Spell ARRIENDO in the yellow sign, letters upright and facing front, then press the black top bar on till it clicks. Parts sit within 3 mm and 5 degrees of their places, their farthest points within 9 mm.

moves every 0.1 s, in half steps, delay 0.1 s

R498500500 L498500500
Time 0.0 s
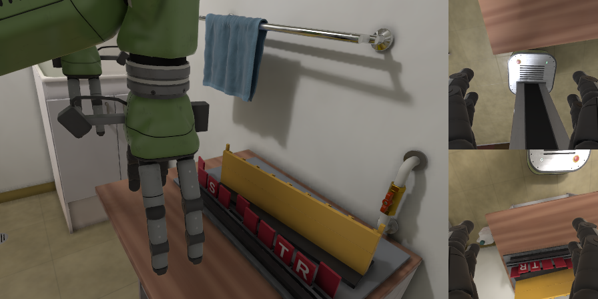C526 R487557319500600500457500590126t518426647i518574647m482574647r482426647e414513305 L434557393500600500543500410126t518574647i518426647m482426647r482574647e360514394

B503499505
B510496519
B519493537
L506500501 B527491552
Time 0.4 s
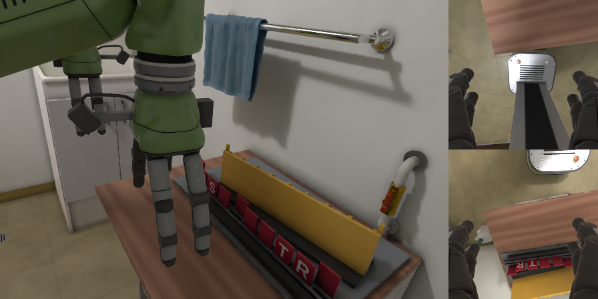C526 R490556323500600500454500589126t518426647i518574647m482574647r482426647e417513306 L434556395500600500546500411126t518574647i518426647m482426647r482574647e361514394

B532489561
B534488564
B532489561
B527491550
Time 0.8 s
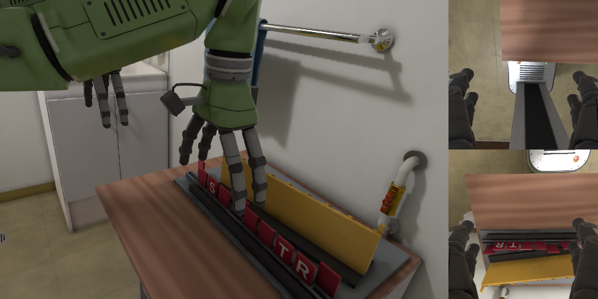C526 R507557347500600500439500579126t518426647i518574647m482574647r482426647e436513315 L439557407500600500561500421126t518574647i518426647m482426647r482574647e365514392

B518494535
B508497517
hold
hold
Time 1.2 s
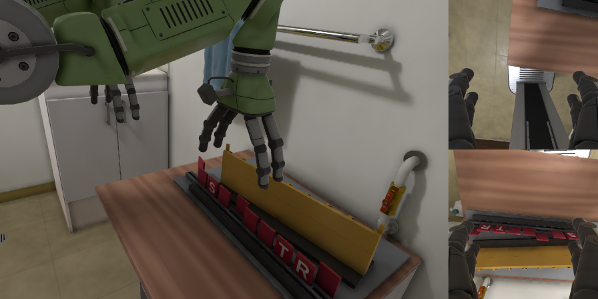C526 R513557360499600499432500573126t518426647i518574647m482574647r482426647e446513323 L440557414500600500568500427126t518574647i518426647m482426647r482574647e368514392

hold
R504500502
hold
hold
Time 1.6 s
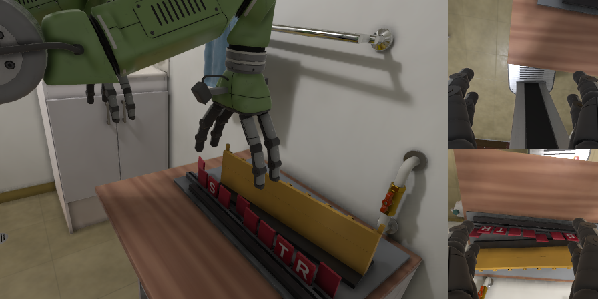C526 R511557358500600500432500574126t518426647i518574647m482574647r482426647e446513323 L439557413500600500568500426126t518574647i518426647m482426647r482574647e368514392

hold
hold
hold
R507504495496490503500t500504500i500496500m500496500r500504500
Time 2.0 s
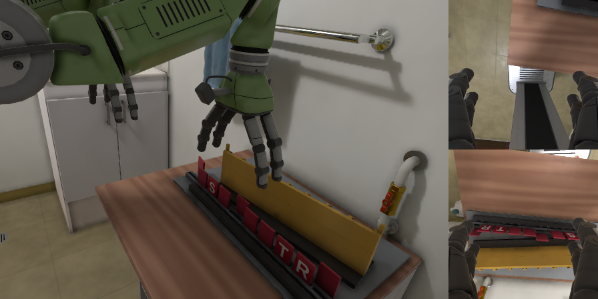C526 R512557359500600500432500574126t518426647i518574647m482574647r482426647e447513323 L440557413500600500568500426126t518574647i518426647m482426647r482574647e368514392

R521510491494478506500t500510500i500490500m500490500r500510500
R531514489492468507500t500512500i500488500m500488500r500512500
R535516489492464507500t500510500i500489500m500489500r500511500
R536518487490464506500t500507500i500489500m500489500r500511500
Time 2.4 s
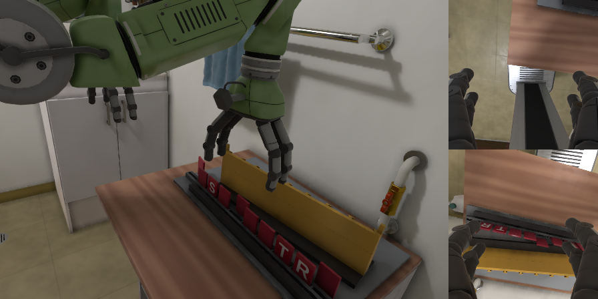C526 R517559357496600495420500560110t518437647i518563647m482563647r482437647e451513325 L439557413500600500568500426126t518574647i518426647m482426647r482574647e368514392

R534516486488464505500t500506500i500489500m500489500r500511500
R532516487488462505500t500505500i500489500m500489500r500511500e532502517
R532516487489462503500t500506500i500489500m500489500r500511500e528500515
R532516487487464502500t500507500i500489500m500489500r500511500e527510514 Le500498500
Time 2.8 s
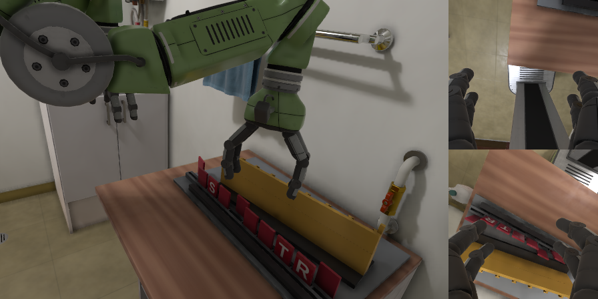C526 R524563354493599486407499536090t518445647i518550647m482550647r482450647e459514329 L440557413500600500568500426126t518574647i518426647m482426647r482574647e368514392

R532516487488464501500t500508500i500489500m500489500r500511500
R533516488488462501500t500509500i500489500m500489500r500511500
R533516486487462500500t500509500i500488500m500488500r500512500
R532516487487464500500t500509500i500488500m500488500r500512500
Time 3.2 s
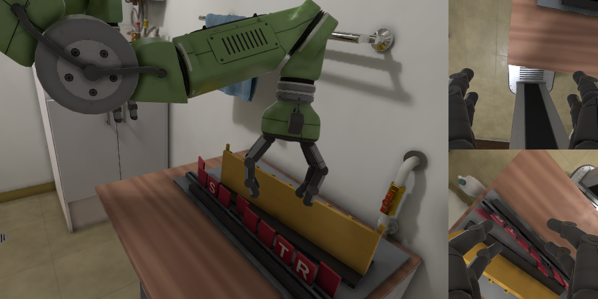C526 R532567351497597476400499510067t518454647i518538647m482538647r482462647e465517332 L440557413500600500568500426126t518574647i518426647m482426647r482574647e368513392

R532514487488464498500t500508500i500487500m500487500r500513500
R532514487488462496500t500511500i500487500m500487500r500513500
R530516486488462496500t500512499i500494499m500494499r500506499
R530516486488464496500t500513499i500494499m500494499r500506499
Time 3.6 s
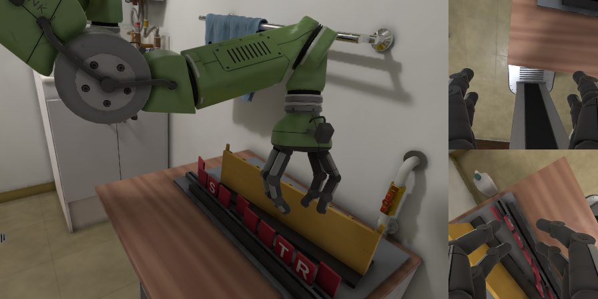C526 R539571348506594467402500482041t518466647i518523647m482523647r482477647e468520334 L440557413500600500568500426126t518574647i518426647m482426647r482574647e368513392

R530518486488462496500t500513500
R532520487488462493500t500502499i500493498m500493498r500507498
R532526487488464493500t500510496i500479493m500479493r500521493
R524538488490468493500t500503500i500500501m500500501r500500501
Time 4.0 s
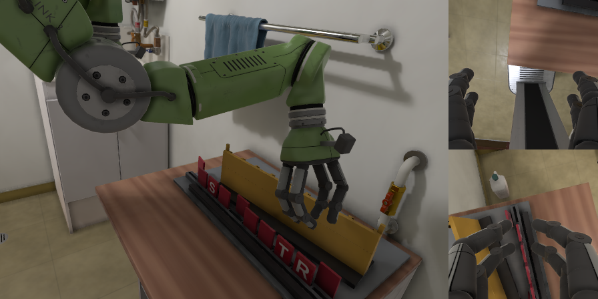C526 R547575345518591462410500457024t518477646i518518645m482518645r482482646e468523334 L440557413500600500568500426126t518574647i518426647m482426647r482574647e368513392

R519550490494474494500t500508498i500494498m500494498r500506498
R510560494497484496500t500496503i500511504m500511504r500489504
R502564496t500499502i500507502m500507502r500493502
R498556499t500498502
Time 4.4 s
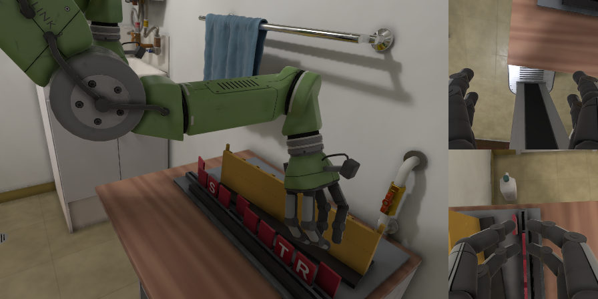C526 R551586344526588461418499443016t518482646i518514645m482514645r482486645e466525333 L440557413500600500568500426126t518574647i518426647m482426647r482574647e368513392

R497540501
R496520500
hold
R498500499
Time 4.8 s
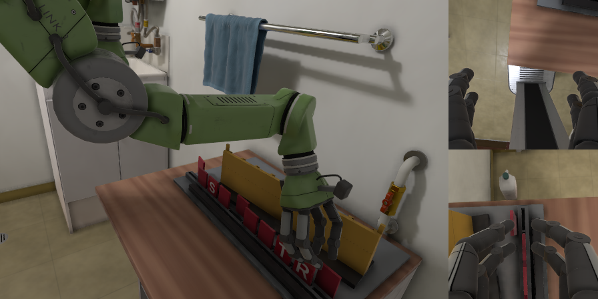C526 R551594344526588462418500443022t518481647i518519647m482519647r482481647e467526333 L440557413500600500568500426126t518574647i518426647m482426647r482574647e368513392

hold
hold
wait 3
R496496500
hold
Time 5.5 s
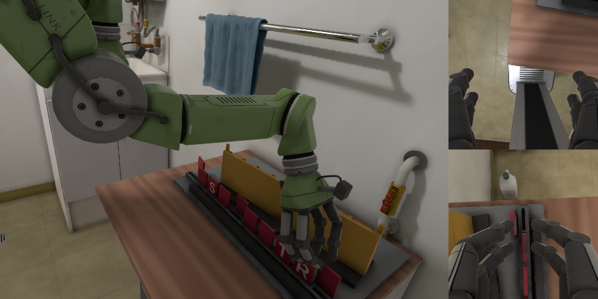C526 R551594344527589462418500443022t518481647i518519647m482519647r482481647e467526333 L440557413500600500568500426126t518574647i518426647m482426647r482574647e368513392

hold
hold
R498510499t500506500i500495500m500495500r500505500
R497520501498498499500
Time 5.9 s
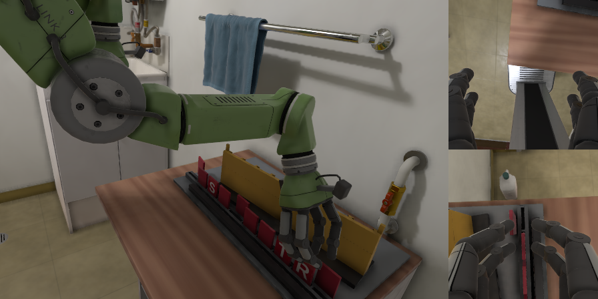C526 R551594344527589462418500443022t518481647i518519647m482519647r482481647e466526333 L440557413500600500568500426126t518574647i518426647m482426647r482574647e368513392

R497522501t500506500i500495500m500495500r500505500
R498518499t500506500i500495500m500495500r500505500
Rt500506500i500495500m500495500r500505500
Rt500506500i500495500m500495500r500505500
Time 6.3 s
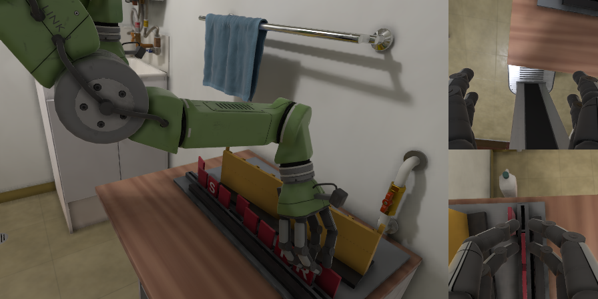C526 R551598344527588461418500442008t518489647i518513647m482513647r482487647e467526333 L440557413500600500568500426126t518574647i518426647m482426647r482574647e368513392

Rt500506500i500495500m500495500r500505500
Ri500495500m500495500r500505500
R497486501i500495500m500499500r500501500
R497472501t500503498i500495497m500494497r500506497
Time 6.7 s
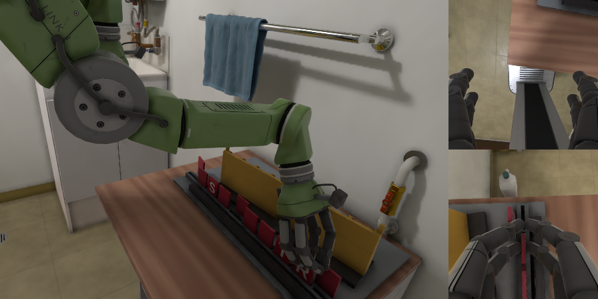C526 R551598344527588461418500442000t518495647i518509647m482510648r482490648e467526333 L440557413500600500568500426126t518574647i518426647m482426647r482574647e368513392

R498450499i500495497
R498432499
R498412499t500503498
R499402502500508500500
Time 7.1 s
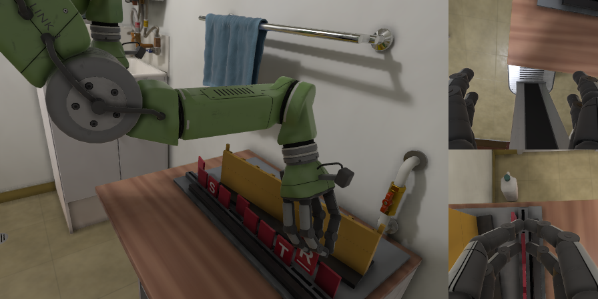C526 R550586344527588462418500442000t518495646i518508646m482509647r482491647e465525333 L440557413500600500568500426126t518574647i518426647m482426647r482574647e368513392

R503404515500536500500
R507416529500566500500
R513438539500588500500
R514462541501598503500
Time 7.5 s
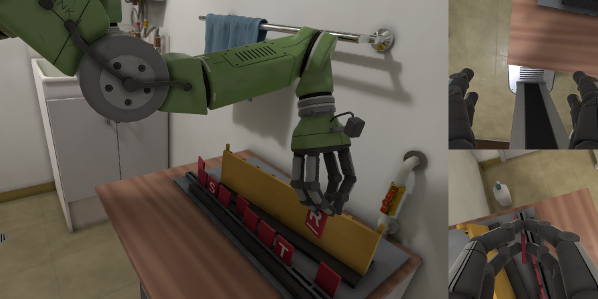C526 R551568348515588455404501471000t518495646i518508646m482509647r482491647e472520337 L439557413500600500568500426126t518574647i518426647m482426647r482574647e368513392

R514478541501602503500
R513486539500602500500i500496498
R510492537500602500500
R507496538500602500500i500497498
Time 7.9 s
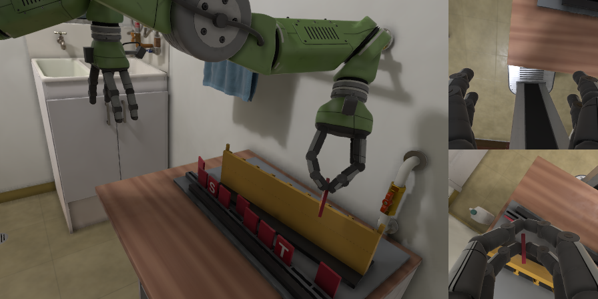C526 R554564357480588457410501543000t518495646i518508646m482509647r482491647e495503348 L440557413500600500568500426126t518574647i518426647m482426647r482574647e368513392

R505498537502602501500
R508498536503602499500t500502499
R508498536501602498500
R508500536501602498500
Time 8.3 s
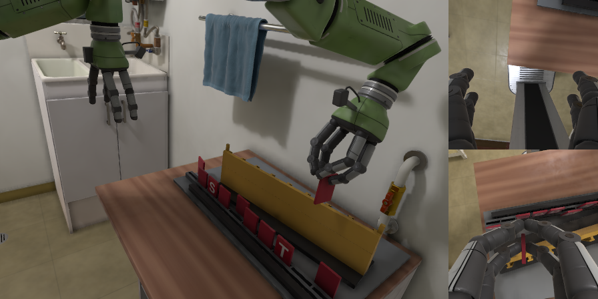C526 R555564366456588482463500593000t518495646i518508646m482509647r482491647e513484350 L440557413500600500568500426126t518574647i518426647m482426647r482574647e368513392

R506500535501602498500
R505500534501600498500
R503500533503596499500
R499500531503590499500
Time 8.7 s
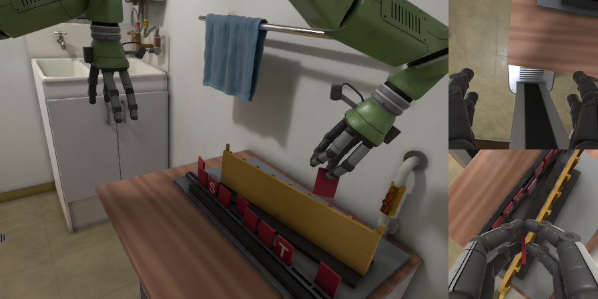C526 R557564374456588516536501593000t518495646i518508646m482509647r482491647e516479344 L440557413500600500568500426126t518574647i518426647m482426647r482574647e368513392

R499498524500568500500
R498498517500544500500
R500498509501520498500
R498500504502506501500
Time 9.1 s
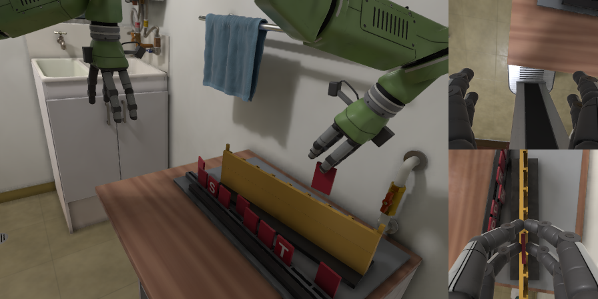C526 R557564379468588534573500569000t518495646i518508646m482509647r482491647e508484339 L439557413500600500568500426126t518574647i518426647m482426647r482574647e368513392

Re486548497
R496498498500500500500
hold
hold
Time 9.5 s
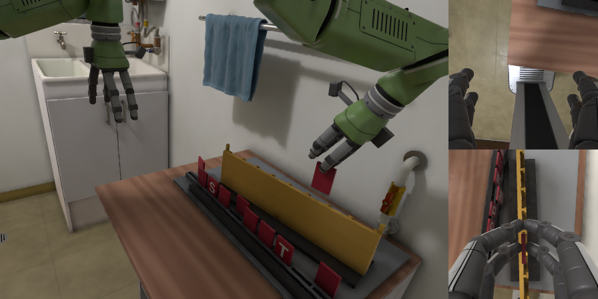C526 R558564380468588534573500568000t518495646i518508646m482509647r482491647e507484339 L440557413500600500568500426126t518574647i518426647m482426647r482574647e368513392

hold
hold
R499510502e504512502
R498522504
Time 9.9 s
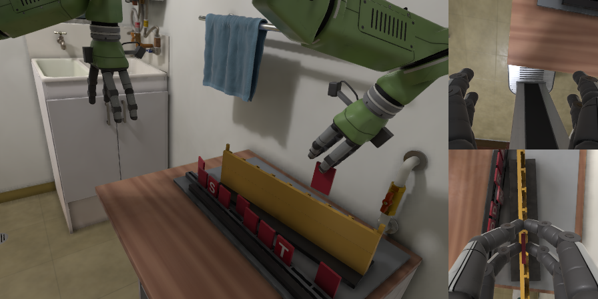C526 R558564379468588534573500568000t518495646i518508646m482509647r482491647e507484339 L440557413500600500568500426126t518574647i518426647m482426647r482574647e368513392

R496526503499500502500
R499522502
R498524499
R496528498
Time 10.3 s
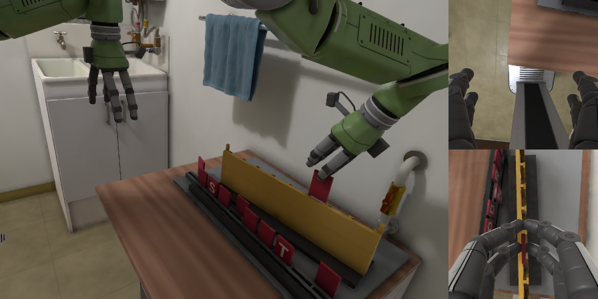C526 R558570380467588534573501568000t518495646i518508646m482509647r482491647e508487340 L440557413500600500568500426126t518574647i518426647m482426647r482574647e368514392

R496536498
R497542501i500496499
R497534501
R497522501
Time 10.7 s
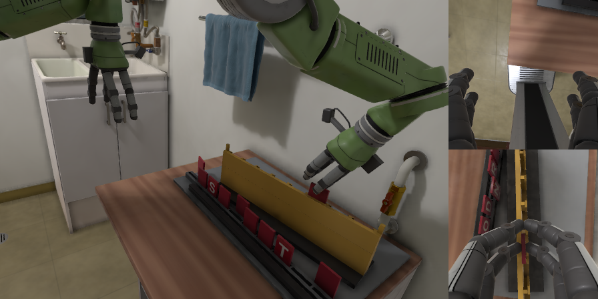C526 R557578380467588534573502568000t518495646i518508646m482509647r482491647e511490340 L440557413500600500568500426126t518574647i518426647m482426647r482574647e368514392

R498510499
hold
hold
hold
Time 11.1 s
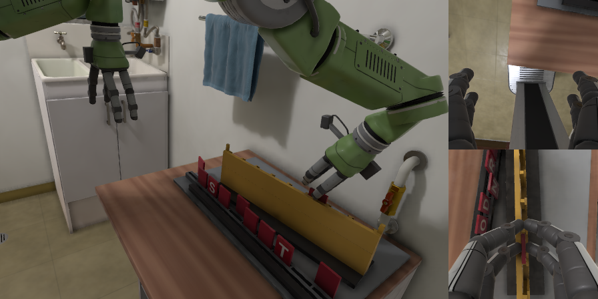C526 R558581380467588534573501568000t518495646i518508646m482509647r482491647e511491340 L440557413500600500568500426126t518574647i518426647m482426647r482574647e368514392

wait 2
Rt500498500i500500499m500498499r500502499
Rt500491500i500507500m500505499r500495499
Rt500487501i500511501m500509500r500491500
Rm500510500r500490500
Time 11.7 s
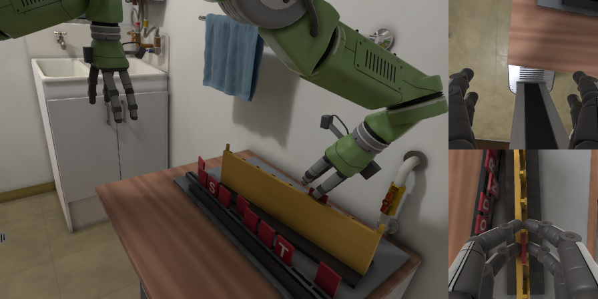C526 R558581380467588534573501568004t518490646i518510646m482511646r482489646e511491340 L440557413500600500568500426126t518574647i518426647m482426647r482574647e368514392

Rm500507501r500493501
Rt500498500i500503500
Rm500501500r500499500
R497496501
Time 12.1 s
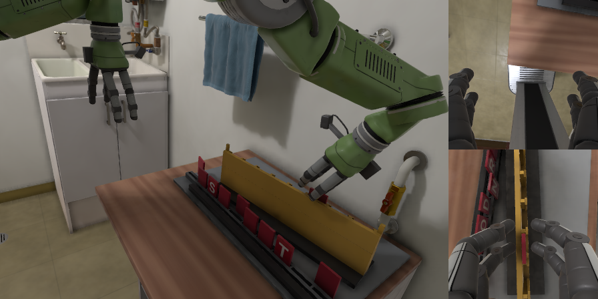C526 R558581380467588534573501568021t518482647i518519647m482519647r482481647e511491340 L440557413500600500568500426126t518574647i518426647m482426647r482574647e368514392

R497486501
R496476500e486504497
R485464494496500495500
R472462489491504491500e433534489
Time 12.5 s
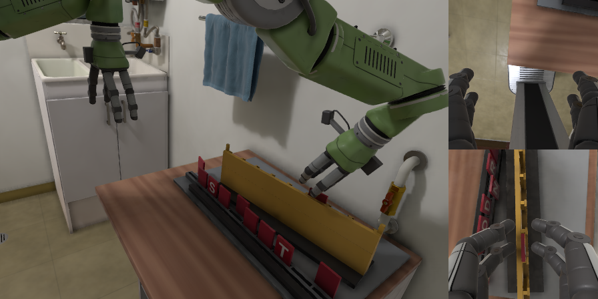C526 R557578380467588534573501568021t518481647i518519647m482519647r482481647e510491340 L440557413500600500568500426126t518574647i518426647m482426647r482574647e368514392

R456486481483506484500e409552488 Le502502501
R443514475479508480500
R439530474476508481500
R441534475475508480500
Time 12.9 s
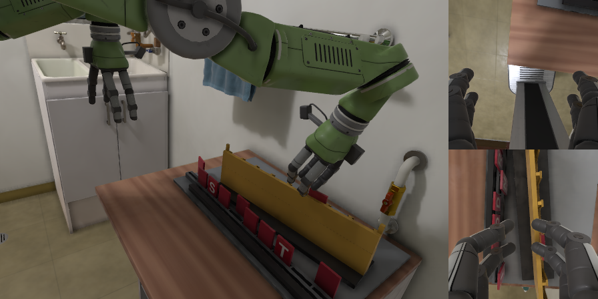C526 R548577375480595523577500564022t518481647i518519647m482519647r482481647e492500337 L439557413500600500568500426126t518574647i518426647m482426647r482574647e368514392

R442536476475508480500
R443540475475508480500
R453550477479506484500
R464560483484506487500
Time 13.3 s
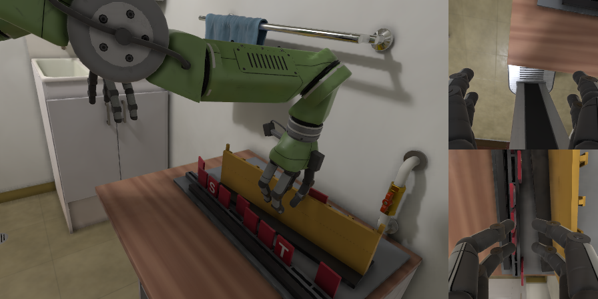C526 R537585370496600506580500560022t518481647i518519647m482519647r482481647e473508335 L440557413500600500568500426126t518574647i518426647m482426647r482574647e368514392

R478550491490504493500
R491534495
R496516498
hold
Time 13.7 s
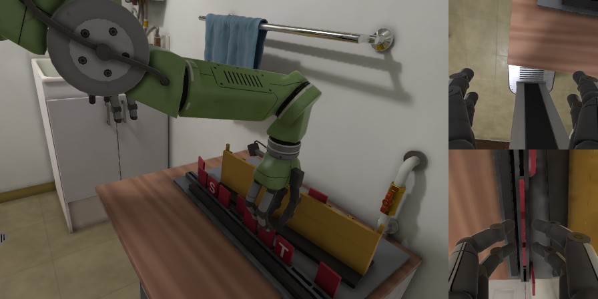C526 R534595368500600500582500558022t518481647i518519647m482519647r482481647e468512334 L440557413500600500568500426126t518574647i518426647m482426647r482574647e368514392

R498498499
hold
R498500499t500504500i500497500m500497500r500503500
R500510500t500506500i500495500m500495500r500505500
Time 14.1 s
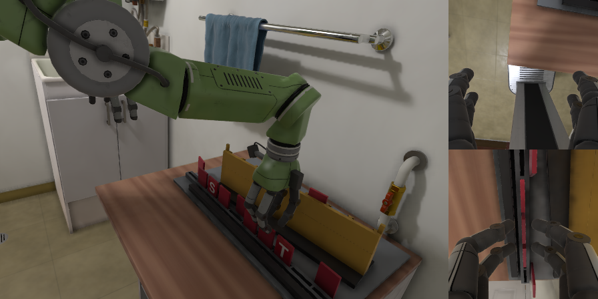C526 R534595368500600500582500558021t518481647i518519647m482519647r482481647e467512334 L439557413500600500568500426126t518574647i518426647m482426647r482574647e368514392

R503520499500498500500i500495500
R503522499t500506500i500495500m500495500r500505500
R500518500t500506500i500495500m500495500r500505500
Rt500506500i500495500m500495500r500505500
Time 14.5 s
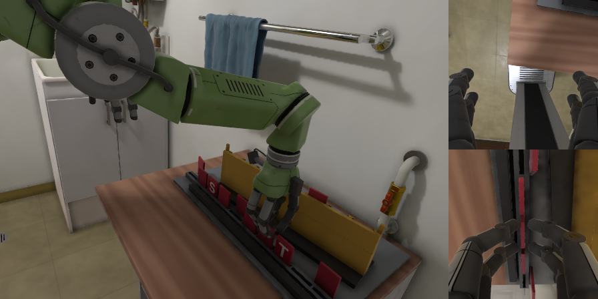C526 R534599368500600500581500559009t518489647i518514647m482514647r482486647e469513334 L440557413500600500568500426126t518574647i518426647m482426647r482574647e368514392

Rt500506500i500495500m500495500r500505500
R496498498t500501500i500499500m500495500r500505500
R498496499m500499500r500505500
R498486499t500504498i500496498m500497499r500502499
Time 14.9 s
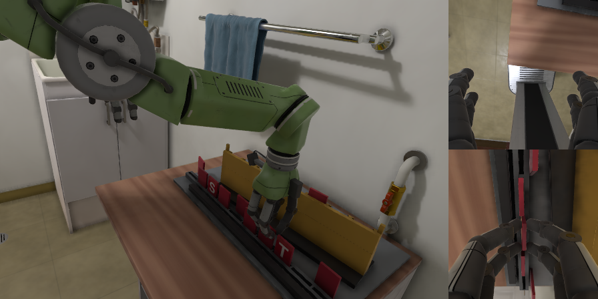C526 R534600368500600500581500559003t518492648i518511647m482510647r482491647e469513334 L439557413500600500568500426126t518574647i518426647m482426647r482574647e368514392

R498470499t500508496i500490496m500492496r500507496
R498446499t500512495i500485494m500485493r500512494
R500422500t500512495i500482492m500483492r500515493
R497404501
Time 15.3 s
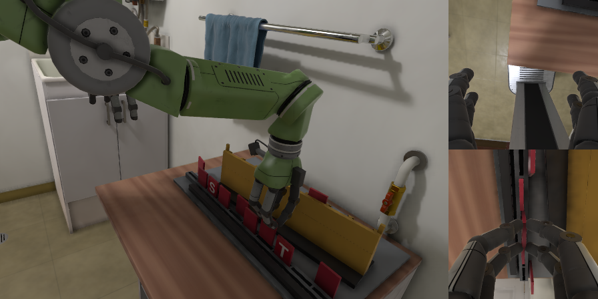C526 R534591368500600500581500559001t518494647i518511647m482509646r482492646e468512334 L440557413500600500568500426126t518574647i518426647m482426647r482574647e368514392

R494394506m500487494
R489398528
R484412552499496502500
R474444579499494502500
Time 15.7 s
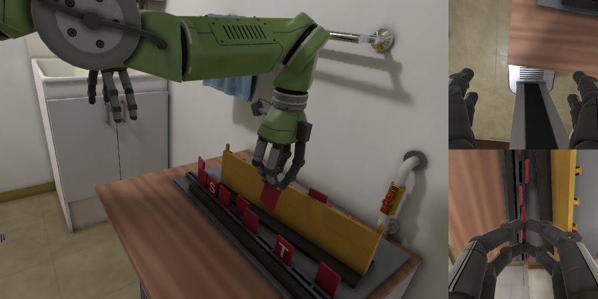C526 R533570372501600500581499559000t518494647i518510647m482506645r482495645e465505333 L439557413500600500568500426126t518574647i518426647m482426647r482574647e368514392

R468474599500494500500
R466492607500494500500
R465498608502492501500
R463502607502492501500e517496554
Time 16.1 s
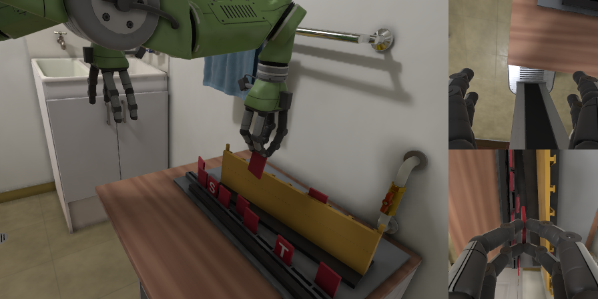C526 R527565392500600499578500563000t518494647i518510647m482506645r482495645e468501341 L440557413500600500568500426126t518574647i518426647m482426647r482574647e368514392

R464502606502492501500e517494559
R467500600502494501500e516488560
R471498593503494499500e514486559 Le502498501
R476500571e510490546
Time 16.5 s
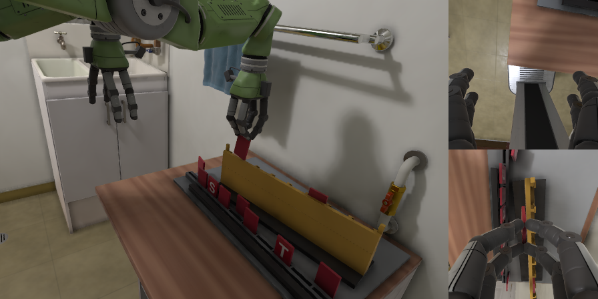C526 R520566415500600499575500567000t518494647i518510647m482506645r482495645e471499353 L440557413500600500568500426126t518574647i518426647m482426647r482574647e368515392

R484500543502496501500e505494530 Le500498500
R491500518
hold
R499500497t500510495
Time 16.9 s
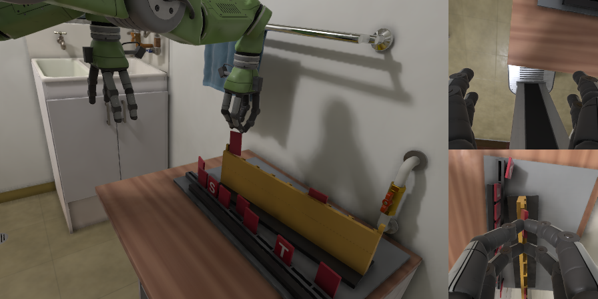C526 R517566423500600500573500568000t518496646i518507646m482506645r482495645e473497360 L439557413500600500568500426126t518574647i518426647m482426647r482574647e368514392

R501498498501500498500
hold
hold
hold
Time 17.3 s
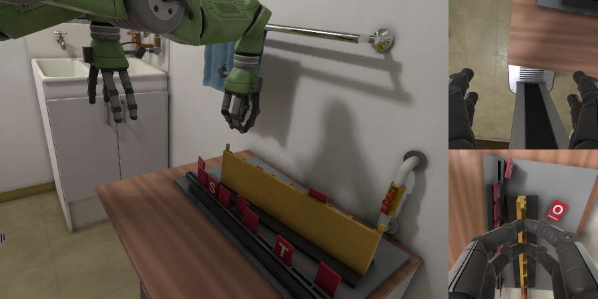C526 R517566423500600500573500568000t518496646i518507646m482506645r482495645e472497360 L439557413500600500568500426126t518574647i518426647m482426647r482574647e368514392

hold
Rt500507497i500489496m500491496r500509496
Rt500503497i500494497m500495497r500504497
Rt500493500i500504500m500505500r500495500
Rt500485500i500512500m500513501r500487501
Rt500485501i500513501m500514502r500486502
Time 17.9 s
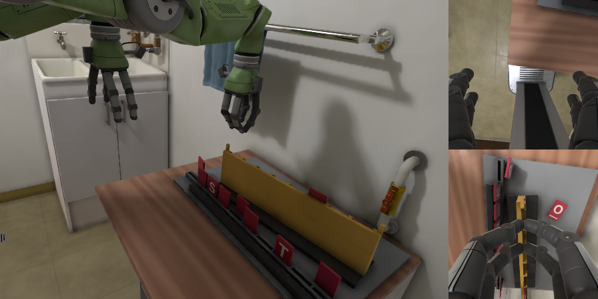C526 R517566423500600500573500568000t518494646i518507646m482507645r482493645e472497360 L439557413500600500568500426126t518574647i518426647m482426647r482574647e368514392

hold
Rt500496501m500505501r500495501
Rt500499500i500501500m500501500
Rt500501500
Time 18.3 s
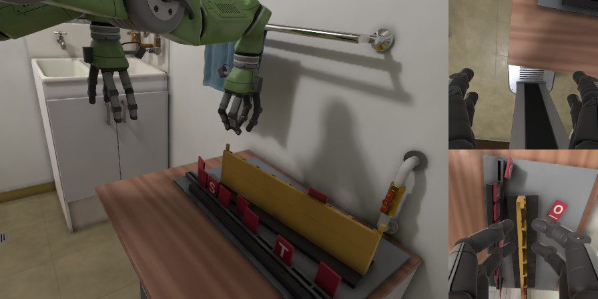C526 R517566423500600500573500568024t518480647i518520646m482520647r482480647e472497360 L439557413500600500568500426126t518574647i518426647m482426647r482574647e368514392

R499504488500502500500i500499500r500501500
R501510478
R505524457501504498500
R508536438504508497500
R510546422504510497500
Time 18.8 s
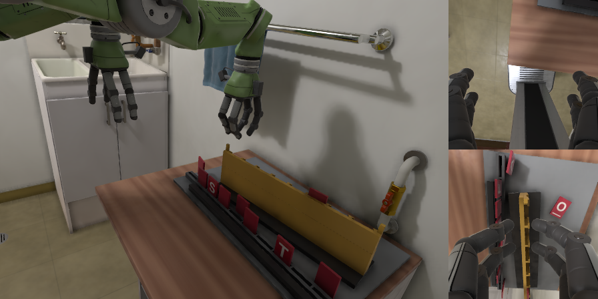C526 R518569419501600500574499567022t518481647i518519646m482519647r482481647e471499357 L439557413500600500568500426126t518574647i518426647m482426647r482574647e368514392

R511550415502510496500
R510552413502508496500
R511554415502508496500
R508560430501508498500
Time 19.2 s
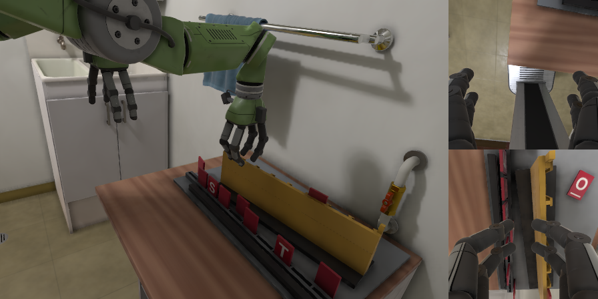C526 R520579402503600503578496562022t518481647i518519646m482519647r482481647e466506344 L439557413500600500568500426126t518574647i518426647m482426647r482574647e368514392

R506566451501506498500
R503558472
R499540488
R497520496
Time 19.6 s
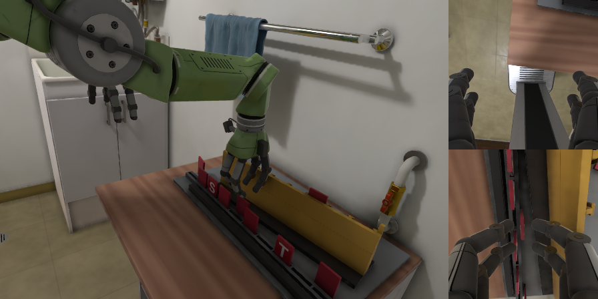C526 R522592391504600503581495559022t518481647i518519646m482519647r482481647e464511339 L440557413500600500568500426126t518574647i518426647m482426647r482574647e368514392

hold
hold
hold
hold
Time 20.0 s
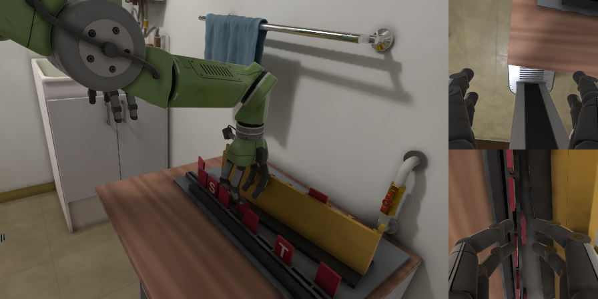C526 R522595390504600503581495559022t518481647i518519646m482519647r482481647e464512338 L440557413500600500568500426126t518574647i518426647m482426647r482574647e368514392

R502512501500502500500t500505500i500496500m500495500r500505500e506490506 Le498490499
R504524502r500506500
R503522499t500505500i500495500m500495500
R499518497t500505500i500495500m500495500r500506500
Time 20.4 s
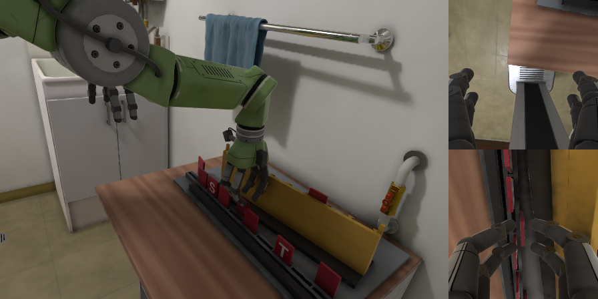C526 R522598391504600503581495558016t518484647i518517646m482517647r482484647e465511340 L439557413500600500568500426126t518574647i518426647m482426647r482574647e368513392

Rt500505500i500495500m500495500r500506500
Rt500505500i500495500m500495500r500506500
Rt500505500i500495500m500495500r500506500
Rt500505500i500495500m500495500r500506500
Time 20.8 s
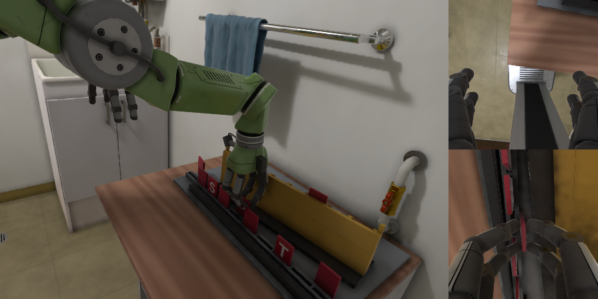C526 R522600390504600503581495558005t518490647i518511647m482511647r482490647e465512340 L440557413500600500568500426126t518574647i518426647m482426647r482574647e368513392

R498486499t500502499i500497499m500496498r500504498
R498472499t500505497i500491496m500490496r500510495
R498450499t500509495i500486493m500485493r500515492
R498430499t500511495i500485493m500484493r500516492
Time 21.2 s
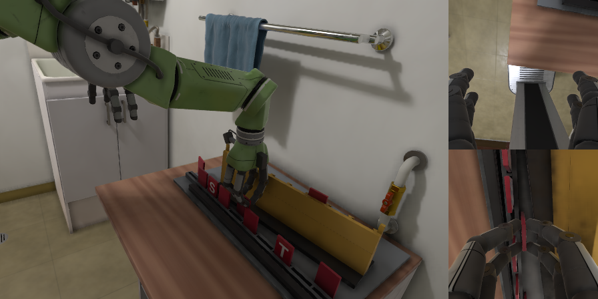C526 R522597390504600503581495558002t518491647i518510647m482510647r482492647e465511339 L440557413500600500568500426126t518574647i518426647m482426647r482574647e368513392

R498410499t500510495i500486493
R501400503
R512400515497496501500
R526410532496490503500m500485493
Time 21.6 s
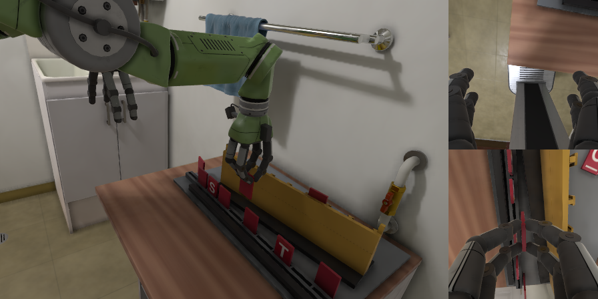C526 R522580391505600504581494558001t518492646i518509646m482509647r482493647e463506338 L439557413500600500568500426126t518574647i518426647m482426647r482574647e368513392

R543438552495486504500
R550468563496484507500
R542488554497486505500
R527496535498492504500
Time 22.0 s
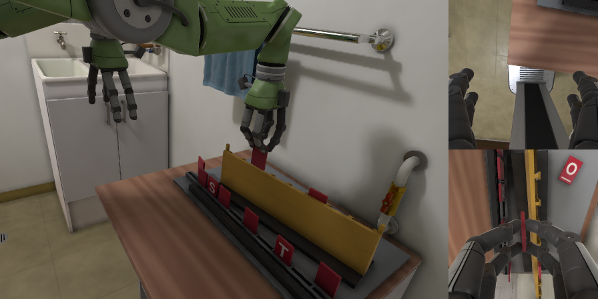C526 R530566400501600501576498565001t518492646i518509646m482509647r482493647e473499347 L439557413500600500568500426126t518574647i518426647m482426647r482574647e368513392

R511500513
hold
R496498495501500498500
hold
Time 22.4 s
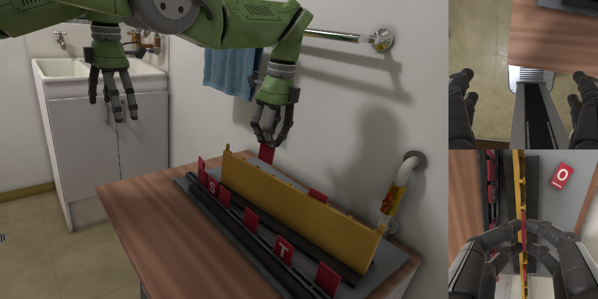C526 R534566405499600500573501568001t518492646i518509646m482509647r482493647e478496353 L440557413500600500568500426126t518574647i518426647m482426647r482574647e368513392

hold
R500510500500500496500
R499522497
R496528495500500496500
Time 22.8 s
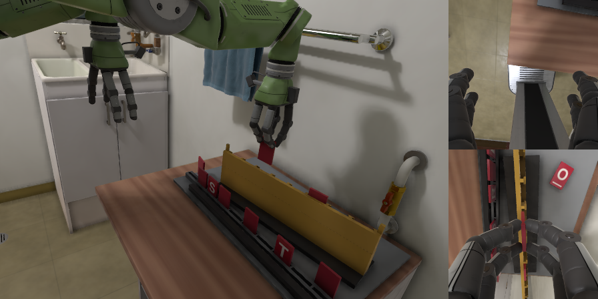C526 R534567405501600500573499568001t518492646i518509646m482509647r482493647e477497352 L439557413500600500568500426126t518574647i518426647m482426647r482574647e368513392

R497526496
R496526498
R498528499
R498536499
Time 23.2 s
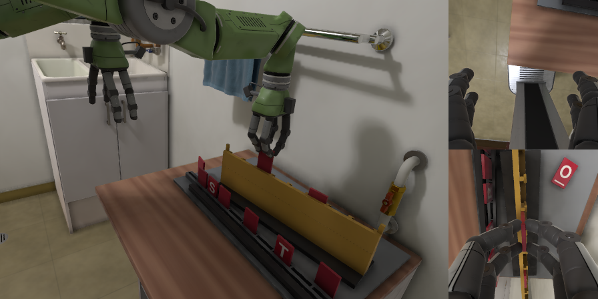C526 R534573404503600500573498568001t518492646i518509646m482509647r482493647e477500352 L439557413500600500568500426126t518574647i518426647m482426647r482574647e368513392

R498542499
R498536499
R498524499
R498510499
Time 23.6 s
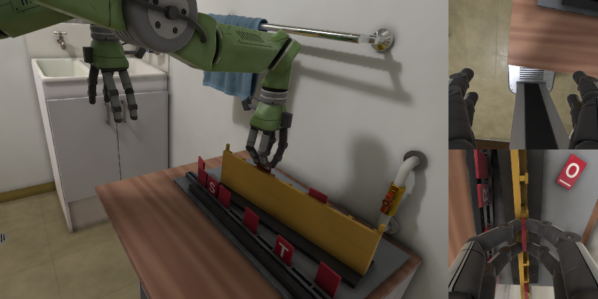C526 R534581405503600500573498568001t518492646i518509646m482509647r482493647e477502353 L440557413500600500568500426126t518574647i518426647m482426647r482574647e368513392

hold
hold
hold
Rt500507497i500490496m500488495r500512494
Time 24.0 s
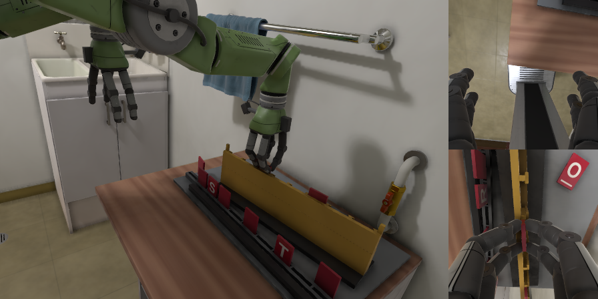C526 R534583405503600500573498568001t518492646i518509646m482509647r482493647e477503353 L439557413500600500568500426126t518574647i518426647m482426647r482574647e368513392

Rt500502499i500497499m500496498r500504498
Rt500499500i500501500m500501500r500499500
Rt500499500i500501500r500499500
Rt500498500i500502500m500502500r500498500
Rt500498500i500502500m500502500r500498500
Rt500494500i500506500m500506500r500493500
Rt500492500i500508500m500508500r500491500
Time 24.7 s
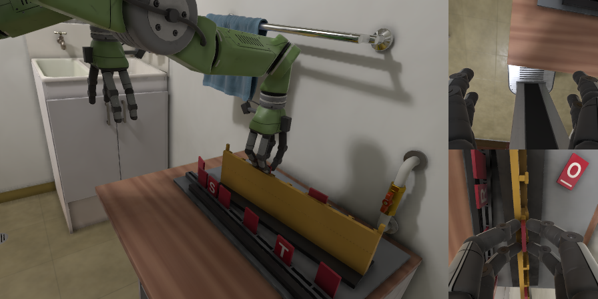C526 R534583405503600500573498568007t518489647i518512646m482512647r482489647e477503353 L439557413500600500568500426126t518574647i518426647m482426647r482574647e368513392

Ri500506500m500506500
Rt500496500
hold
Ri500501500r500499499
hold
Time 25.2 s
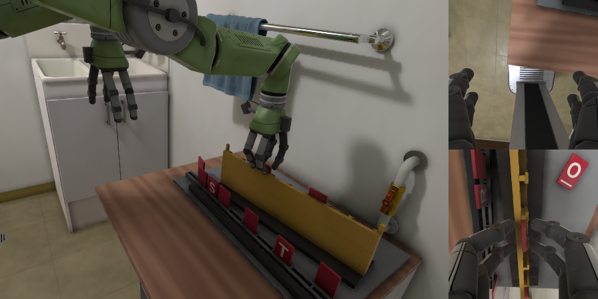C526 R534583405503600500573498568021t518481647i518518646m482519647r482481647e477503353 L439557413500600500568500426126t518574647i518426647m482426647r482574647e368513392

R498486499
R499470497
R495454488
R492450473500504500500
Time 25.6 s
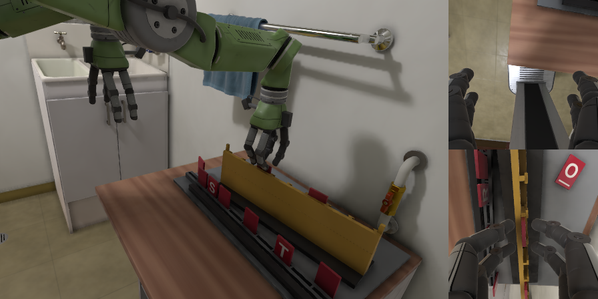C526 R534579404503600500573498568022t518481647i518519647m482519647r482481646e477502352 L440557413500600500568500426126t518574647i518426647m482426647r482574647e368513392

R483482446501508503500
R476524422501512503500
R473550411499512502500e461534445 Le502498501
R475554414499512502500e461534450 Le502496501
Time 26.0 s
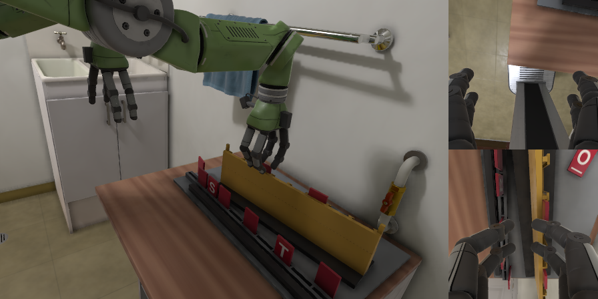C526 R530578392502600501578498563022t518481647i518519647m482519647r482481646e471503344 L439557413500600500568500426126t518574647i518426647m482426647r482574647e368513392

R480562431499510502500
R485566451499506502500
R492556473499504502500
R495538488
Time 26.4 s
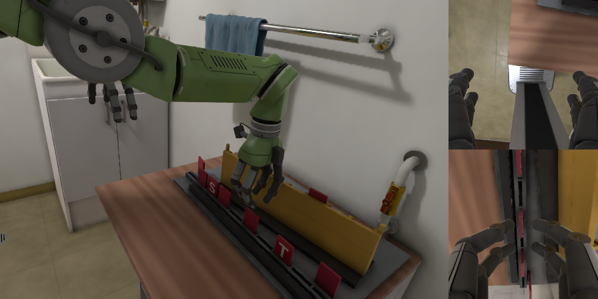C526 R526591379500600500581500558022t518481647i518519647m482519647r482481646e465509336 L439557413500600500568500426126t518574647i518426647m482426647r482574647e368512392

R497518496
hold
R498498499
hold
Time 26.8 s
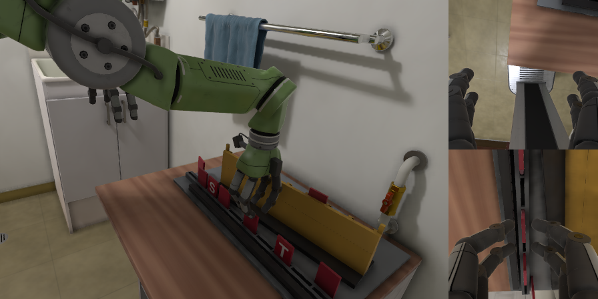C526 R526595378500600500582500558022t518481647i518519647m482519647r482481646e465511336 L440557413500600500568500426126t518574647i518426647m482426647r482574647e368512392

R498500499t500503500i500497500m500496499r500502500
R499510502t500505500i500495500m500494499r500504500
R501522503t500505500m500494500
R500524500t500505500i500495500m500495500r500504500
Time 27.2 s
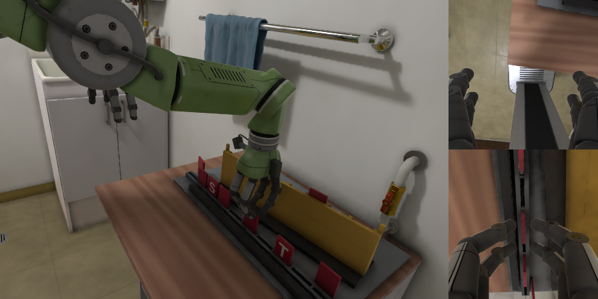C526 R526596378500600500582500558015t518485647i518516647m482515646r482483646e465511336 L439557413500600500568500426126t518574647i518426647m482426647r482574647e368512392

R500516500500502500500t500505500i500495500m500496500r500504500
R498508499t500505500i500495500m500495500r500504500
R498500499500500500500t500505500i500495500m500495500r500504500
Rt500505500i500495500m500495500r500504500
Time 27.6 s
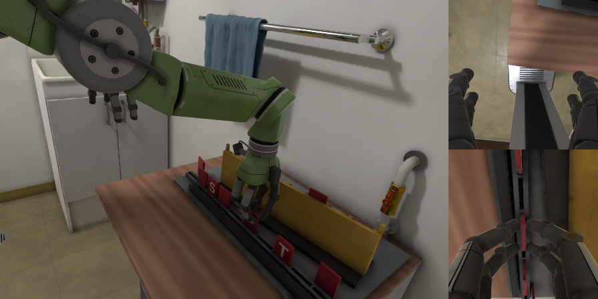C526 R526600378500600500582500557005t518490647i518511647m482510647r482487646e466512337 L440557413500600500568500426126t518574647i518426647m482426647r482574647e368512392

Rt500500499i500499500m500499500r500504500
R498488499t500500499r500504500
R498474499t500504498i500495498m500496498r500502499
R500454500t500509498i500490496m500489496r500507497
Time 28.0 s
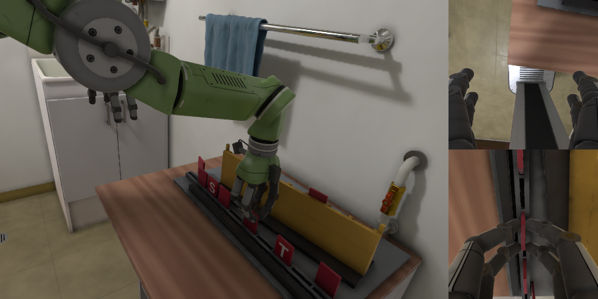C526 R526598378500600500582500557004t518490647i518510647m482510647r482490647e466512337 L440557413500600500568500426126t518574647i518426647m482426647r482574647e368513392

R498440499t500512495i500484493m500483492r500512494
R498420499t500512495i500483492m500483492r500514493
R497408501m500485493
R499402511500498500500
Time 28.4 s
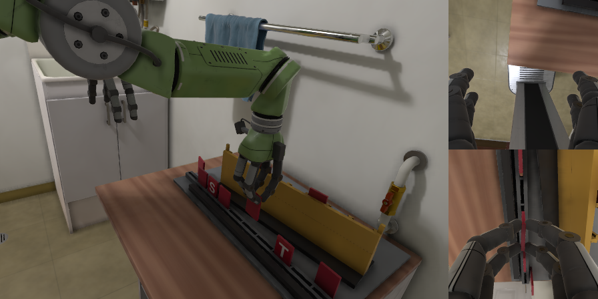C526 R526584378500600500582500557001t518493647i518509647m482507646r482490646e464508335 L440557413500600500568500426126t518574647i518426647m482426647r482574647e368512392

R498408526i500483492
R499426554499494502500
R497450578499490502500
R498476594500490500500
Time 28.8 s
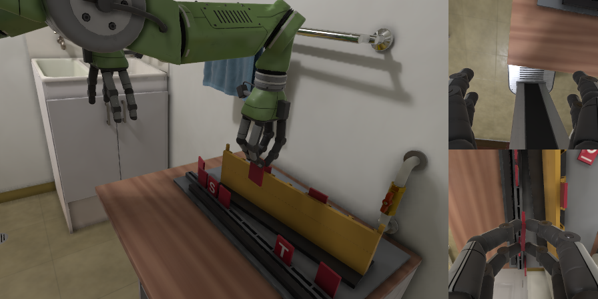C526 R526567386500600500580500560001t518493647i518509647m482507646r482491646e465501337 L439557413500600500568500426126t518574647i518426647m482426647r482574647e368512392

R498494598500490500500
R497500596500490500500
R494502583503490499500
R496500559503492499500
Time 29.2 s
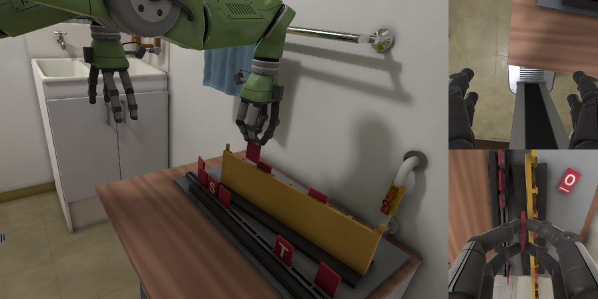C526 R526566407500600499575501566001t518493647i518509647m482507646r482491646e472498350 L440557413500600500568500426126t518574647i518426647m482426647r482574647e368512392

R497500535
R499498515
hold
hold
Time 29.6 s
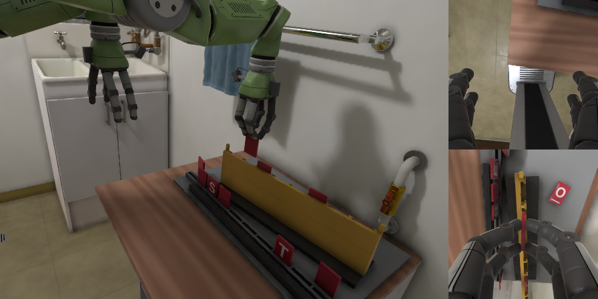C526 R526566414500600500574500568001t518493647i518509647m482507646r482491646e475496356 L439557413500600500568500426126t518574647i518426647m482426647r482574647e368512392

hold
hold
hold
R496510498501494498500
R496522498501488498500
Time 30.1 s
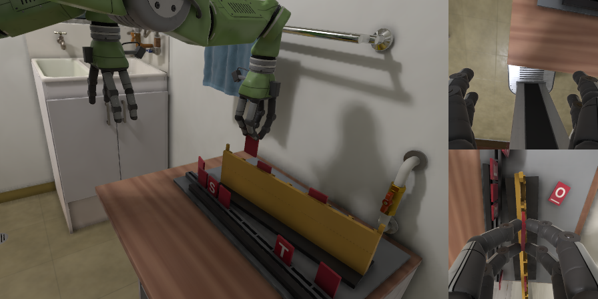C526 R526566414500600500574500568001t518493647i518509647m482507646r482491646e475496356 L439557413500600500568500426126t518574647i518426647m482426647r482574647e368512392

R497526496501490498500
R499524497
R498526499
R498530499
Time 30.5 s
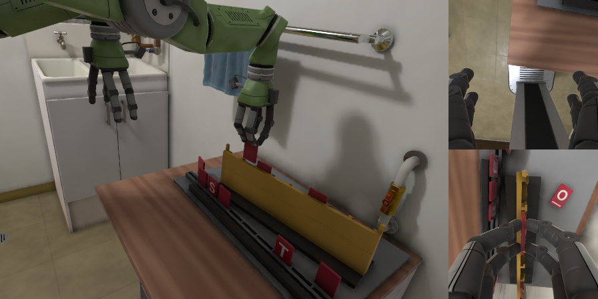C526 R525571414501600501569499572001t518493647i518509647m482507646r482491646e474499355 L439557413500600500568500426126t518574647i518426647m482426647r482574647e368512392

R498538499
R500542500
R498534499
R498522499
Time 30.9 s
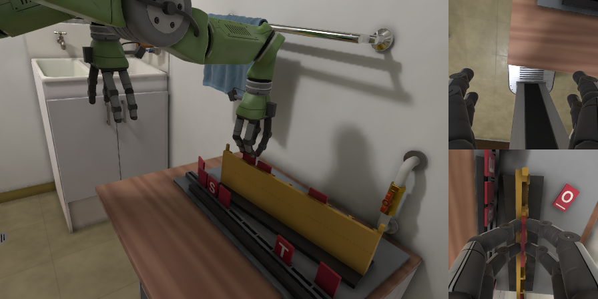C526 R525579414501600500569499572001t518493647i518509647m482507646r482491646e475501356 L439557413500600500568500426126t518574647i518426647m482426647r482574647e368512392

R498510499
hold
hold
hold
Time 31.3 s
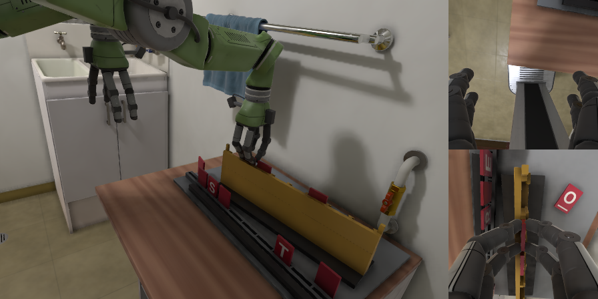C526 R525582414501600501569499572001t518493647i518509647m482507646r482491646e475502357 L440557413500600500568500426126t518574647i518426647m482426647r482574647e368512392

Rt500508496i500487494m500489495r500511495
Rt500503499i500495499m500496499r500504499
R498498499500498500500t500499500i500501500m500501500r500499500
Rt500499500m500501500r500499500
R498500499500500500500t500498500i500502500m500502500r500498500
Rt500498500i500502500m500502500r500498500
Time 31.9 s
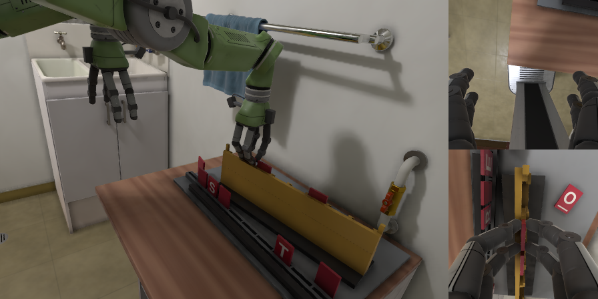C526 R525582414501600501569499573004t518491647i518511647m482509647r482489646e475502357 L439557413500600500568500426126t518574647i518426647m482426647r482574647e368512392

Rt500493500i500506500m500506500r500494500
Rt500491499i500508499m500509499r500491500
Ri500506499r500493500
Rt500496500m500505500r500497500
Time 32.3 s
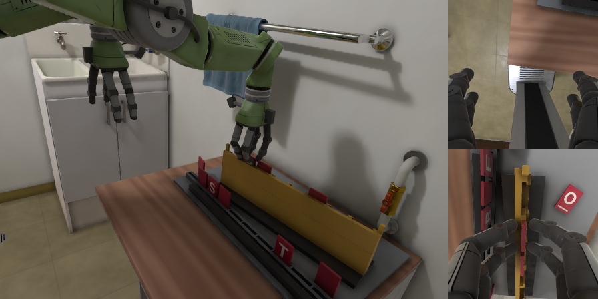C526 R525582414501600501569499572017t518483647i518517647m482515646r482483646e475502357 L439557413500600500568500426126t518574647i518426647m482426647r482574647e368512392

hold
hold
R499496497
R499484497
R497470496
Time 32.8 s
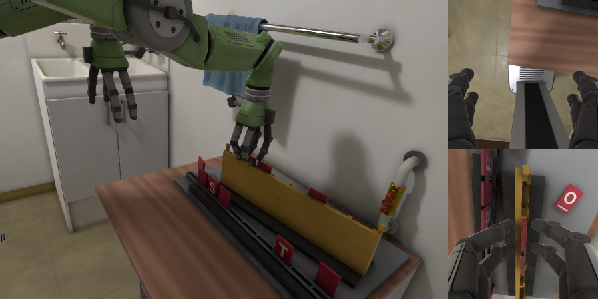C526 R525582414501600501569499572022t518481647i518519646m482519647r482481646e475502356 L439557413500600500568500426126t518574647i518426647m482426647r482574647e368512392

R486460488500504500500
R471468473499510502500
R455506456499516502500
R445548446499520502500
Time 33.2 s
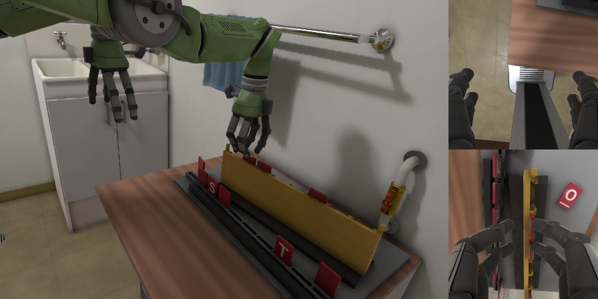C526 R522576410501600501573499569022t518481647i518519646m482519647r482481646e472501353 L440557413500600500568500426126t518574647i518426647m482426647r482574647e368512392

R445576446499520502500
R455578456499516502500
R474564473
R490542490500504500500
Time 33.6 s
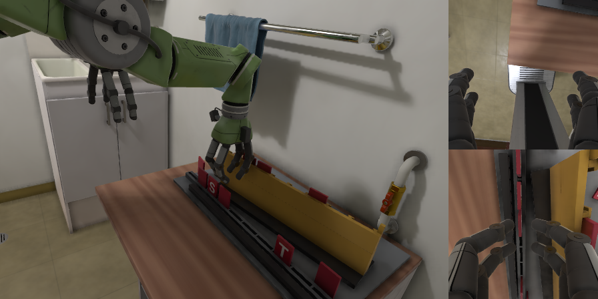C526 R511591400500600500581500559022t518481647i518519646m482519647r482481646e464507344 L439557413500600500568500426126t518574647i518426647m482426647r482574647e368512392

R497520496
hold
hold
R498498499
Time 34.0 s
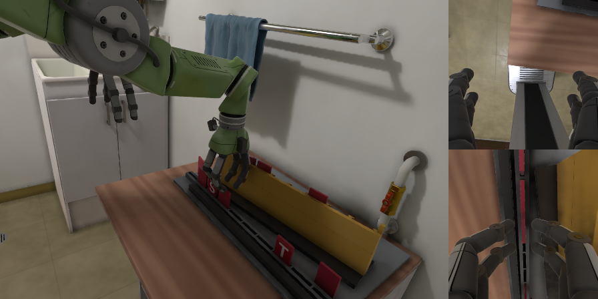C526 R511595399500600500581500558022t518481647i518519646m482519647r482481646e463509343 L440557413500600500568500426126t518574647i518426647m482426647r482574647e368512392

R498500499t500504500i500498500m500497500r500502500
R500512500t500506500i500496500m500495500r500504500
R501522498i500496500m500495500r500504500
R501524498t500506500i500496500m500495500r500505500
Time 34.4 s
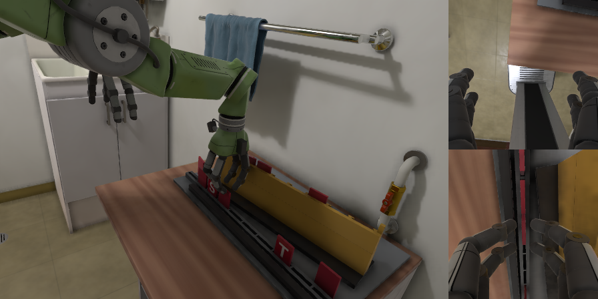C526 R511597400500600500581500558015t518485647i518517646m482516647r482483646e464509344 L439557413500600500568500426126t518574647i518426647m482426647r482574647e368512392

R501516498t500506500i500495500m500495500r500505500
R498508499t500506500m500495500
Rt500506500i500495500m500495500r500505500
Rt500505500i500495500m500494500r500505500
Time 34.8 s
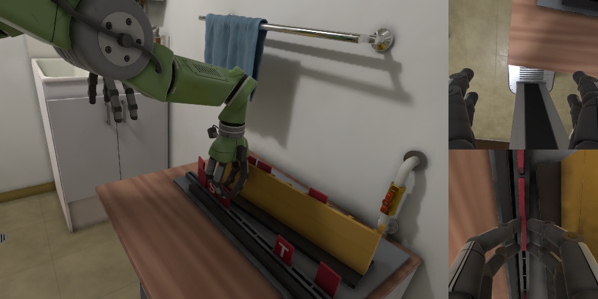C526 R511600399500600500581500558004t518492647i518512647m482511647r482488646e464510344 L440557413500600500568500426126t518574647i518426647m482426647r482574647e368512392

R498496499t500500499i500499500m500499499r500505500
R500486500t500500499i500500499m500500499r500502500
R500472500t500507497i500493497m500492496r500505497
R499450497t500512496i500488495m500486494r500510495e490494488 Le500498500
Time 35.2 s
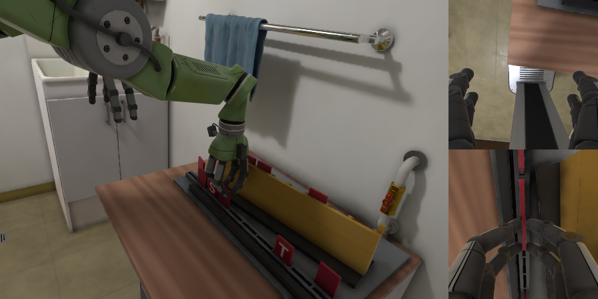C526 R511598400500600500581500558004t518492647i518512647m482511647r482491647e464510344 L439557413500600500568500426126t518574647i518426647m482426647r482574647e368513392

R499428497t500514494i500483493m500481492r500514493
R499410497m500483493
R502400496m500484493
R517398489t500511495m500485493r500515493
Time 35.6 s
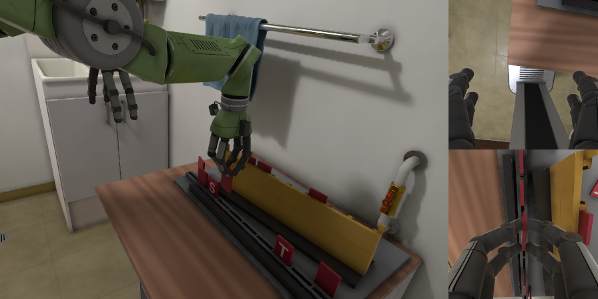C526 R511582399501600500581499558000t519494647i518511647m482508647r482491646e462507341 L439557413500600500568500426126t518574647i518426647m482426647r482574647e368512392

R539408478500498500500
R564438464499496502500
R583466454499494502500
R592488447498494499500
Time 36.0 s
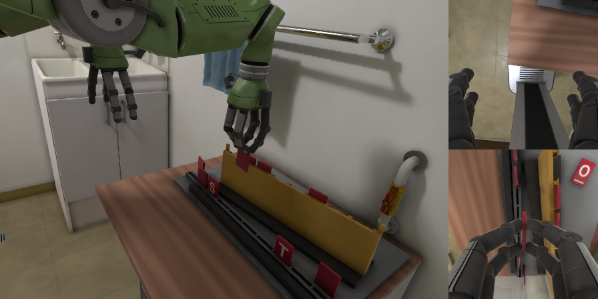C526 R521566394500600501580500560001t519494647i518511647m482508647r482491646e464501341 L439557413500600500568500426126t518574647i518426647m482426647r482574647e368512392

R594498446498494499500
R594502446498494499500
R593500448501494498500
R592500447499494497500
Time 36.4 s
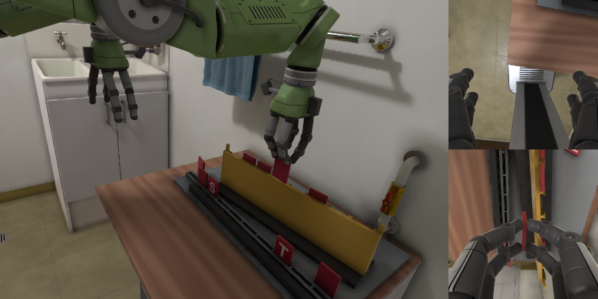C526 R542565383500600500577500563000t519494647i518511647m482508647r482491646e475499342 L440557413500600500568500426126t518574647i518426647m482426647r482574647e368512392

R592500447499492497500
R588500449
R581500454501494498500
R561500467
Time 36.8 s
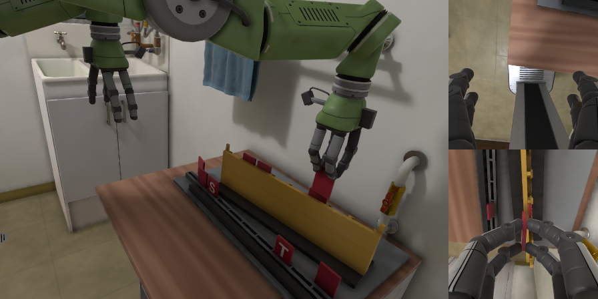C526 R561566372500600500574500567000t519494647i518511647m482508647r482491646e489497342 L440557413500600500568500426126t518574647i518426647m482426647r482574647e368512392

R538500479499498497500
R514498491
R501496498
hold
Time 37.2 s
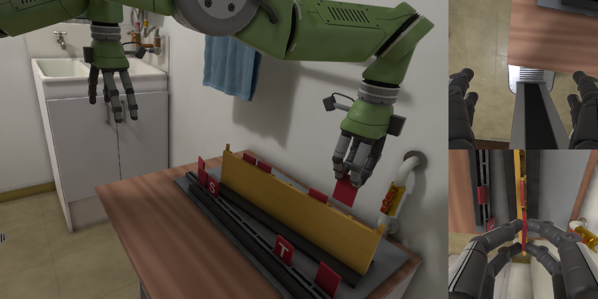C526 R569566368500600500573500568000t519494647i518511647m482508647r482491646e496495341 L440557413500600500568500426126t518574647i518426647m482426647r482574647e368512392

hold
R497510501500494500500
R498522499500490500500
R496526498500492500500
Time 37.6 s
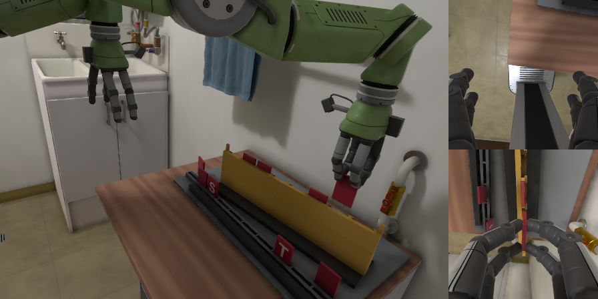C526 R568568368500600500571500570000t519494647i518511647m482508647r482491646e496495341 L439557413500600500568500426126t518574647i518426647m482426647r482574647e368512392

R498522499502496501500
R497524501
R497528501
R496536500
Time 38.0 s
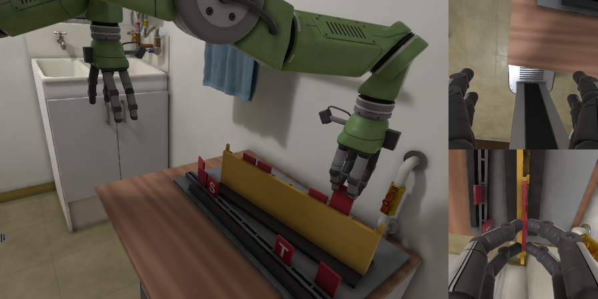C526 R568573368499600501569500572000t519494647i518511647m482508647r482491646e497497341 L440557413500600500568500426126t518574647i518426647m482426647r482574647e368512392

R496542498
R498536499
R498522499
R498510499
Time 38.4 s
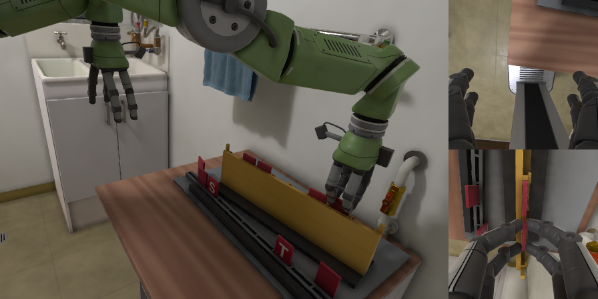C526 R568581368499600501569500572000t519494647i518511647m482508647r482491646e498499342 L440557413500600500568500426126t518574647i518426647m482426647r482574647e368512392

hold
hold
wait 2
Rt500508497i500487495m500489496r500512495
Rt500503499i500496499m500496499r500504499
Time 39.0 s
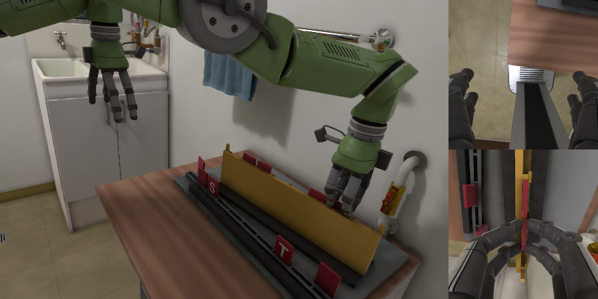C526 R568582368499600501569500572000t519494647i518511647m482508647r482491646e499499342 L440557413500600500568500426126t518574647i518426647m482426647r482574647e368512392

Rt500499500i500501500m500501500r500499500
Ri500501500r500499500
Rt500498499i500502499m500502499r500498499
Rt500498499i500502499m500502499r500498499
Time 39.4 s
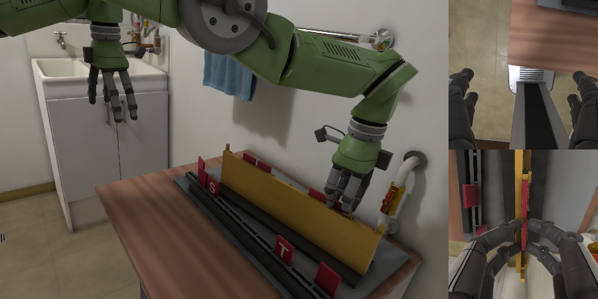C526 R569582368499600501569500572004t519492648i518513647m482510647r482490647e499499342 L440557413500600500568500426126t518574647i518426647m482426647r482574647e368512392

Rt500493500i500506500m500506500r500494500
Rt500489500i500509500m500509500r500490500
Ri500507500r500493501
Ri500502500
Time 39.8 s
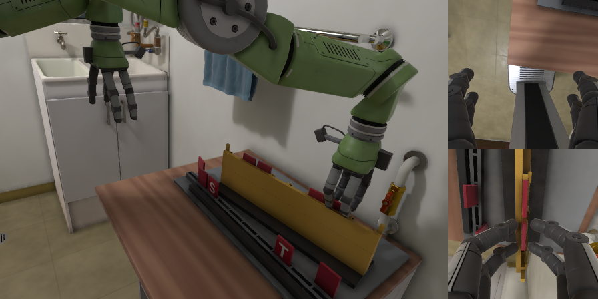C526 R569582368499600501569500572019t519484647i518519647m482516647r482483646e499499342 L440557413500600500568500426126t518574647i518426647m482426647r482574647e368512392

Rm500502500
hold
R497496501
R497484501
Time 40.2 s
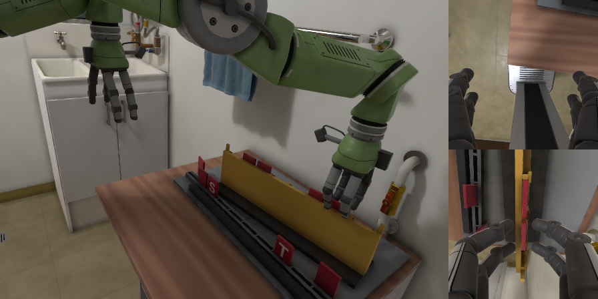C526 R569582368499600501569500572023t519481647i518519647m482519647r482481647e499499342 L440557413500600500568500426126t518574647i518426647m482426647r482574647e368512392

R496470498
R491456486498502499500
R485454469498506499500
R475486444499510502500
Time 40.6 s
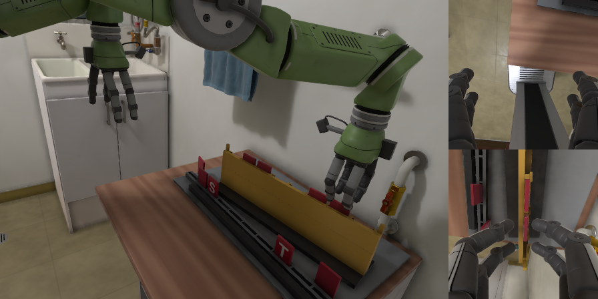C526 R568575366500600500570500571023t519481647i518519647m482519647r482481647e497498341 L440557413500600500568500426126t518574647i518426647m482426647r482574647e368512392

R468526424499514502500
R464548413499516502500
R466552414497516501500
R473560431497512501500
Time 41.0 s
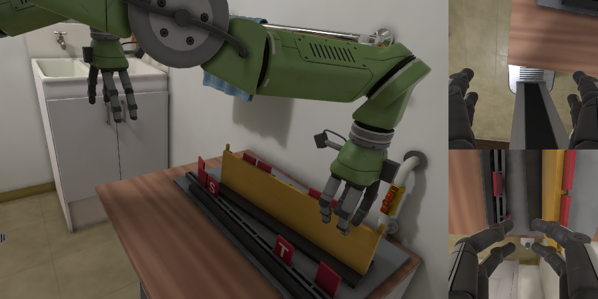C526 R561581350499600500577500564023t519481647i518519647m482519647r482481647e489503334 L439557413500600500568500426126t518574647i518426647m482426647r482574647e368512392

R479566450497508501500
R487554473498504499500
R494536490
R496518498
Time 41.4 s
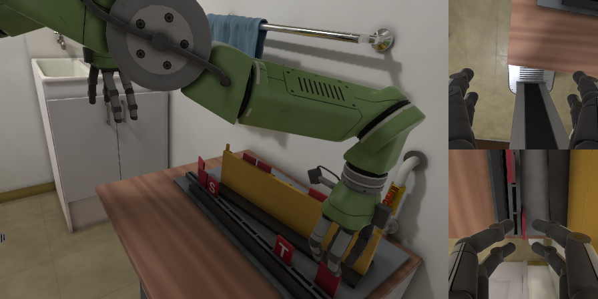C526 R558593341499600499580501560023t519481647i518519647m482519647r482481647e486508329 L440557413500600500568500426126t518574647i518426647m482426647r482574647e368512392

hold
hold
R498496499500502500500
hold
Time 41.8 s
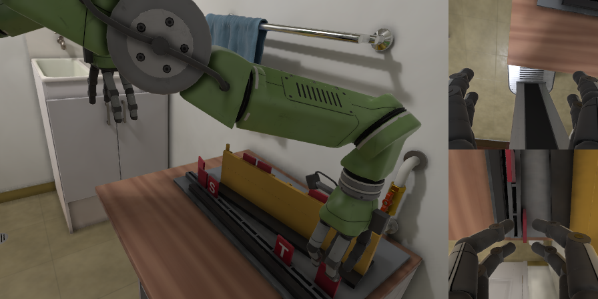C526 R558595341499600499580501559023t519481647i518519647m482519647r482481647e486508329 L440557413500600500568500426126t518574647i518426647m482426647r482574647e368512392

hold
R501512503501500498500t500503500i500497500m500497500r500504500
R501524503502500496500t500506500i500495500m500495500r500506500
R499524502502500496500i500495500
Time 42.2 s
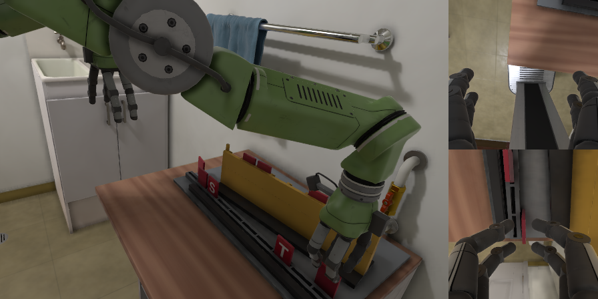C526 R558597341499600499581501559020t519482647i518518647m482518647r482482647e486509329 L440557413500600500568500426126t518574647i518426647m482426647r482574647e368512392

R498516499t500506500i500495500m500495500r500506500
R498508499t500506500i500495500m500495500r500506500
Rt500506500i500495500m500495500r500506500
Rt500506500i500495500m500495500r500506500
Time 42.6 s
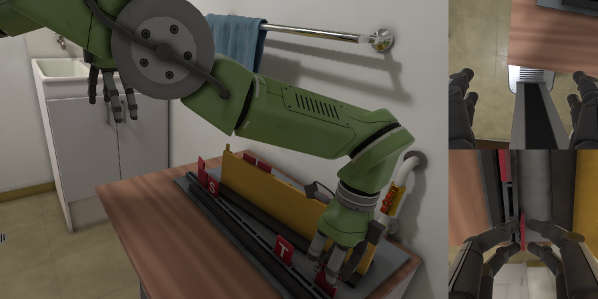C526 R559600341501600500581499559007t519490647i518512647m482512647r482489647e487510329 L440557413500600500568500426126t518574647i518426647m482426647r482574647e368512392

R497496501t500506500i500495500m500495500r500506500
R497484501t500502499i500497499m500497499r500504499e494504499 Le500498500
R497468501t500505497i500491496m500491496r500509496e492502498
R497446501t500509495i500485492m500486493r500514492 Le504508502
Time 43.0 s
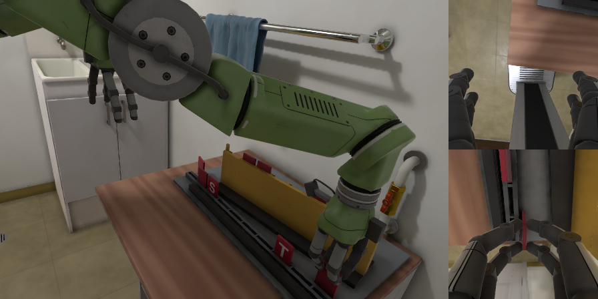C526 R559598341501600500581499559003t519492648i518511648m482511647r482492648e486510329 L440557413500600500568500426126t518574647i518426647m482426647r482574647e368512392

R498424499t500511494i500484492m500484492r500515491
R497404501i500485493m500485493r500515492
R496394507
R492398528501498503500
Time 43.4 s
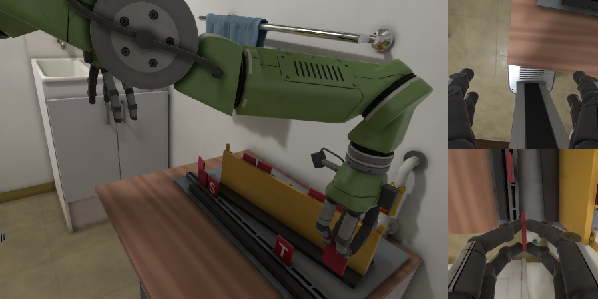C526 R558581342501600500581499559001t519493646i518509646m482509646r482493646e483507329 L440557413500600500568500426126t518574647i518426647m482426647r482574647e368513392

R490412553501496503500
R486442583499494502500
R482472602499492502500
R480492610499490502500
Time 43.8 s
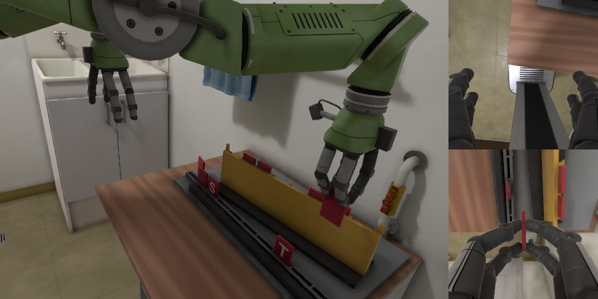C526 R556566355501600500579499561001t519493646i518509646m482509646r482493646e482501332 L440557413500600500568500426126t518574647i518426647m482426647r482574647e368513392

R480500610502490501500
R481502605502492501500
R481500596502492501500
R484500573
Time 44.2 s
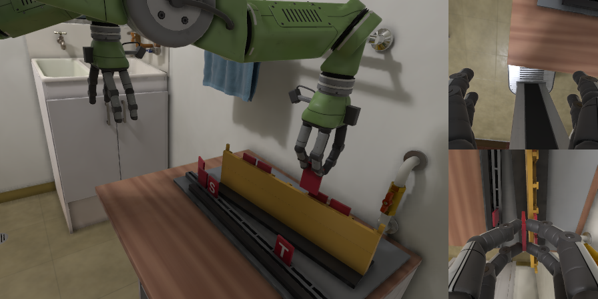C526 R553566378500600499575500567001t519493646i518509646m482509646r482493646e484499341 L440557413500600500568500426126t518574647i518426647m482426647r482574647e368513392

R489500546501496498500
R496498520
hold
R498498499502500501500
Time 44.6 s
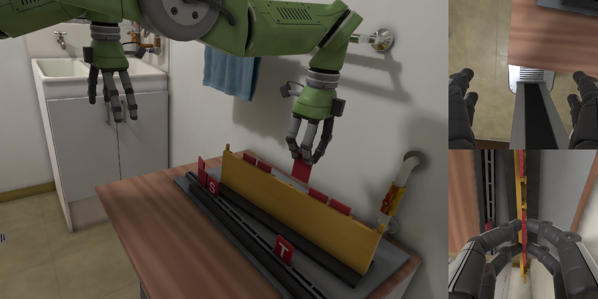C526 R551566387500600499573500568001t519493646i518509646m482509646r482493646e485497347 L440557413500600500568500426126t518574647i518426647m482426647r482574647e368513392

hold
hold
R496510498499498497500
R496522498
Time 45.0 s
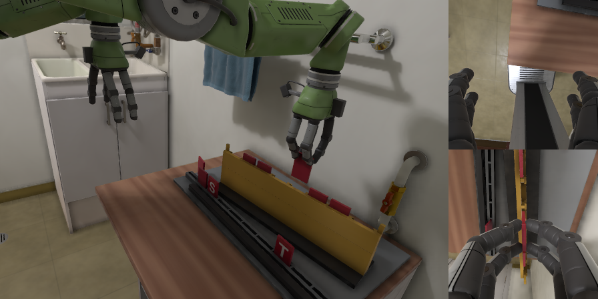C526 R551566387500600500573500569001t519493646i518509646m482509646r482493646e485497347 L440557413500600500568500426126t518574647i518426647m482426647r482574647e368513392

R496528498
R498524499501500498500
R498526499
R498530499
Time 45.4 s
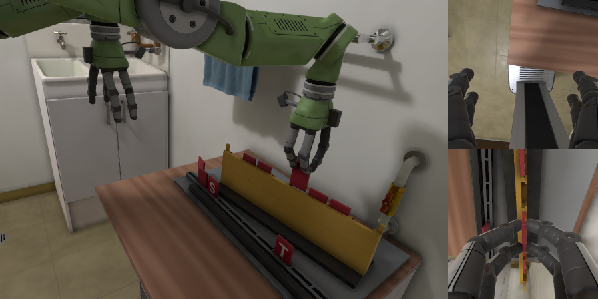C526 R551572386501600500572499569001t519493646i518509646m482509646r482493646e485500346 L440557413500600500568500426126t518574647i518426647m482426647r482574647e368513392

R498538499
R498542499
R498534499
R498524499
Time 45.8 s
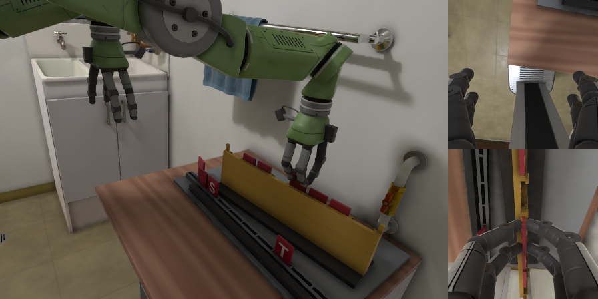C526 R551580386501600500572499569001t519493646i518509646m482509646r482493646e486502347 L440557413500600500568500426126t518574647i518426647m482426647r482574647e368513392

R498512499
hold
hold
hold
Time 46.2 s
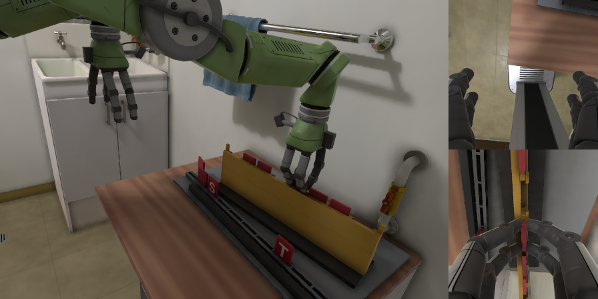C526 R551583386501600500572499569000t519493646i518509646m482509646r482493646e486503347 L439557413500600500568500426126t518574647i518426647m482426647r482574647e368513392

Rt500507497i500489495m500489495r500511495
Rt500502499i500496499m500496499r500504499
Rt500499500i500501500m500501500r500499500
Rt500499500i500501500m500501500r500499500
Rt500498500i500502500m500502500r500498500
Rt500498500i500502500m500502500r500498500
Rt500494500i500506500m500506500r500493500
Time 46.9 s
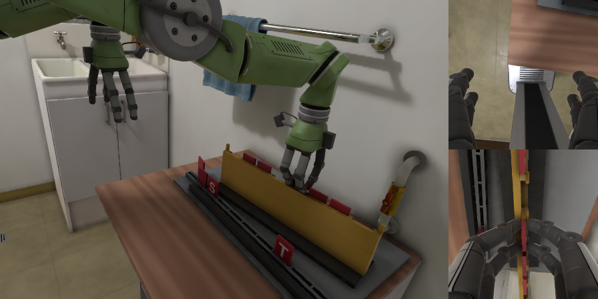C526 R551583386501600500572499569005t519490647i518512647m482511647r482490647e486503347 L440557413500600500568500426126t518574647i518426647m482426647r482574647e368513392

Rt500491500i500508500m500508500r500491500
Ri500506500m500506500
hold
hold
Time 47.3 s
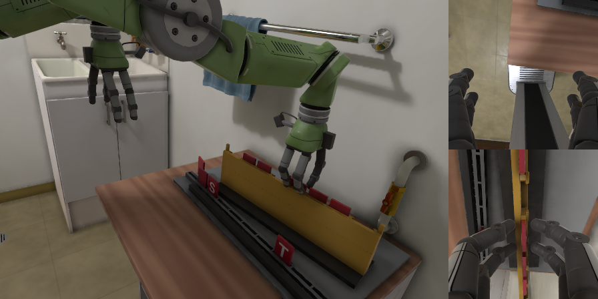C526 R551583386501600500572499569020t519482647i518518647m482518647r482482647e486503347 L440557413500600500568500426126t518574647i518426647m482426647r482574647e368513392

hold
R498496499 L497498501
R498486499 L494490506
R497472501 L489480512
R494450503 L483466520
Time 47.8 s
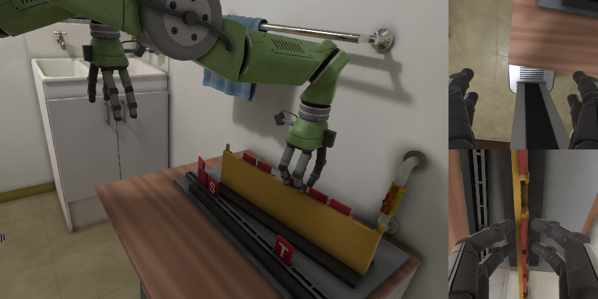C526 R551581386502600500572499569022t519481647i518519647m482519647r482481647e486503347 L439555414500600500568500426126t518574647i518426647m482426647r482574647e368513392

R488438510501504498500 L476458528
R472450535506514497500e477496501 L474452532
R456474558512524495500 L475454530
R448488572513530493500 L480464525
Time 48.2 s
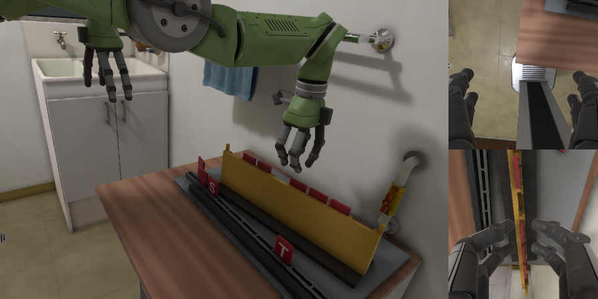C526 R547571392504600503577495564022t519481647i518519647m482519647r482481647e482501347 L435546420500600500568500426126t518574647i518426647m482426647r482574647e367507390

R446494576514530491500 L484476517
R445496577514530491500 L491486509
R445496575515530490500 L496494503
R446496571515530490500
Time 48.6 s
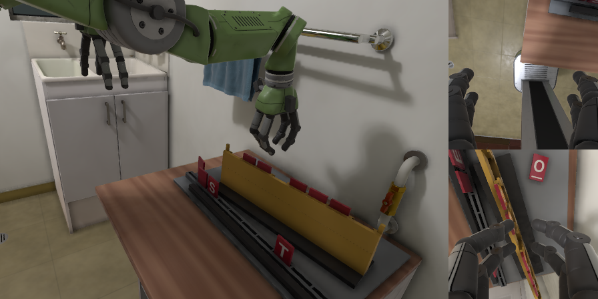C526 R536570408512599511588485544022t519481647i518519647m482519647r482481647e474502348 L432542424500600500568500426126t518574647i518426647m482426647r482574647e367503389

R452494565512526490500
R463496548508520493500
R477498531505512496500
R489500512
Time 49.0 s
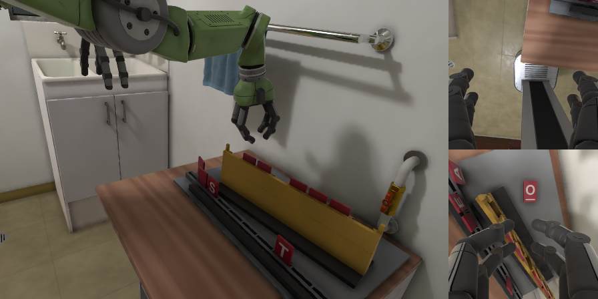C526 R528569421520597515593476527022t519481647i518519647m482519647r482481647e468503350 L432542424500600500568500426126t518574647i518426647m482426647r482574647e368503389

hold
R499498497
hold
hold
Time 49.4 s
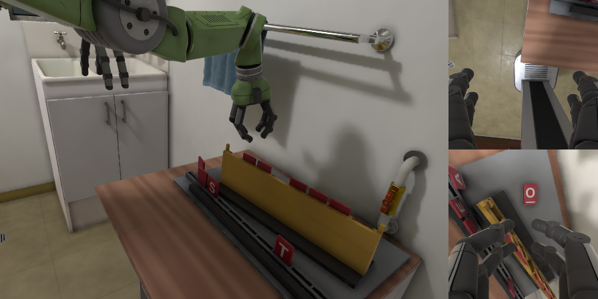C526 R527569422521597515594476526022t519481647i518519647m482519647r482481647e468503351 L432542424500600500568500426126t518574647i518426647m482426647r482574647e368503389

hold
hold
L497498496
hold
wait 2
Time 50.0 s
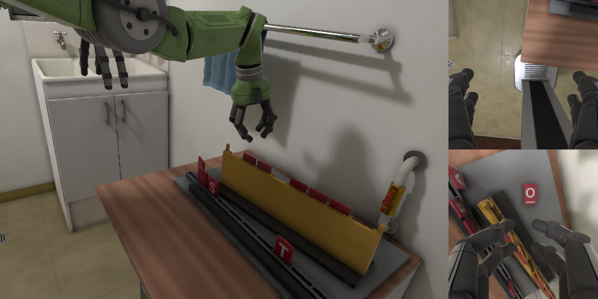C526 R527569422521597515594476526022t519481647i518519647m482519647r482481647e468503351 L432542423500600500568500426126t518574647i518426647m482426647r482574647e367502389

Rt500497501i500503501m500503501r500497501
Rt500484504i500516504m500516504r500484504 L498500499
Rt500466505i500536504m500536504r500464504
Rt500455501i500545501m500545501r500453500
Rt500462497i500541496m500541496r500459496
Rt500476495
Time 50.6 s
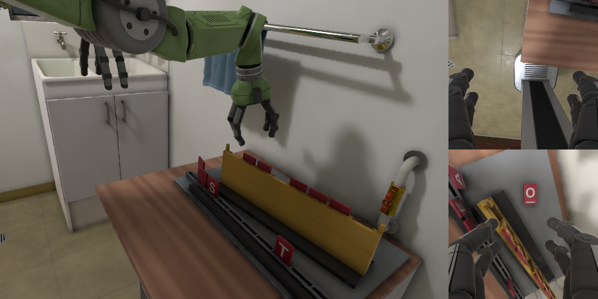C526 R527569422521597515594476526082t519450652i518549652m482548652r482451652e468503351 L432542423500600500568500426126t518574647i518426647m482426647r482574647e367503389

Rt500488496
hold
hold
R508500506501502498500t500505500i500498500m500498500r500501499
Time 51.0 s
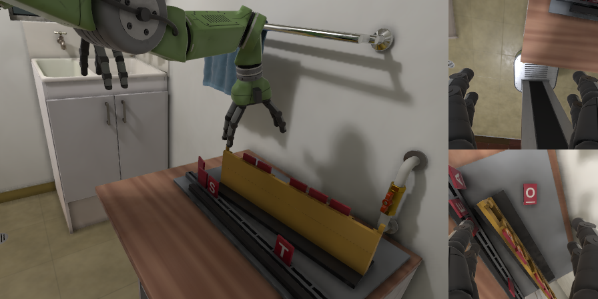C526 R527569422521597515594476526126t519426647i518573647m482573647r482427647e468503351 L432542423500600500568500426126t518574647i518426647m482426647r482574647e367503389

R519502512505502496500t500514500i500493500m500492500r500507500
R530504520506500494500i500488500m500488500r500511500
R539506525504500493500t500510500i500489500m500489500r500511500
R545504531506500492500t500506500i500490500m500489500r500510500
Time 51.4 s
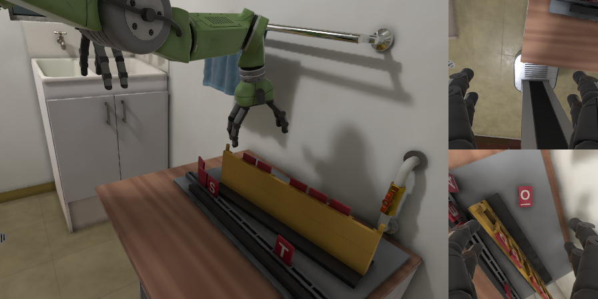C526 R531570424523596517593473525114t519437647i518566647m482566647r482433647e469503353 L432542423500600500568500426126t518574647i518426647m482426647r482574647e367503389

R543506530506500492500t500505500i500489500m500489500r500510500
R533504522506500492500t500505500i500489500m500489500r500510500
R523502517t500505500i500490500m500489500r500510500
R510500507502500496500t500506500i500489498m500489497r500510500
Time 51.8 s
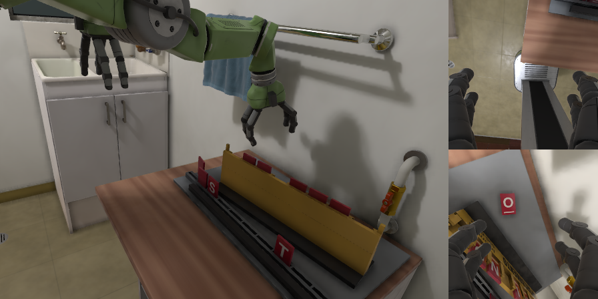C526 R540571431528594520592468524093t519444647i518553647m482553647r482446647e475502358 L432542424500600500568500426126t518574647i518426647m482426647r482574647e367503389

Rt500507500i500489494m500489493r500511496
Rt500508500i500488489m500488487r500511492
Rt500508497i500495493m500495493r500511487
Rt500509494i500496493m500497493r500504493
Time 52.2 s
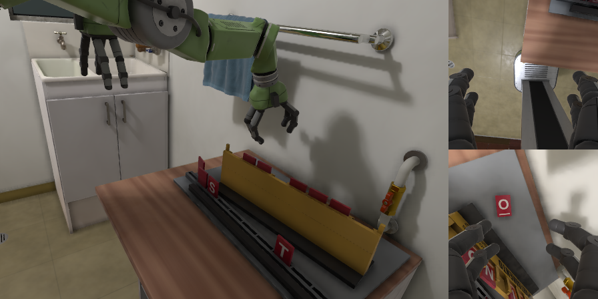C526 R542571432529593521591466523071t519452647i518539642m482538641r482459644e475502359 L432542423500600500568500426126t518574647i518426647m482426647r482574647e367503389

Rt500509491i500498495m500499497r500503494
Rt500505493r500501497 L498502499
Rt500504494e500508500 L498506499e504512502
Rt500503495 L499510497
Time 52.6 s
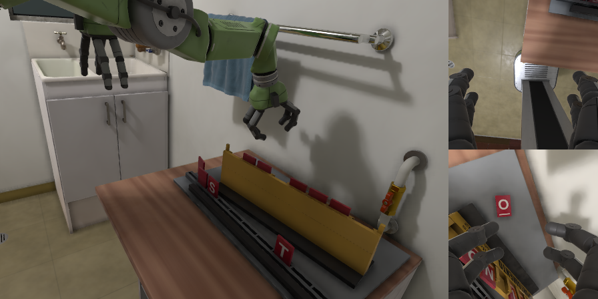C526 R542571432529593521591466523055t519463639i518534634m482534634r482466635e475502359 L432542423500600500568500426126t518574647i518426647m482426647r482574647e367503389

Rt500502500i500496499m500496499r500503499e500514500 L499514497e502516501
Rt500499501i500499500m500500499r500499500e500516500 L498516499e502516501
Rt500501500i500499500m500499500r500501500e500518500 L498522499e502522501
R500496500t500501497i500502500m500502500r500499500e500516500 L498524499e502526501
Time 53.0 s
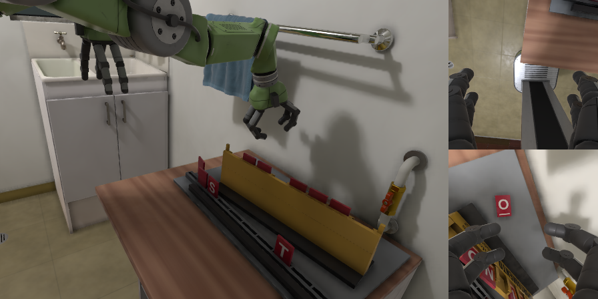C526 R542571432530593521591466524051t519465636i518532633m482532633r482467633e475505359 L432545423500600500568500426126t518574647i518426647m482426647r482574647e367506389

Re500520500 L498528499e502528501
Ri500501500e500522500 L498530499e502530501
Re500520500 L499532497e502534501
Re500520500 L499534497e500534500
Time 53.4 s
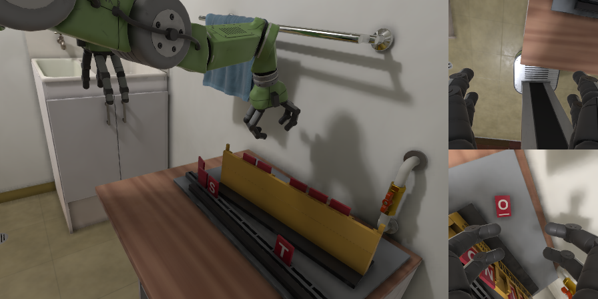C526 R542571432530593521591466523052t519466634i518534633m482534633r482466633e475509359 L432551424500600500568500426126t518574647i518426647m482426647r482574647e367512389

Re502518501 L499536497e503534499
R499498497e502518501 L498532499e502532501
Re501518503 L498528499e502528501
Re501518503 L498524499e502526501
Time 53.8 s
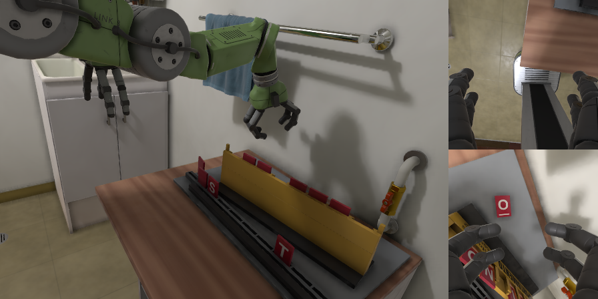C526 R542571432530593521591466523052t519466633i518534633m482534633r482466633e475513359 L432559423500600500568500426126t518574647i518426647m482426647r482574647e367520389

R498496499e503516504 L499524497e502524501
Re503514504 L499522497e502524501
Re503512504 L499520497e503522499
Re503512504 L498518499e502518501
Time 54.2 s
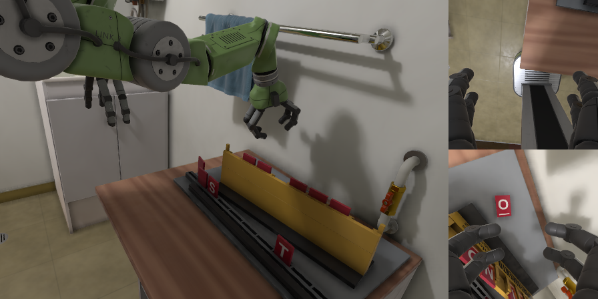C526 R542571432530593521591466523052t519466633i518534633m482534633r482466633e475517359 L432564423500600500568500426126t518574647i518426647m482426647r482574647e367525389

Re501510503 L498514499e502516501
Re501510503 L498514499e502514501
Re501508503 L499514497e503514499
Re501508503 L499514497e503514499
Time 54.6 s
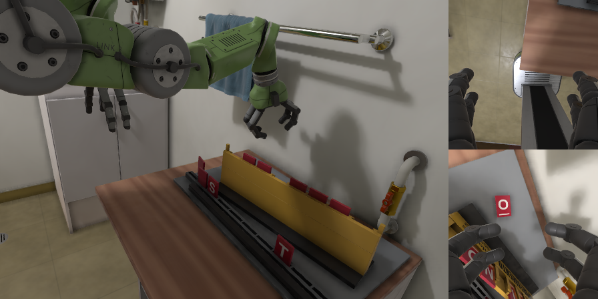C526 R542571432529593521591466523052t519466633i518534633m482534633r482466633e475520359 L432567423500600500568500426126t518574647i518426647m482426647r482574647e367528389

Re501508503 L498512499e502514501
Re501508503 L498510499e502512501
Re501506503 L498508499e502510501
Re501504503 L499508497e502510501
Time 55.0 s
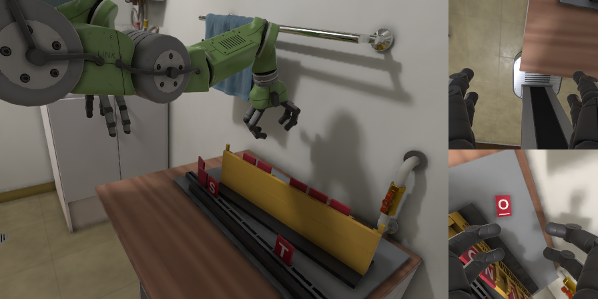C526 R542571432530593521591466523052t519466633i518534633m482534633r482466633e475521359 L432570423500600500568500426126t518574647i518426647m482426647r482574647e367531389

Re502504501 L498510499e502510501
Re502506501 L498508499e502508501
Re502506501 L498508499e502506501
Re501504503 L499506497e502506501
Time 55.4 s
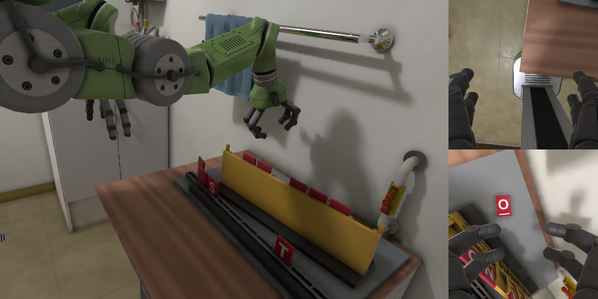C526 R542571432529593521591466523052t519466633i518534633m482534633r482466633e475522359 L432572423500600500568500426126t518574647i518426647m482426647r482574647e367533389

Re502502501 L499504497e502506501
Re502502501 L498504499e502504501
Re502502501 L498504499e502504501
Re502502501 L499504497e503504499
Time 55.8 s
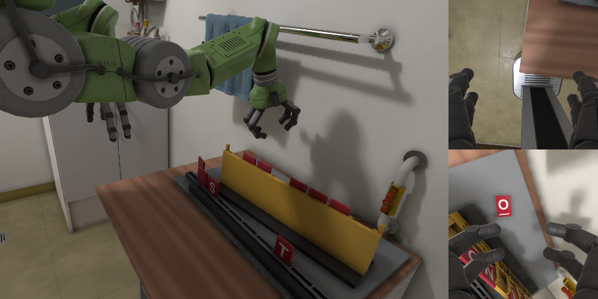C526 R542571432529593521591466523052t519466633i518534633m482534633r482466633e475523359 L432573423500600500568500426126t518574647i518426647m482426647r482574647e367534389

Re502502501 Le502504501
Re502502501 L498502499e502504501
Re502502501 L498504499e502504501
Re502502501 L498504499e502504501
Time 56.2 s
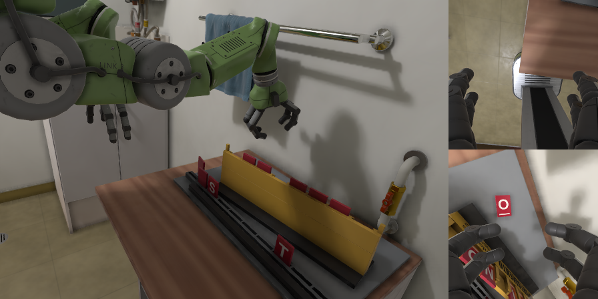C526 R542571432529593521591466524052t519466633i518534633m482534633r482466633e475524359 L432574423500600500568500426126t518574647i518426647m482426647r482574647e367535389

Re502502501 L498504499e502504501
Le502506501
L499504497
hold
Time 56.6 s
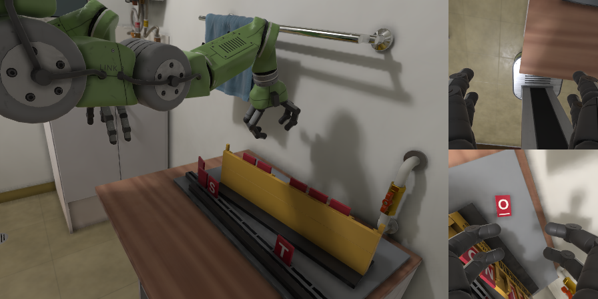C526 R542571432529593521591466524052t519466633i518534633m482534633r482466633e476524359 L432575423500600500568500426126t518574647i518426647m482426647r482574647e367536389

hold
hold
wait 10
R502504501499500502500 L502500510
R504510505498500504500 L503498524
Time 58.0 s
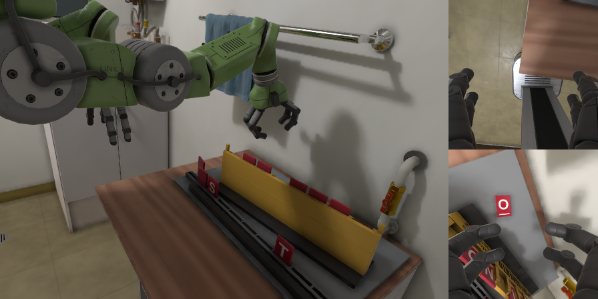C526 R542571432529593521591466523052t519466633i518534633m482534633r482466633e476524359 L432575423500600500568500426126t518574647i518426647m482426647r482574647e367537389

R510520512497500505500 L506498548
R512526515496500507500 L511500569
R510522512496500507500e515494515 L514500584e550488529
R505514507497500505500e515492515 L515498592
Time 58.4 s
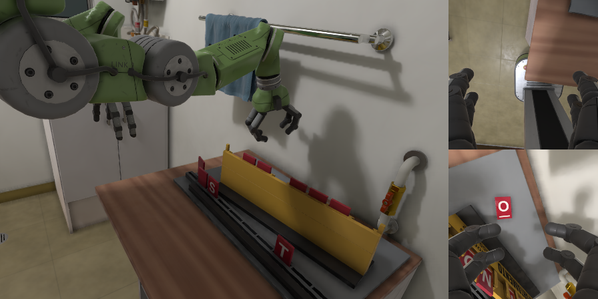C526 R544575434526595519592470524052t519466633i518534633m482534633r482466633e479523363 L434576433500600499568500426126t518574647i518426647m482426647r482574647e374536391

R503506504 L514498593
L512498592
L510498587
L511496578
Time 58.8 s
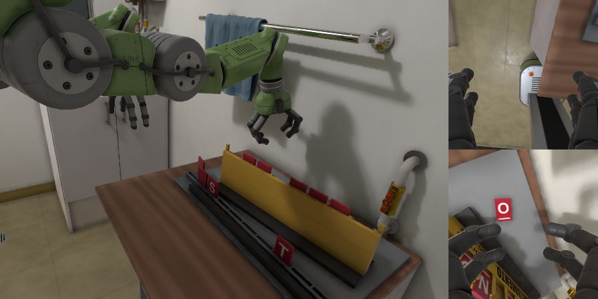C526 R545577436523596517593473525052t519466633i518534633m482534633r482466633e481522365 L437576453500600499568500426126t518574647i518426647m482426647r482574647e385534401

L509498557
L506498535
L501498514
hold
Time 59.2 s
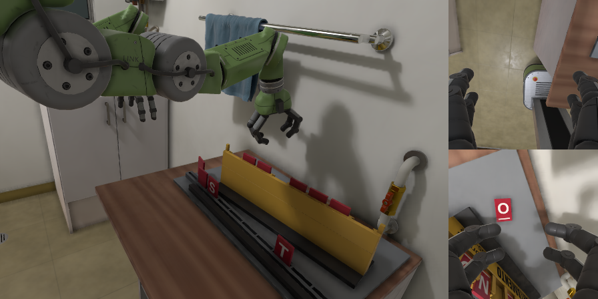C526 R545577436524596517593473525052t519466633i518534633m482534633r482466633e481522365 L439576466500600499568500426126t518574647i518426647m482426647r482574647e391533409

L499498497
hold
hold
hold
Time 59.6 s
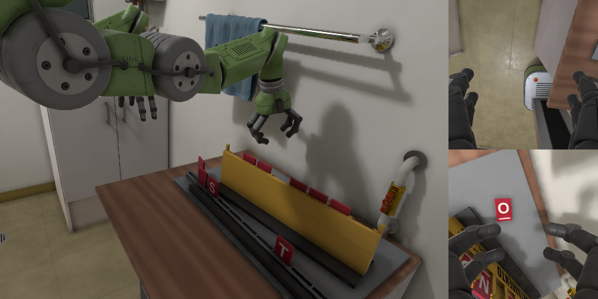C526 R544577436524596517593473525052t519466633i518534633m482534633r482466633e481522365 L439575467500600500568500426126t518574647i518426647m482426647r482574647e391533409

L501498498
L501498498
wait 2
R499502497 L499502497
R499512497e501512503 L499514497e500502500
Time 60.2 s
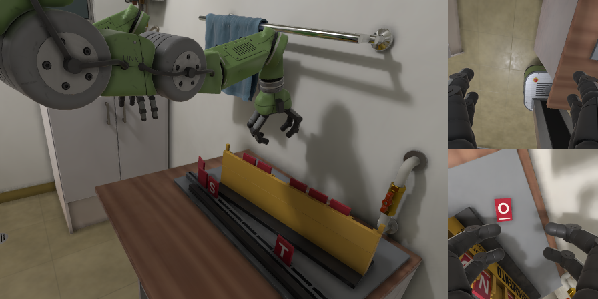C526 R544577436524596517593473525052t519466633i518534633m482534633r482466633e481522365 L439575467500600500568500426126t518574647i518426647m482426647r482574647e391533410

R499526497e501518503 L498526499e500512500
R498522499e501518503 L498524499e501518503
R498518499e501518503 L498518499e501518503
R498514499e501518503 L499514497e503516504
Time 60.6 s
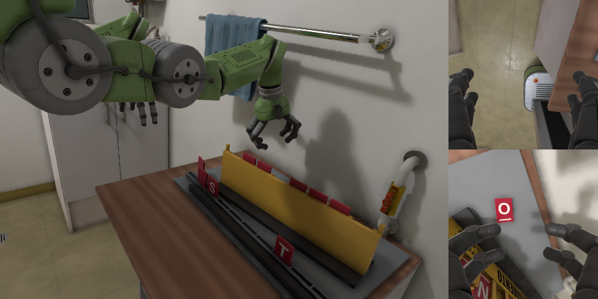C526 R544581435523596517593473525052t519466633i518534633m482534633r482466633e481525365 L439580467500600500568500426126t518574647i518426647m482426647r482574647e391535409

R499514497e501516503 L499516497e503518504
R499514497e501516503 L499516497e503518504
R499516497e501516503 L498516499e503518504
R499518497e501516503 L498516499e501518503
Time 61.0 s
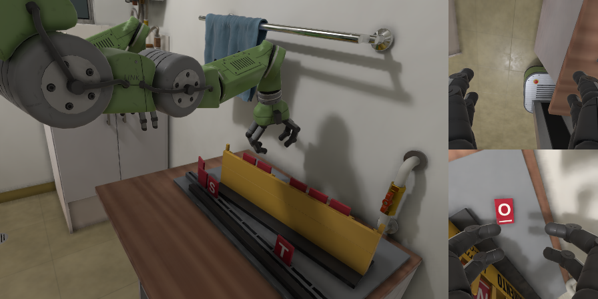C526 R544585436524596517593473525052t519466633i518534633m482534633r482466633e481529365 L439583467500600500568500426126t518574647i518426647m482426647r482574647e391539409

R499518497e501516503 L498516499e501518503
R499514497e503516504 L499516497e501516503
R498514499e503516504 L499516497e501516503
R498514499e503516504 L499514497e503516504
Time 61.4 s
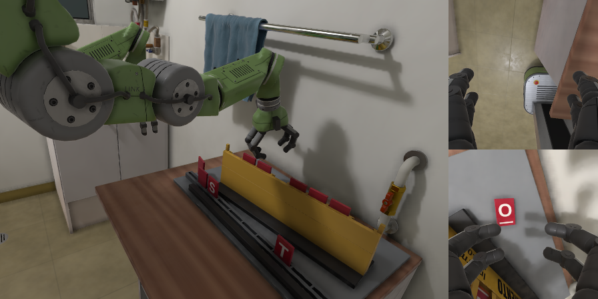C526 R544589435524596517593473525052t519466633i518534633m482534633r482466633e481532365 L439587467500600500568500426126t518574647i518426647m482426647r482574647e391542409

R498516499e501516503 L498516499e503518504
R499516497e501518503 L500516500e503518504
R499518497e501518503 L499518497e501518503
R499516497e503516504 L499516497e501516503
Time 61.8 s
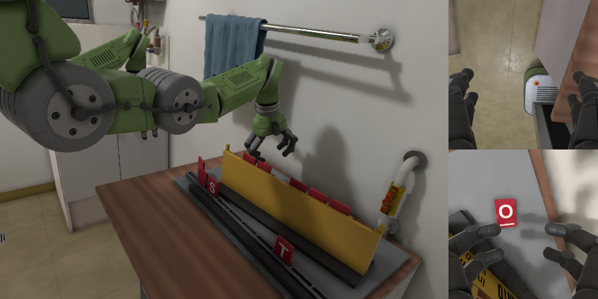C526 R544593436524596517593473525052t519466633i518534633m482534633r482466633e481536365 L439591467500600500568500426126t518574647i518426647m482426647r482574647e391546409

R498512499e503514504 L498512499e501514503
R498514499e503514504 L498514499e503516504
R499514497e501516503 L499514497e503516504
R499514497e501516503 L499516497e501516503
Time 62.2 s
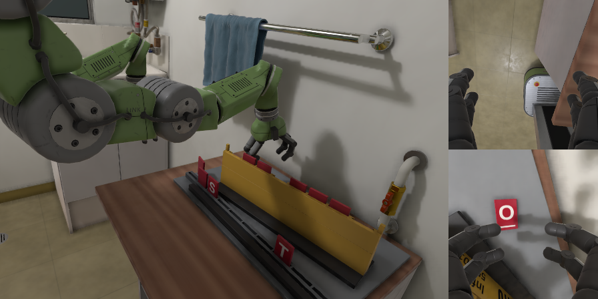C526 R544596436524596517593473525052t519466633i518534633m482534633r482466633e481539365 L439594467500600500568500426126t518574647i518426647m482426647r482574647e391550409

R499514497e503516504 L498516499e501516503
R498516499e503516504 L498516499e503518504
R498514499e503516504 L499514497e503516504
R498514499e501514503 L499514497e503516504
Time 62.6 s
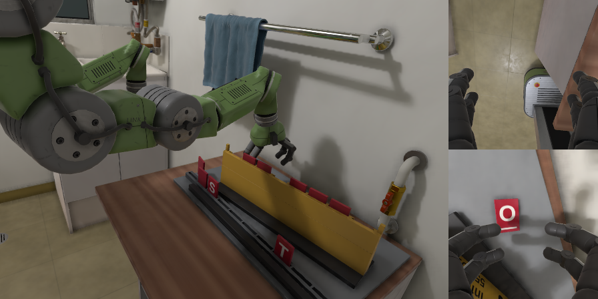C526 R544600435524596517593473525052t519466633i518534633m482534633r482466633e481543365 L439598467500600500568500426126t518574647i518426647m482426647r482574647e391553409

R499516497e501514503 L499516497e501516503
R499514497e501514503 L498514499e503514504
R499512497e503514504 L498512499e503514504
R498512499e503514504 L500512500e503514504
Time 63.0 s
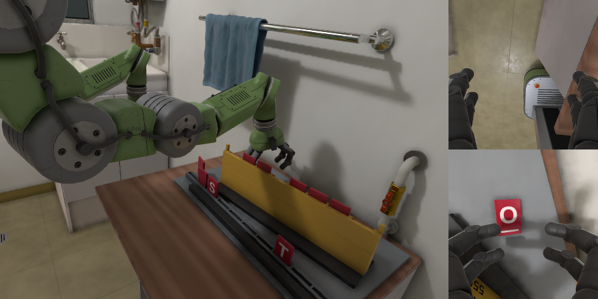C526 R544603435524596517593473525052t519466633i518534633m482534633r482466633e481546365 L439601467500600500568500426126t518574647i518426647m482426647r482574647e391557409

R498514499e503514504 L501514498e503514504
R498510499e503512504 L499510497e501512503
R499504497e503510504 Le501508503
R499498497e503506504 Le503506504
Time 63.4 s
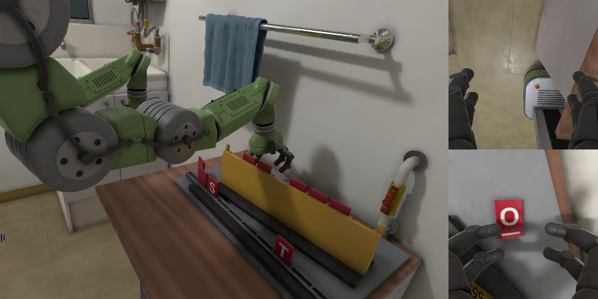C526 R544606436524596517593473525052t519466633i518534633m482534633r482466633e481549365 L439604467500600500568500426126t518574647i518426647m482426647r482574647e391559409

hold
hold
R498500499e503508506
R494504506494500506500
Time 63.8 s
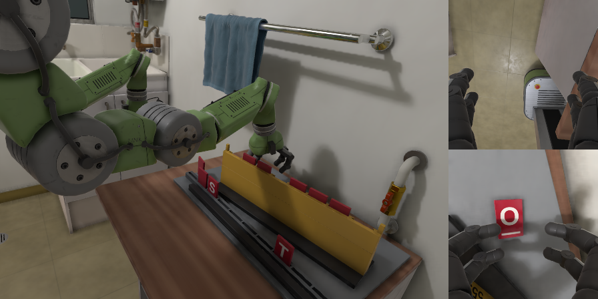C526 R544606435524596517593473525052t519466633i518534633m482534633r482466633e481550365 L439604467500600500568500426126t518574647i518426647m482426647r482574647e391560409

R491510513487500516500
R489510521484500521500
R483516523482500525500
R484512521483500523500e542442558
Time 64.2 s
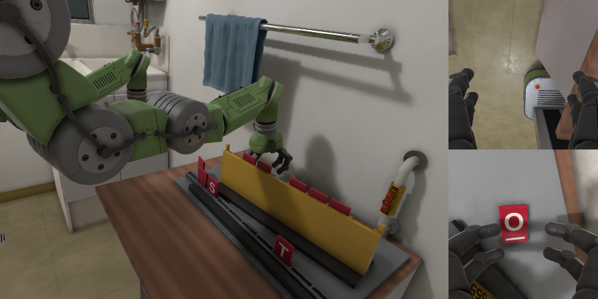C526 R543608438514598510595484526052t519466633i518534633m482534633r482466633e485545372 L439604467500600500568500426126t518574647i518426647m482426647r482574647e391561409

R487508516487500520500
R492502507493500512500e523476528 Le503500504
hold
R498500495500500500500
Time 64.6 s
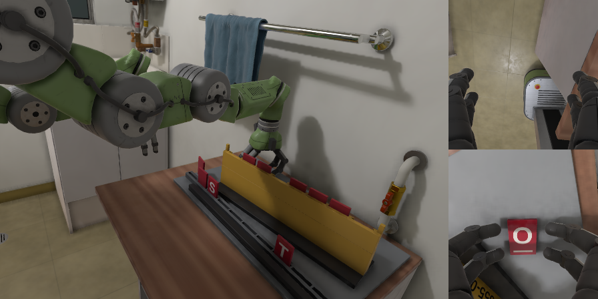C526 R540610442500600500596500527052t519466633i518534633m482534633r482466633e492535381 L439604467500600500568500426126t518574647i518426647m482426647r482574647e391561409

hold
hold
hold
hold
R499506497
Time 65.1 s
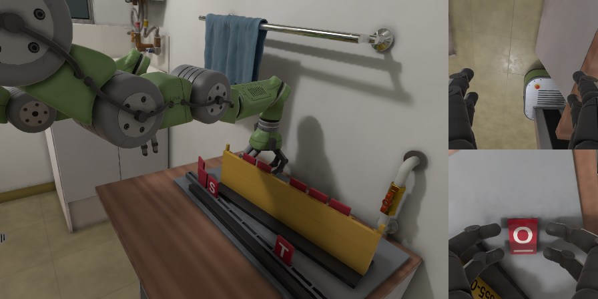C526 R540611441500600500596500527052t519466633i518534633m482534633r482466633e492536381 L439604467500600500568500426126t518574647i518426647m482426647r482574647e391561409

R499514497500502500500
R499516497
R499514497
R499512497
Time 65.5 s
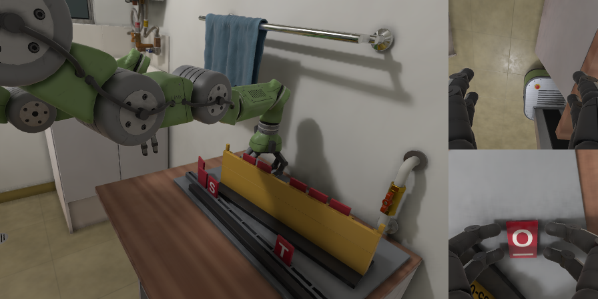C526 R540613441500600500597500526052t519466633i518534633m482534633r482466633e493536382 L439604467500600500568500426126t518574647i518426647m482426647r482574647e391561409

R499510497
hold
hold
hold
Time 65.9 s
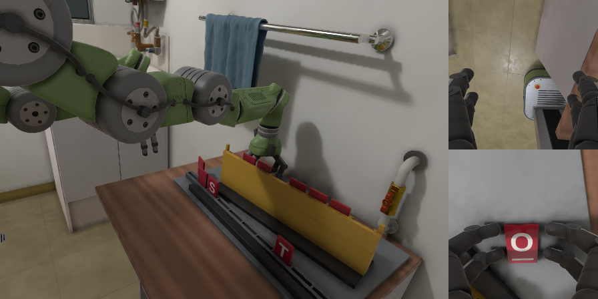C526 R540615441500600500597500526052t519466633i518534633m482534633r482466633e493537382 L439604467500600500568500426126t518574647i518426647m482426647r482574647e391561409

hold
Rt500505498i500495498m500495498r500505498
hold
Rt500505498m500495498
Ri500497499m500497499r500503499
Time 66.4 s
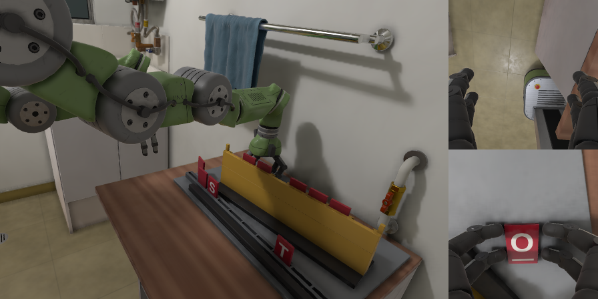C526 R540616441500600500597500526044t519470632i518530631m482530631r482470631e493537382 L439604467500600500568500426126t518574647i518426647m482426647r482574647e391561409

Ri500494499m500494499r500506499
Rt500502500
Rt500506500i500495500m500495500r500505500
Rt500505500i500501500m500501500r500499500
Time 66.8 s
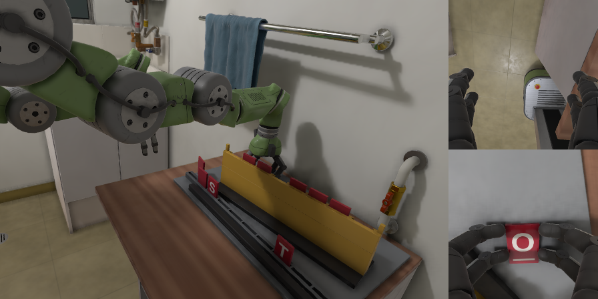C526 R540615441500600500597500526037t519472631i518526631m482526631r482474631e493537382 L439604467500600500568500426126t518574647i518426647m482426647r482574647e391561409

Rt500500499i500499499m500499499r500501499
Rt500501498i500495498m500495498r500504498
Rt500501498i500493498m500493498r500506498
Rt500502499
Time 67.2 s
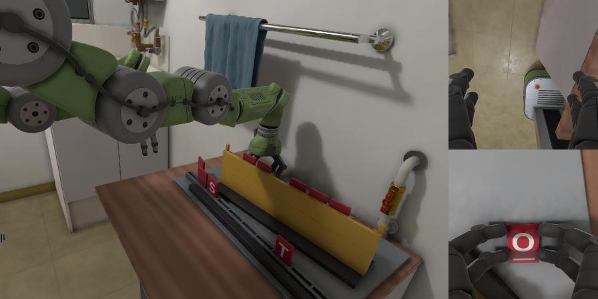C526 R540615442500600500597500526036t519473630i518525630m482526630r482474630e493537382 L439604467500600500568500426126t518574647i518426647m482426647r482574647e391561409

R497498496m500494498
R497492496
R496486498m500495498
R498480499i500495498
R501478494505500496500
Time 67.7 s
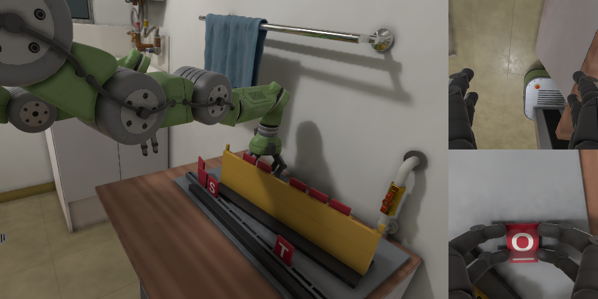C526 R540614441500600500597500526036t519473631i518525630m482525630r482474631e493537382 L439604467500600500568500426126t518574647i518426647m482426647r482574647e391561409

R505478487507500490500
R510476481512500481500
R515470476518500475500
R514472473519500474500
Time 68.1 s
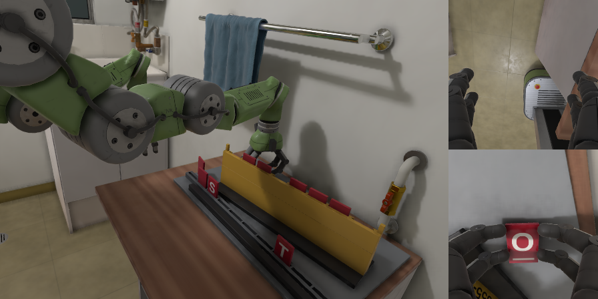C526 R542609440507600505596491526036t519473631i518525630m482525630r482474631e489542376 L439604467500600500568500426126t518574647i518426647m482426647r482574647e391561409

R512476477517500477500
R508484484510500485500
R504492493504500493500
hold
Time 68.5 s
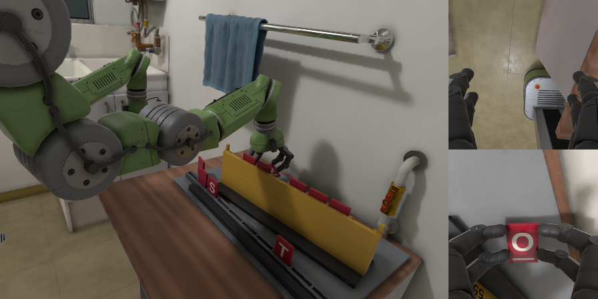C526 R545604436523596517593474524036t519473631i518525630m482525630r482474631e482551366 L439604467500600500568500426126t518574647i518426647m482426647r482574647e391561410

hold
hold
R499498497
hold
R500498496
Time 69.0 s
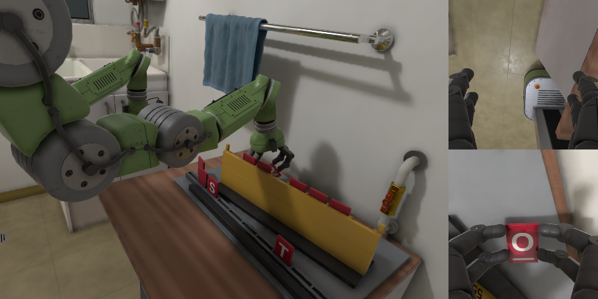C526 R545604436524596517593473524036t519473631i518525630m482525630r482474631e481551366 L439604467500600500568500426126t518574647i518426647m482426647r482574647e391561409

hold
hold
hold
R499482497501500498500
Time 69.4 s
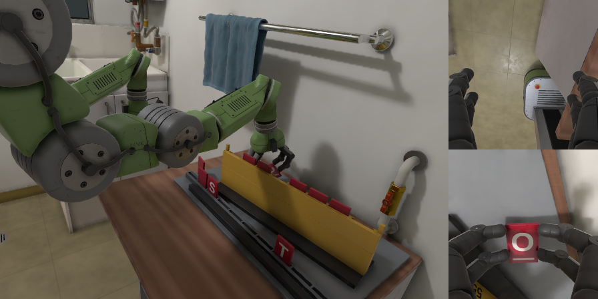C526 R545604435524596517593473524036t519473631i518525630m482525630r482474631e481551366 L439604467500600500568500426126t518574647i518426647m482426647r482574647e391561409

R497464496504500497500
R496440495505500496500
R495422493506500494500
R495408493506500492500
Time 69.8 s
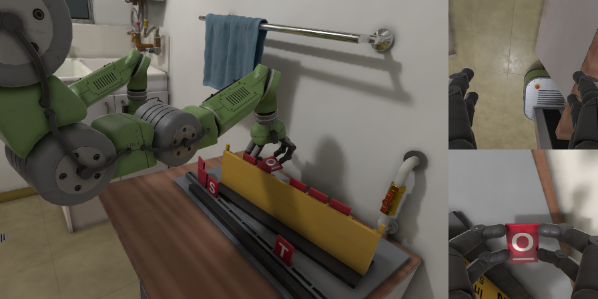C526 R545595435526595519592470523036t519473631i518525630m482525630r482474631e480550364 L439604467500600500568500426126t518574647i518426647m482426647r482574647e391561409

R494408490506502492500
R491410486508504493500
R487420477513508493500
R481444467521516495500
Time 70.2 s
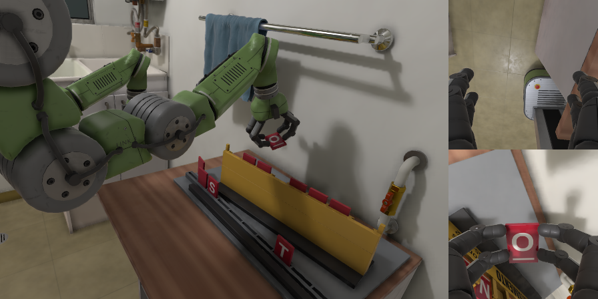C526 R544576433532591524591463519036t519473631i518525630m482525630r482474631e478546362 L439604467500600500568500426126t518574647i518426647m482426647r482574647e391561410

R477470458529522497500
R477486454530524498500
R477494454530524500500
R476498456530524500500
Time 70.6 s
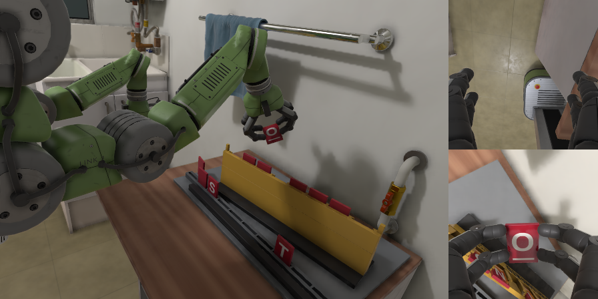C526 R539569425539584537591459497036t519473631i518525630m482525630r482474631e471551351 L439604467500600500568500426126t518574647i518426647m482426647r482574647e391561410

R475498457530524500500
R475498457530524500500e453540443 Le502498501
R476498456530524498500
R474498455530524498500
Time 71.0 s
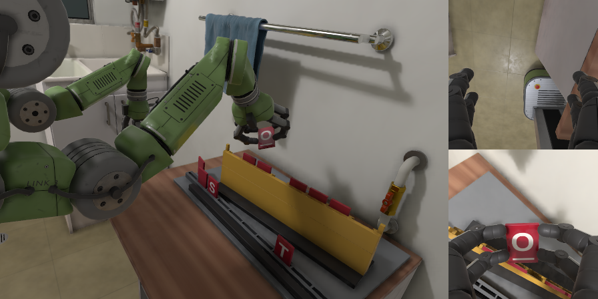C526 R534569416547575547588462472036t519473631i518525630m482525630r482474631e461559338 L439604467500600500568500426126t518574647i518426647m482426647r482574647e391561410

R475496457530524498500
R475498457530524500500
R475498457530524500500
R475500457530524498500
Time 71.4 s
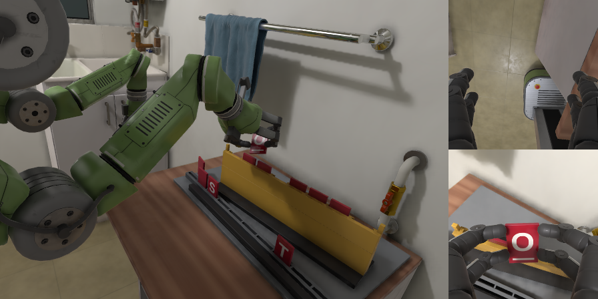C526 R529568407557563553581470449036t519473631i518525630m482525630r482474631e449565326 L439604467500600500568500426126t518574647i518426647m482426647r482574647e391561410

R475500457530524498500
R475498457530522498500
R475500457530522498500
R476508460531524496500
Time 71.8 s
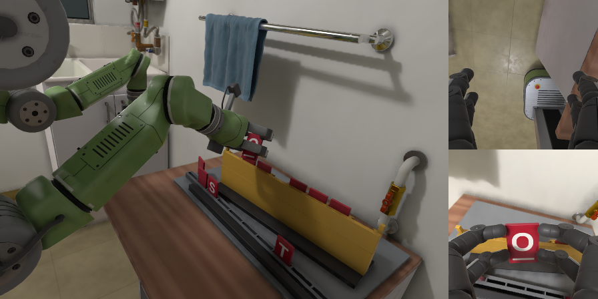C526 R524567398567550555570483430036t519473631i518525630m482525630r482474631e437568313 L439604467500600500568500426126t518574647i518426647m482426647r482574647e391561410

R478518464532522494500
R481532467531518489500
R485548474529514484500r500507497
R490560485525508479500
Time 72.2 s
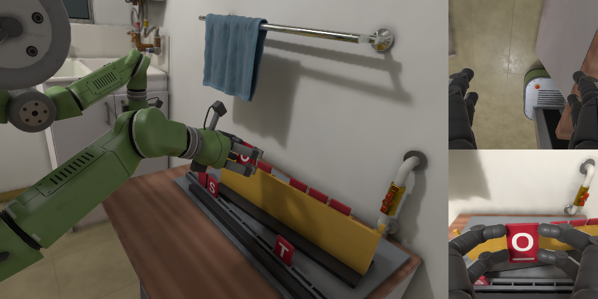C526 R520572390577533554558498419036t519473631i518525630m482525630r482474631e427569299 L439604467500600500568500426126t518574647i518426647m482426647r482574647e391561410

R496566495520502479500
R498558499515500481500
R500544500510500485500
R500522500
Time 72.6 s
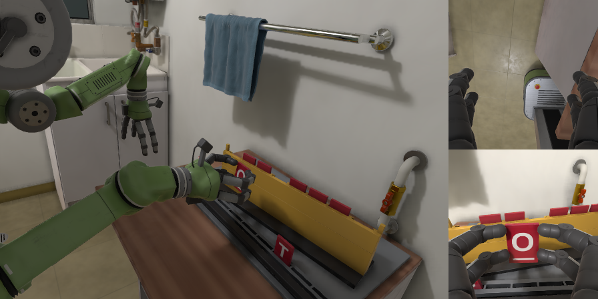C526 R520584389582514556556501417036t519473631i518525630m482525630r482474630e424575292 L439604467500600500568500426126t518574647i518426647m482426647r482574647e391561410

R498506499
hold
hold
R501500498
R501510498e499510502 L500508500e500510500
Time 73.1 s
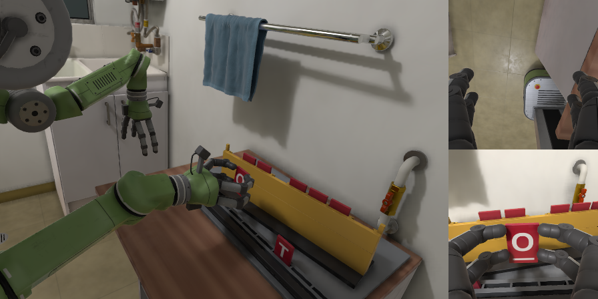C526 R520586390582512556556501417036t519473631i518525630m482525630r482474630e424576291 L439604467500600500568500426126t518574647i518426647m482426647r482574647e391561410

R498526499e500526500 L500526500e500526500
R498540499e500540500 L498542499e500540500
R498546499e500546500 L498546499e500546500
R500544500e500546500 L500544500e500546500
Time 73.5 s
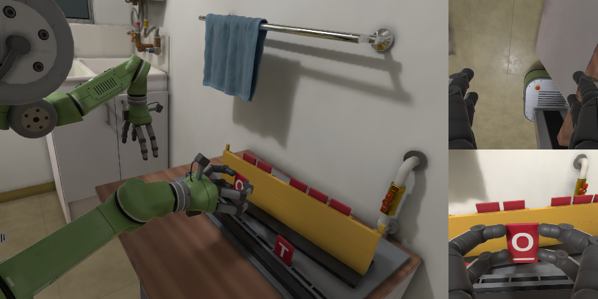C526 R520591389582512556556501417036t519473631i518525630m482525630r482474630e424581291 L439610467500600500568500426126t518574647i518426647m482426647r482574647e391566410

R498532499e500538500 L500532500e502538501
R498516499e498522499 L498516499
hold
hold
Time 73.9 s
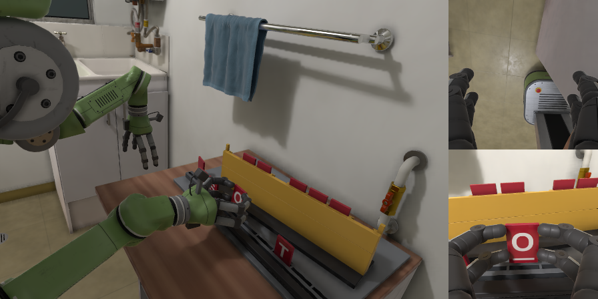C526 R520598390582512556556501417036t519473631i518525630m482525630r482474630e424589291 L439617467500600500568500426126t518574647i518426647m482426647r482574647e391574410

hold
hold
R502508501500498500500
R504516502497498501500
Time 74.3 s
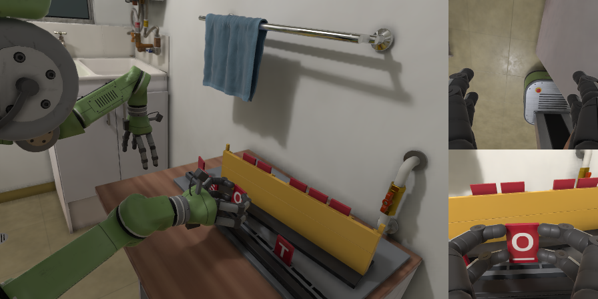C526 R520598390582512556557501418036t519473631i518525630m482525630r482474630e424589291 L439617467500600500568500426126t518574647i518426647m482426647r482574647e391574410

R502520501497498501500
R500518500
R498516499
R498514499
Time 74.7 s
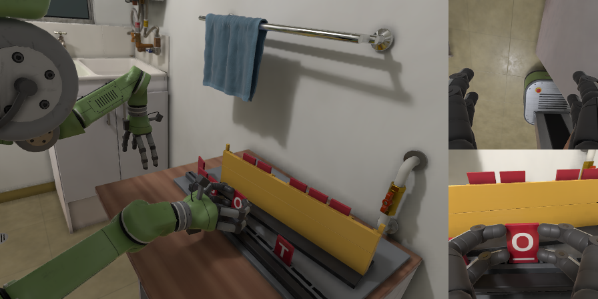C526 R520603390581513557557500418036t519473631i518525630m482525630r482474630e424590292 L439617467500600500568500426126t518574647i518426647m482426647r482574647e391574410

hold
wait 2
R500500500
Rt500501500i500496499m500496499r500505498
Ri500499500m500499500r500502500
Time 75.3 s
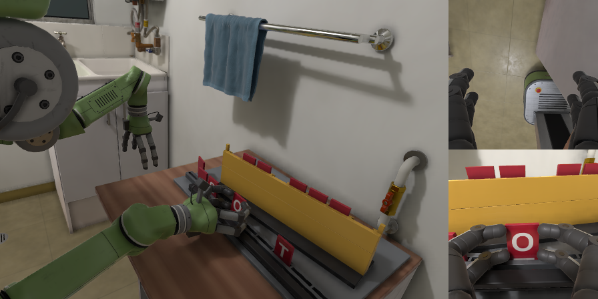C526 R520604390581513557558500418036t519473630i518525630m482525630r482474630e424590292 L439617467500600500568500426126t518574647i518426647m482426647r482574647e391574410

Rt500499500i500501500m500501500r500499500
Rt500498500r500498500
Rt500497500i500503500m500503500r500497500
Rt500496500i500504500m500504500r500496500
Rt500495502i500507502m500507502r500494503
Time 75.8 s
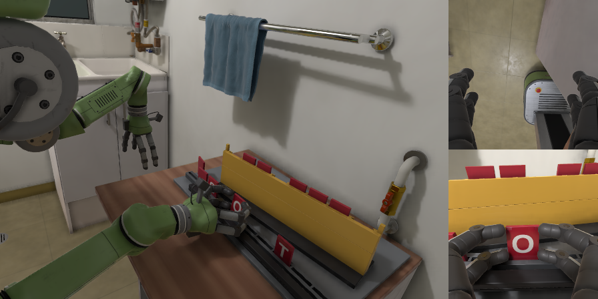C526 R520604390581513557557500418038t519471631i518526631m482526631r482472630e424590292 L439617467500600500568500426126t518574647i518426647m482426647r482574647e391574410

Rt500495503i500508504m500507504r500494504
Rm500506504r500495504
hold
R497498496
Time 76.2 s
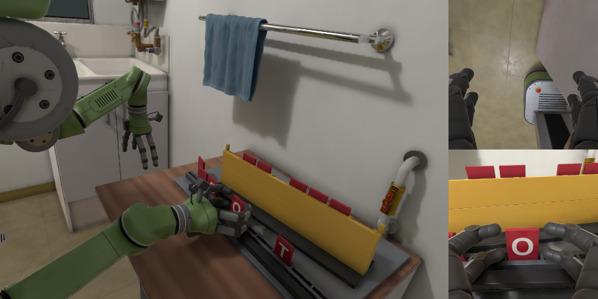C526 R520604390581513557557500418052t519466633i518534634m482534634r482466634e424590292 L439617467500600500568500426126t518574647i518426647m482426647r482574647e391574410

R490496493
R482492486
R479492484
R480492487
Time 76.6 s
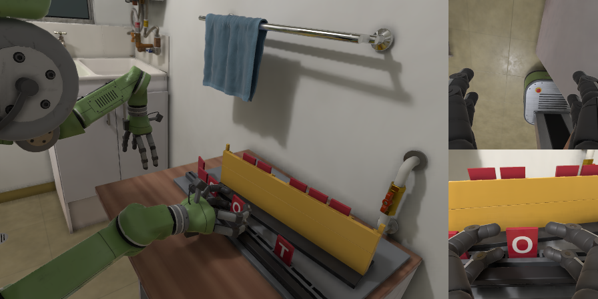C526 R518604389581513557557500418053t519465634i518535635m482535635r482465635e423589290 L439617467500600500568500426126t518574647i518426647m482426647r482574647e391574410

R487494491
hold
hold
hold
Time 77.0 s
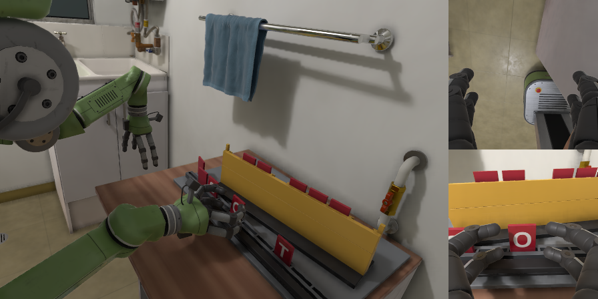C526 R516603387581513557557500418053t519465634i518535635m482535635r482465635e423588287 L439617467500600500568500426126t518574647i518426647m482426647r482574647e391574410

hold
hold
R499500502
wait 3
R500496500 L501496498
R500488500e497494501 L501488498e500488500
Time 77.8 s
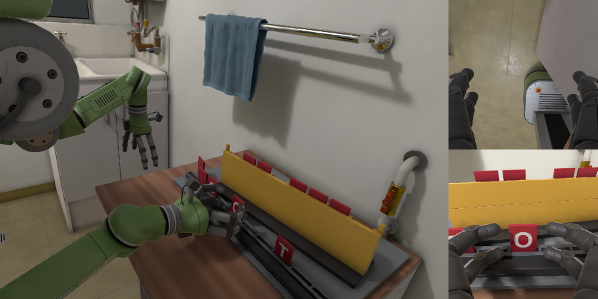C526 R516603387581513557557500418053t519465634i518535635m482535635r482465635e423588287 L439617467500600500568500426126t518574647i518426647m482426647r482574647e391574410

R499476497e498480499 L500476500e500474500
R499464497e498470499 L498464499e500466500
R498456499e498466499 L498456499e500462500
R498458499e500466500 L498458499e500462500
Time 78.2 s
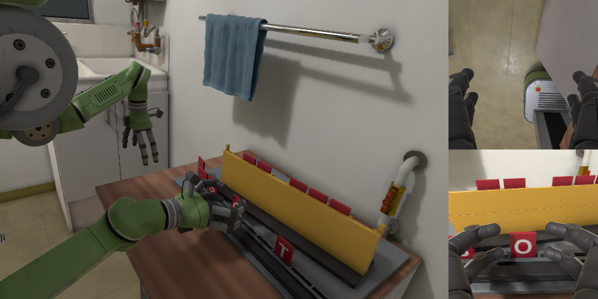C526 R516598387581513557558500418053t519465634i518535635m482535635r482465635e423585287 L439612467500600500568500426126t518574647i518426647m482426647r482574647e391569410

R500462500e500464500 L498462499e500464500
R500464500e499464502 L498466499e500466500
R500466500e499464502 L500466500e500466500
R498464499e498464499 L500462500e500464500
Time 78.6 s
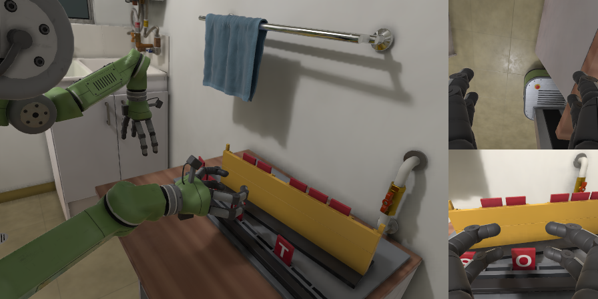C526 R516589387581513557558500418053t519465634i518535635m482535635r482465635e423577287 L439603467500600500568500426126t518574647i518426647m482426647r482574647e391561410

R498462499e498464499 L500460500e500462500
R498464499e500464500 L498466499e500464500
R500462500e499464502 L499464497e500464500
R500462500e499464502 L499462497e500464500
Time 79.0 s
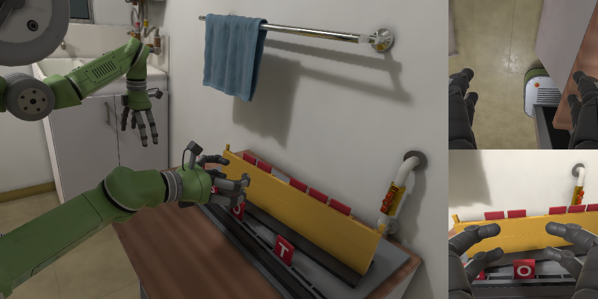C526 R516582387581513557558500418053t519465634i518535635m482535635r482465635e423569287 L439596467500600500568500426126t518574647i518426647m482426647r482574647e391553410

R498464499e498464499 L500462500e500464500
R498466499e498464499 L498466499e500466500
R499466497e497464501 L498466499e500466500
R499464497e497464501 L498464499e500464500
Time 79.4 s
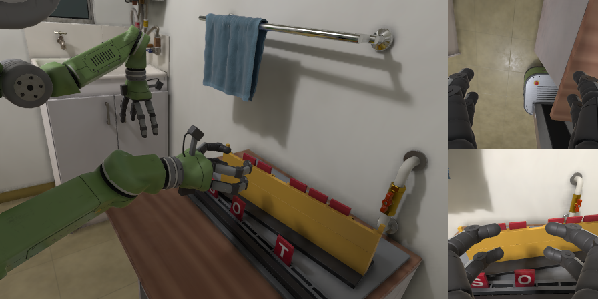C526 R516574387581513557558500418053t519465634i518535635m482535635r482465635e423562287 L439588467500600500568500426126t518574647i518426647m482426647r482574647e391545410

R498464499e500464500 L500464500e500464500
R500462500e500464500 L500464500e500464500
R500462500e499464502 L498464499e500464500
R498462499e500464500 L498462499e500464500
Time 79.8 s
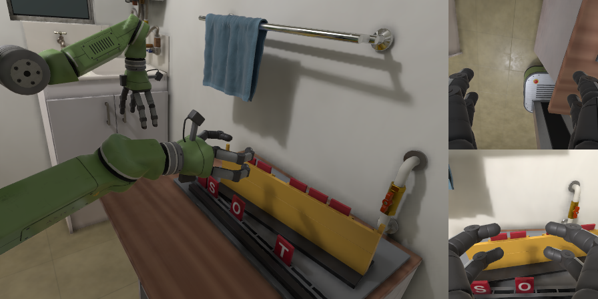C526 R516567387581513557558500418053t519465634i518535635m482535635r482465635e423554287 L439581467500600500568500426126t518574647i518426647m482426647r482574647e391538410

R498470499e500466500 L498468499e500468500
R498480499e499470502 L501480498e499474497
Le500486500
L498498499
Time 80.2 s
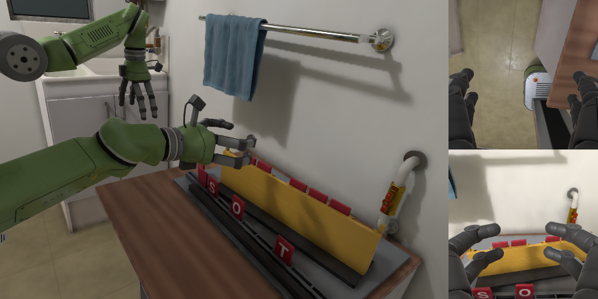C526 R516560387581513557558500418053t519465634i518535635m482535635r482465635e423547287 L439574467500600500568500426126t518574647i518426647m482426647r482574647e391531410

hold
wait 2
Rt500500501i500501501r500499501
Rt500494506i500507506m500507506r500493506
Rt500481511i500520511m500520511r500480511
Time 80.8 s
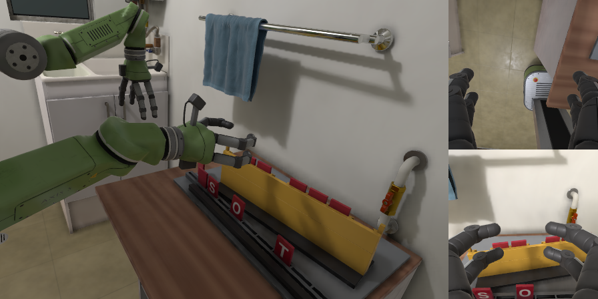C526 R516560387581513557557500418054t519465634i518535635m482535635r482465635e423546287 L439574467500600500568500426126t518574647i518426647m482426647r482574647e391531410

Rt500469512i500531511m500532511r500468511
Rt500469507i500530506m500530506r500470506
Ri500518502m500518502
Rt500490500i500509500m500509500r500492500
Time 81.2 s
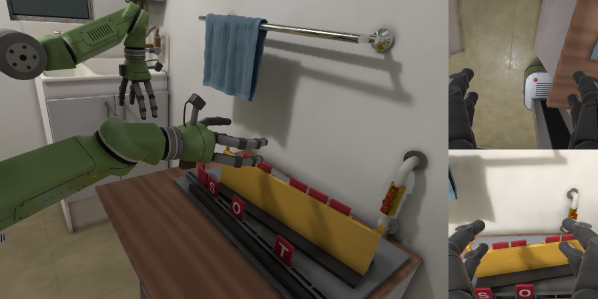C526 R516560387581513557557500418113t519436647i518565647m482565647r482434647e423546287 L439574467500600500568500426126t518574647i518426647m482426647r482574647e391531410

Rr500497500
Rt500498500
hold
R501500498497500501500t500505500i500496500m500496500r500504500
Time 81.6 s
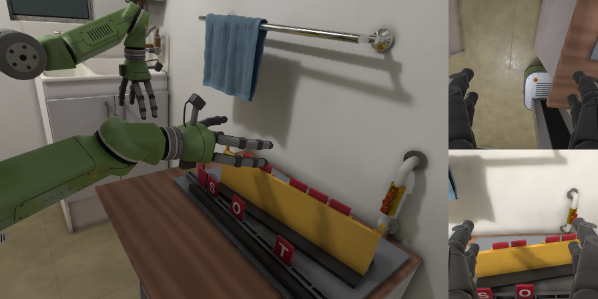C526 R516560387581513557557500418126t519426647i518574647m482574647r482426647e423546287 L439574467500600500568500426126t518574647i518426647m482426647r482574647e391531410

R501502498485498503500t500511500i500490500m500490500r500510500e497496505
R503506499468496506500t500511500i500489500m500489500r500511500
R504508502451490508500t500509499i500490499m500489499r500511499e502492522
R504510502438484510500t500507499i500490499m500489499r500511499e509504534
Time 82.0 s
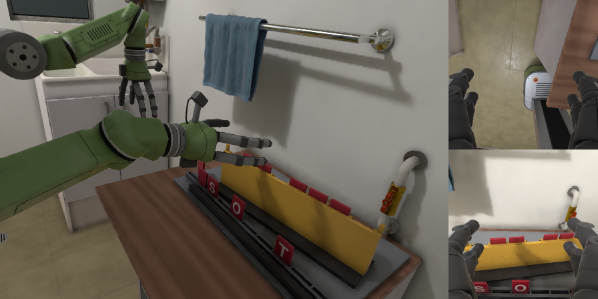C526 R516561387580522556559492419114t519435647i518565647m482565647r482435647e423545288 L439574467500600500568500426126t518574647i518426647m482426647r482574647e391530410

R502512505433478512500t500506500i500489500m500489500r500511500
R502514505433474512500t500505500i500488500m500488500r500512500
R502514505435470515500t500506500i500488500m500487500r500513500
R503512504437466516500t500507500i500488500m500488500r500512500
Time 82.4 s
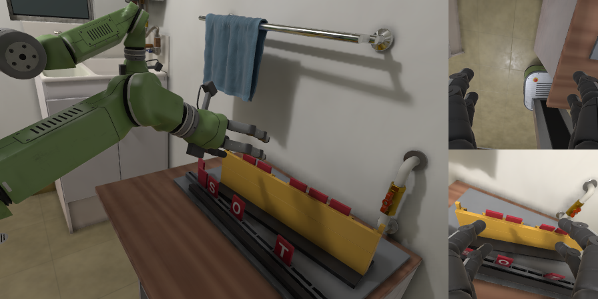C526 R517565388570552549570462440093t519443647i518553647m482552647r482448647e426546297 L439574467500600500568500426126t518574647i518426647m482426647r482574647e391530410

R504512505441462518500t500508500i500488500m500488500r500512500
R505514503444462520500t500509500i500488500m500488500r500512500
R506514501449460520500t500509500i500488500m500488500r500512500
R504514502452460522500t500509500i500488500m500488500r500512500
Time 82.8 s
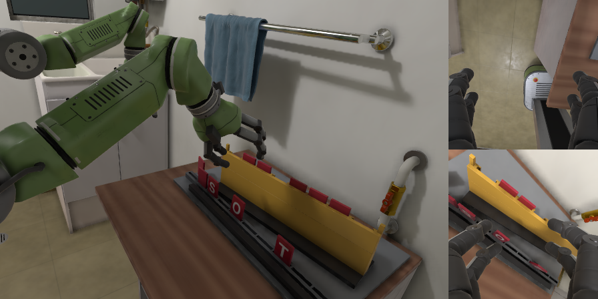C526 R517569388550579536587454480070t519452647i518539647m482538647r482462647e437546313 L439574467500600500568500426126t518574647i518426647m482426647r482574647e391530410

R504516502457462522500t500509500i500488500m500488500r500512500
R504516500464462522500t500512500i500488500m500488500r500512500
R504514500471464521500t500512500i500495500m500495500r500505500
R504516500474468520500t500512500i500495500m500495500r500505500
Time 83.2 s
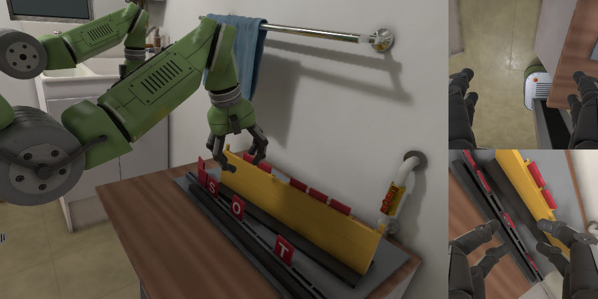C526 R518573389528594521593468519045t519464647i518525647m482524647r482476647e449543326 L439574467500600500568500426126t518574647i518426647m482426647r482574647e391530409

R504518502475468521500t500512500i500496500
R504526502477468522500t500502499i500493499m500494499r500506499
R504542502479468523500t500501500i500499500m500499500r500501500
R502556501485472519500t500501500i500499500
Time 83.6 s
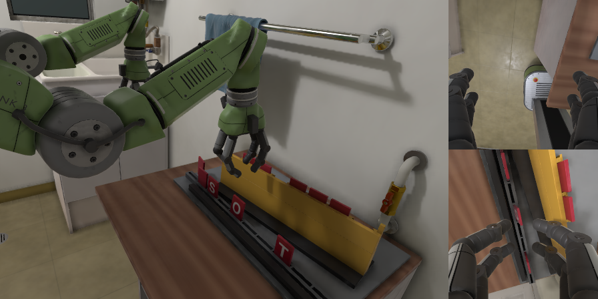C526 R518577389509599507588488546025t519478647i518519647m482519646r482481647e459538334 L439574467500600500568500426126t518574647i518426647m482426647r482574647e391530409

R500562500492484511500t500506499i500496499m500496499r500504499
R498560499t500502500i500501500m500501500r500499500
R498548499t500501500i500498500m500498500r500502500
R498532499t500501501i500503501m500502501r500498501
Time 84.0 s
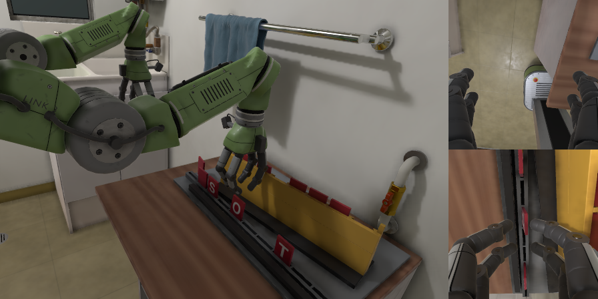C526 R519590389499600500582501558020t519480646i518517646m482517646r482483646e463540338 L439574467500600500568500426126t518574647i518426647m482426647r482574647e391530409

R498516499
Ri500502500
Rm500501500r500499500
hold
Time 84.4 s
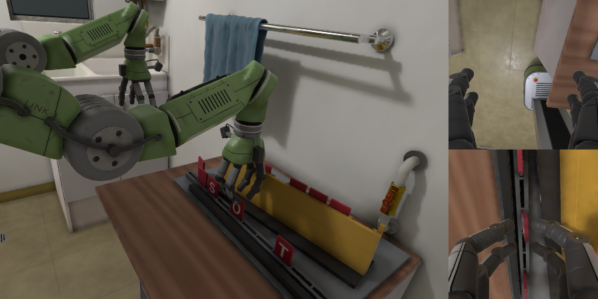C526 R519595389499600500582500557022t519481647i518519647m482518647r482482647e463542338 L439574467500600500568500426126t518574647i518426647m482426647r482574647e391530409

hold
R502498501497500505500
R504498505493498510500
R506498506491498513500
R504498505492500511500
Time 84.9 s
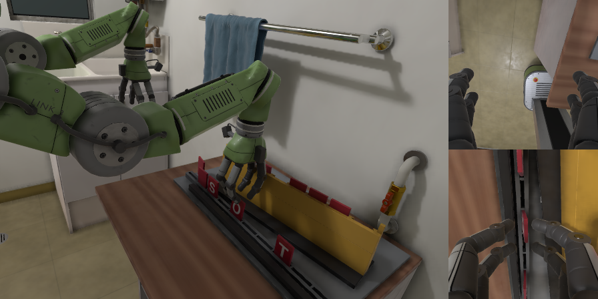C526 R519594390496600498582505558022t519481647i518519646m482519647r482481647e465540340 L439574467500600500568500426126t518574647i518426647m482426647r482574647e391530409

hold
R498498499499500502500
hold
hold
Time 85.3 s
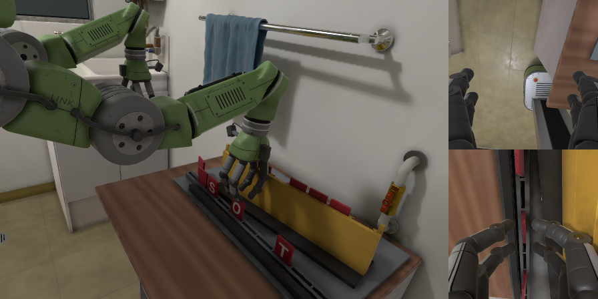C526 R520595390490599494581511558022t519481647i518519646m482519647r482481647e468538343 L439574467500600500568500426126t518574647i518426647m482426647r482574647e391530409

R501512498t500505500i500496500m500496500r500504500
R501524498t500506500i500495500m500495500r500505500
R499526497t500506500m500495500r500505500
R498518499t500506500i500495500m500495500r500506500
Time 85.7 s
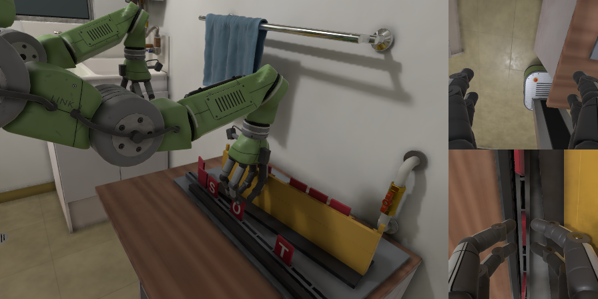C526 R520597390490599494581512558016t519485647i518517647m482517647r482483647e468539343 L439574467500600500568500426126t518574647i518426647m482426647r482574647e391530409

Rt500506500i500495500m500495500r500505500
Rt500506500i500495500m500495500r500506500
Ri500495500m500494500r500506500
R500496500t500500499i500495500m500494500r500506500
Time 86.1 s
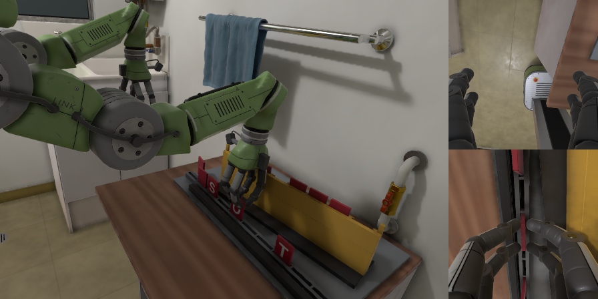C526 R520600390490599494581511558004t519491647i518511647m482511647r482489647e468540343 L439574467500600500568500426126t518574647i518426647m482426647r482574647e391530409

R502486501t500504499i500497499m500497499r500503499
R502470501t500508496i500492496m500492495r500508495
R500446500t500513495i500488494m500487493r500514493
R498424499t500512494i500485492m500484492r500515492
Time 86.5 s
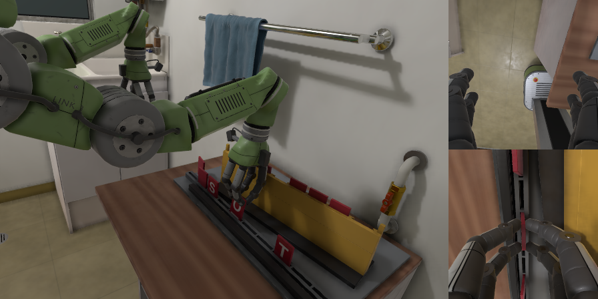C526 R520597391491599494581511558002t519492647i518510647m482510647r482491647e469539343 L439574467500600500568500426126t518574647i518426647m482426647r482574647e391530409

R496404498498496499500m500485493
R496396503500486500500
R497406514500452500500t500510495i500485493
R495426527501418498500
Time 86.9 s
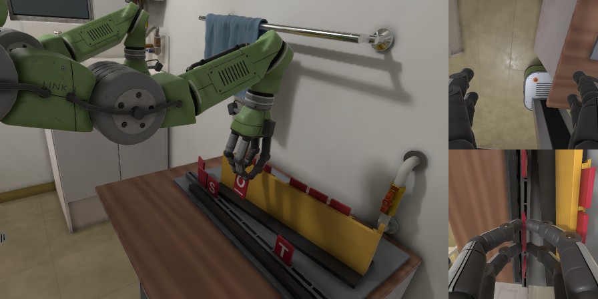C526 R520578391492599494578510561001t519493646i518510646m482509646r482492646e469529344 L439574467500600500568500426126t518574647i518426647m482426647r482574647e391530409

R494450533501400498500
R495470536503394499500
R495482536503394499500
R495488536504394500500
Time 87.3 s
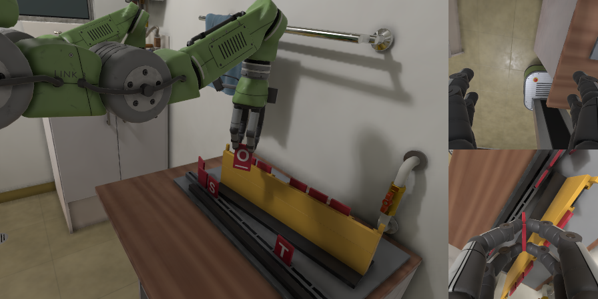C526 R519566397498600491523509597001t519493646i518510646m482509646r482492646e470525348 L439574467500600500568500426126t518574647i518426647m482426647r482574647e391530409

R493494535504394500500
R494498533504394502500
R496500534504394502500
R497500535504394502500
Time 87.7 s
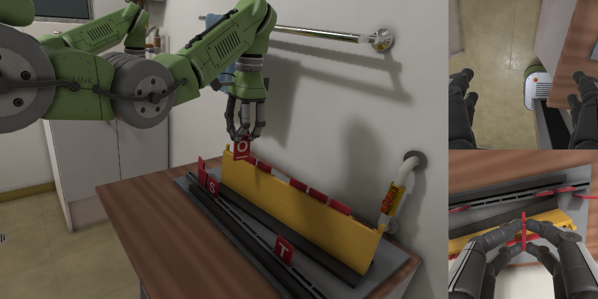C526 R518565405503600495447506585001t519493646i518510646m482509646r482492646e471529353 L439574467500600500568500426126t518574647i518426647m482426647r482574647e391530409

R496500534504394502500
R496500534501392503500
R496500534501394503500
R496500534501394503500
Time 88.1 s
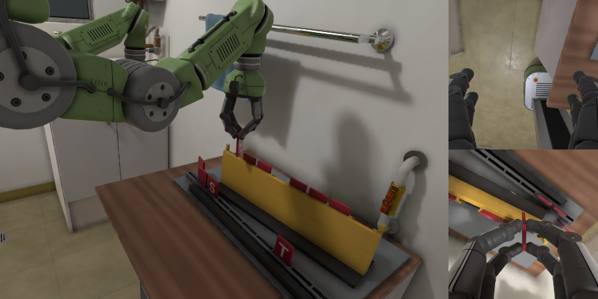C526 R518565413503600499403503523001t519493646i518510646m482509646r482492646e472532357 L439574467500600500568500426126t518574647i518426647m482426647r482574647e391530409

R496500534501396503500
R497500532499404502500
R497498523499426502500
R498498512499452502500
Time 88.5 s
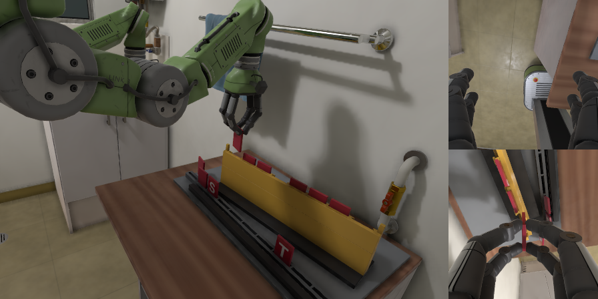C526 R517566421501600500413501450001t519493646i518510646m482509646r482492646e475532363 L439574467500600500568500426126t518574647i518426647m482426647r482574647e391530409

R498498504502476501500
L499498497
hold
hold
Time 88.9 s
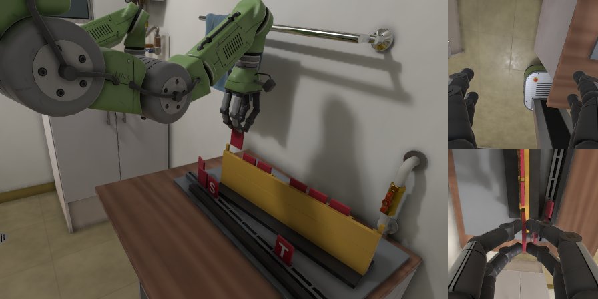C526 R517566423500600500427500432001t519493646i518510646m482509646r482492646e476531364 L439574467500600500568500426126t518574647i518426647m482426647r482574647e391530409

hold
hold
R498510499498498499500
R499522497496496498500
R501526498498496499500e502512501
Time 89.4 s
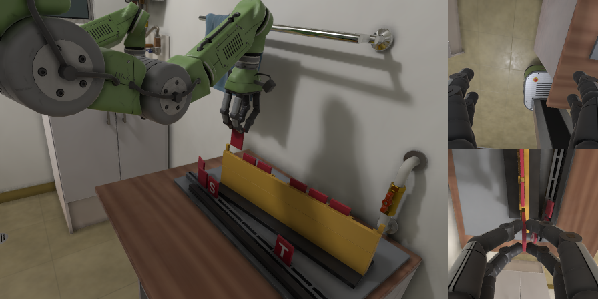C526 R517567423500600500427500431001t519493646i518510646m482509646r482492646e475532364 L439574467500600500568500426126t518574647i518426647m482426647r482574647e391530409

R500524500e501508498
R499524497e497508496
R497530496e497510496
R499538497
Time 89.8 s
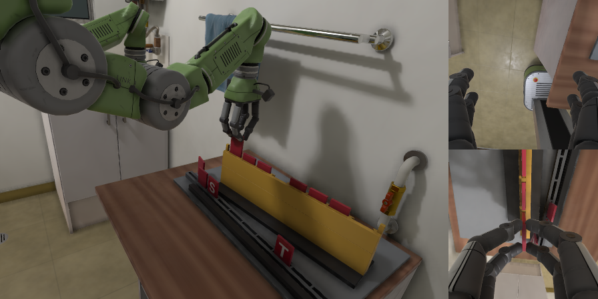C526 R517572423500600499428499430001t519493646i518510646m482509646r482492646e475534364 L439574467500600500568500426126t518574647i518426647m482426647r482574647e391530409

R499542497
R498534499
R498524499t500510496i500484493m500485493
hold
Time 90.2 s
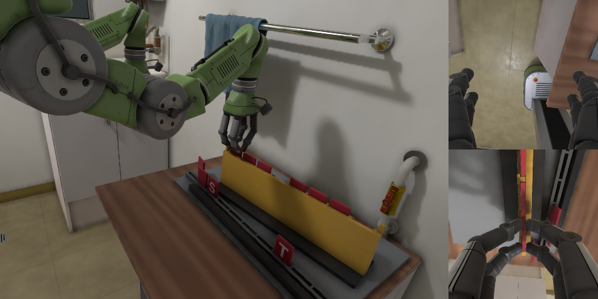C526 R517581423500600499428499430001t519493646i518510646m482509646r482492646e474538363 L439574467500600500568500426126t518574647i518426647m482426647r482574647e391530409

hold
R499498497
hold
hold
hold
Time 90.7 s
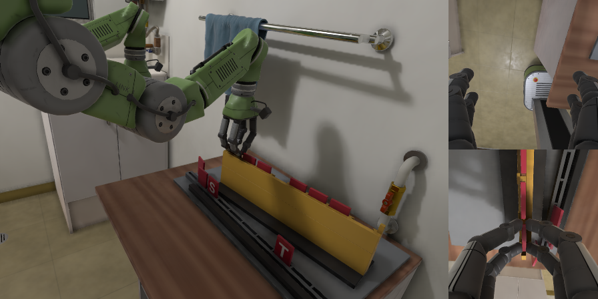C526 R517582423500600499428500430001t519493647i518510646m482509646r482492646e474539362 L439574467500600500568500426126t518574647i518426647m482426647r482574647e391530409

Rt500505498i500492497m500492497r500507497
Rt500499500i500499500m500499500r500501500
Ri500501500m500501500r500499500
Rt500498500i500502500m500502500r500499500
Ri500502499m500502499r500498499
Rt500497500i500503500m500503500r500497500
Rt500491500i500508500m500508500r500492500
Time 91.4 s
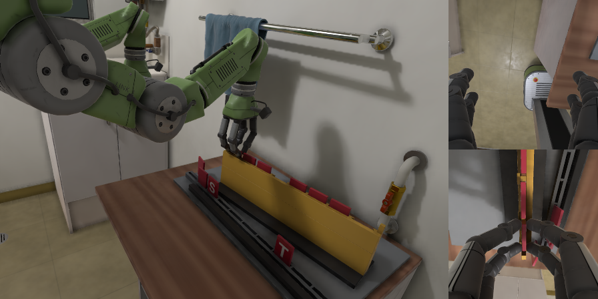C526 R517582423500600499428500430005t519491647i518512647m482511647r482490647e474539362 L439574467500600500568500426126t518574647i518426647m482426647r482574647e391530409

Rt500491499r500492500
Ri500505500
hold
Rt500499500
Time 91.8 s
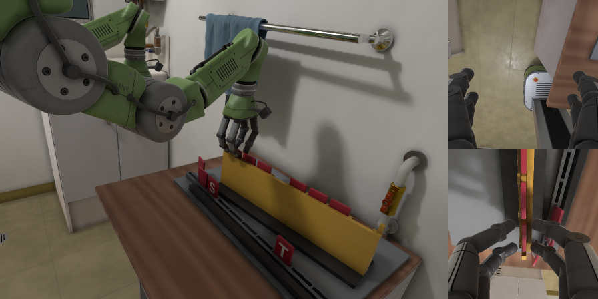C526 R517582423500600499428500430021t519482646i518519647m482518647r482483646e474539362 L439574467500600500568500426126t518574647i518426647m482426647r482574647e391530409

hold
R498494499
R498482499
R496466498
R491448495
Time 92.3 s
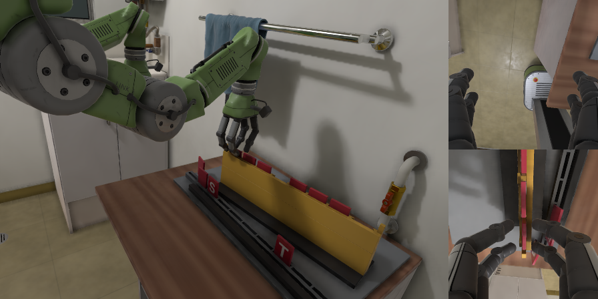C526 R517581423500600499428500430022t519481646i518519647m482519647r482482646e474538363 L439574467500600500568500426126t518574647i518426647m482426647r482574647e391530409

R472462494501504498500
R444504491504510497500
R427544488504516497500
R422556488504516497500
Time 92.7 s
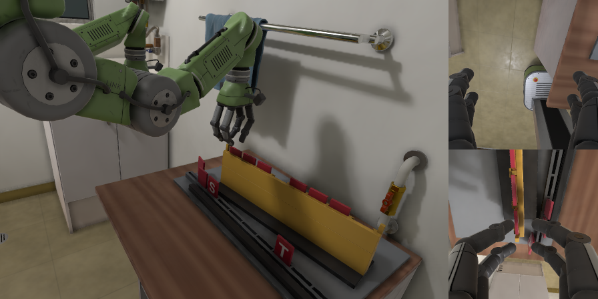C526 R511575422502600501426502433022t519481646i518519647m482519647r482482646e470537360 L439574467500600500568500426126t518574647i518426647m482426647r482574647e391530409

R433560489504514497500
R448566491504510497500
R467560494503506499500
R486542497
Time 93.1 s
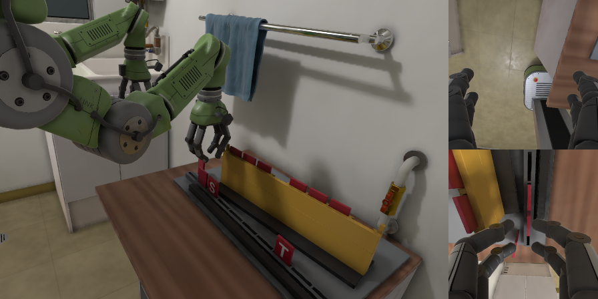C526 R497588420504600503420505441022t519481646i518519647m482519647r482482646e461546352 L439574467500600500568500426126t518574647i518426647m482426647r482574647e391530409

R496522498
R499508497500500500500
hold
hold
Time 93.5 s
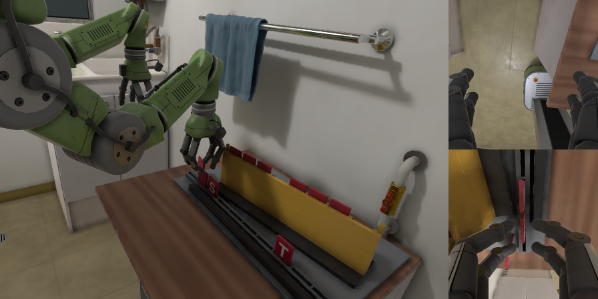C526 R496595420504600503419505442022t519481646i518519647m482519647r482482646e460548350 L439574467500600500568500426126t518574647i518426647m482426647r482574647e391530409

hold
hold
R503512499t500505500i500495500m500495500r500504500
R504524500
R503526499i500495500m500495500
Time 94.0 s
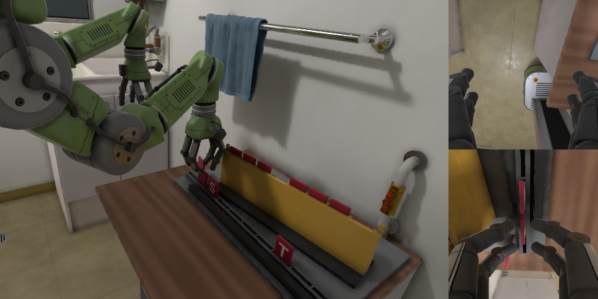C526 R496596420504600503419505442018t519483646i518518647m482518647r482483646e460549350 L439574467500600500568500426126t518574647i518426647m482426647r482574647e391530409

R501518498t500505500i500495500m500495500r500504500
Ri500495500m500495500r500504500
Rt500505500i500495500m500495500r500504500
Rt500505500i500495500m500495500r500504500
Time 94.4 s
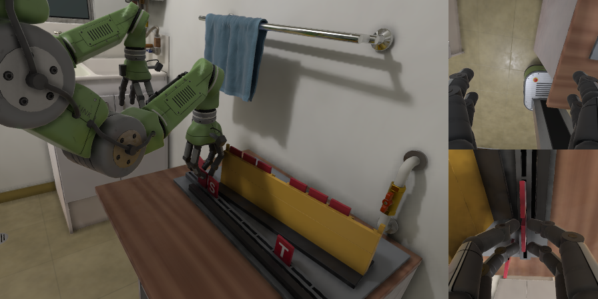C526 R496600420504600503419505442007t519489646i518512647m482512647r482487646e460550350 L439574467500600500568500426126t518574647i518426647m482426647r482574647e391530409

Rt500505500i500495500m500495500r500504500
R498488499t500499500i500499500m500494500r500504500
R498472499t500502499i500496498m500496498r500502499
R499450497t500507496i500490495m500491495r500508496
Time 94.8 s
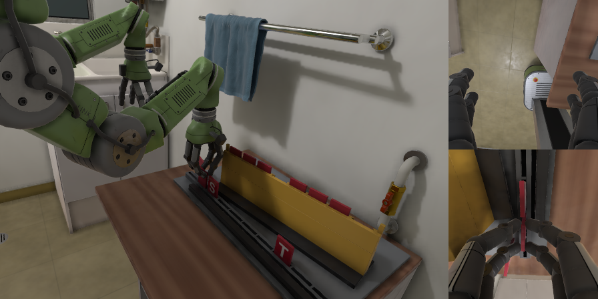C526 R496598420504600503419505442004t519490647i518510648m482509648r482489647e460549350 L439574467500600500568500426126t518574647i518426647m482426647r482574647e391530409

R499430497t500511495i500486493m500487493r500514493
R499410497t500512495i500485493m500486493r500515493
R504400497
R517400489
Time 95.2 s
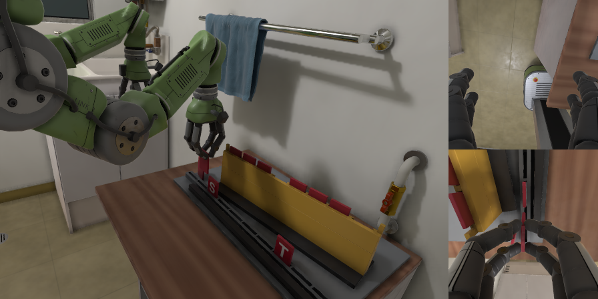C526 R496582420505600504419506442001t519492646i518509646m482508646r482491646e461545352 L439574467500600500568500426126t518574647i518426647m482426647r482574647e391530409

R536408478499498502500t500510495
R562436465498496504500
R582464455496494503500
R592486449496492503500
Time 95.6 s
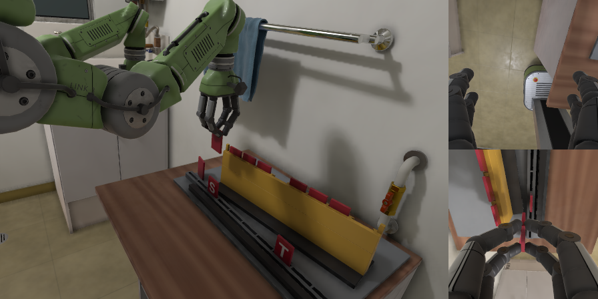C526 R506566415503600503420504440001t519492646i518509646m482508646r482491646e465534353 L439574467500600500568500426126t518574647i518426647m482426647r482574647e391530409

R595496449499492502500
R593502448499492502500
R592502449497492501500
R587502451497492501500
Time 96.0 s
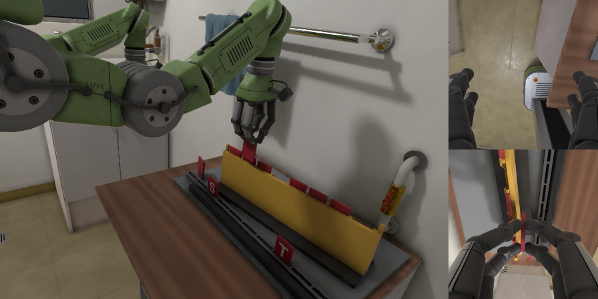C526 R526565404501600502424501435001t519492646i518509646m482508646r482491646e474532352 L439574467500600500568500426126t518574647i518426647m482426647r482574647e391530409

R581500454498494499500
R559500466498496499500
R536498478
R515498490
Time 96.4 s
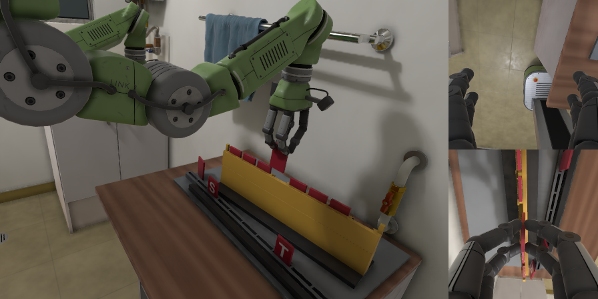C526 R542566396499600500427500432001t519492646i518509646m482508646r482491646e484531352 L439574467500600500568500426126t518574647i518426647m482426647r482574647e391530409

Re494460494
hold
hold
R498498499
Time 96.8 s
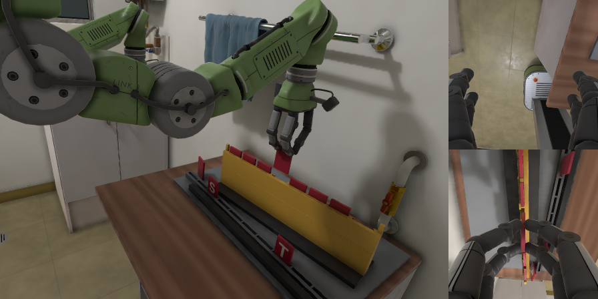C526 R543566395500600500427500432001t519492646i518509646m482508646r482491646e485531352 L439574467500600500568500426126t518574647i518426647m482426647r482574647e391530409

hold
R499504497501498498500
R499516497502496496500
R499524497502494496500
R499526497502496496500
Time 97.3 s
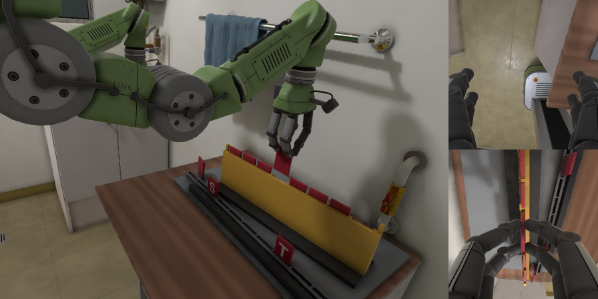C526 R543568395501600501428501431001t519492646i518509646m482508646r482491646e485533352 L439574467500600500568500426126t518574647i518426647m482426647r482574647e391530409

R499526497e496514495
R498526499e496506495
R498532499e496510495
R496542498e494518494
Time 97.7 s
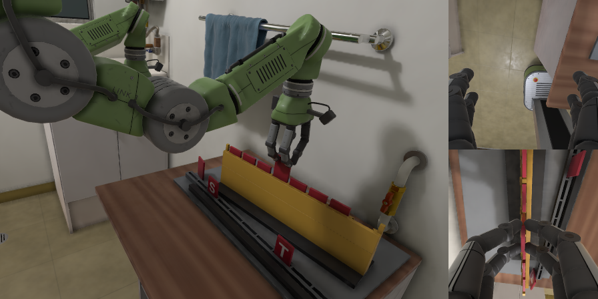C526 R543573395503600501429503430001t519492646i518509646m482508646r482491646e483536351 L439574467500600500568500426126t518574647i518426647m482426647r482574647e391530409

R496540498
R498528499
R500516500
R498506499
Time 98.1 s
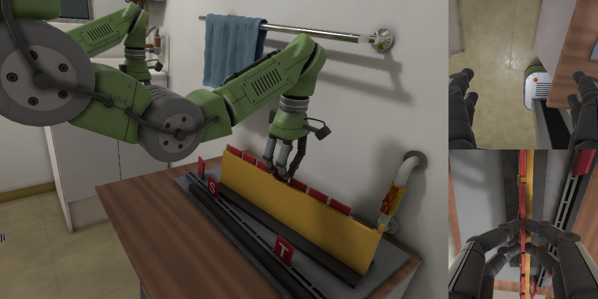C526 R543582395502600501429503430001t519492646i518509646m482508646r482491646e482540350 L439574467500600500568500426126t518574647i518426647m482426647r482574647e391530409

hold
hold
hold
Rt500505498i500492497m500493497r500507497
Rt500499500i500499500m500499500r500501500
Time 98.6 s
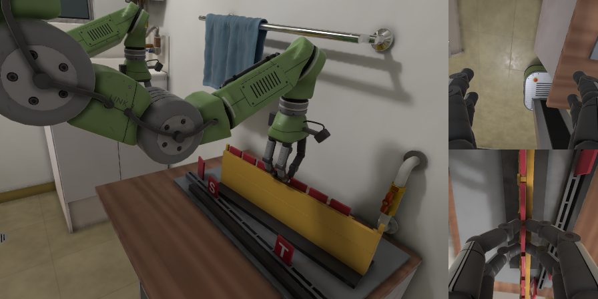C526 R543582395503600501429503430001t519492646i518509646m482508646r482491646e482540350 L439574467500600500568500426126t518574647i518426647m482426647r482574647e391530409

Ri500501500m500501500r500499500
Rt500499500i500502500m500502500r500498500
Rt500499500i500502500m500502500r500498500
Rt500497500i500503500m500503500r500497500
Rt500491500i500508500m500509500r500492500
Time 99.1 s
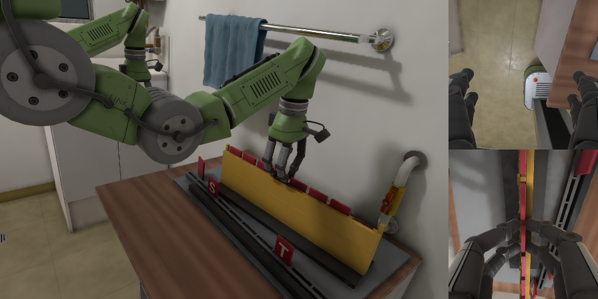C526 R543582395503600501429503430005t519490647i518511647m482510647r482488646e482540350 L439574467500600500568500426126t518574647i518426647m482426647r482574647e391530409

Rr500493500
hold
hold
hold
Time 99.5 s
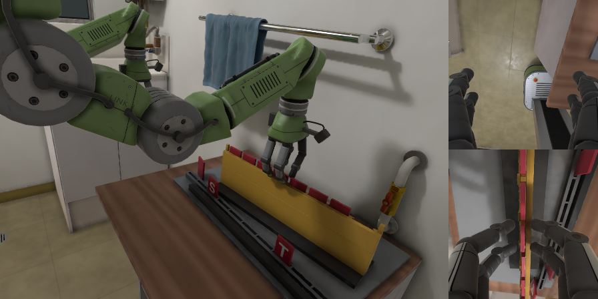C526 R543583395503600501429503430020t519482647i518518647m482518647r482482646e482540350 L439574467500600500568500426126t518574647i518426647m482426647r482574647e391530409

hold
R498490499
R498476499
R493458505
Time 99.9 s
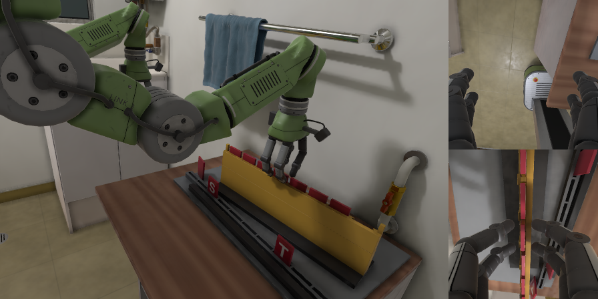C526 R543581395503600501429503430022t519481647i518519647m482519647r482481646e482540350 L439574467500600500568500426126t518574647i518426647m482426647r482574647e391530409

R481440515500504500500
R459450530499508502500
R432480552499514502500
R415504566499518502500
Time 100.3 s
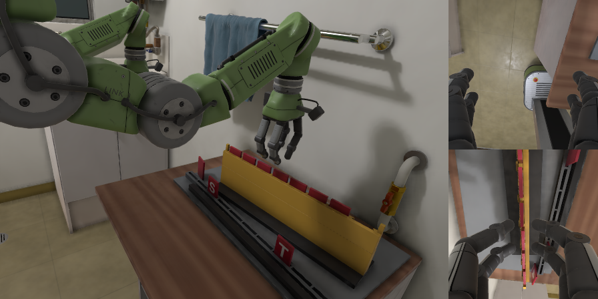C526 R537572400503600501426503433022t519481647i518519647m482519647r482481646e481535352 L439574467500600500568500426126t518574647i518426647m482426647r482574647e391530409

R411512570501518503500
R411514570501518503500
R412512571501518503500
R411512570501518503500
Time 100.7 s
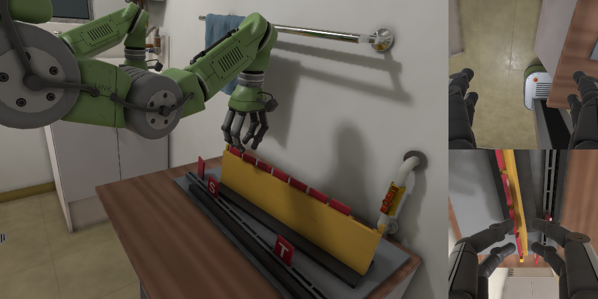C526 R518574415502600500418502443022t519481647i518519647m482519647r482481646e473534356 L439574467500600500568500426126t518574647i518426647m482426647r482574647e391530409

R411512570499518502500
R414518568501516503500e474480532 Le502502501
R421528564501516503500
R438548549501512503500
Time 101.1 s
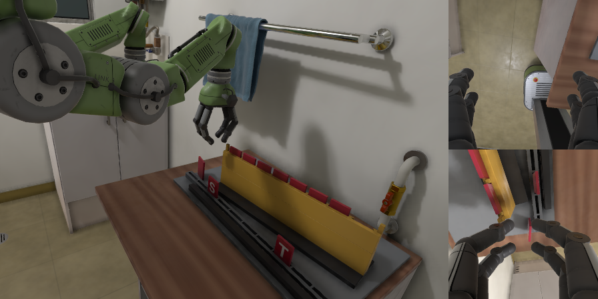C526 R500578431500600499411500454022t519481647i518519647m482519647r482481646e467532362 L439574467500600500568500426126t518574647i518426647m482426647r482574647e391530409

R464570526502506501500
R487572507502502501500
R498554499
R502532496
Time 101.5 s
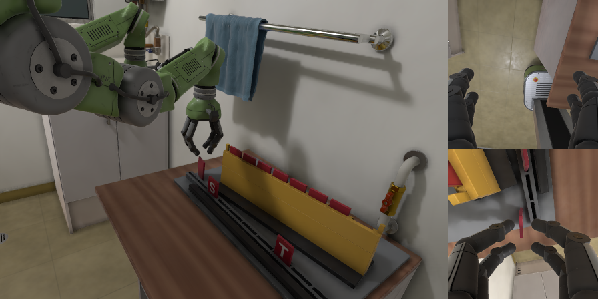C526 R493592436500600499409499459022t519481647i518519647m482519647r482481646e464535366 L439574467500600500568500426126t518574647i518426647m482426647r482574647e391531409

hold
hold
hold
R499500497
R501502498t500503500i500497500m500497500r500502500
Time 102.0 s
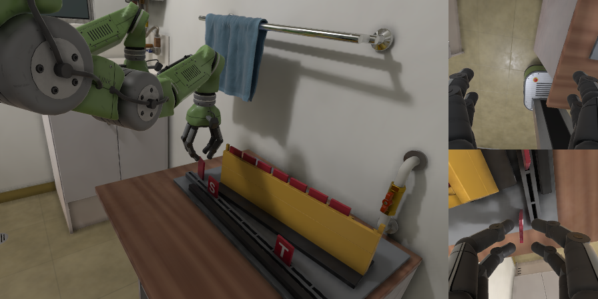C526 R493594436500600500409499459022t519481647i518519647m482519647r482481646e464536365 L439574467500600500568500426126t518574647i518426647m482426647r482574647e391531409

R503514499t500505500i500494500m500495500r500504500
R504524500t500505500m500495500
R503524499t500505500i500494500m500495500r500504500
R501518498t500505500i500494500m500495500r500504500
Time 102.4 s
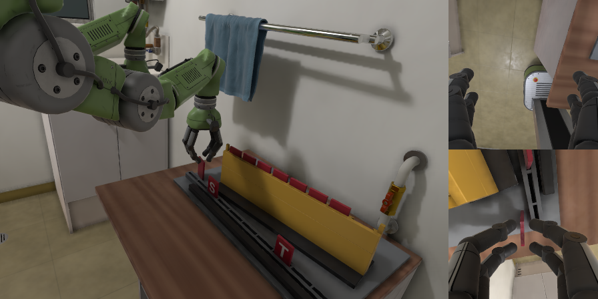C526 R494597436499600499409499458013t519485647i518515647m482515647r482484646e464537365 L439574467500600500568500426126t518574647i518426647m482426647r482574647e391531409

Rt500505500i500494500m500495500r500504500
Rt500505500i500494500m500495500r500504500
R499498497t500505500i500494500m500494500r500504501
R499496497t500500499i500499499m500494499r500504500
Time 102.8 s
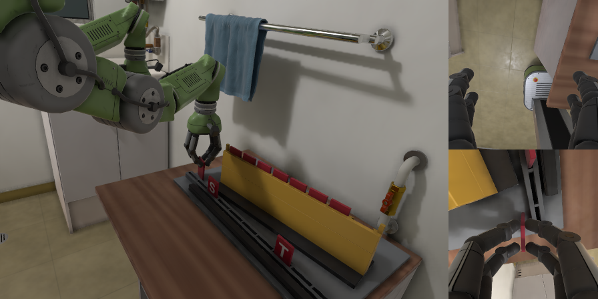C526 R494600436499600500409499458003t519490647i518510647m482510647r482488646e464537365 L439574467500600500568500426126t518574647i518426647m482426647r482574647e391531409

R499486497m500499499r500502500
R499470497t500506497i500491496m500494497r500506497
R499448497t500511496i500486494m500489494r500511494
R499428497t500513495i500482492m500484492r500515492
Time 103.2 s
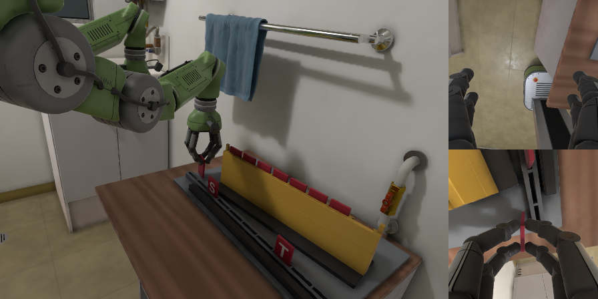C526 R494597436500600500409499459003t519490646i518509647m482508647r482489647e464537365 L439574467500600500568500426126t518574647i518426647m482426647r482574647e391531409

R501408498r500514494
R503398495i500482492m500485493
R517398482500498500500
R534408466500496500500
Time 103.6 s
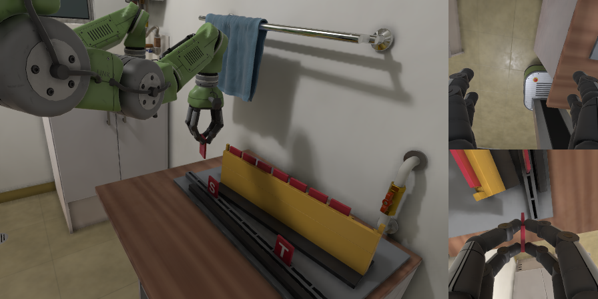C526 R494579436500600500409500458000t519492646i518508647m482507646r482491646e464530366 L439574467500600500568500426126t518574647i518426647m482426647r482574647e391531409

R556438446499494502500
R572466432497492501500
R579488424498492499500
R580496422500490500500
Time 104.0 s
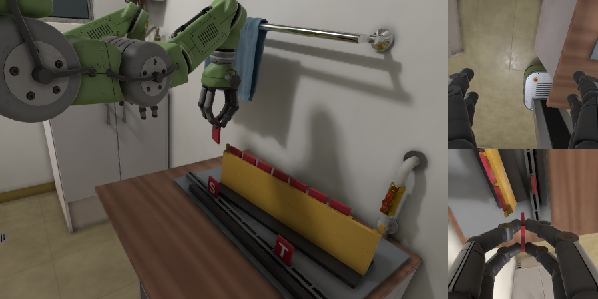C526 R505565426500600500411500455000t519492647i518508647m482507646r482491646e468524362 L439574467500600500568500426126t518574647i518426647m482426647r482574647e391531409

R580500422500490500500
R579500424498492499500
R579502424498492499500
R579500424498490499500
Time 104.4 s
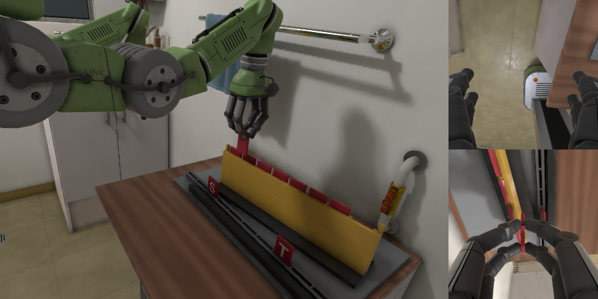C526 R522565410499600500414500449000t519492647i518508647m482507646r482491646e474526354 L439574467500600500568500426126t518574647i518426647m482426647r482574647e391531409

R579500424498490499500
R579500424499492497500
R579500424501492498500
R579500424501492498500
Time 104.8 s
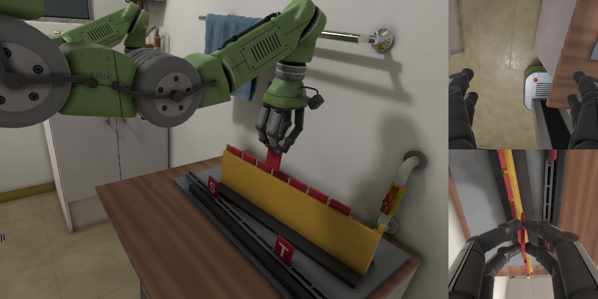C526 R539565394499600500418500443000t519492647i518508647m482507646r482491646e481527349 L439574467500600500568500426126t518574647i518426647m482426647r482574647e391531409

R579500424498490499500
R579500424498490499500
R578498426499492497500
R578498426499492497500
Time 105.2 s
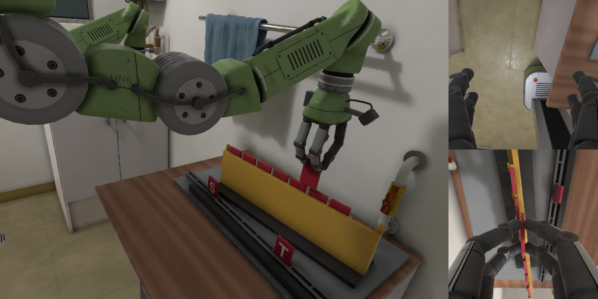C526 R557566378499600500422499437000t519492647i518508647m482507646r482491646e491526345 L439574467500600500568500426126t518574647i518426647m482426647r482574647e391531409

R574498428501492498500
R567500434501492498500
R549500451499494497500
R529498470499496497500
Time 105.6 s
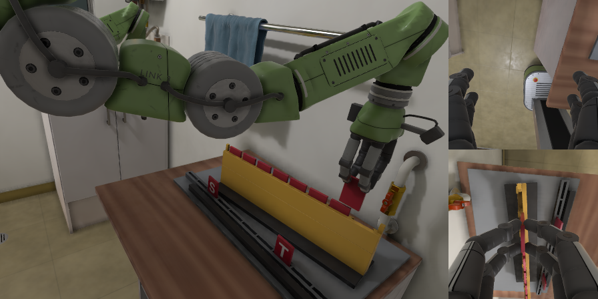C526 R573566363499600501426500433000t519492647i518508647m482507646r482491646e502524340 L439574467500600500568500426126t518574647i518426647m482426647r482574647e391531409

R513496489
R501496498
hold
hold
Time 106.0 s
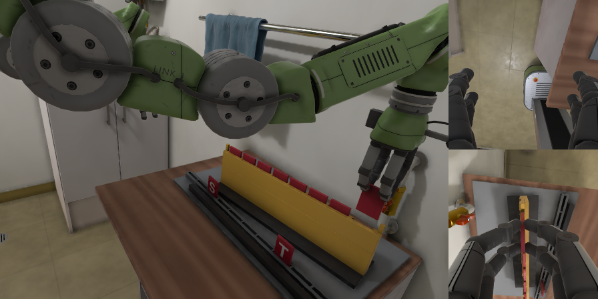C526 R577566359500600500427500432000t519492647i518508647m482507646r482491646e505523339 L439574467500600500568500426126t518574647i518426647m482426647r482574647e391531409

hold
hold
hold
R496498500
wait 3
R497510501498498499500
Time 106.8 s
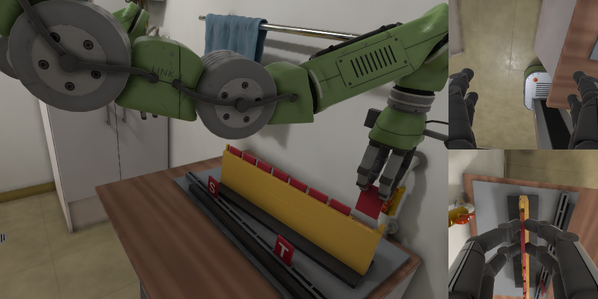C526 R577566359500600500427500432000t519492647i518508647m482507646r482491646e505523339 L439574467500600500568500426126t518574647i518426647m482426647r482574647e391531409

R497520501498496499500
R498526499497496501500
R498524499
R498524499
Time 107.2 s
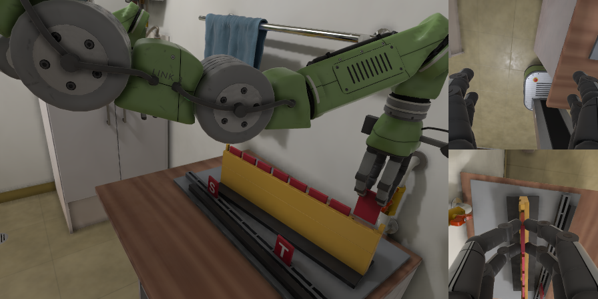C526 R577570359500600499429499430000t519492647i518508647m482507646r482491646e505525339 L439574467500600500568500426126t518574647i518426647m482426647r482574647e391531409

R496528498
R496536498
R497542501499500497500
R497536501
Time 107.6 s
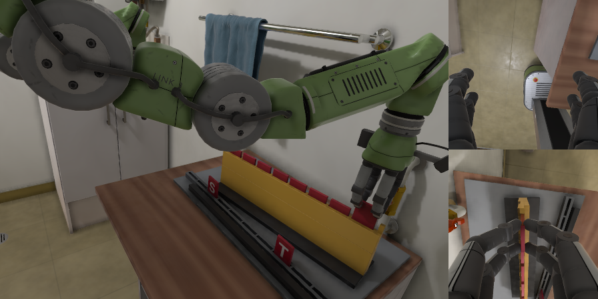C526 R577577359500600499429499430000t519492647i518508647m482507646r482491646e504528339 L439574467500600500568500426126t518574647i518426647m482426647r482574647e391531409

R498524499
hold
hold
R496498500
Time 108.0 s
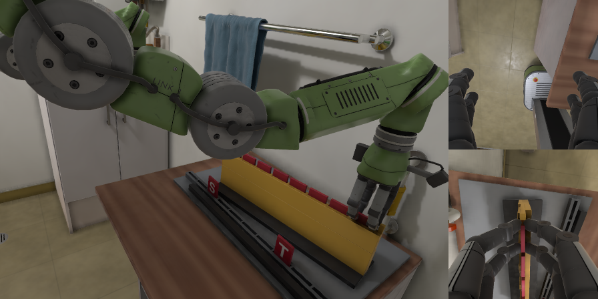C526 R577583359500600498429499430000t519492647i518508647m482507646r482491646e503530339 L439574467500600500568500426126t518574647i518426647m482426647r482574647e391531409

hold
Rt500509496i500487494m500489495r500511495
R498498499t500503499i500495499m500496499r500504499
Rt500499500i500501500m500501500r500499500
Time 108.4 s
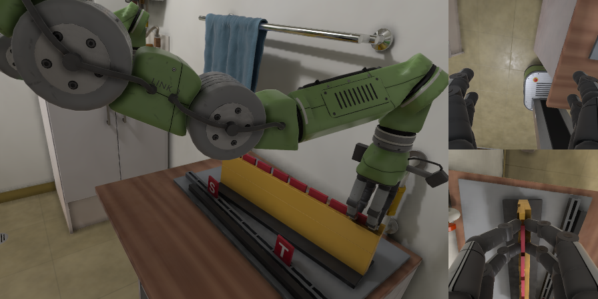C526 R577583359501600498429499430001t519491647i518508647m482507646r482490646e503531339 L439574467500600500568500426126t518574647i518426647m482426647r482574647e391531409

Rt500499500i500501500m500501500
Rt500498500i500502500m500502500r500498500
Rt500498500i500502500m500502500r500498500
Rt500494500i500507500m500506500r500494500
Rt500490500i500511499m500511500r500489500
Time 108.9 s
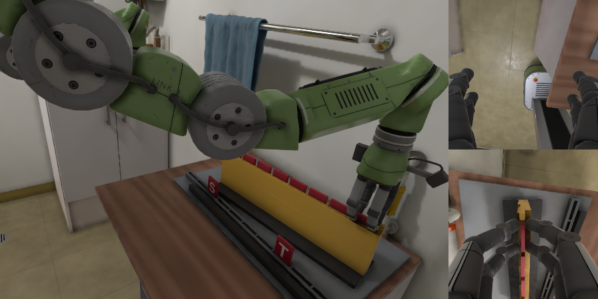C526 R577583359501600498429499430006t519488647i518511648m482510647r482488646e503531339 L439574467500600500568500426126t518574647i518426647m482426647r482574647e391531409

Rr500492500
Ri500506499
hold
hold
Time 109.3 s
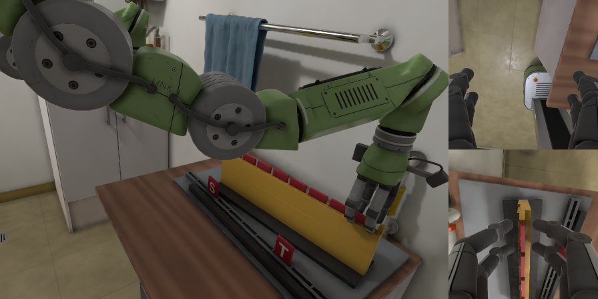C526 R577583359501600498429499430026t519479647i518521647m482520647r482479646e503531339 L439574467500600500568500426126t518574647i518426647m482426647r482574647e391531409

R498496499
R498484499
R496468500
R486448504
R471438507502502501500
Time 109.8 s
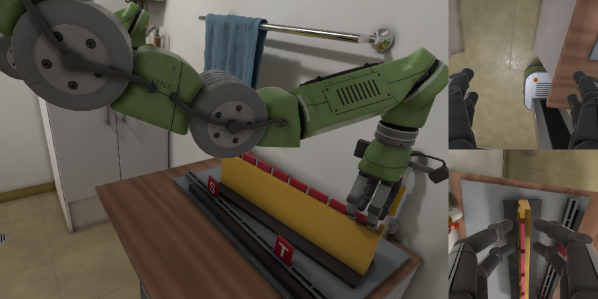C526 R577580359501600498429499430026t519479647i518521647m482521647r482479646e503530339 L439574467500600500568500426126t518574647i518426647m482426647r482574647e391531409

R438460515501506503500
R406492523499508502500
R393510527500508500500
R391514526502508501500
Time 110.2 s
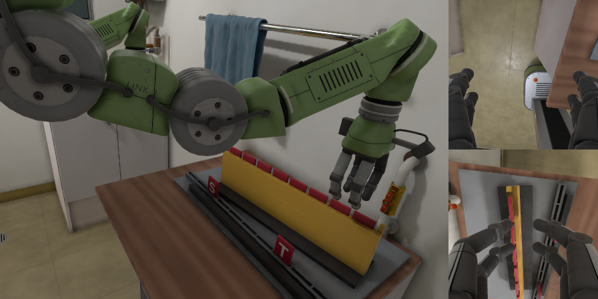C526 R566572362501600499426500432026t519479647i518521647m482521647r482479646e495531339 L439574467500600500568500426126t518574647i518426647m482426647r482574647e391531409

R393514527501508503500
R392514529501508503500
R392514529501508503500
R393518527501508503500
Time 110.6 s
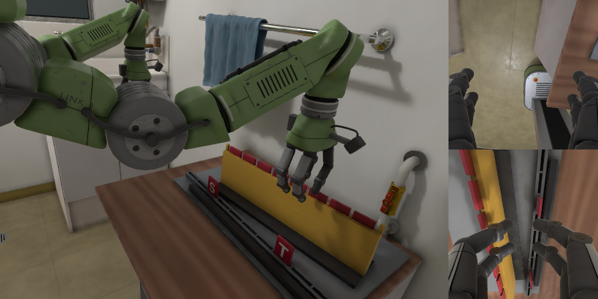C526 R543574368502600499423501437026t519479647i518521647m482521647r482479646e476536337 L439574467500600500568500426126t518574647i518426647m482426647r482574647e391531409

R398528525501506503500
R407542521501506503500e434506474 Le502502501
R435566515
R464586508501502503500
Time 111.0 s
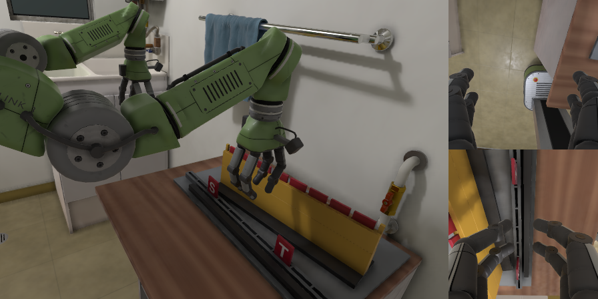C526 R522580373501600500419501441026t519479647i518521647m482521647r482479646e460539332 L439574467500600500568500426126t518574647i518426647m482426647r482574647e391531410

R485594503
R497586501
R499564497
R499542497
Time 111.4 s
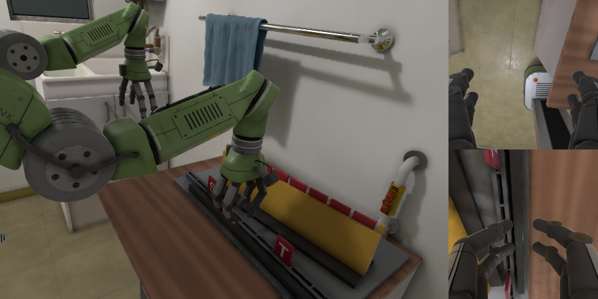C526 R518599375500600499419499441026t519479647i518521647m482521647r482479646e456545330 L439574467500600500568500426126t518574647i518426647m482426647r482574647e391531410

R496520498
R498504499
hold
hold
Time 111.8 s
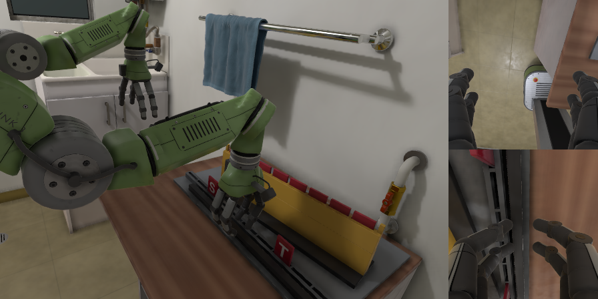C526 R518605374500600500419500441026t519479647i518521647m482521647r482479646e455547329 L439574467500600500568500426126t518574647i518426647m482426647r482574647e391531410

hold
hold
hold
R499498497
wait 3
R500510500e502516501
R501518503500502500500e502518501
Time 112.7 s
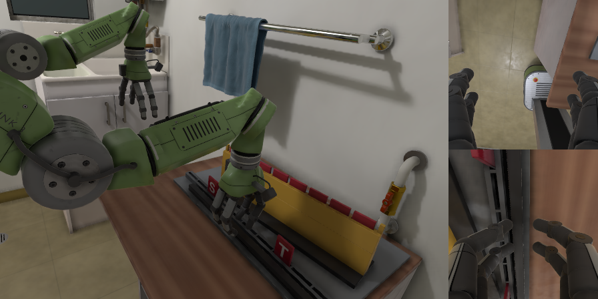C526 R518604374500600500419500441026t519479647i518521647m482521647r482479646e455547329 L439574467500600500568500426126t518574647i518426647m482426647r482574647e391531410

R499516502e502510501
R498510499
R494506494
R489502492
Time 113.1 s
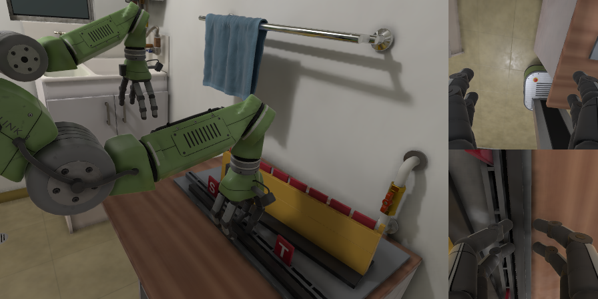C526 R518608375500600500418500442026t519479647i518521647m482521647r482479646e456550330 L439574467500600500568500426126t518574647i518426647m482426647r482574647e391532410

R485500490
R485500490t500501499
R490500493
R497498496
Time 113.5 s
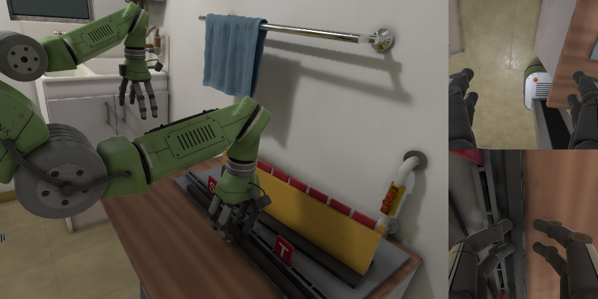C526 R516608373500600500418500442026t519478647i518521647m482521647r482479646e453550328 L439574467500600500568500426126t518574647i518426647m482426647r482574647e391532410

R505496503
R510496507
R508496506
R502498501
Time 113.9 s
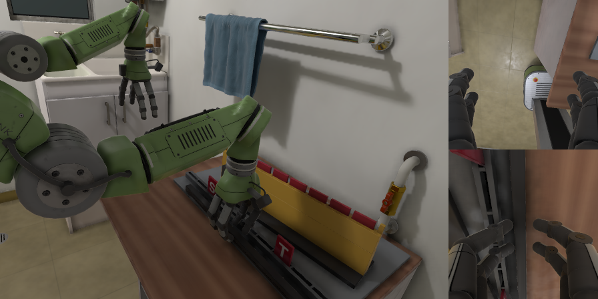C526 R516608374500600500418500442026t519479646i518521647m482521647r482479646e454550328 L439574467500600500568500426126t518574647i518426647m482426647r482574647e391532410

hold
hold
R499512497t500504500i500495500m500495500r500505500
R500524500500502500500
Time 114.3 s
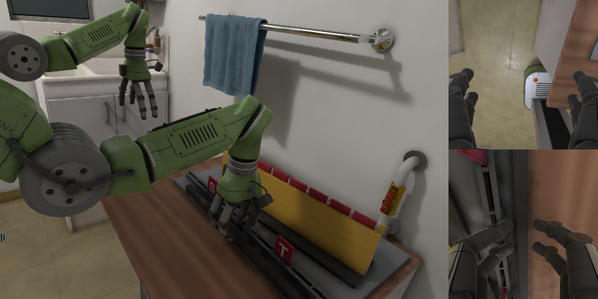C526 R517608374500600500418500442025t519479646i518521647m482521647r482479646e455550329 L439574467500600500568500426126t518574647i518426647m482426647r482574647e391532410

R500518500m500495500
R500506500t500504500i500495500m500494500r500505500
Rt500504501i500495500m500495500r500498501
Ri500499500m500499500
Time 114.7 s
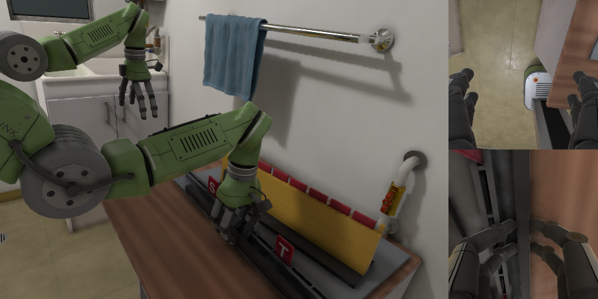C526 R517611374500600500418500443016t519484646i518516647m482516647r482485646e455550329 L439574467500600500568500426126t518574647i518426647m482426647r482574647e391532410

Rt500504498i500492497m500491497r500507498
R498500499t500515492i500477489m500475488r500523489
R498490499t500525485i500463477m500462476r500537478
R498474499t500528484i500461474m500459473r500540474
R498454499i500461475
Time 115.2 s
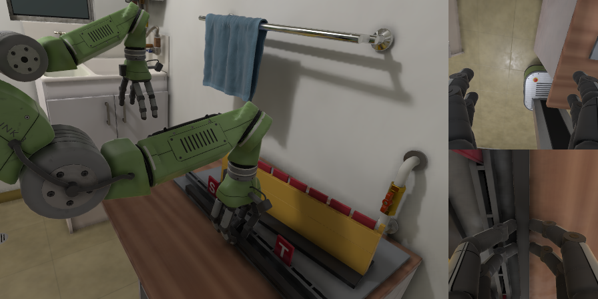C526 R517610374500600500418500443011t519486646i518514646m482513646r482486646e455550329 L439574467500600500568500426126t518574647i518426647m482426647r482574647e391532410

R498436499m500461474
R498418499r500538475
R501404498
R504398500500500500500
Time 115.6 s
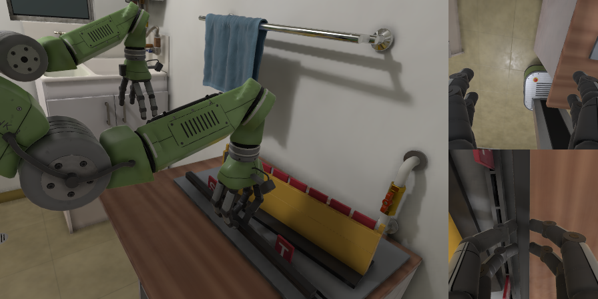C526 R517598374500600500418500443010t519487645i518513646m482513646r482487645e455547329 L439574467500600500568500426126t518574647i518426647m482426647r482574647e391532410

R511402506500498500500
R530420516500496500500
R552442525499492502500
R566470533499490502500
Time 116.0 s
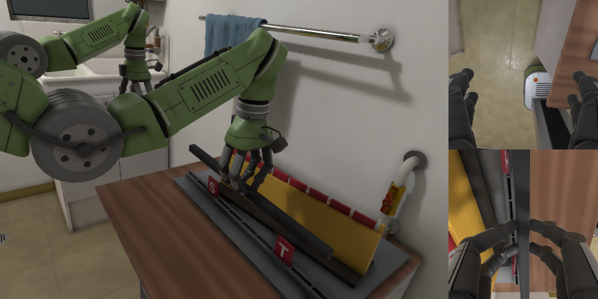C526 R520578375501600500419501442010t519487645i518513646m482513646r482487645e460538332 L439574467500600500568500426126t518574647i518426647m482426647r482574647e391532410

R572490536500488500500
R572500536501488498500
R568500534501488498500
R550500524501492498500
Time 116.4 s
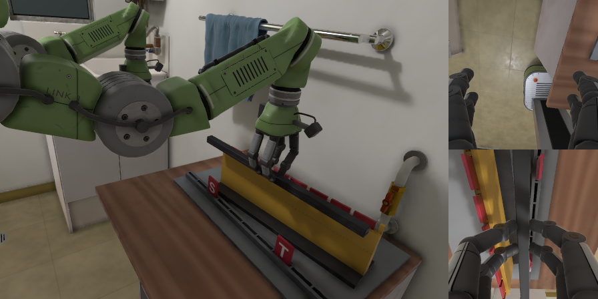C526 R535575383499600500424499435010t519487645i518513646m482513646r482487645e474533342 L439574467500600500568500426126t518574647i518426647m482426647r482574647e391532410

R533500515501496498500
R515500506501498498500
hold
Re494484494
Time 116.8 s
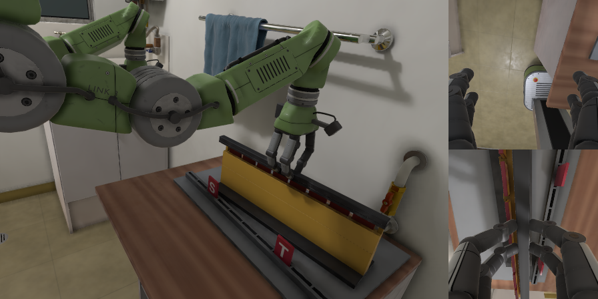C526 R543575387499600500427499432010t519487645i518513646m482513646r482487645e481532346 L439574467500600500568500426126t518574647i518426647m482426647r482574647e391532410

R496498498501500498500e495484497 Le502502501
hold
R498498499
R499500502
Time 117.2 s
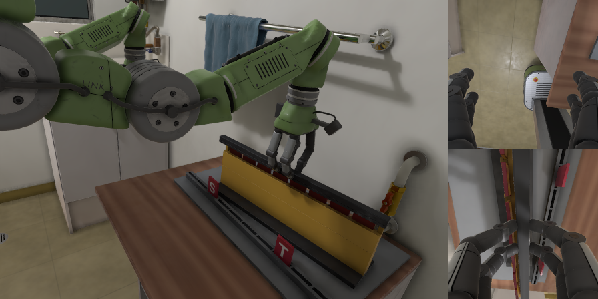C526 R543575387500600500427500432010t519487645i518513646m482513646r482487645e480530345 L439574467500600500568500426126t518574647i518426647m482426647r482574647e391532410

R507498508
R515500515500498500500
R517504518
R515506515
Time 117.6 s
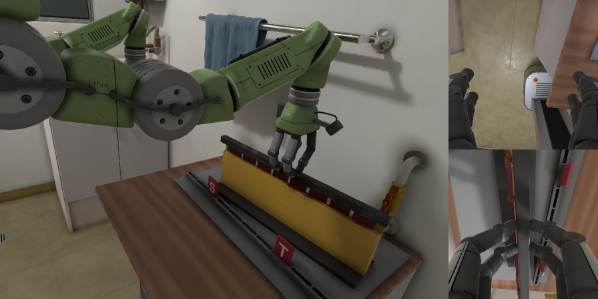C526 R545575389500600500427500432010t519487645i518513646m482513646r482487645e482529347 L439574467500600500568500426126t518574647i518426647m482426647r482574647e391532410

R509510509502500501500
R502512501
R498518499500500500500
R498522499
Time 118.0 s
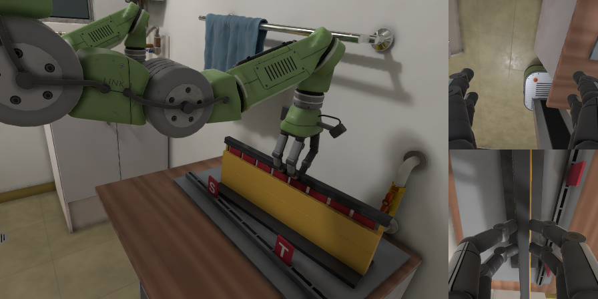C526 R547578391499600500427500431010t519487645i518513646m482513646r482487645e485529349 L439574467500600500568500426126t518574647i518426647m482426647r482574647e391532410

R498526499
R498536499
R498546499
R498552499
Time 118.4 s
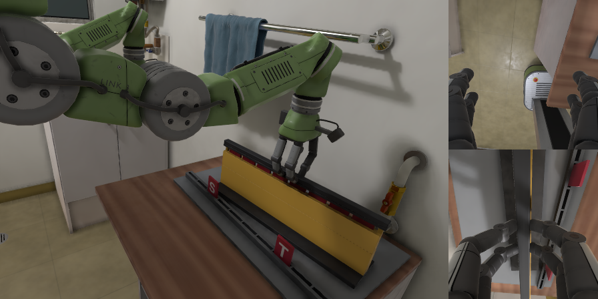C526 R547580391501600500427501431010t519487645i518514645m482514646r482487645e485531349 L438574466500600500568500426126t518574647i518426647m482426647r482574647e391532410

R499554497
Rt500525486r500536478
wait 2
R499544497
R499534497
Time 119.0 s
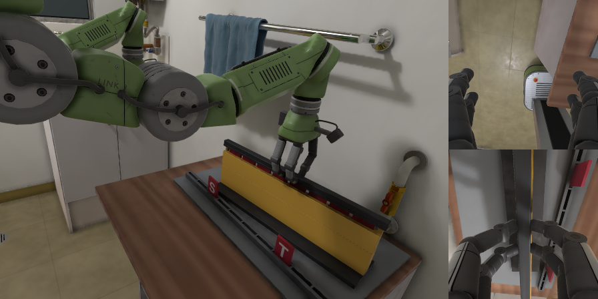C526 R547580391502600501427502431010t519488644i518514645m482514645r482488644e485531349 L438574466500600500568500426126t518574647i518426647m482426647r482574647e391532410

R499522497
R498508499
R498500499
R499494497
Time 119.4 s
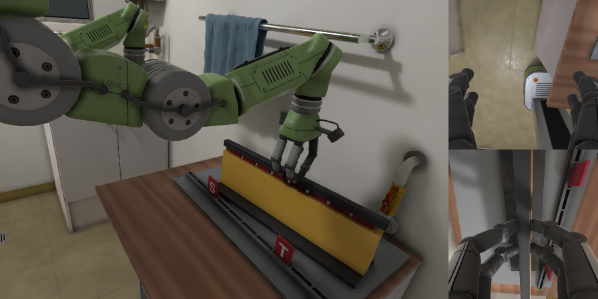C526 R547580391500600500427500431010t519488645i518514645m482514645r482488644e485530349 L439574467500600500568500426126t518574647i518426647m482426647r482574647e391532410

R497492496
hold
hold
R498494499t500520490i500469483m500468483r500530484
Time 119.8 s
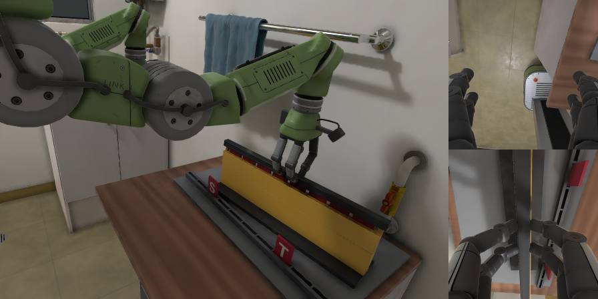C526 R547580391499600500427499431010t519488645i518514645m482514645r482487645e485530349 L439574467500600500568500426126t518574647i518426647m482426647r482574647e391532410

Rt500507497i500489496m500488496r500511496
Rt500499500i500501500m500501500r500499500
Rt500499500
Rt500499499i500501499m500501499r500499499
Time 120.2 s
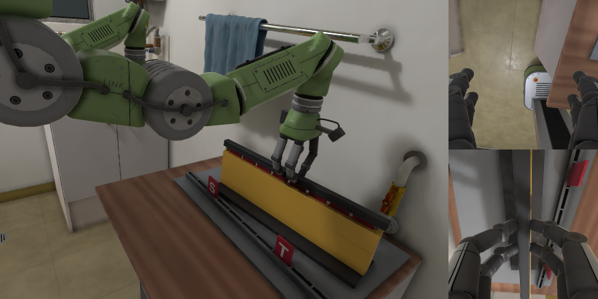C526 R547579391499600500427499431013t519486645i518515646m482515646r482486646e485530349 L439574467500600500568500426126t518574647i518426647m482426647r482574647e391532410

Rt500498499i500501499m500501499r500499499
Rt500494500i500505500m500505500r500494500
Rt500492501i500508500m500508500r500491501
Ri500507501
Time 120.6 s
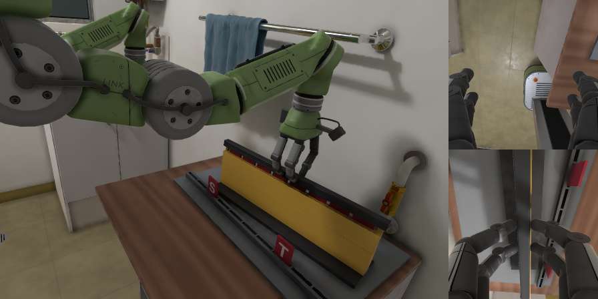C526 R547579391499600500427500431019t519483645i518518646m482518646r482484645e485530349 L439574467500600500568500426126t518574647i518426647m482426647r482574647e391532410

Rt500496501
R498498499m500502501
R498488499
R496474498
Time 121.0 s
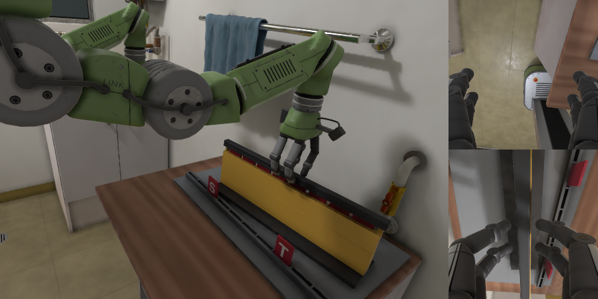C526 R547579391499600500427499431032t519476646i518524646m482525646r482476646e485530349 L439574467500600500568500426126t518574647i518426647m482426647r482574647e391532410

R494452494
R490436490t500499500
R471434473
R454444455
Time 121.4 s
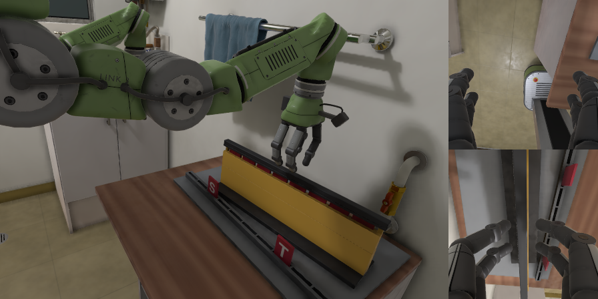C526 R546570390500600500427500431032t519476646i518524646m482525647r482476646e484525348 L439574467500600500568500426126t518574647i518426647m482426647r482574647e391532410

R444454448
R444464448
R458476460
R475486475
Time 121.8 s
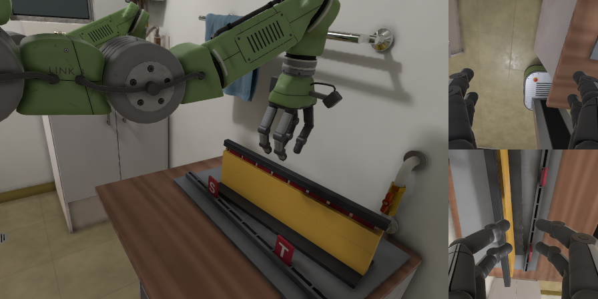C526 R536560380500600501427501431033t519475646i518524646m482525647r482476646e474522341 L439574467500600500568500426126t518574647i518426647m482426647r482574647e391532410

R488494489
hold
hold
hold
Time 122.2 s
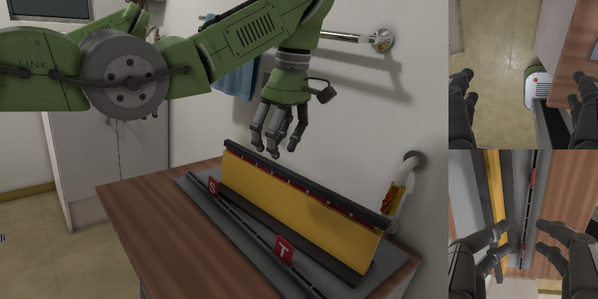C526 R533558377500600500427500431033t519475646i518524646m482525647r482476646e471520339 L439574467500600500568500426126t518574647i518426647m482426647r482574647e391532410

R497498496
hold
hold
hold
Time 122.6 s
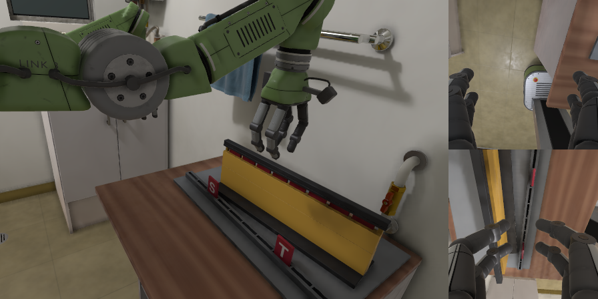C526 R533558377499600500427500431033t519475646i518524646m482525647r482476646e471520338 L439574467500600500568500426126t518574647i518426647m482426647r482574647e391532410

hold
hold
hold
hold
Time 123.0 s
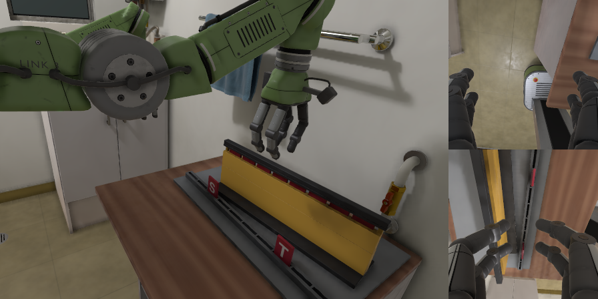C526 R533558377499600500427499431033t519475646i518524646m482525647r482476646e471520339 L439574467500600500568500426126t518574647i518426647m482426647r482574647e391532410

hold
hold
hold
hold
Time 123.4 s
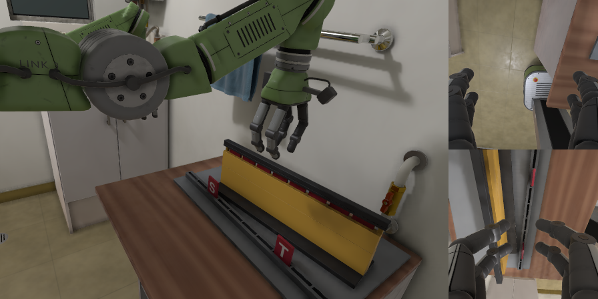C526 R533558377499600500427499431033t519475646i518524646m482525647r482476646e471520338 L439574467500600500568500426126t518574647i518426647m482426647r482574647e391532410

done
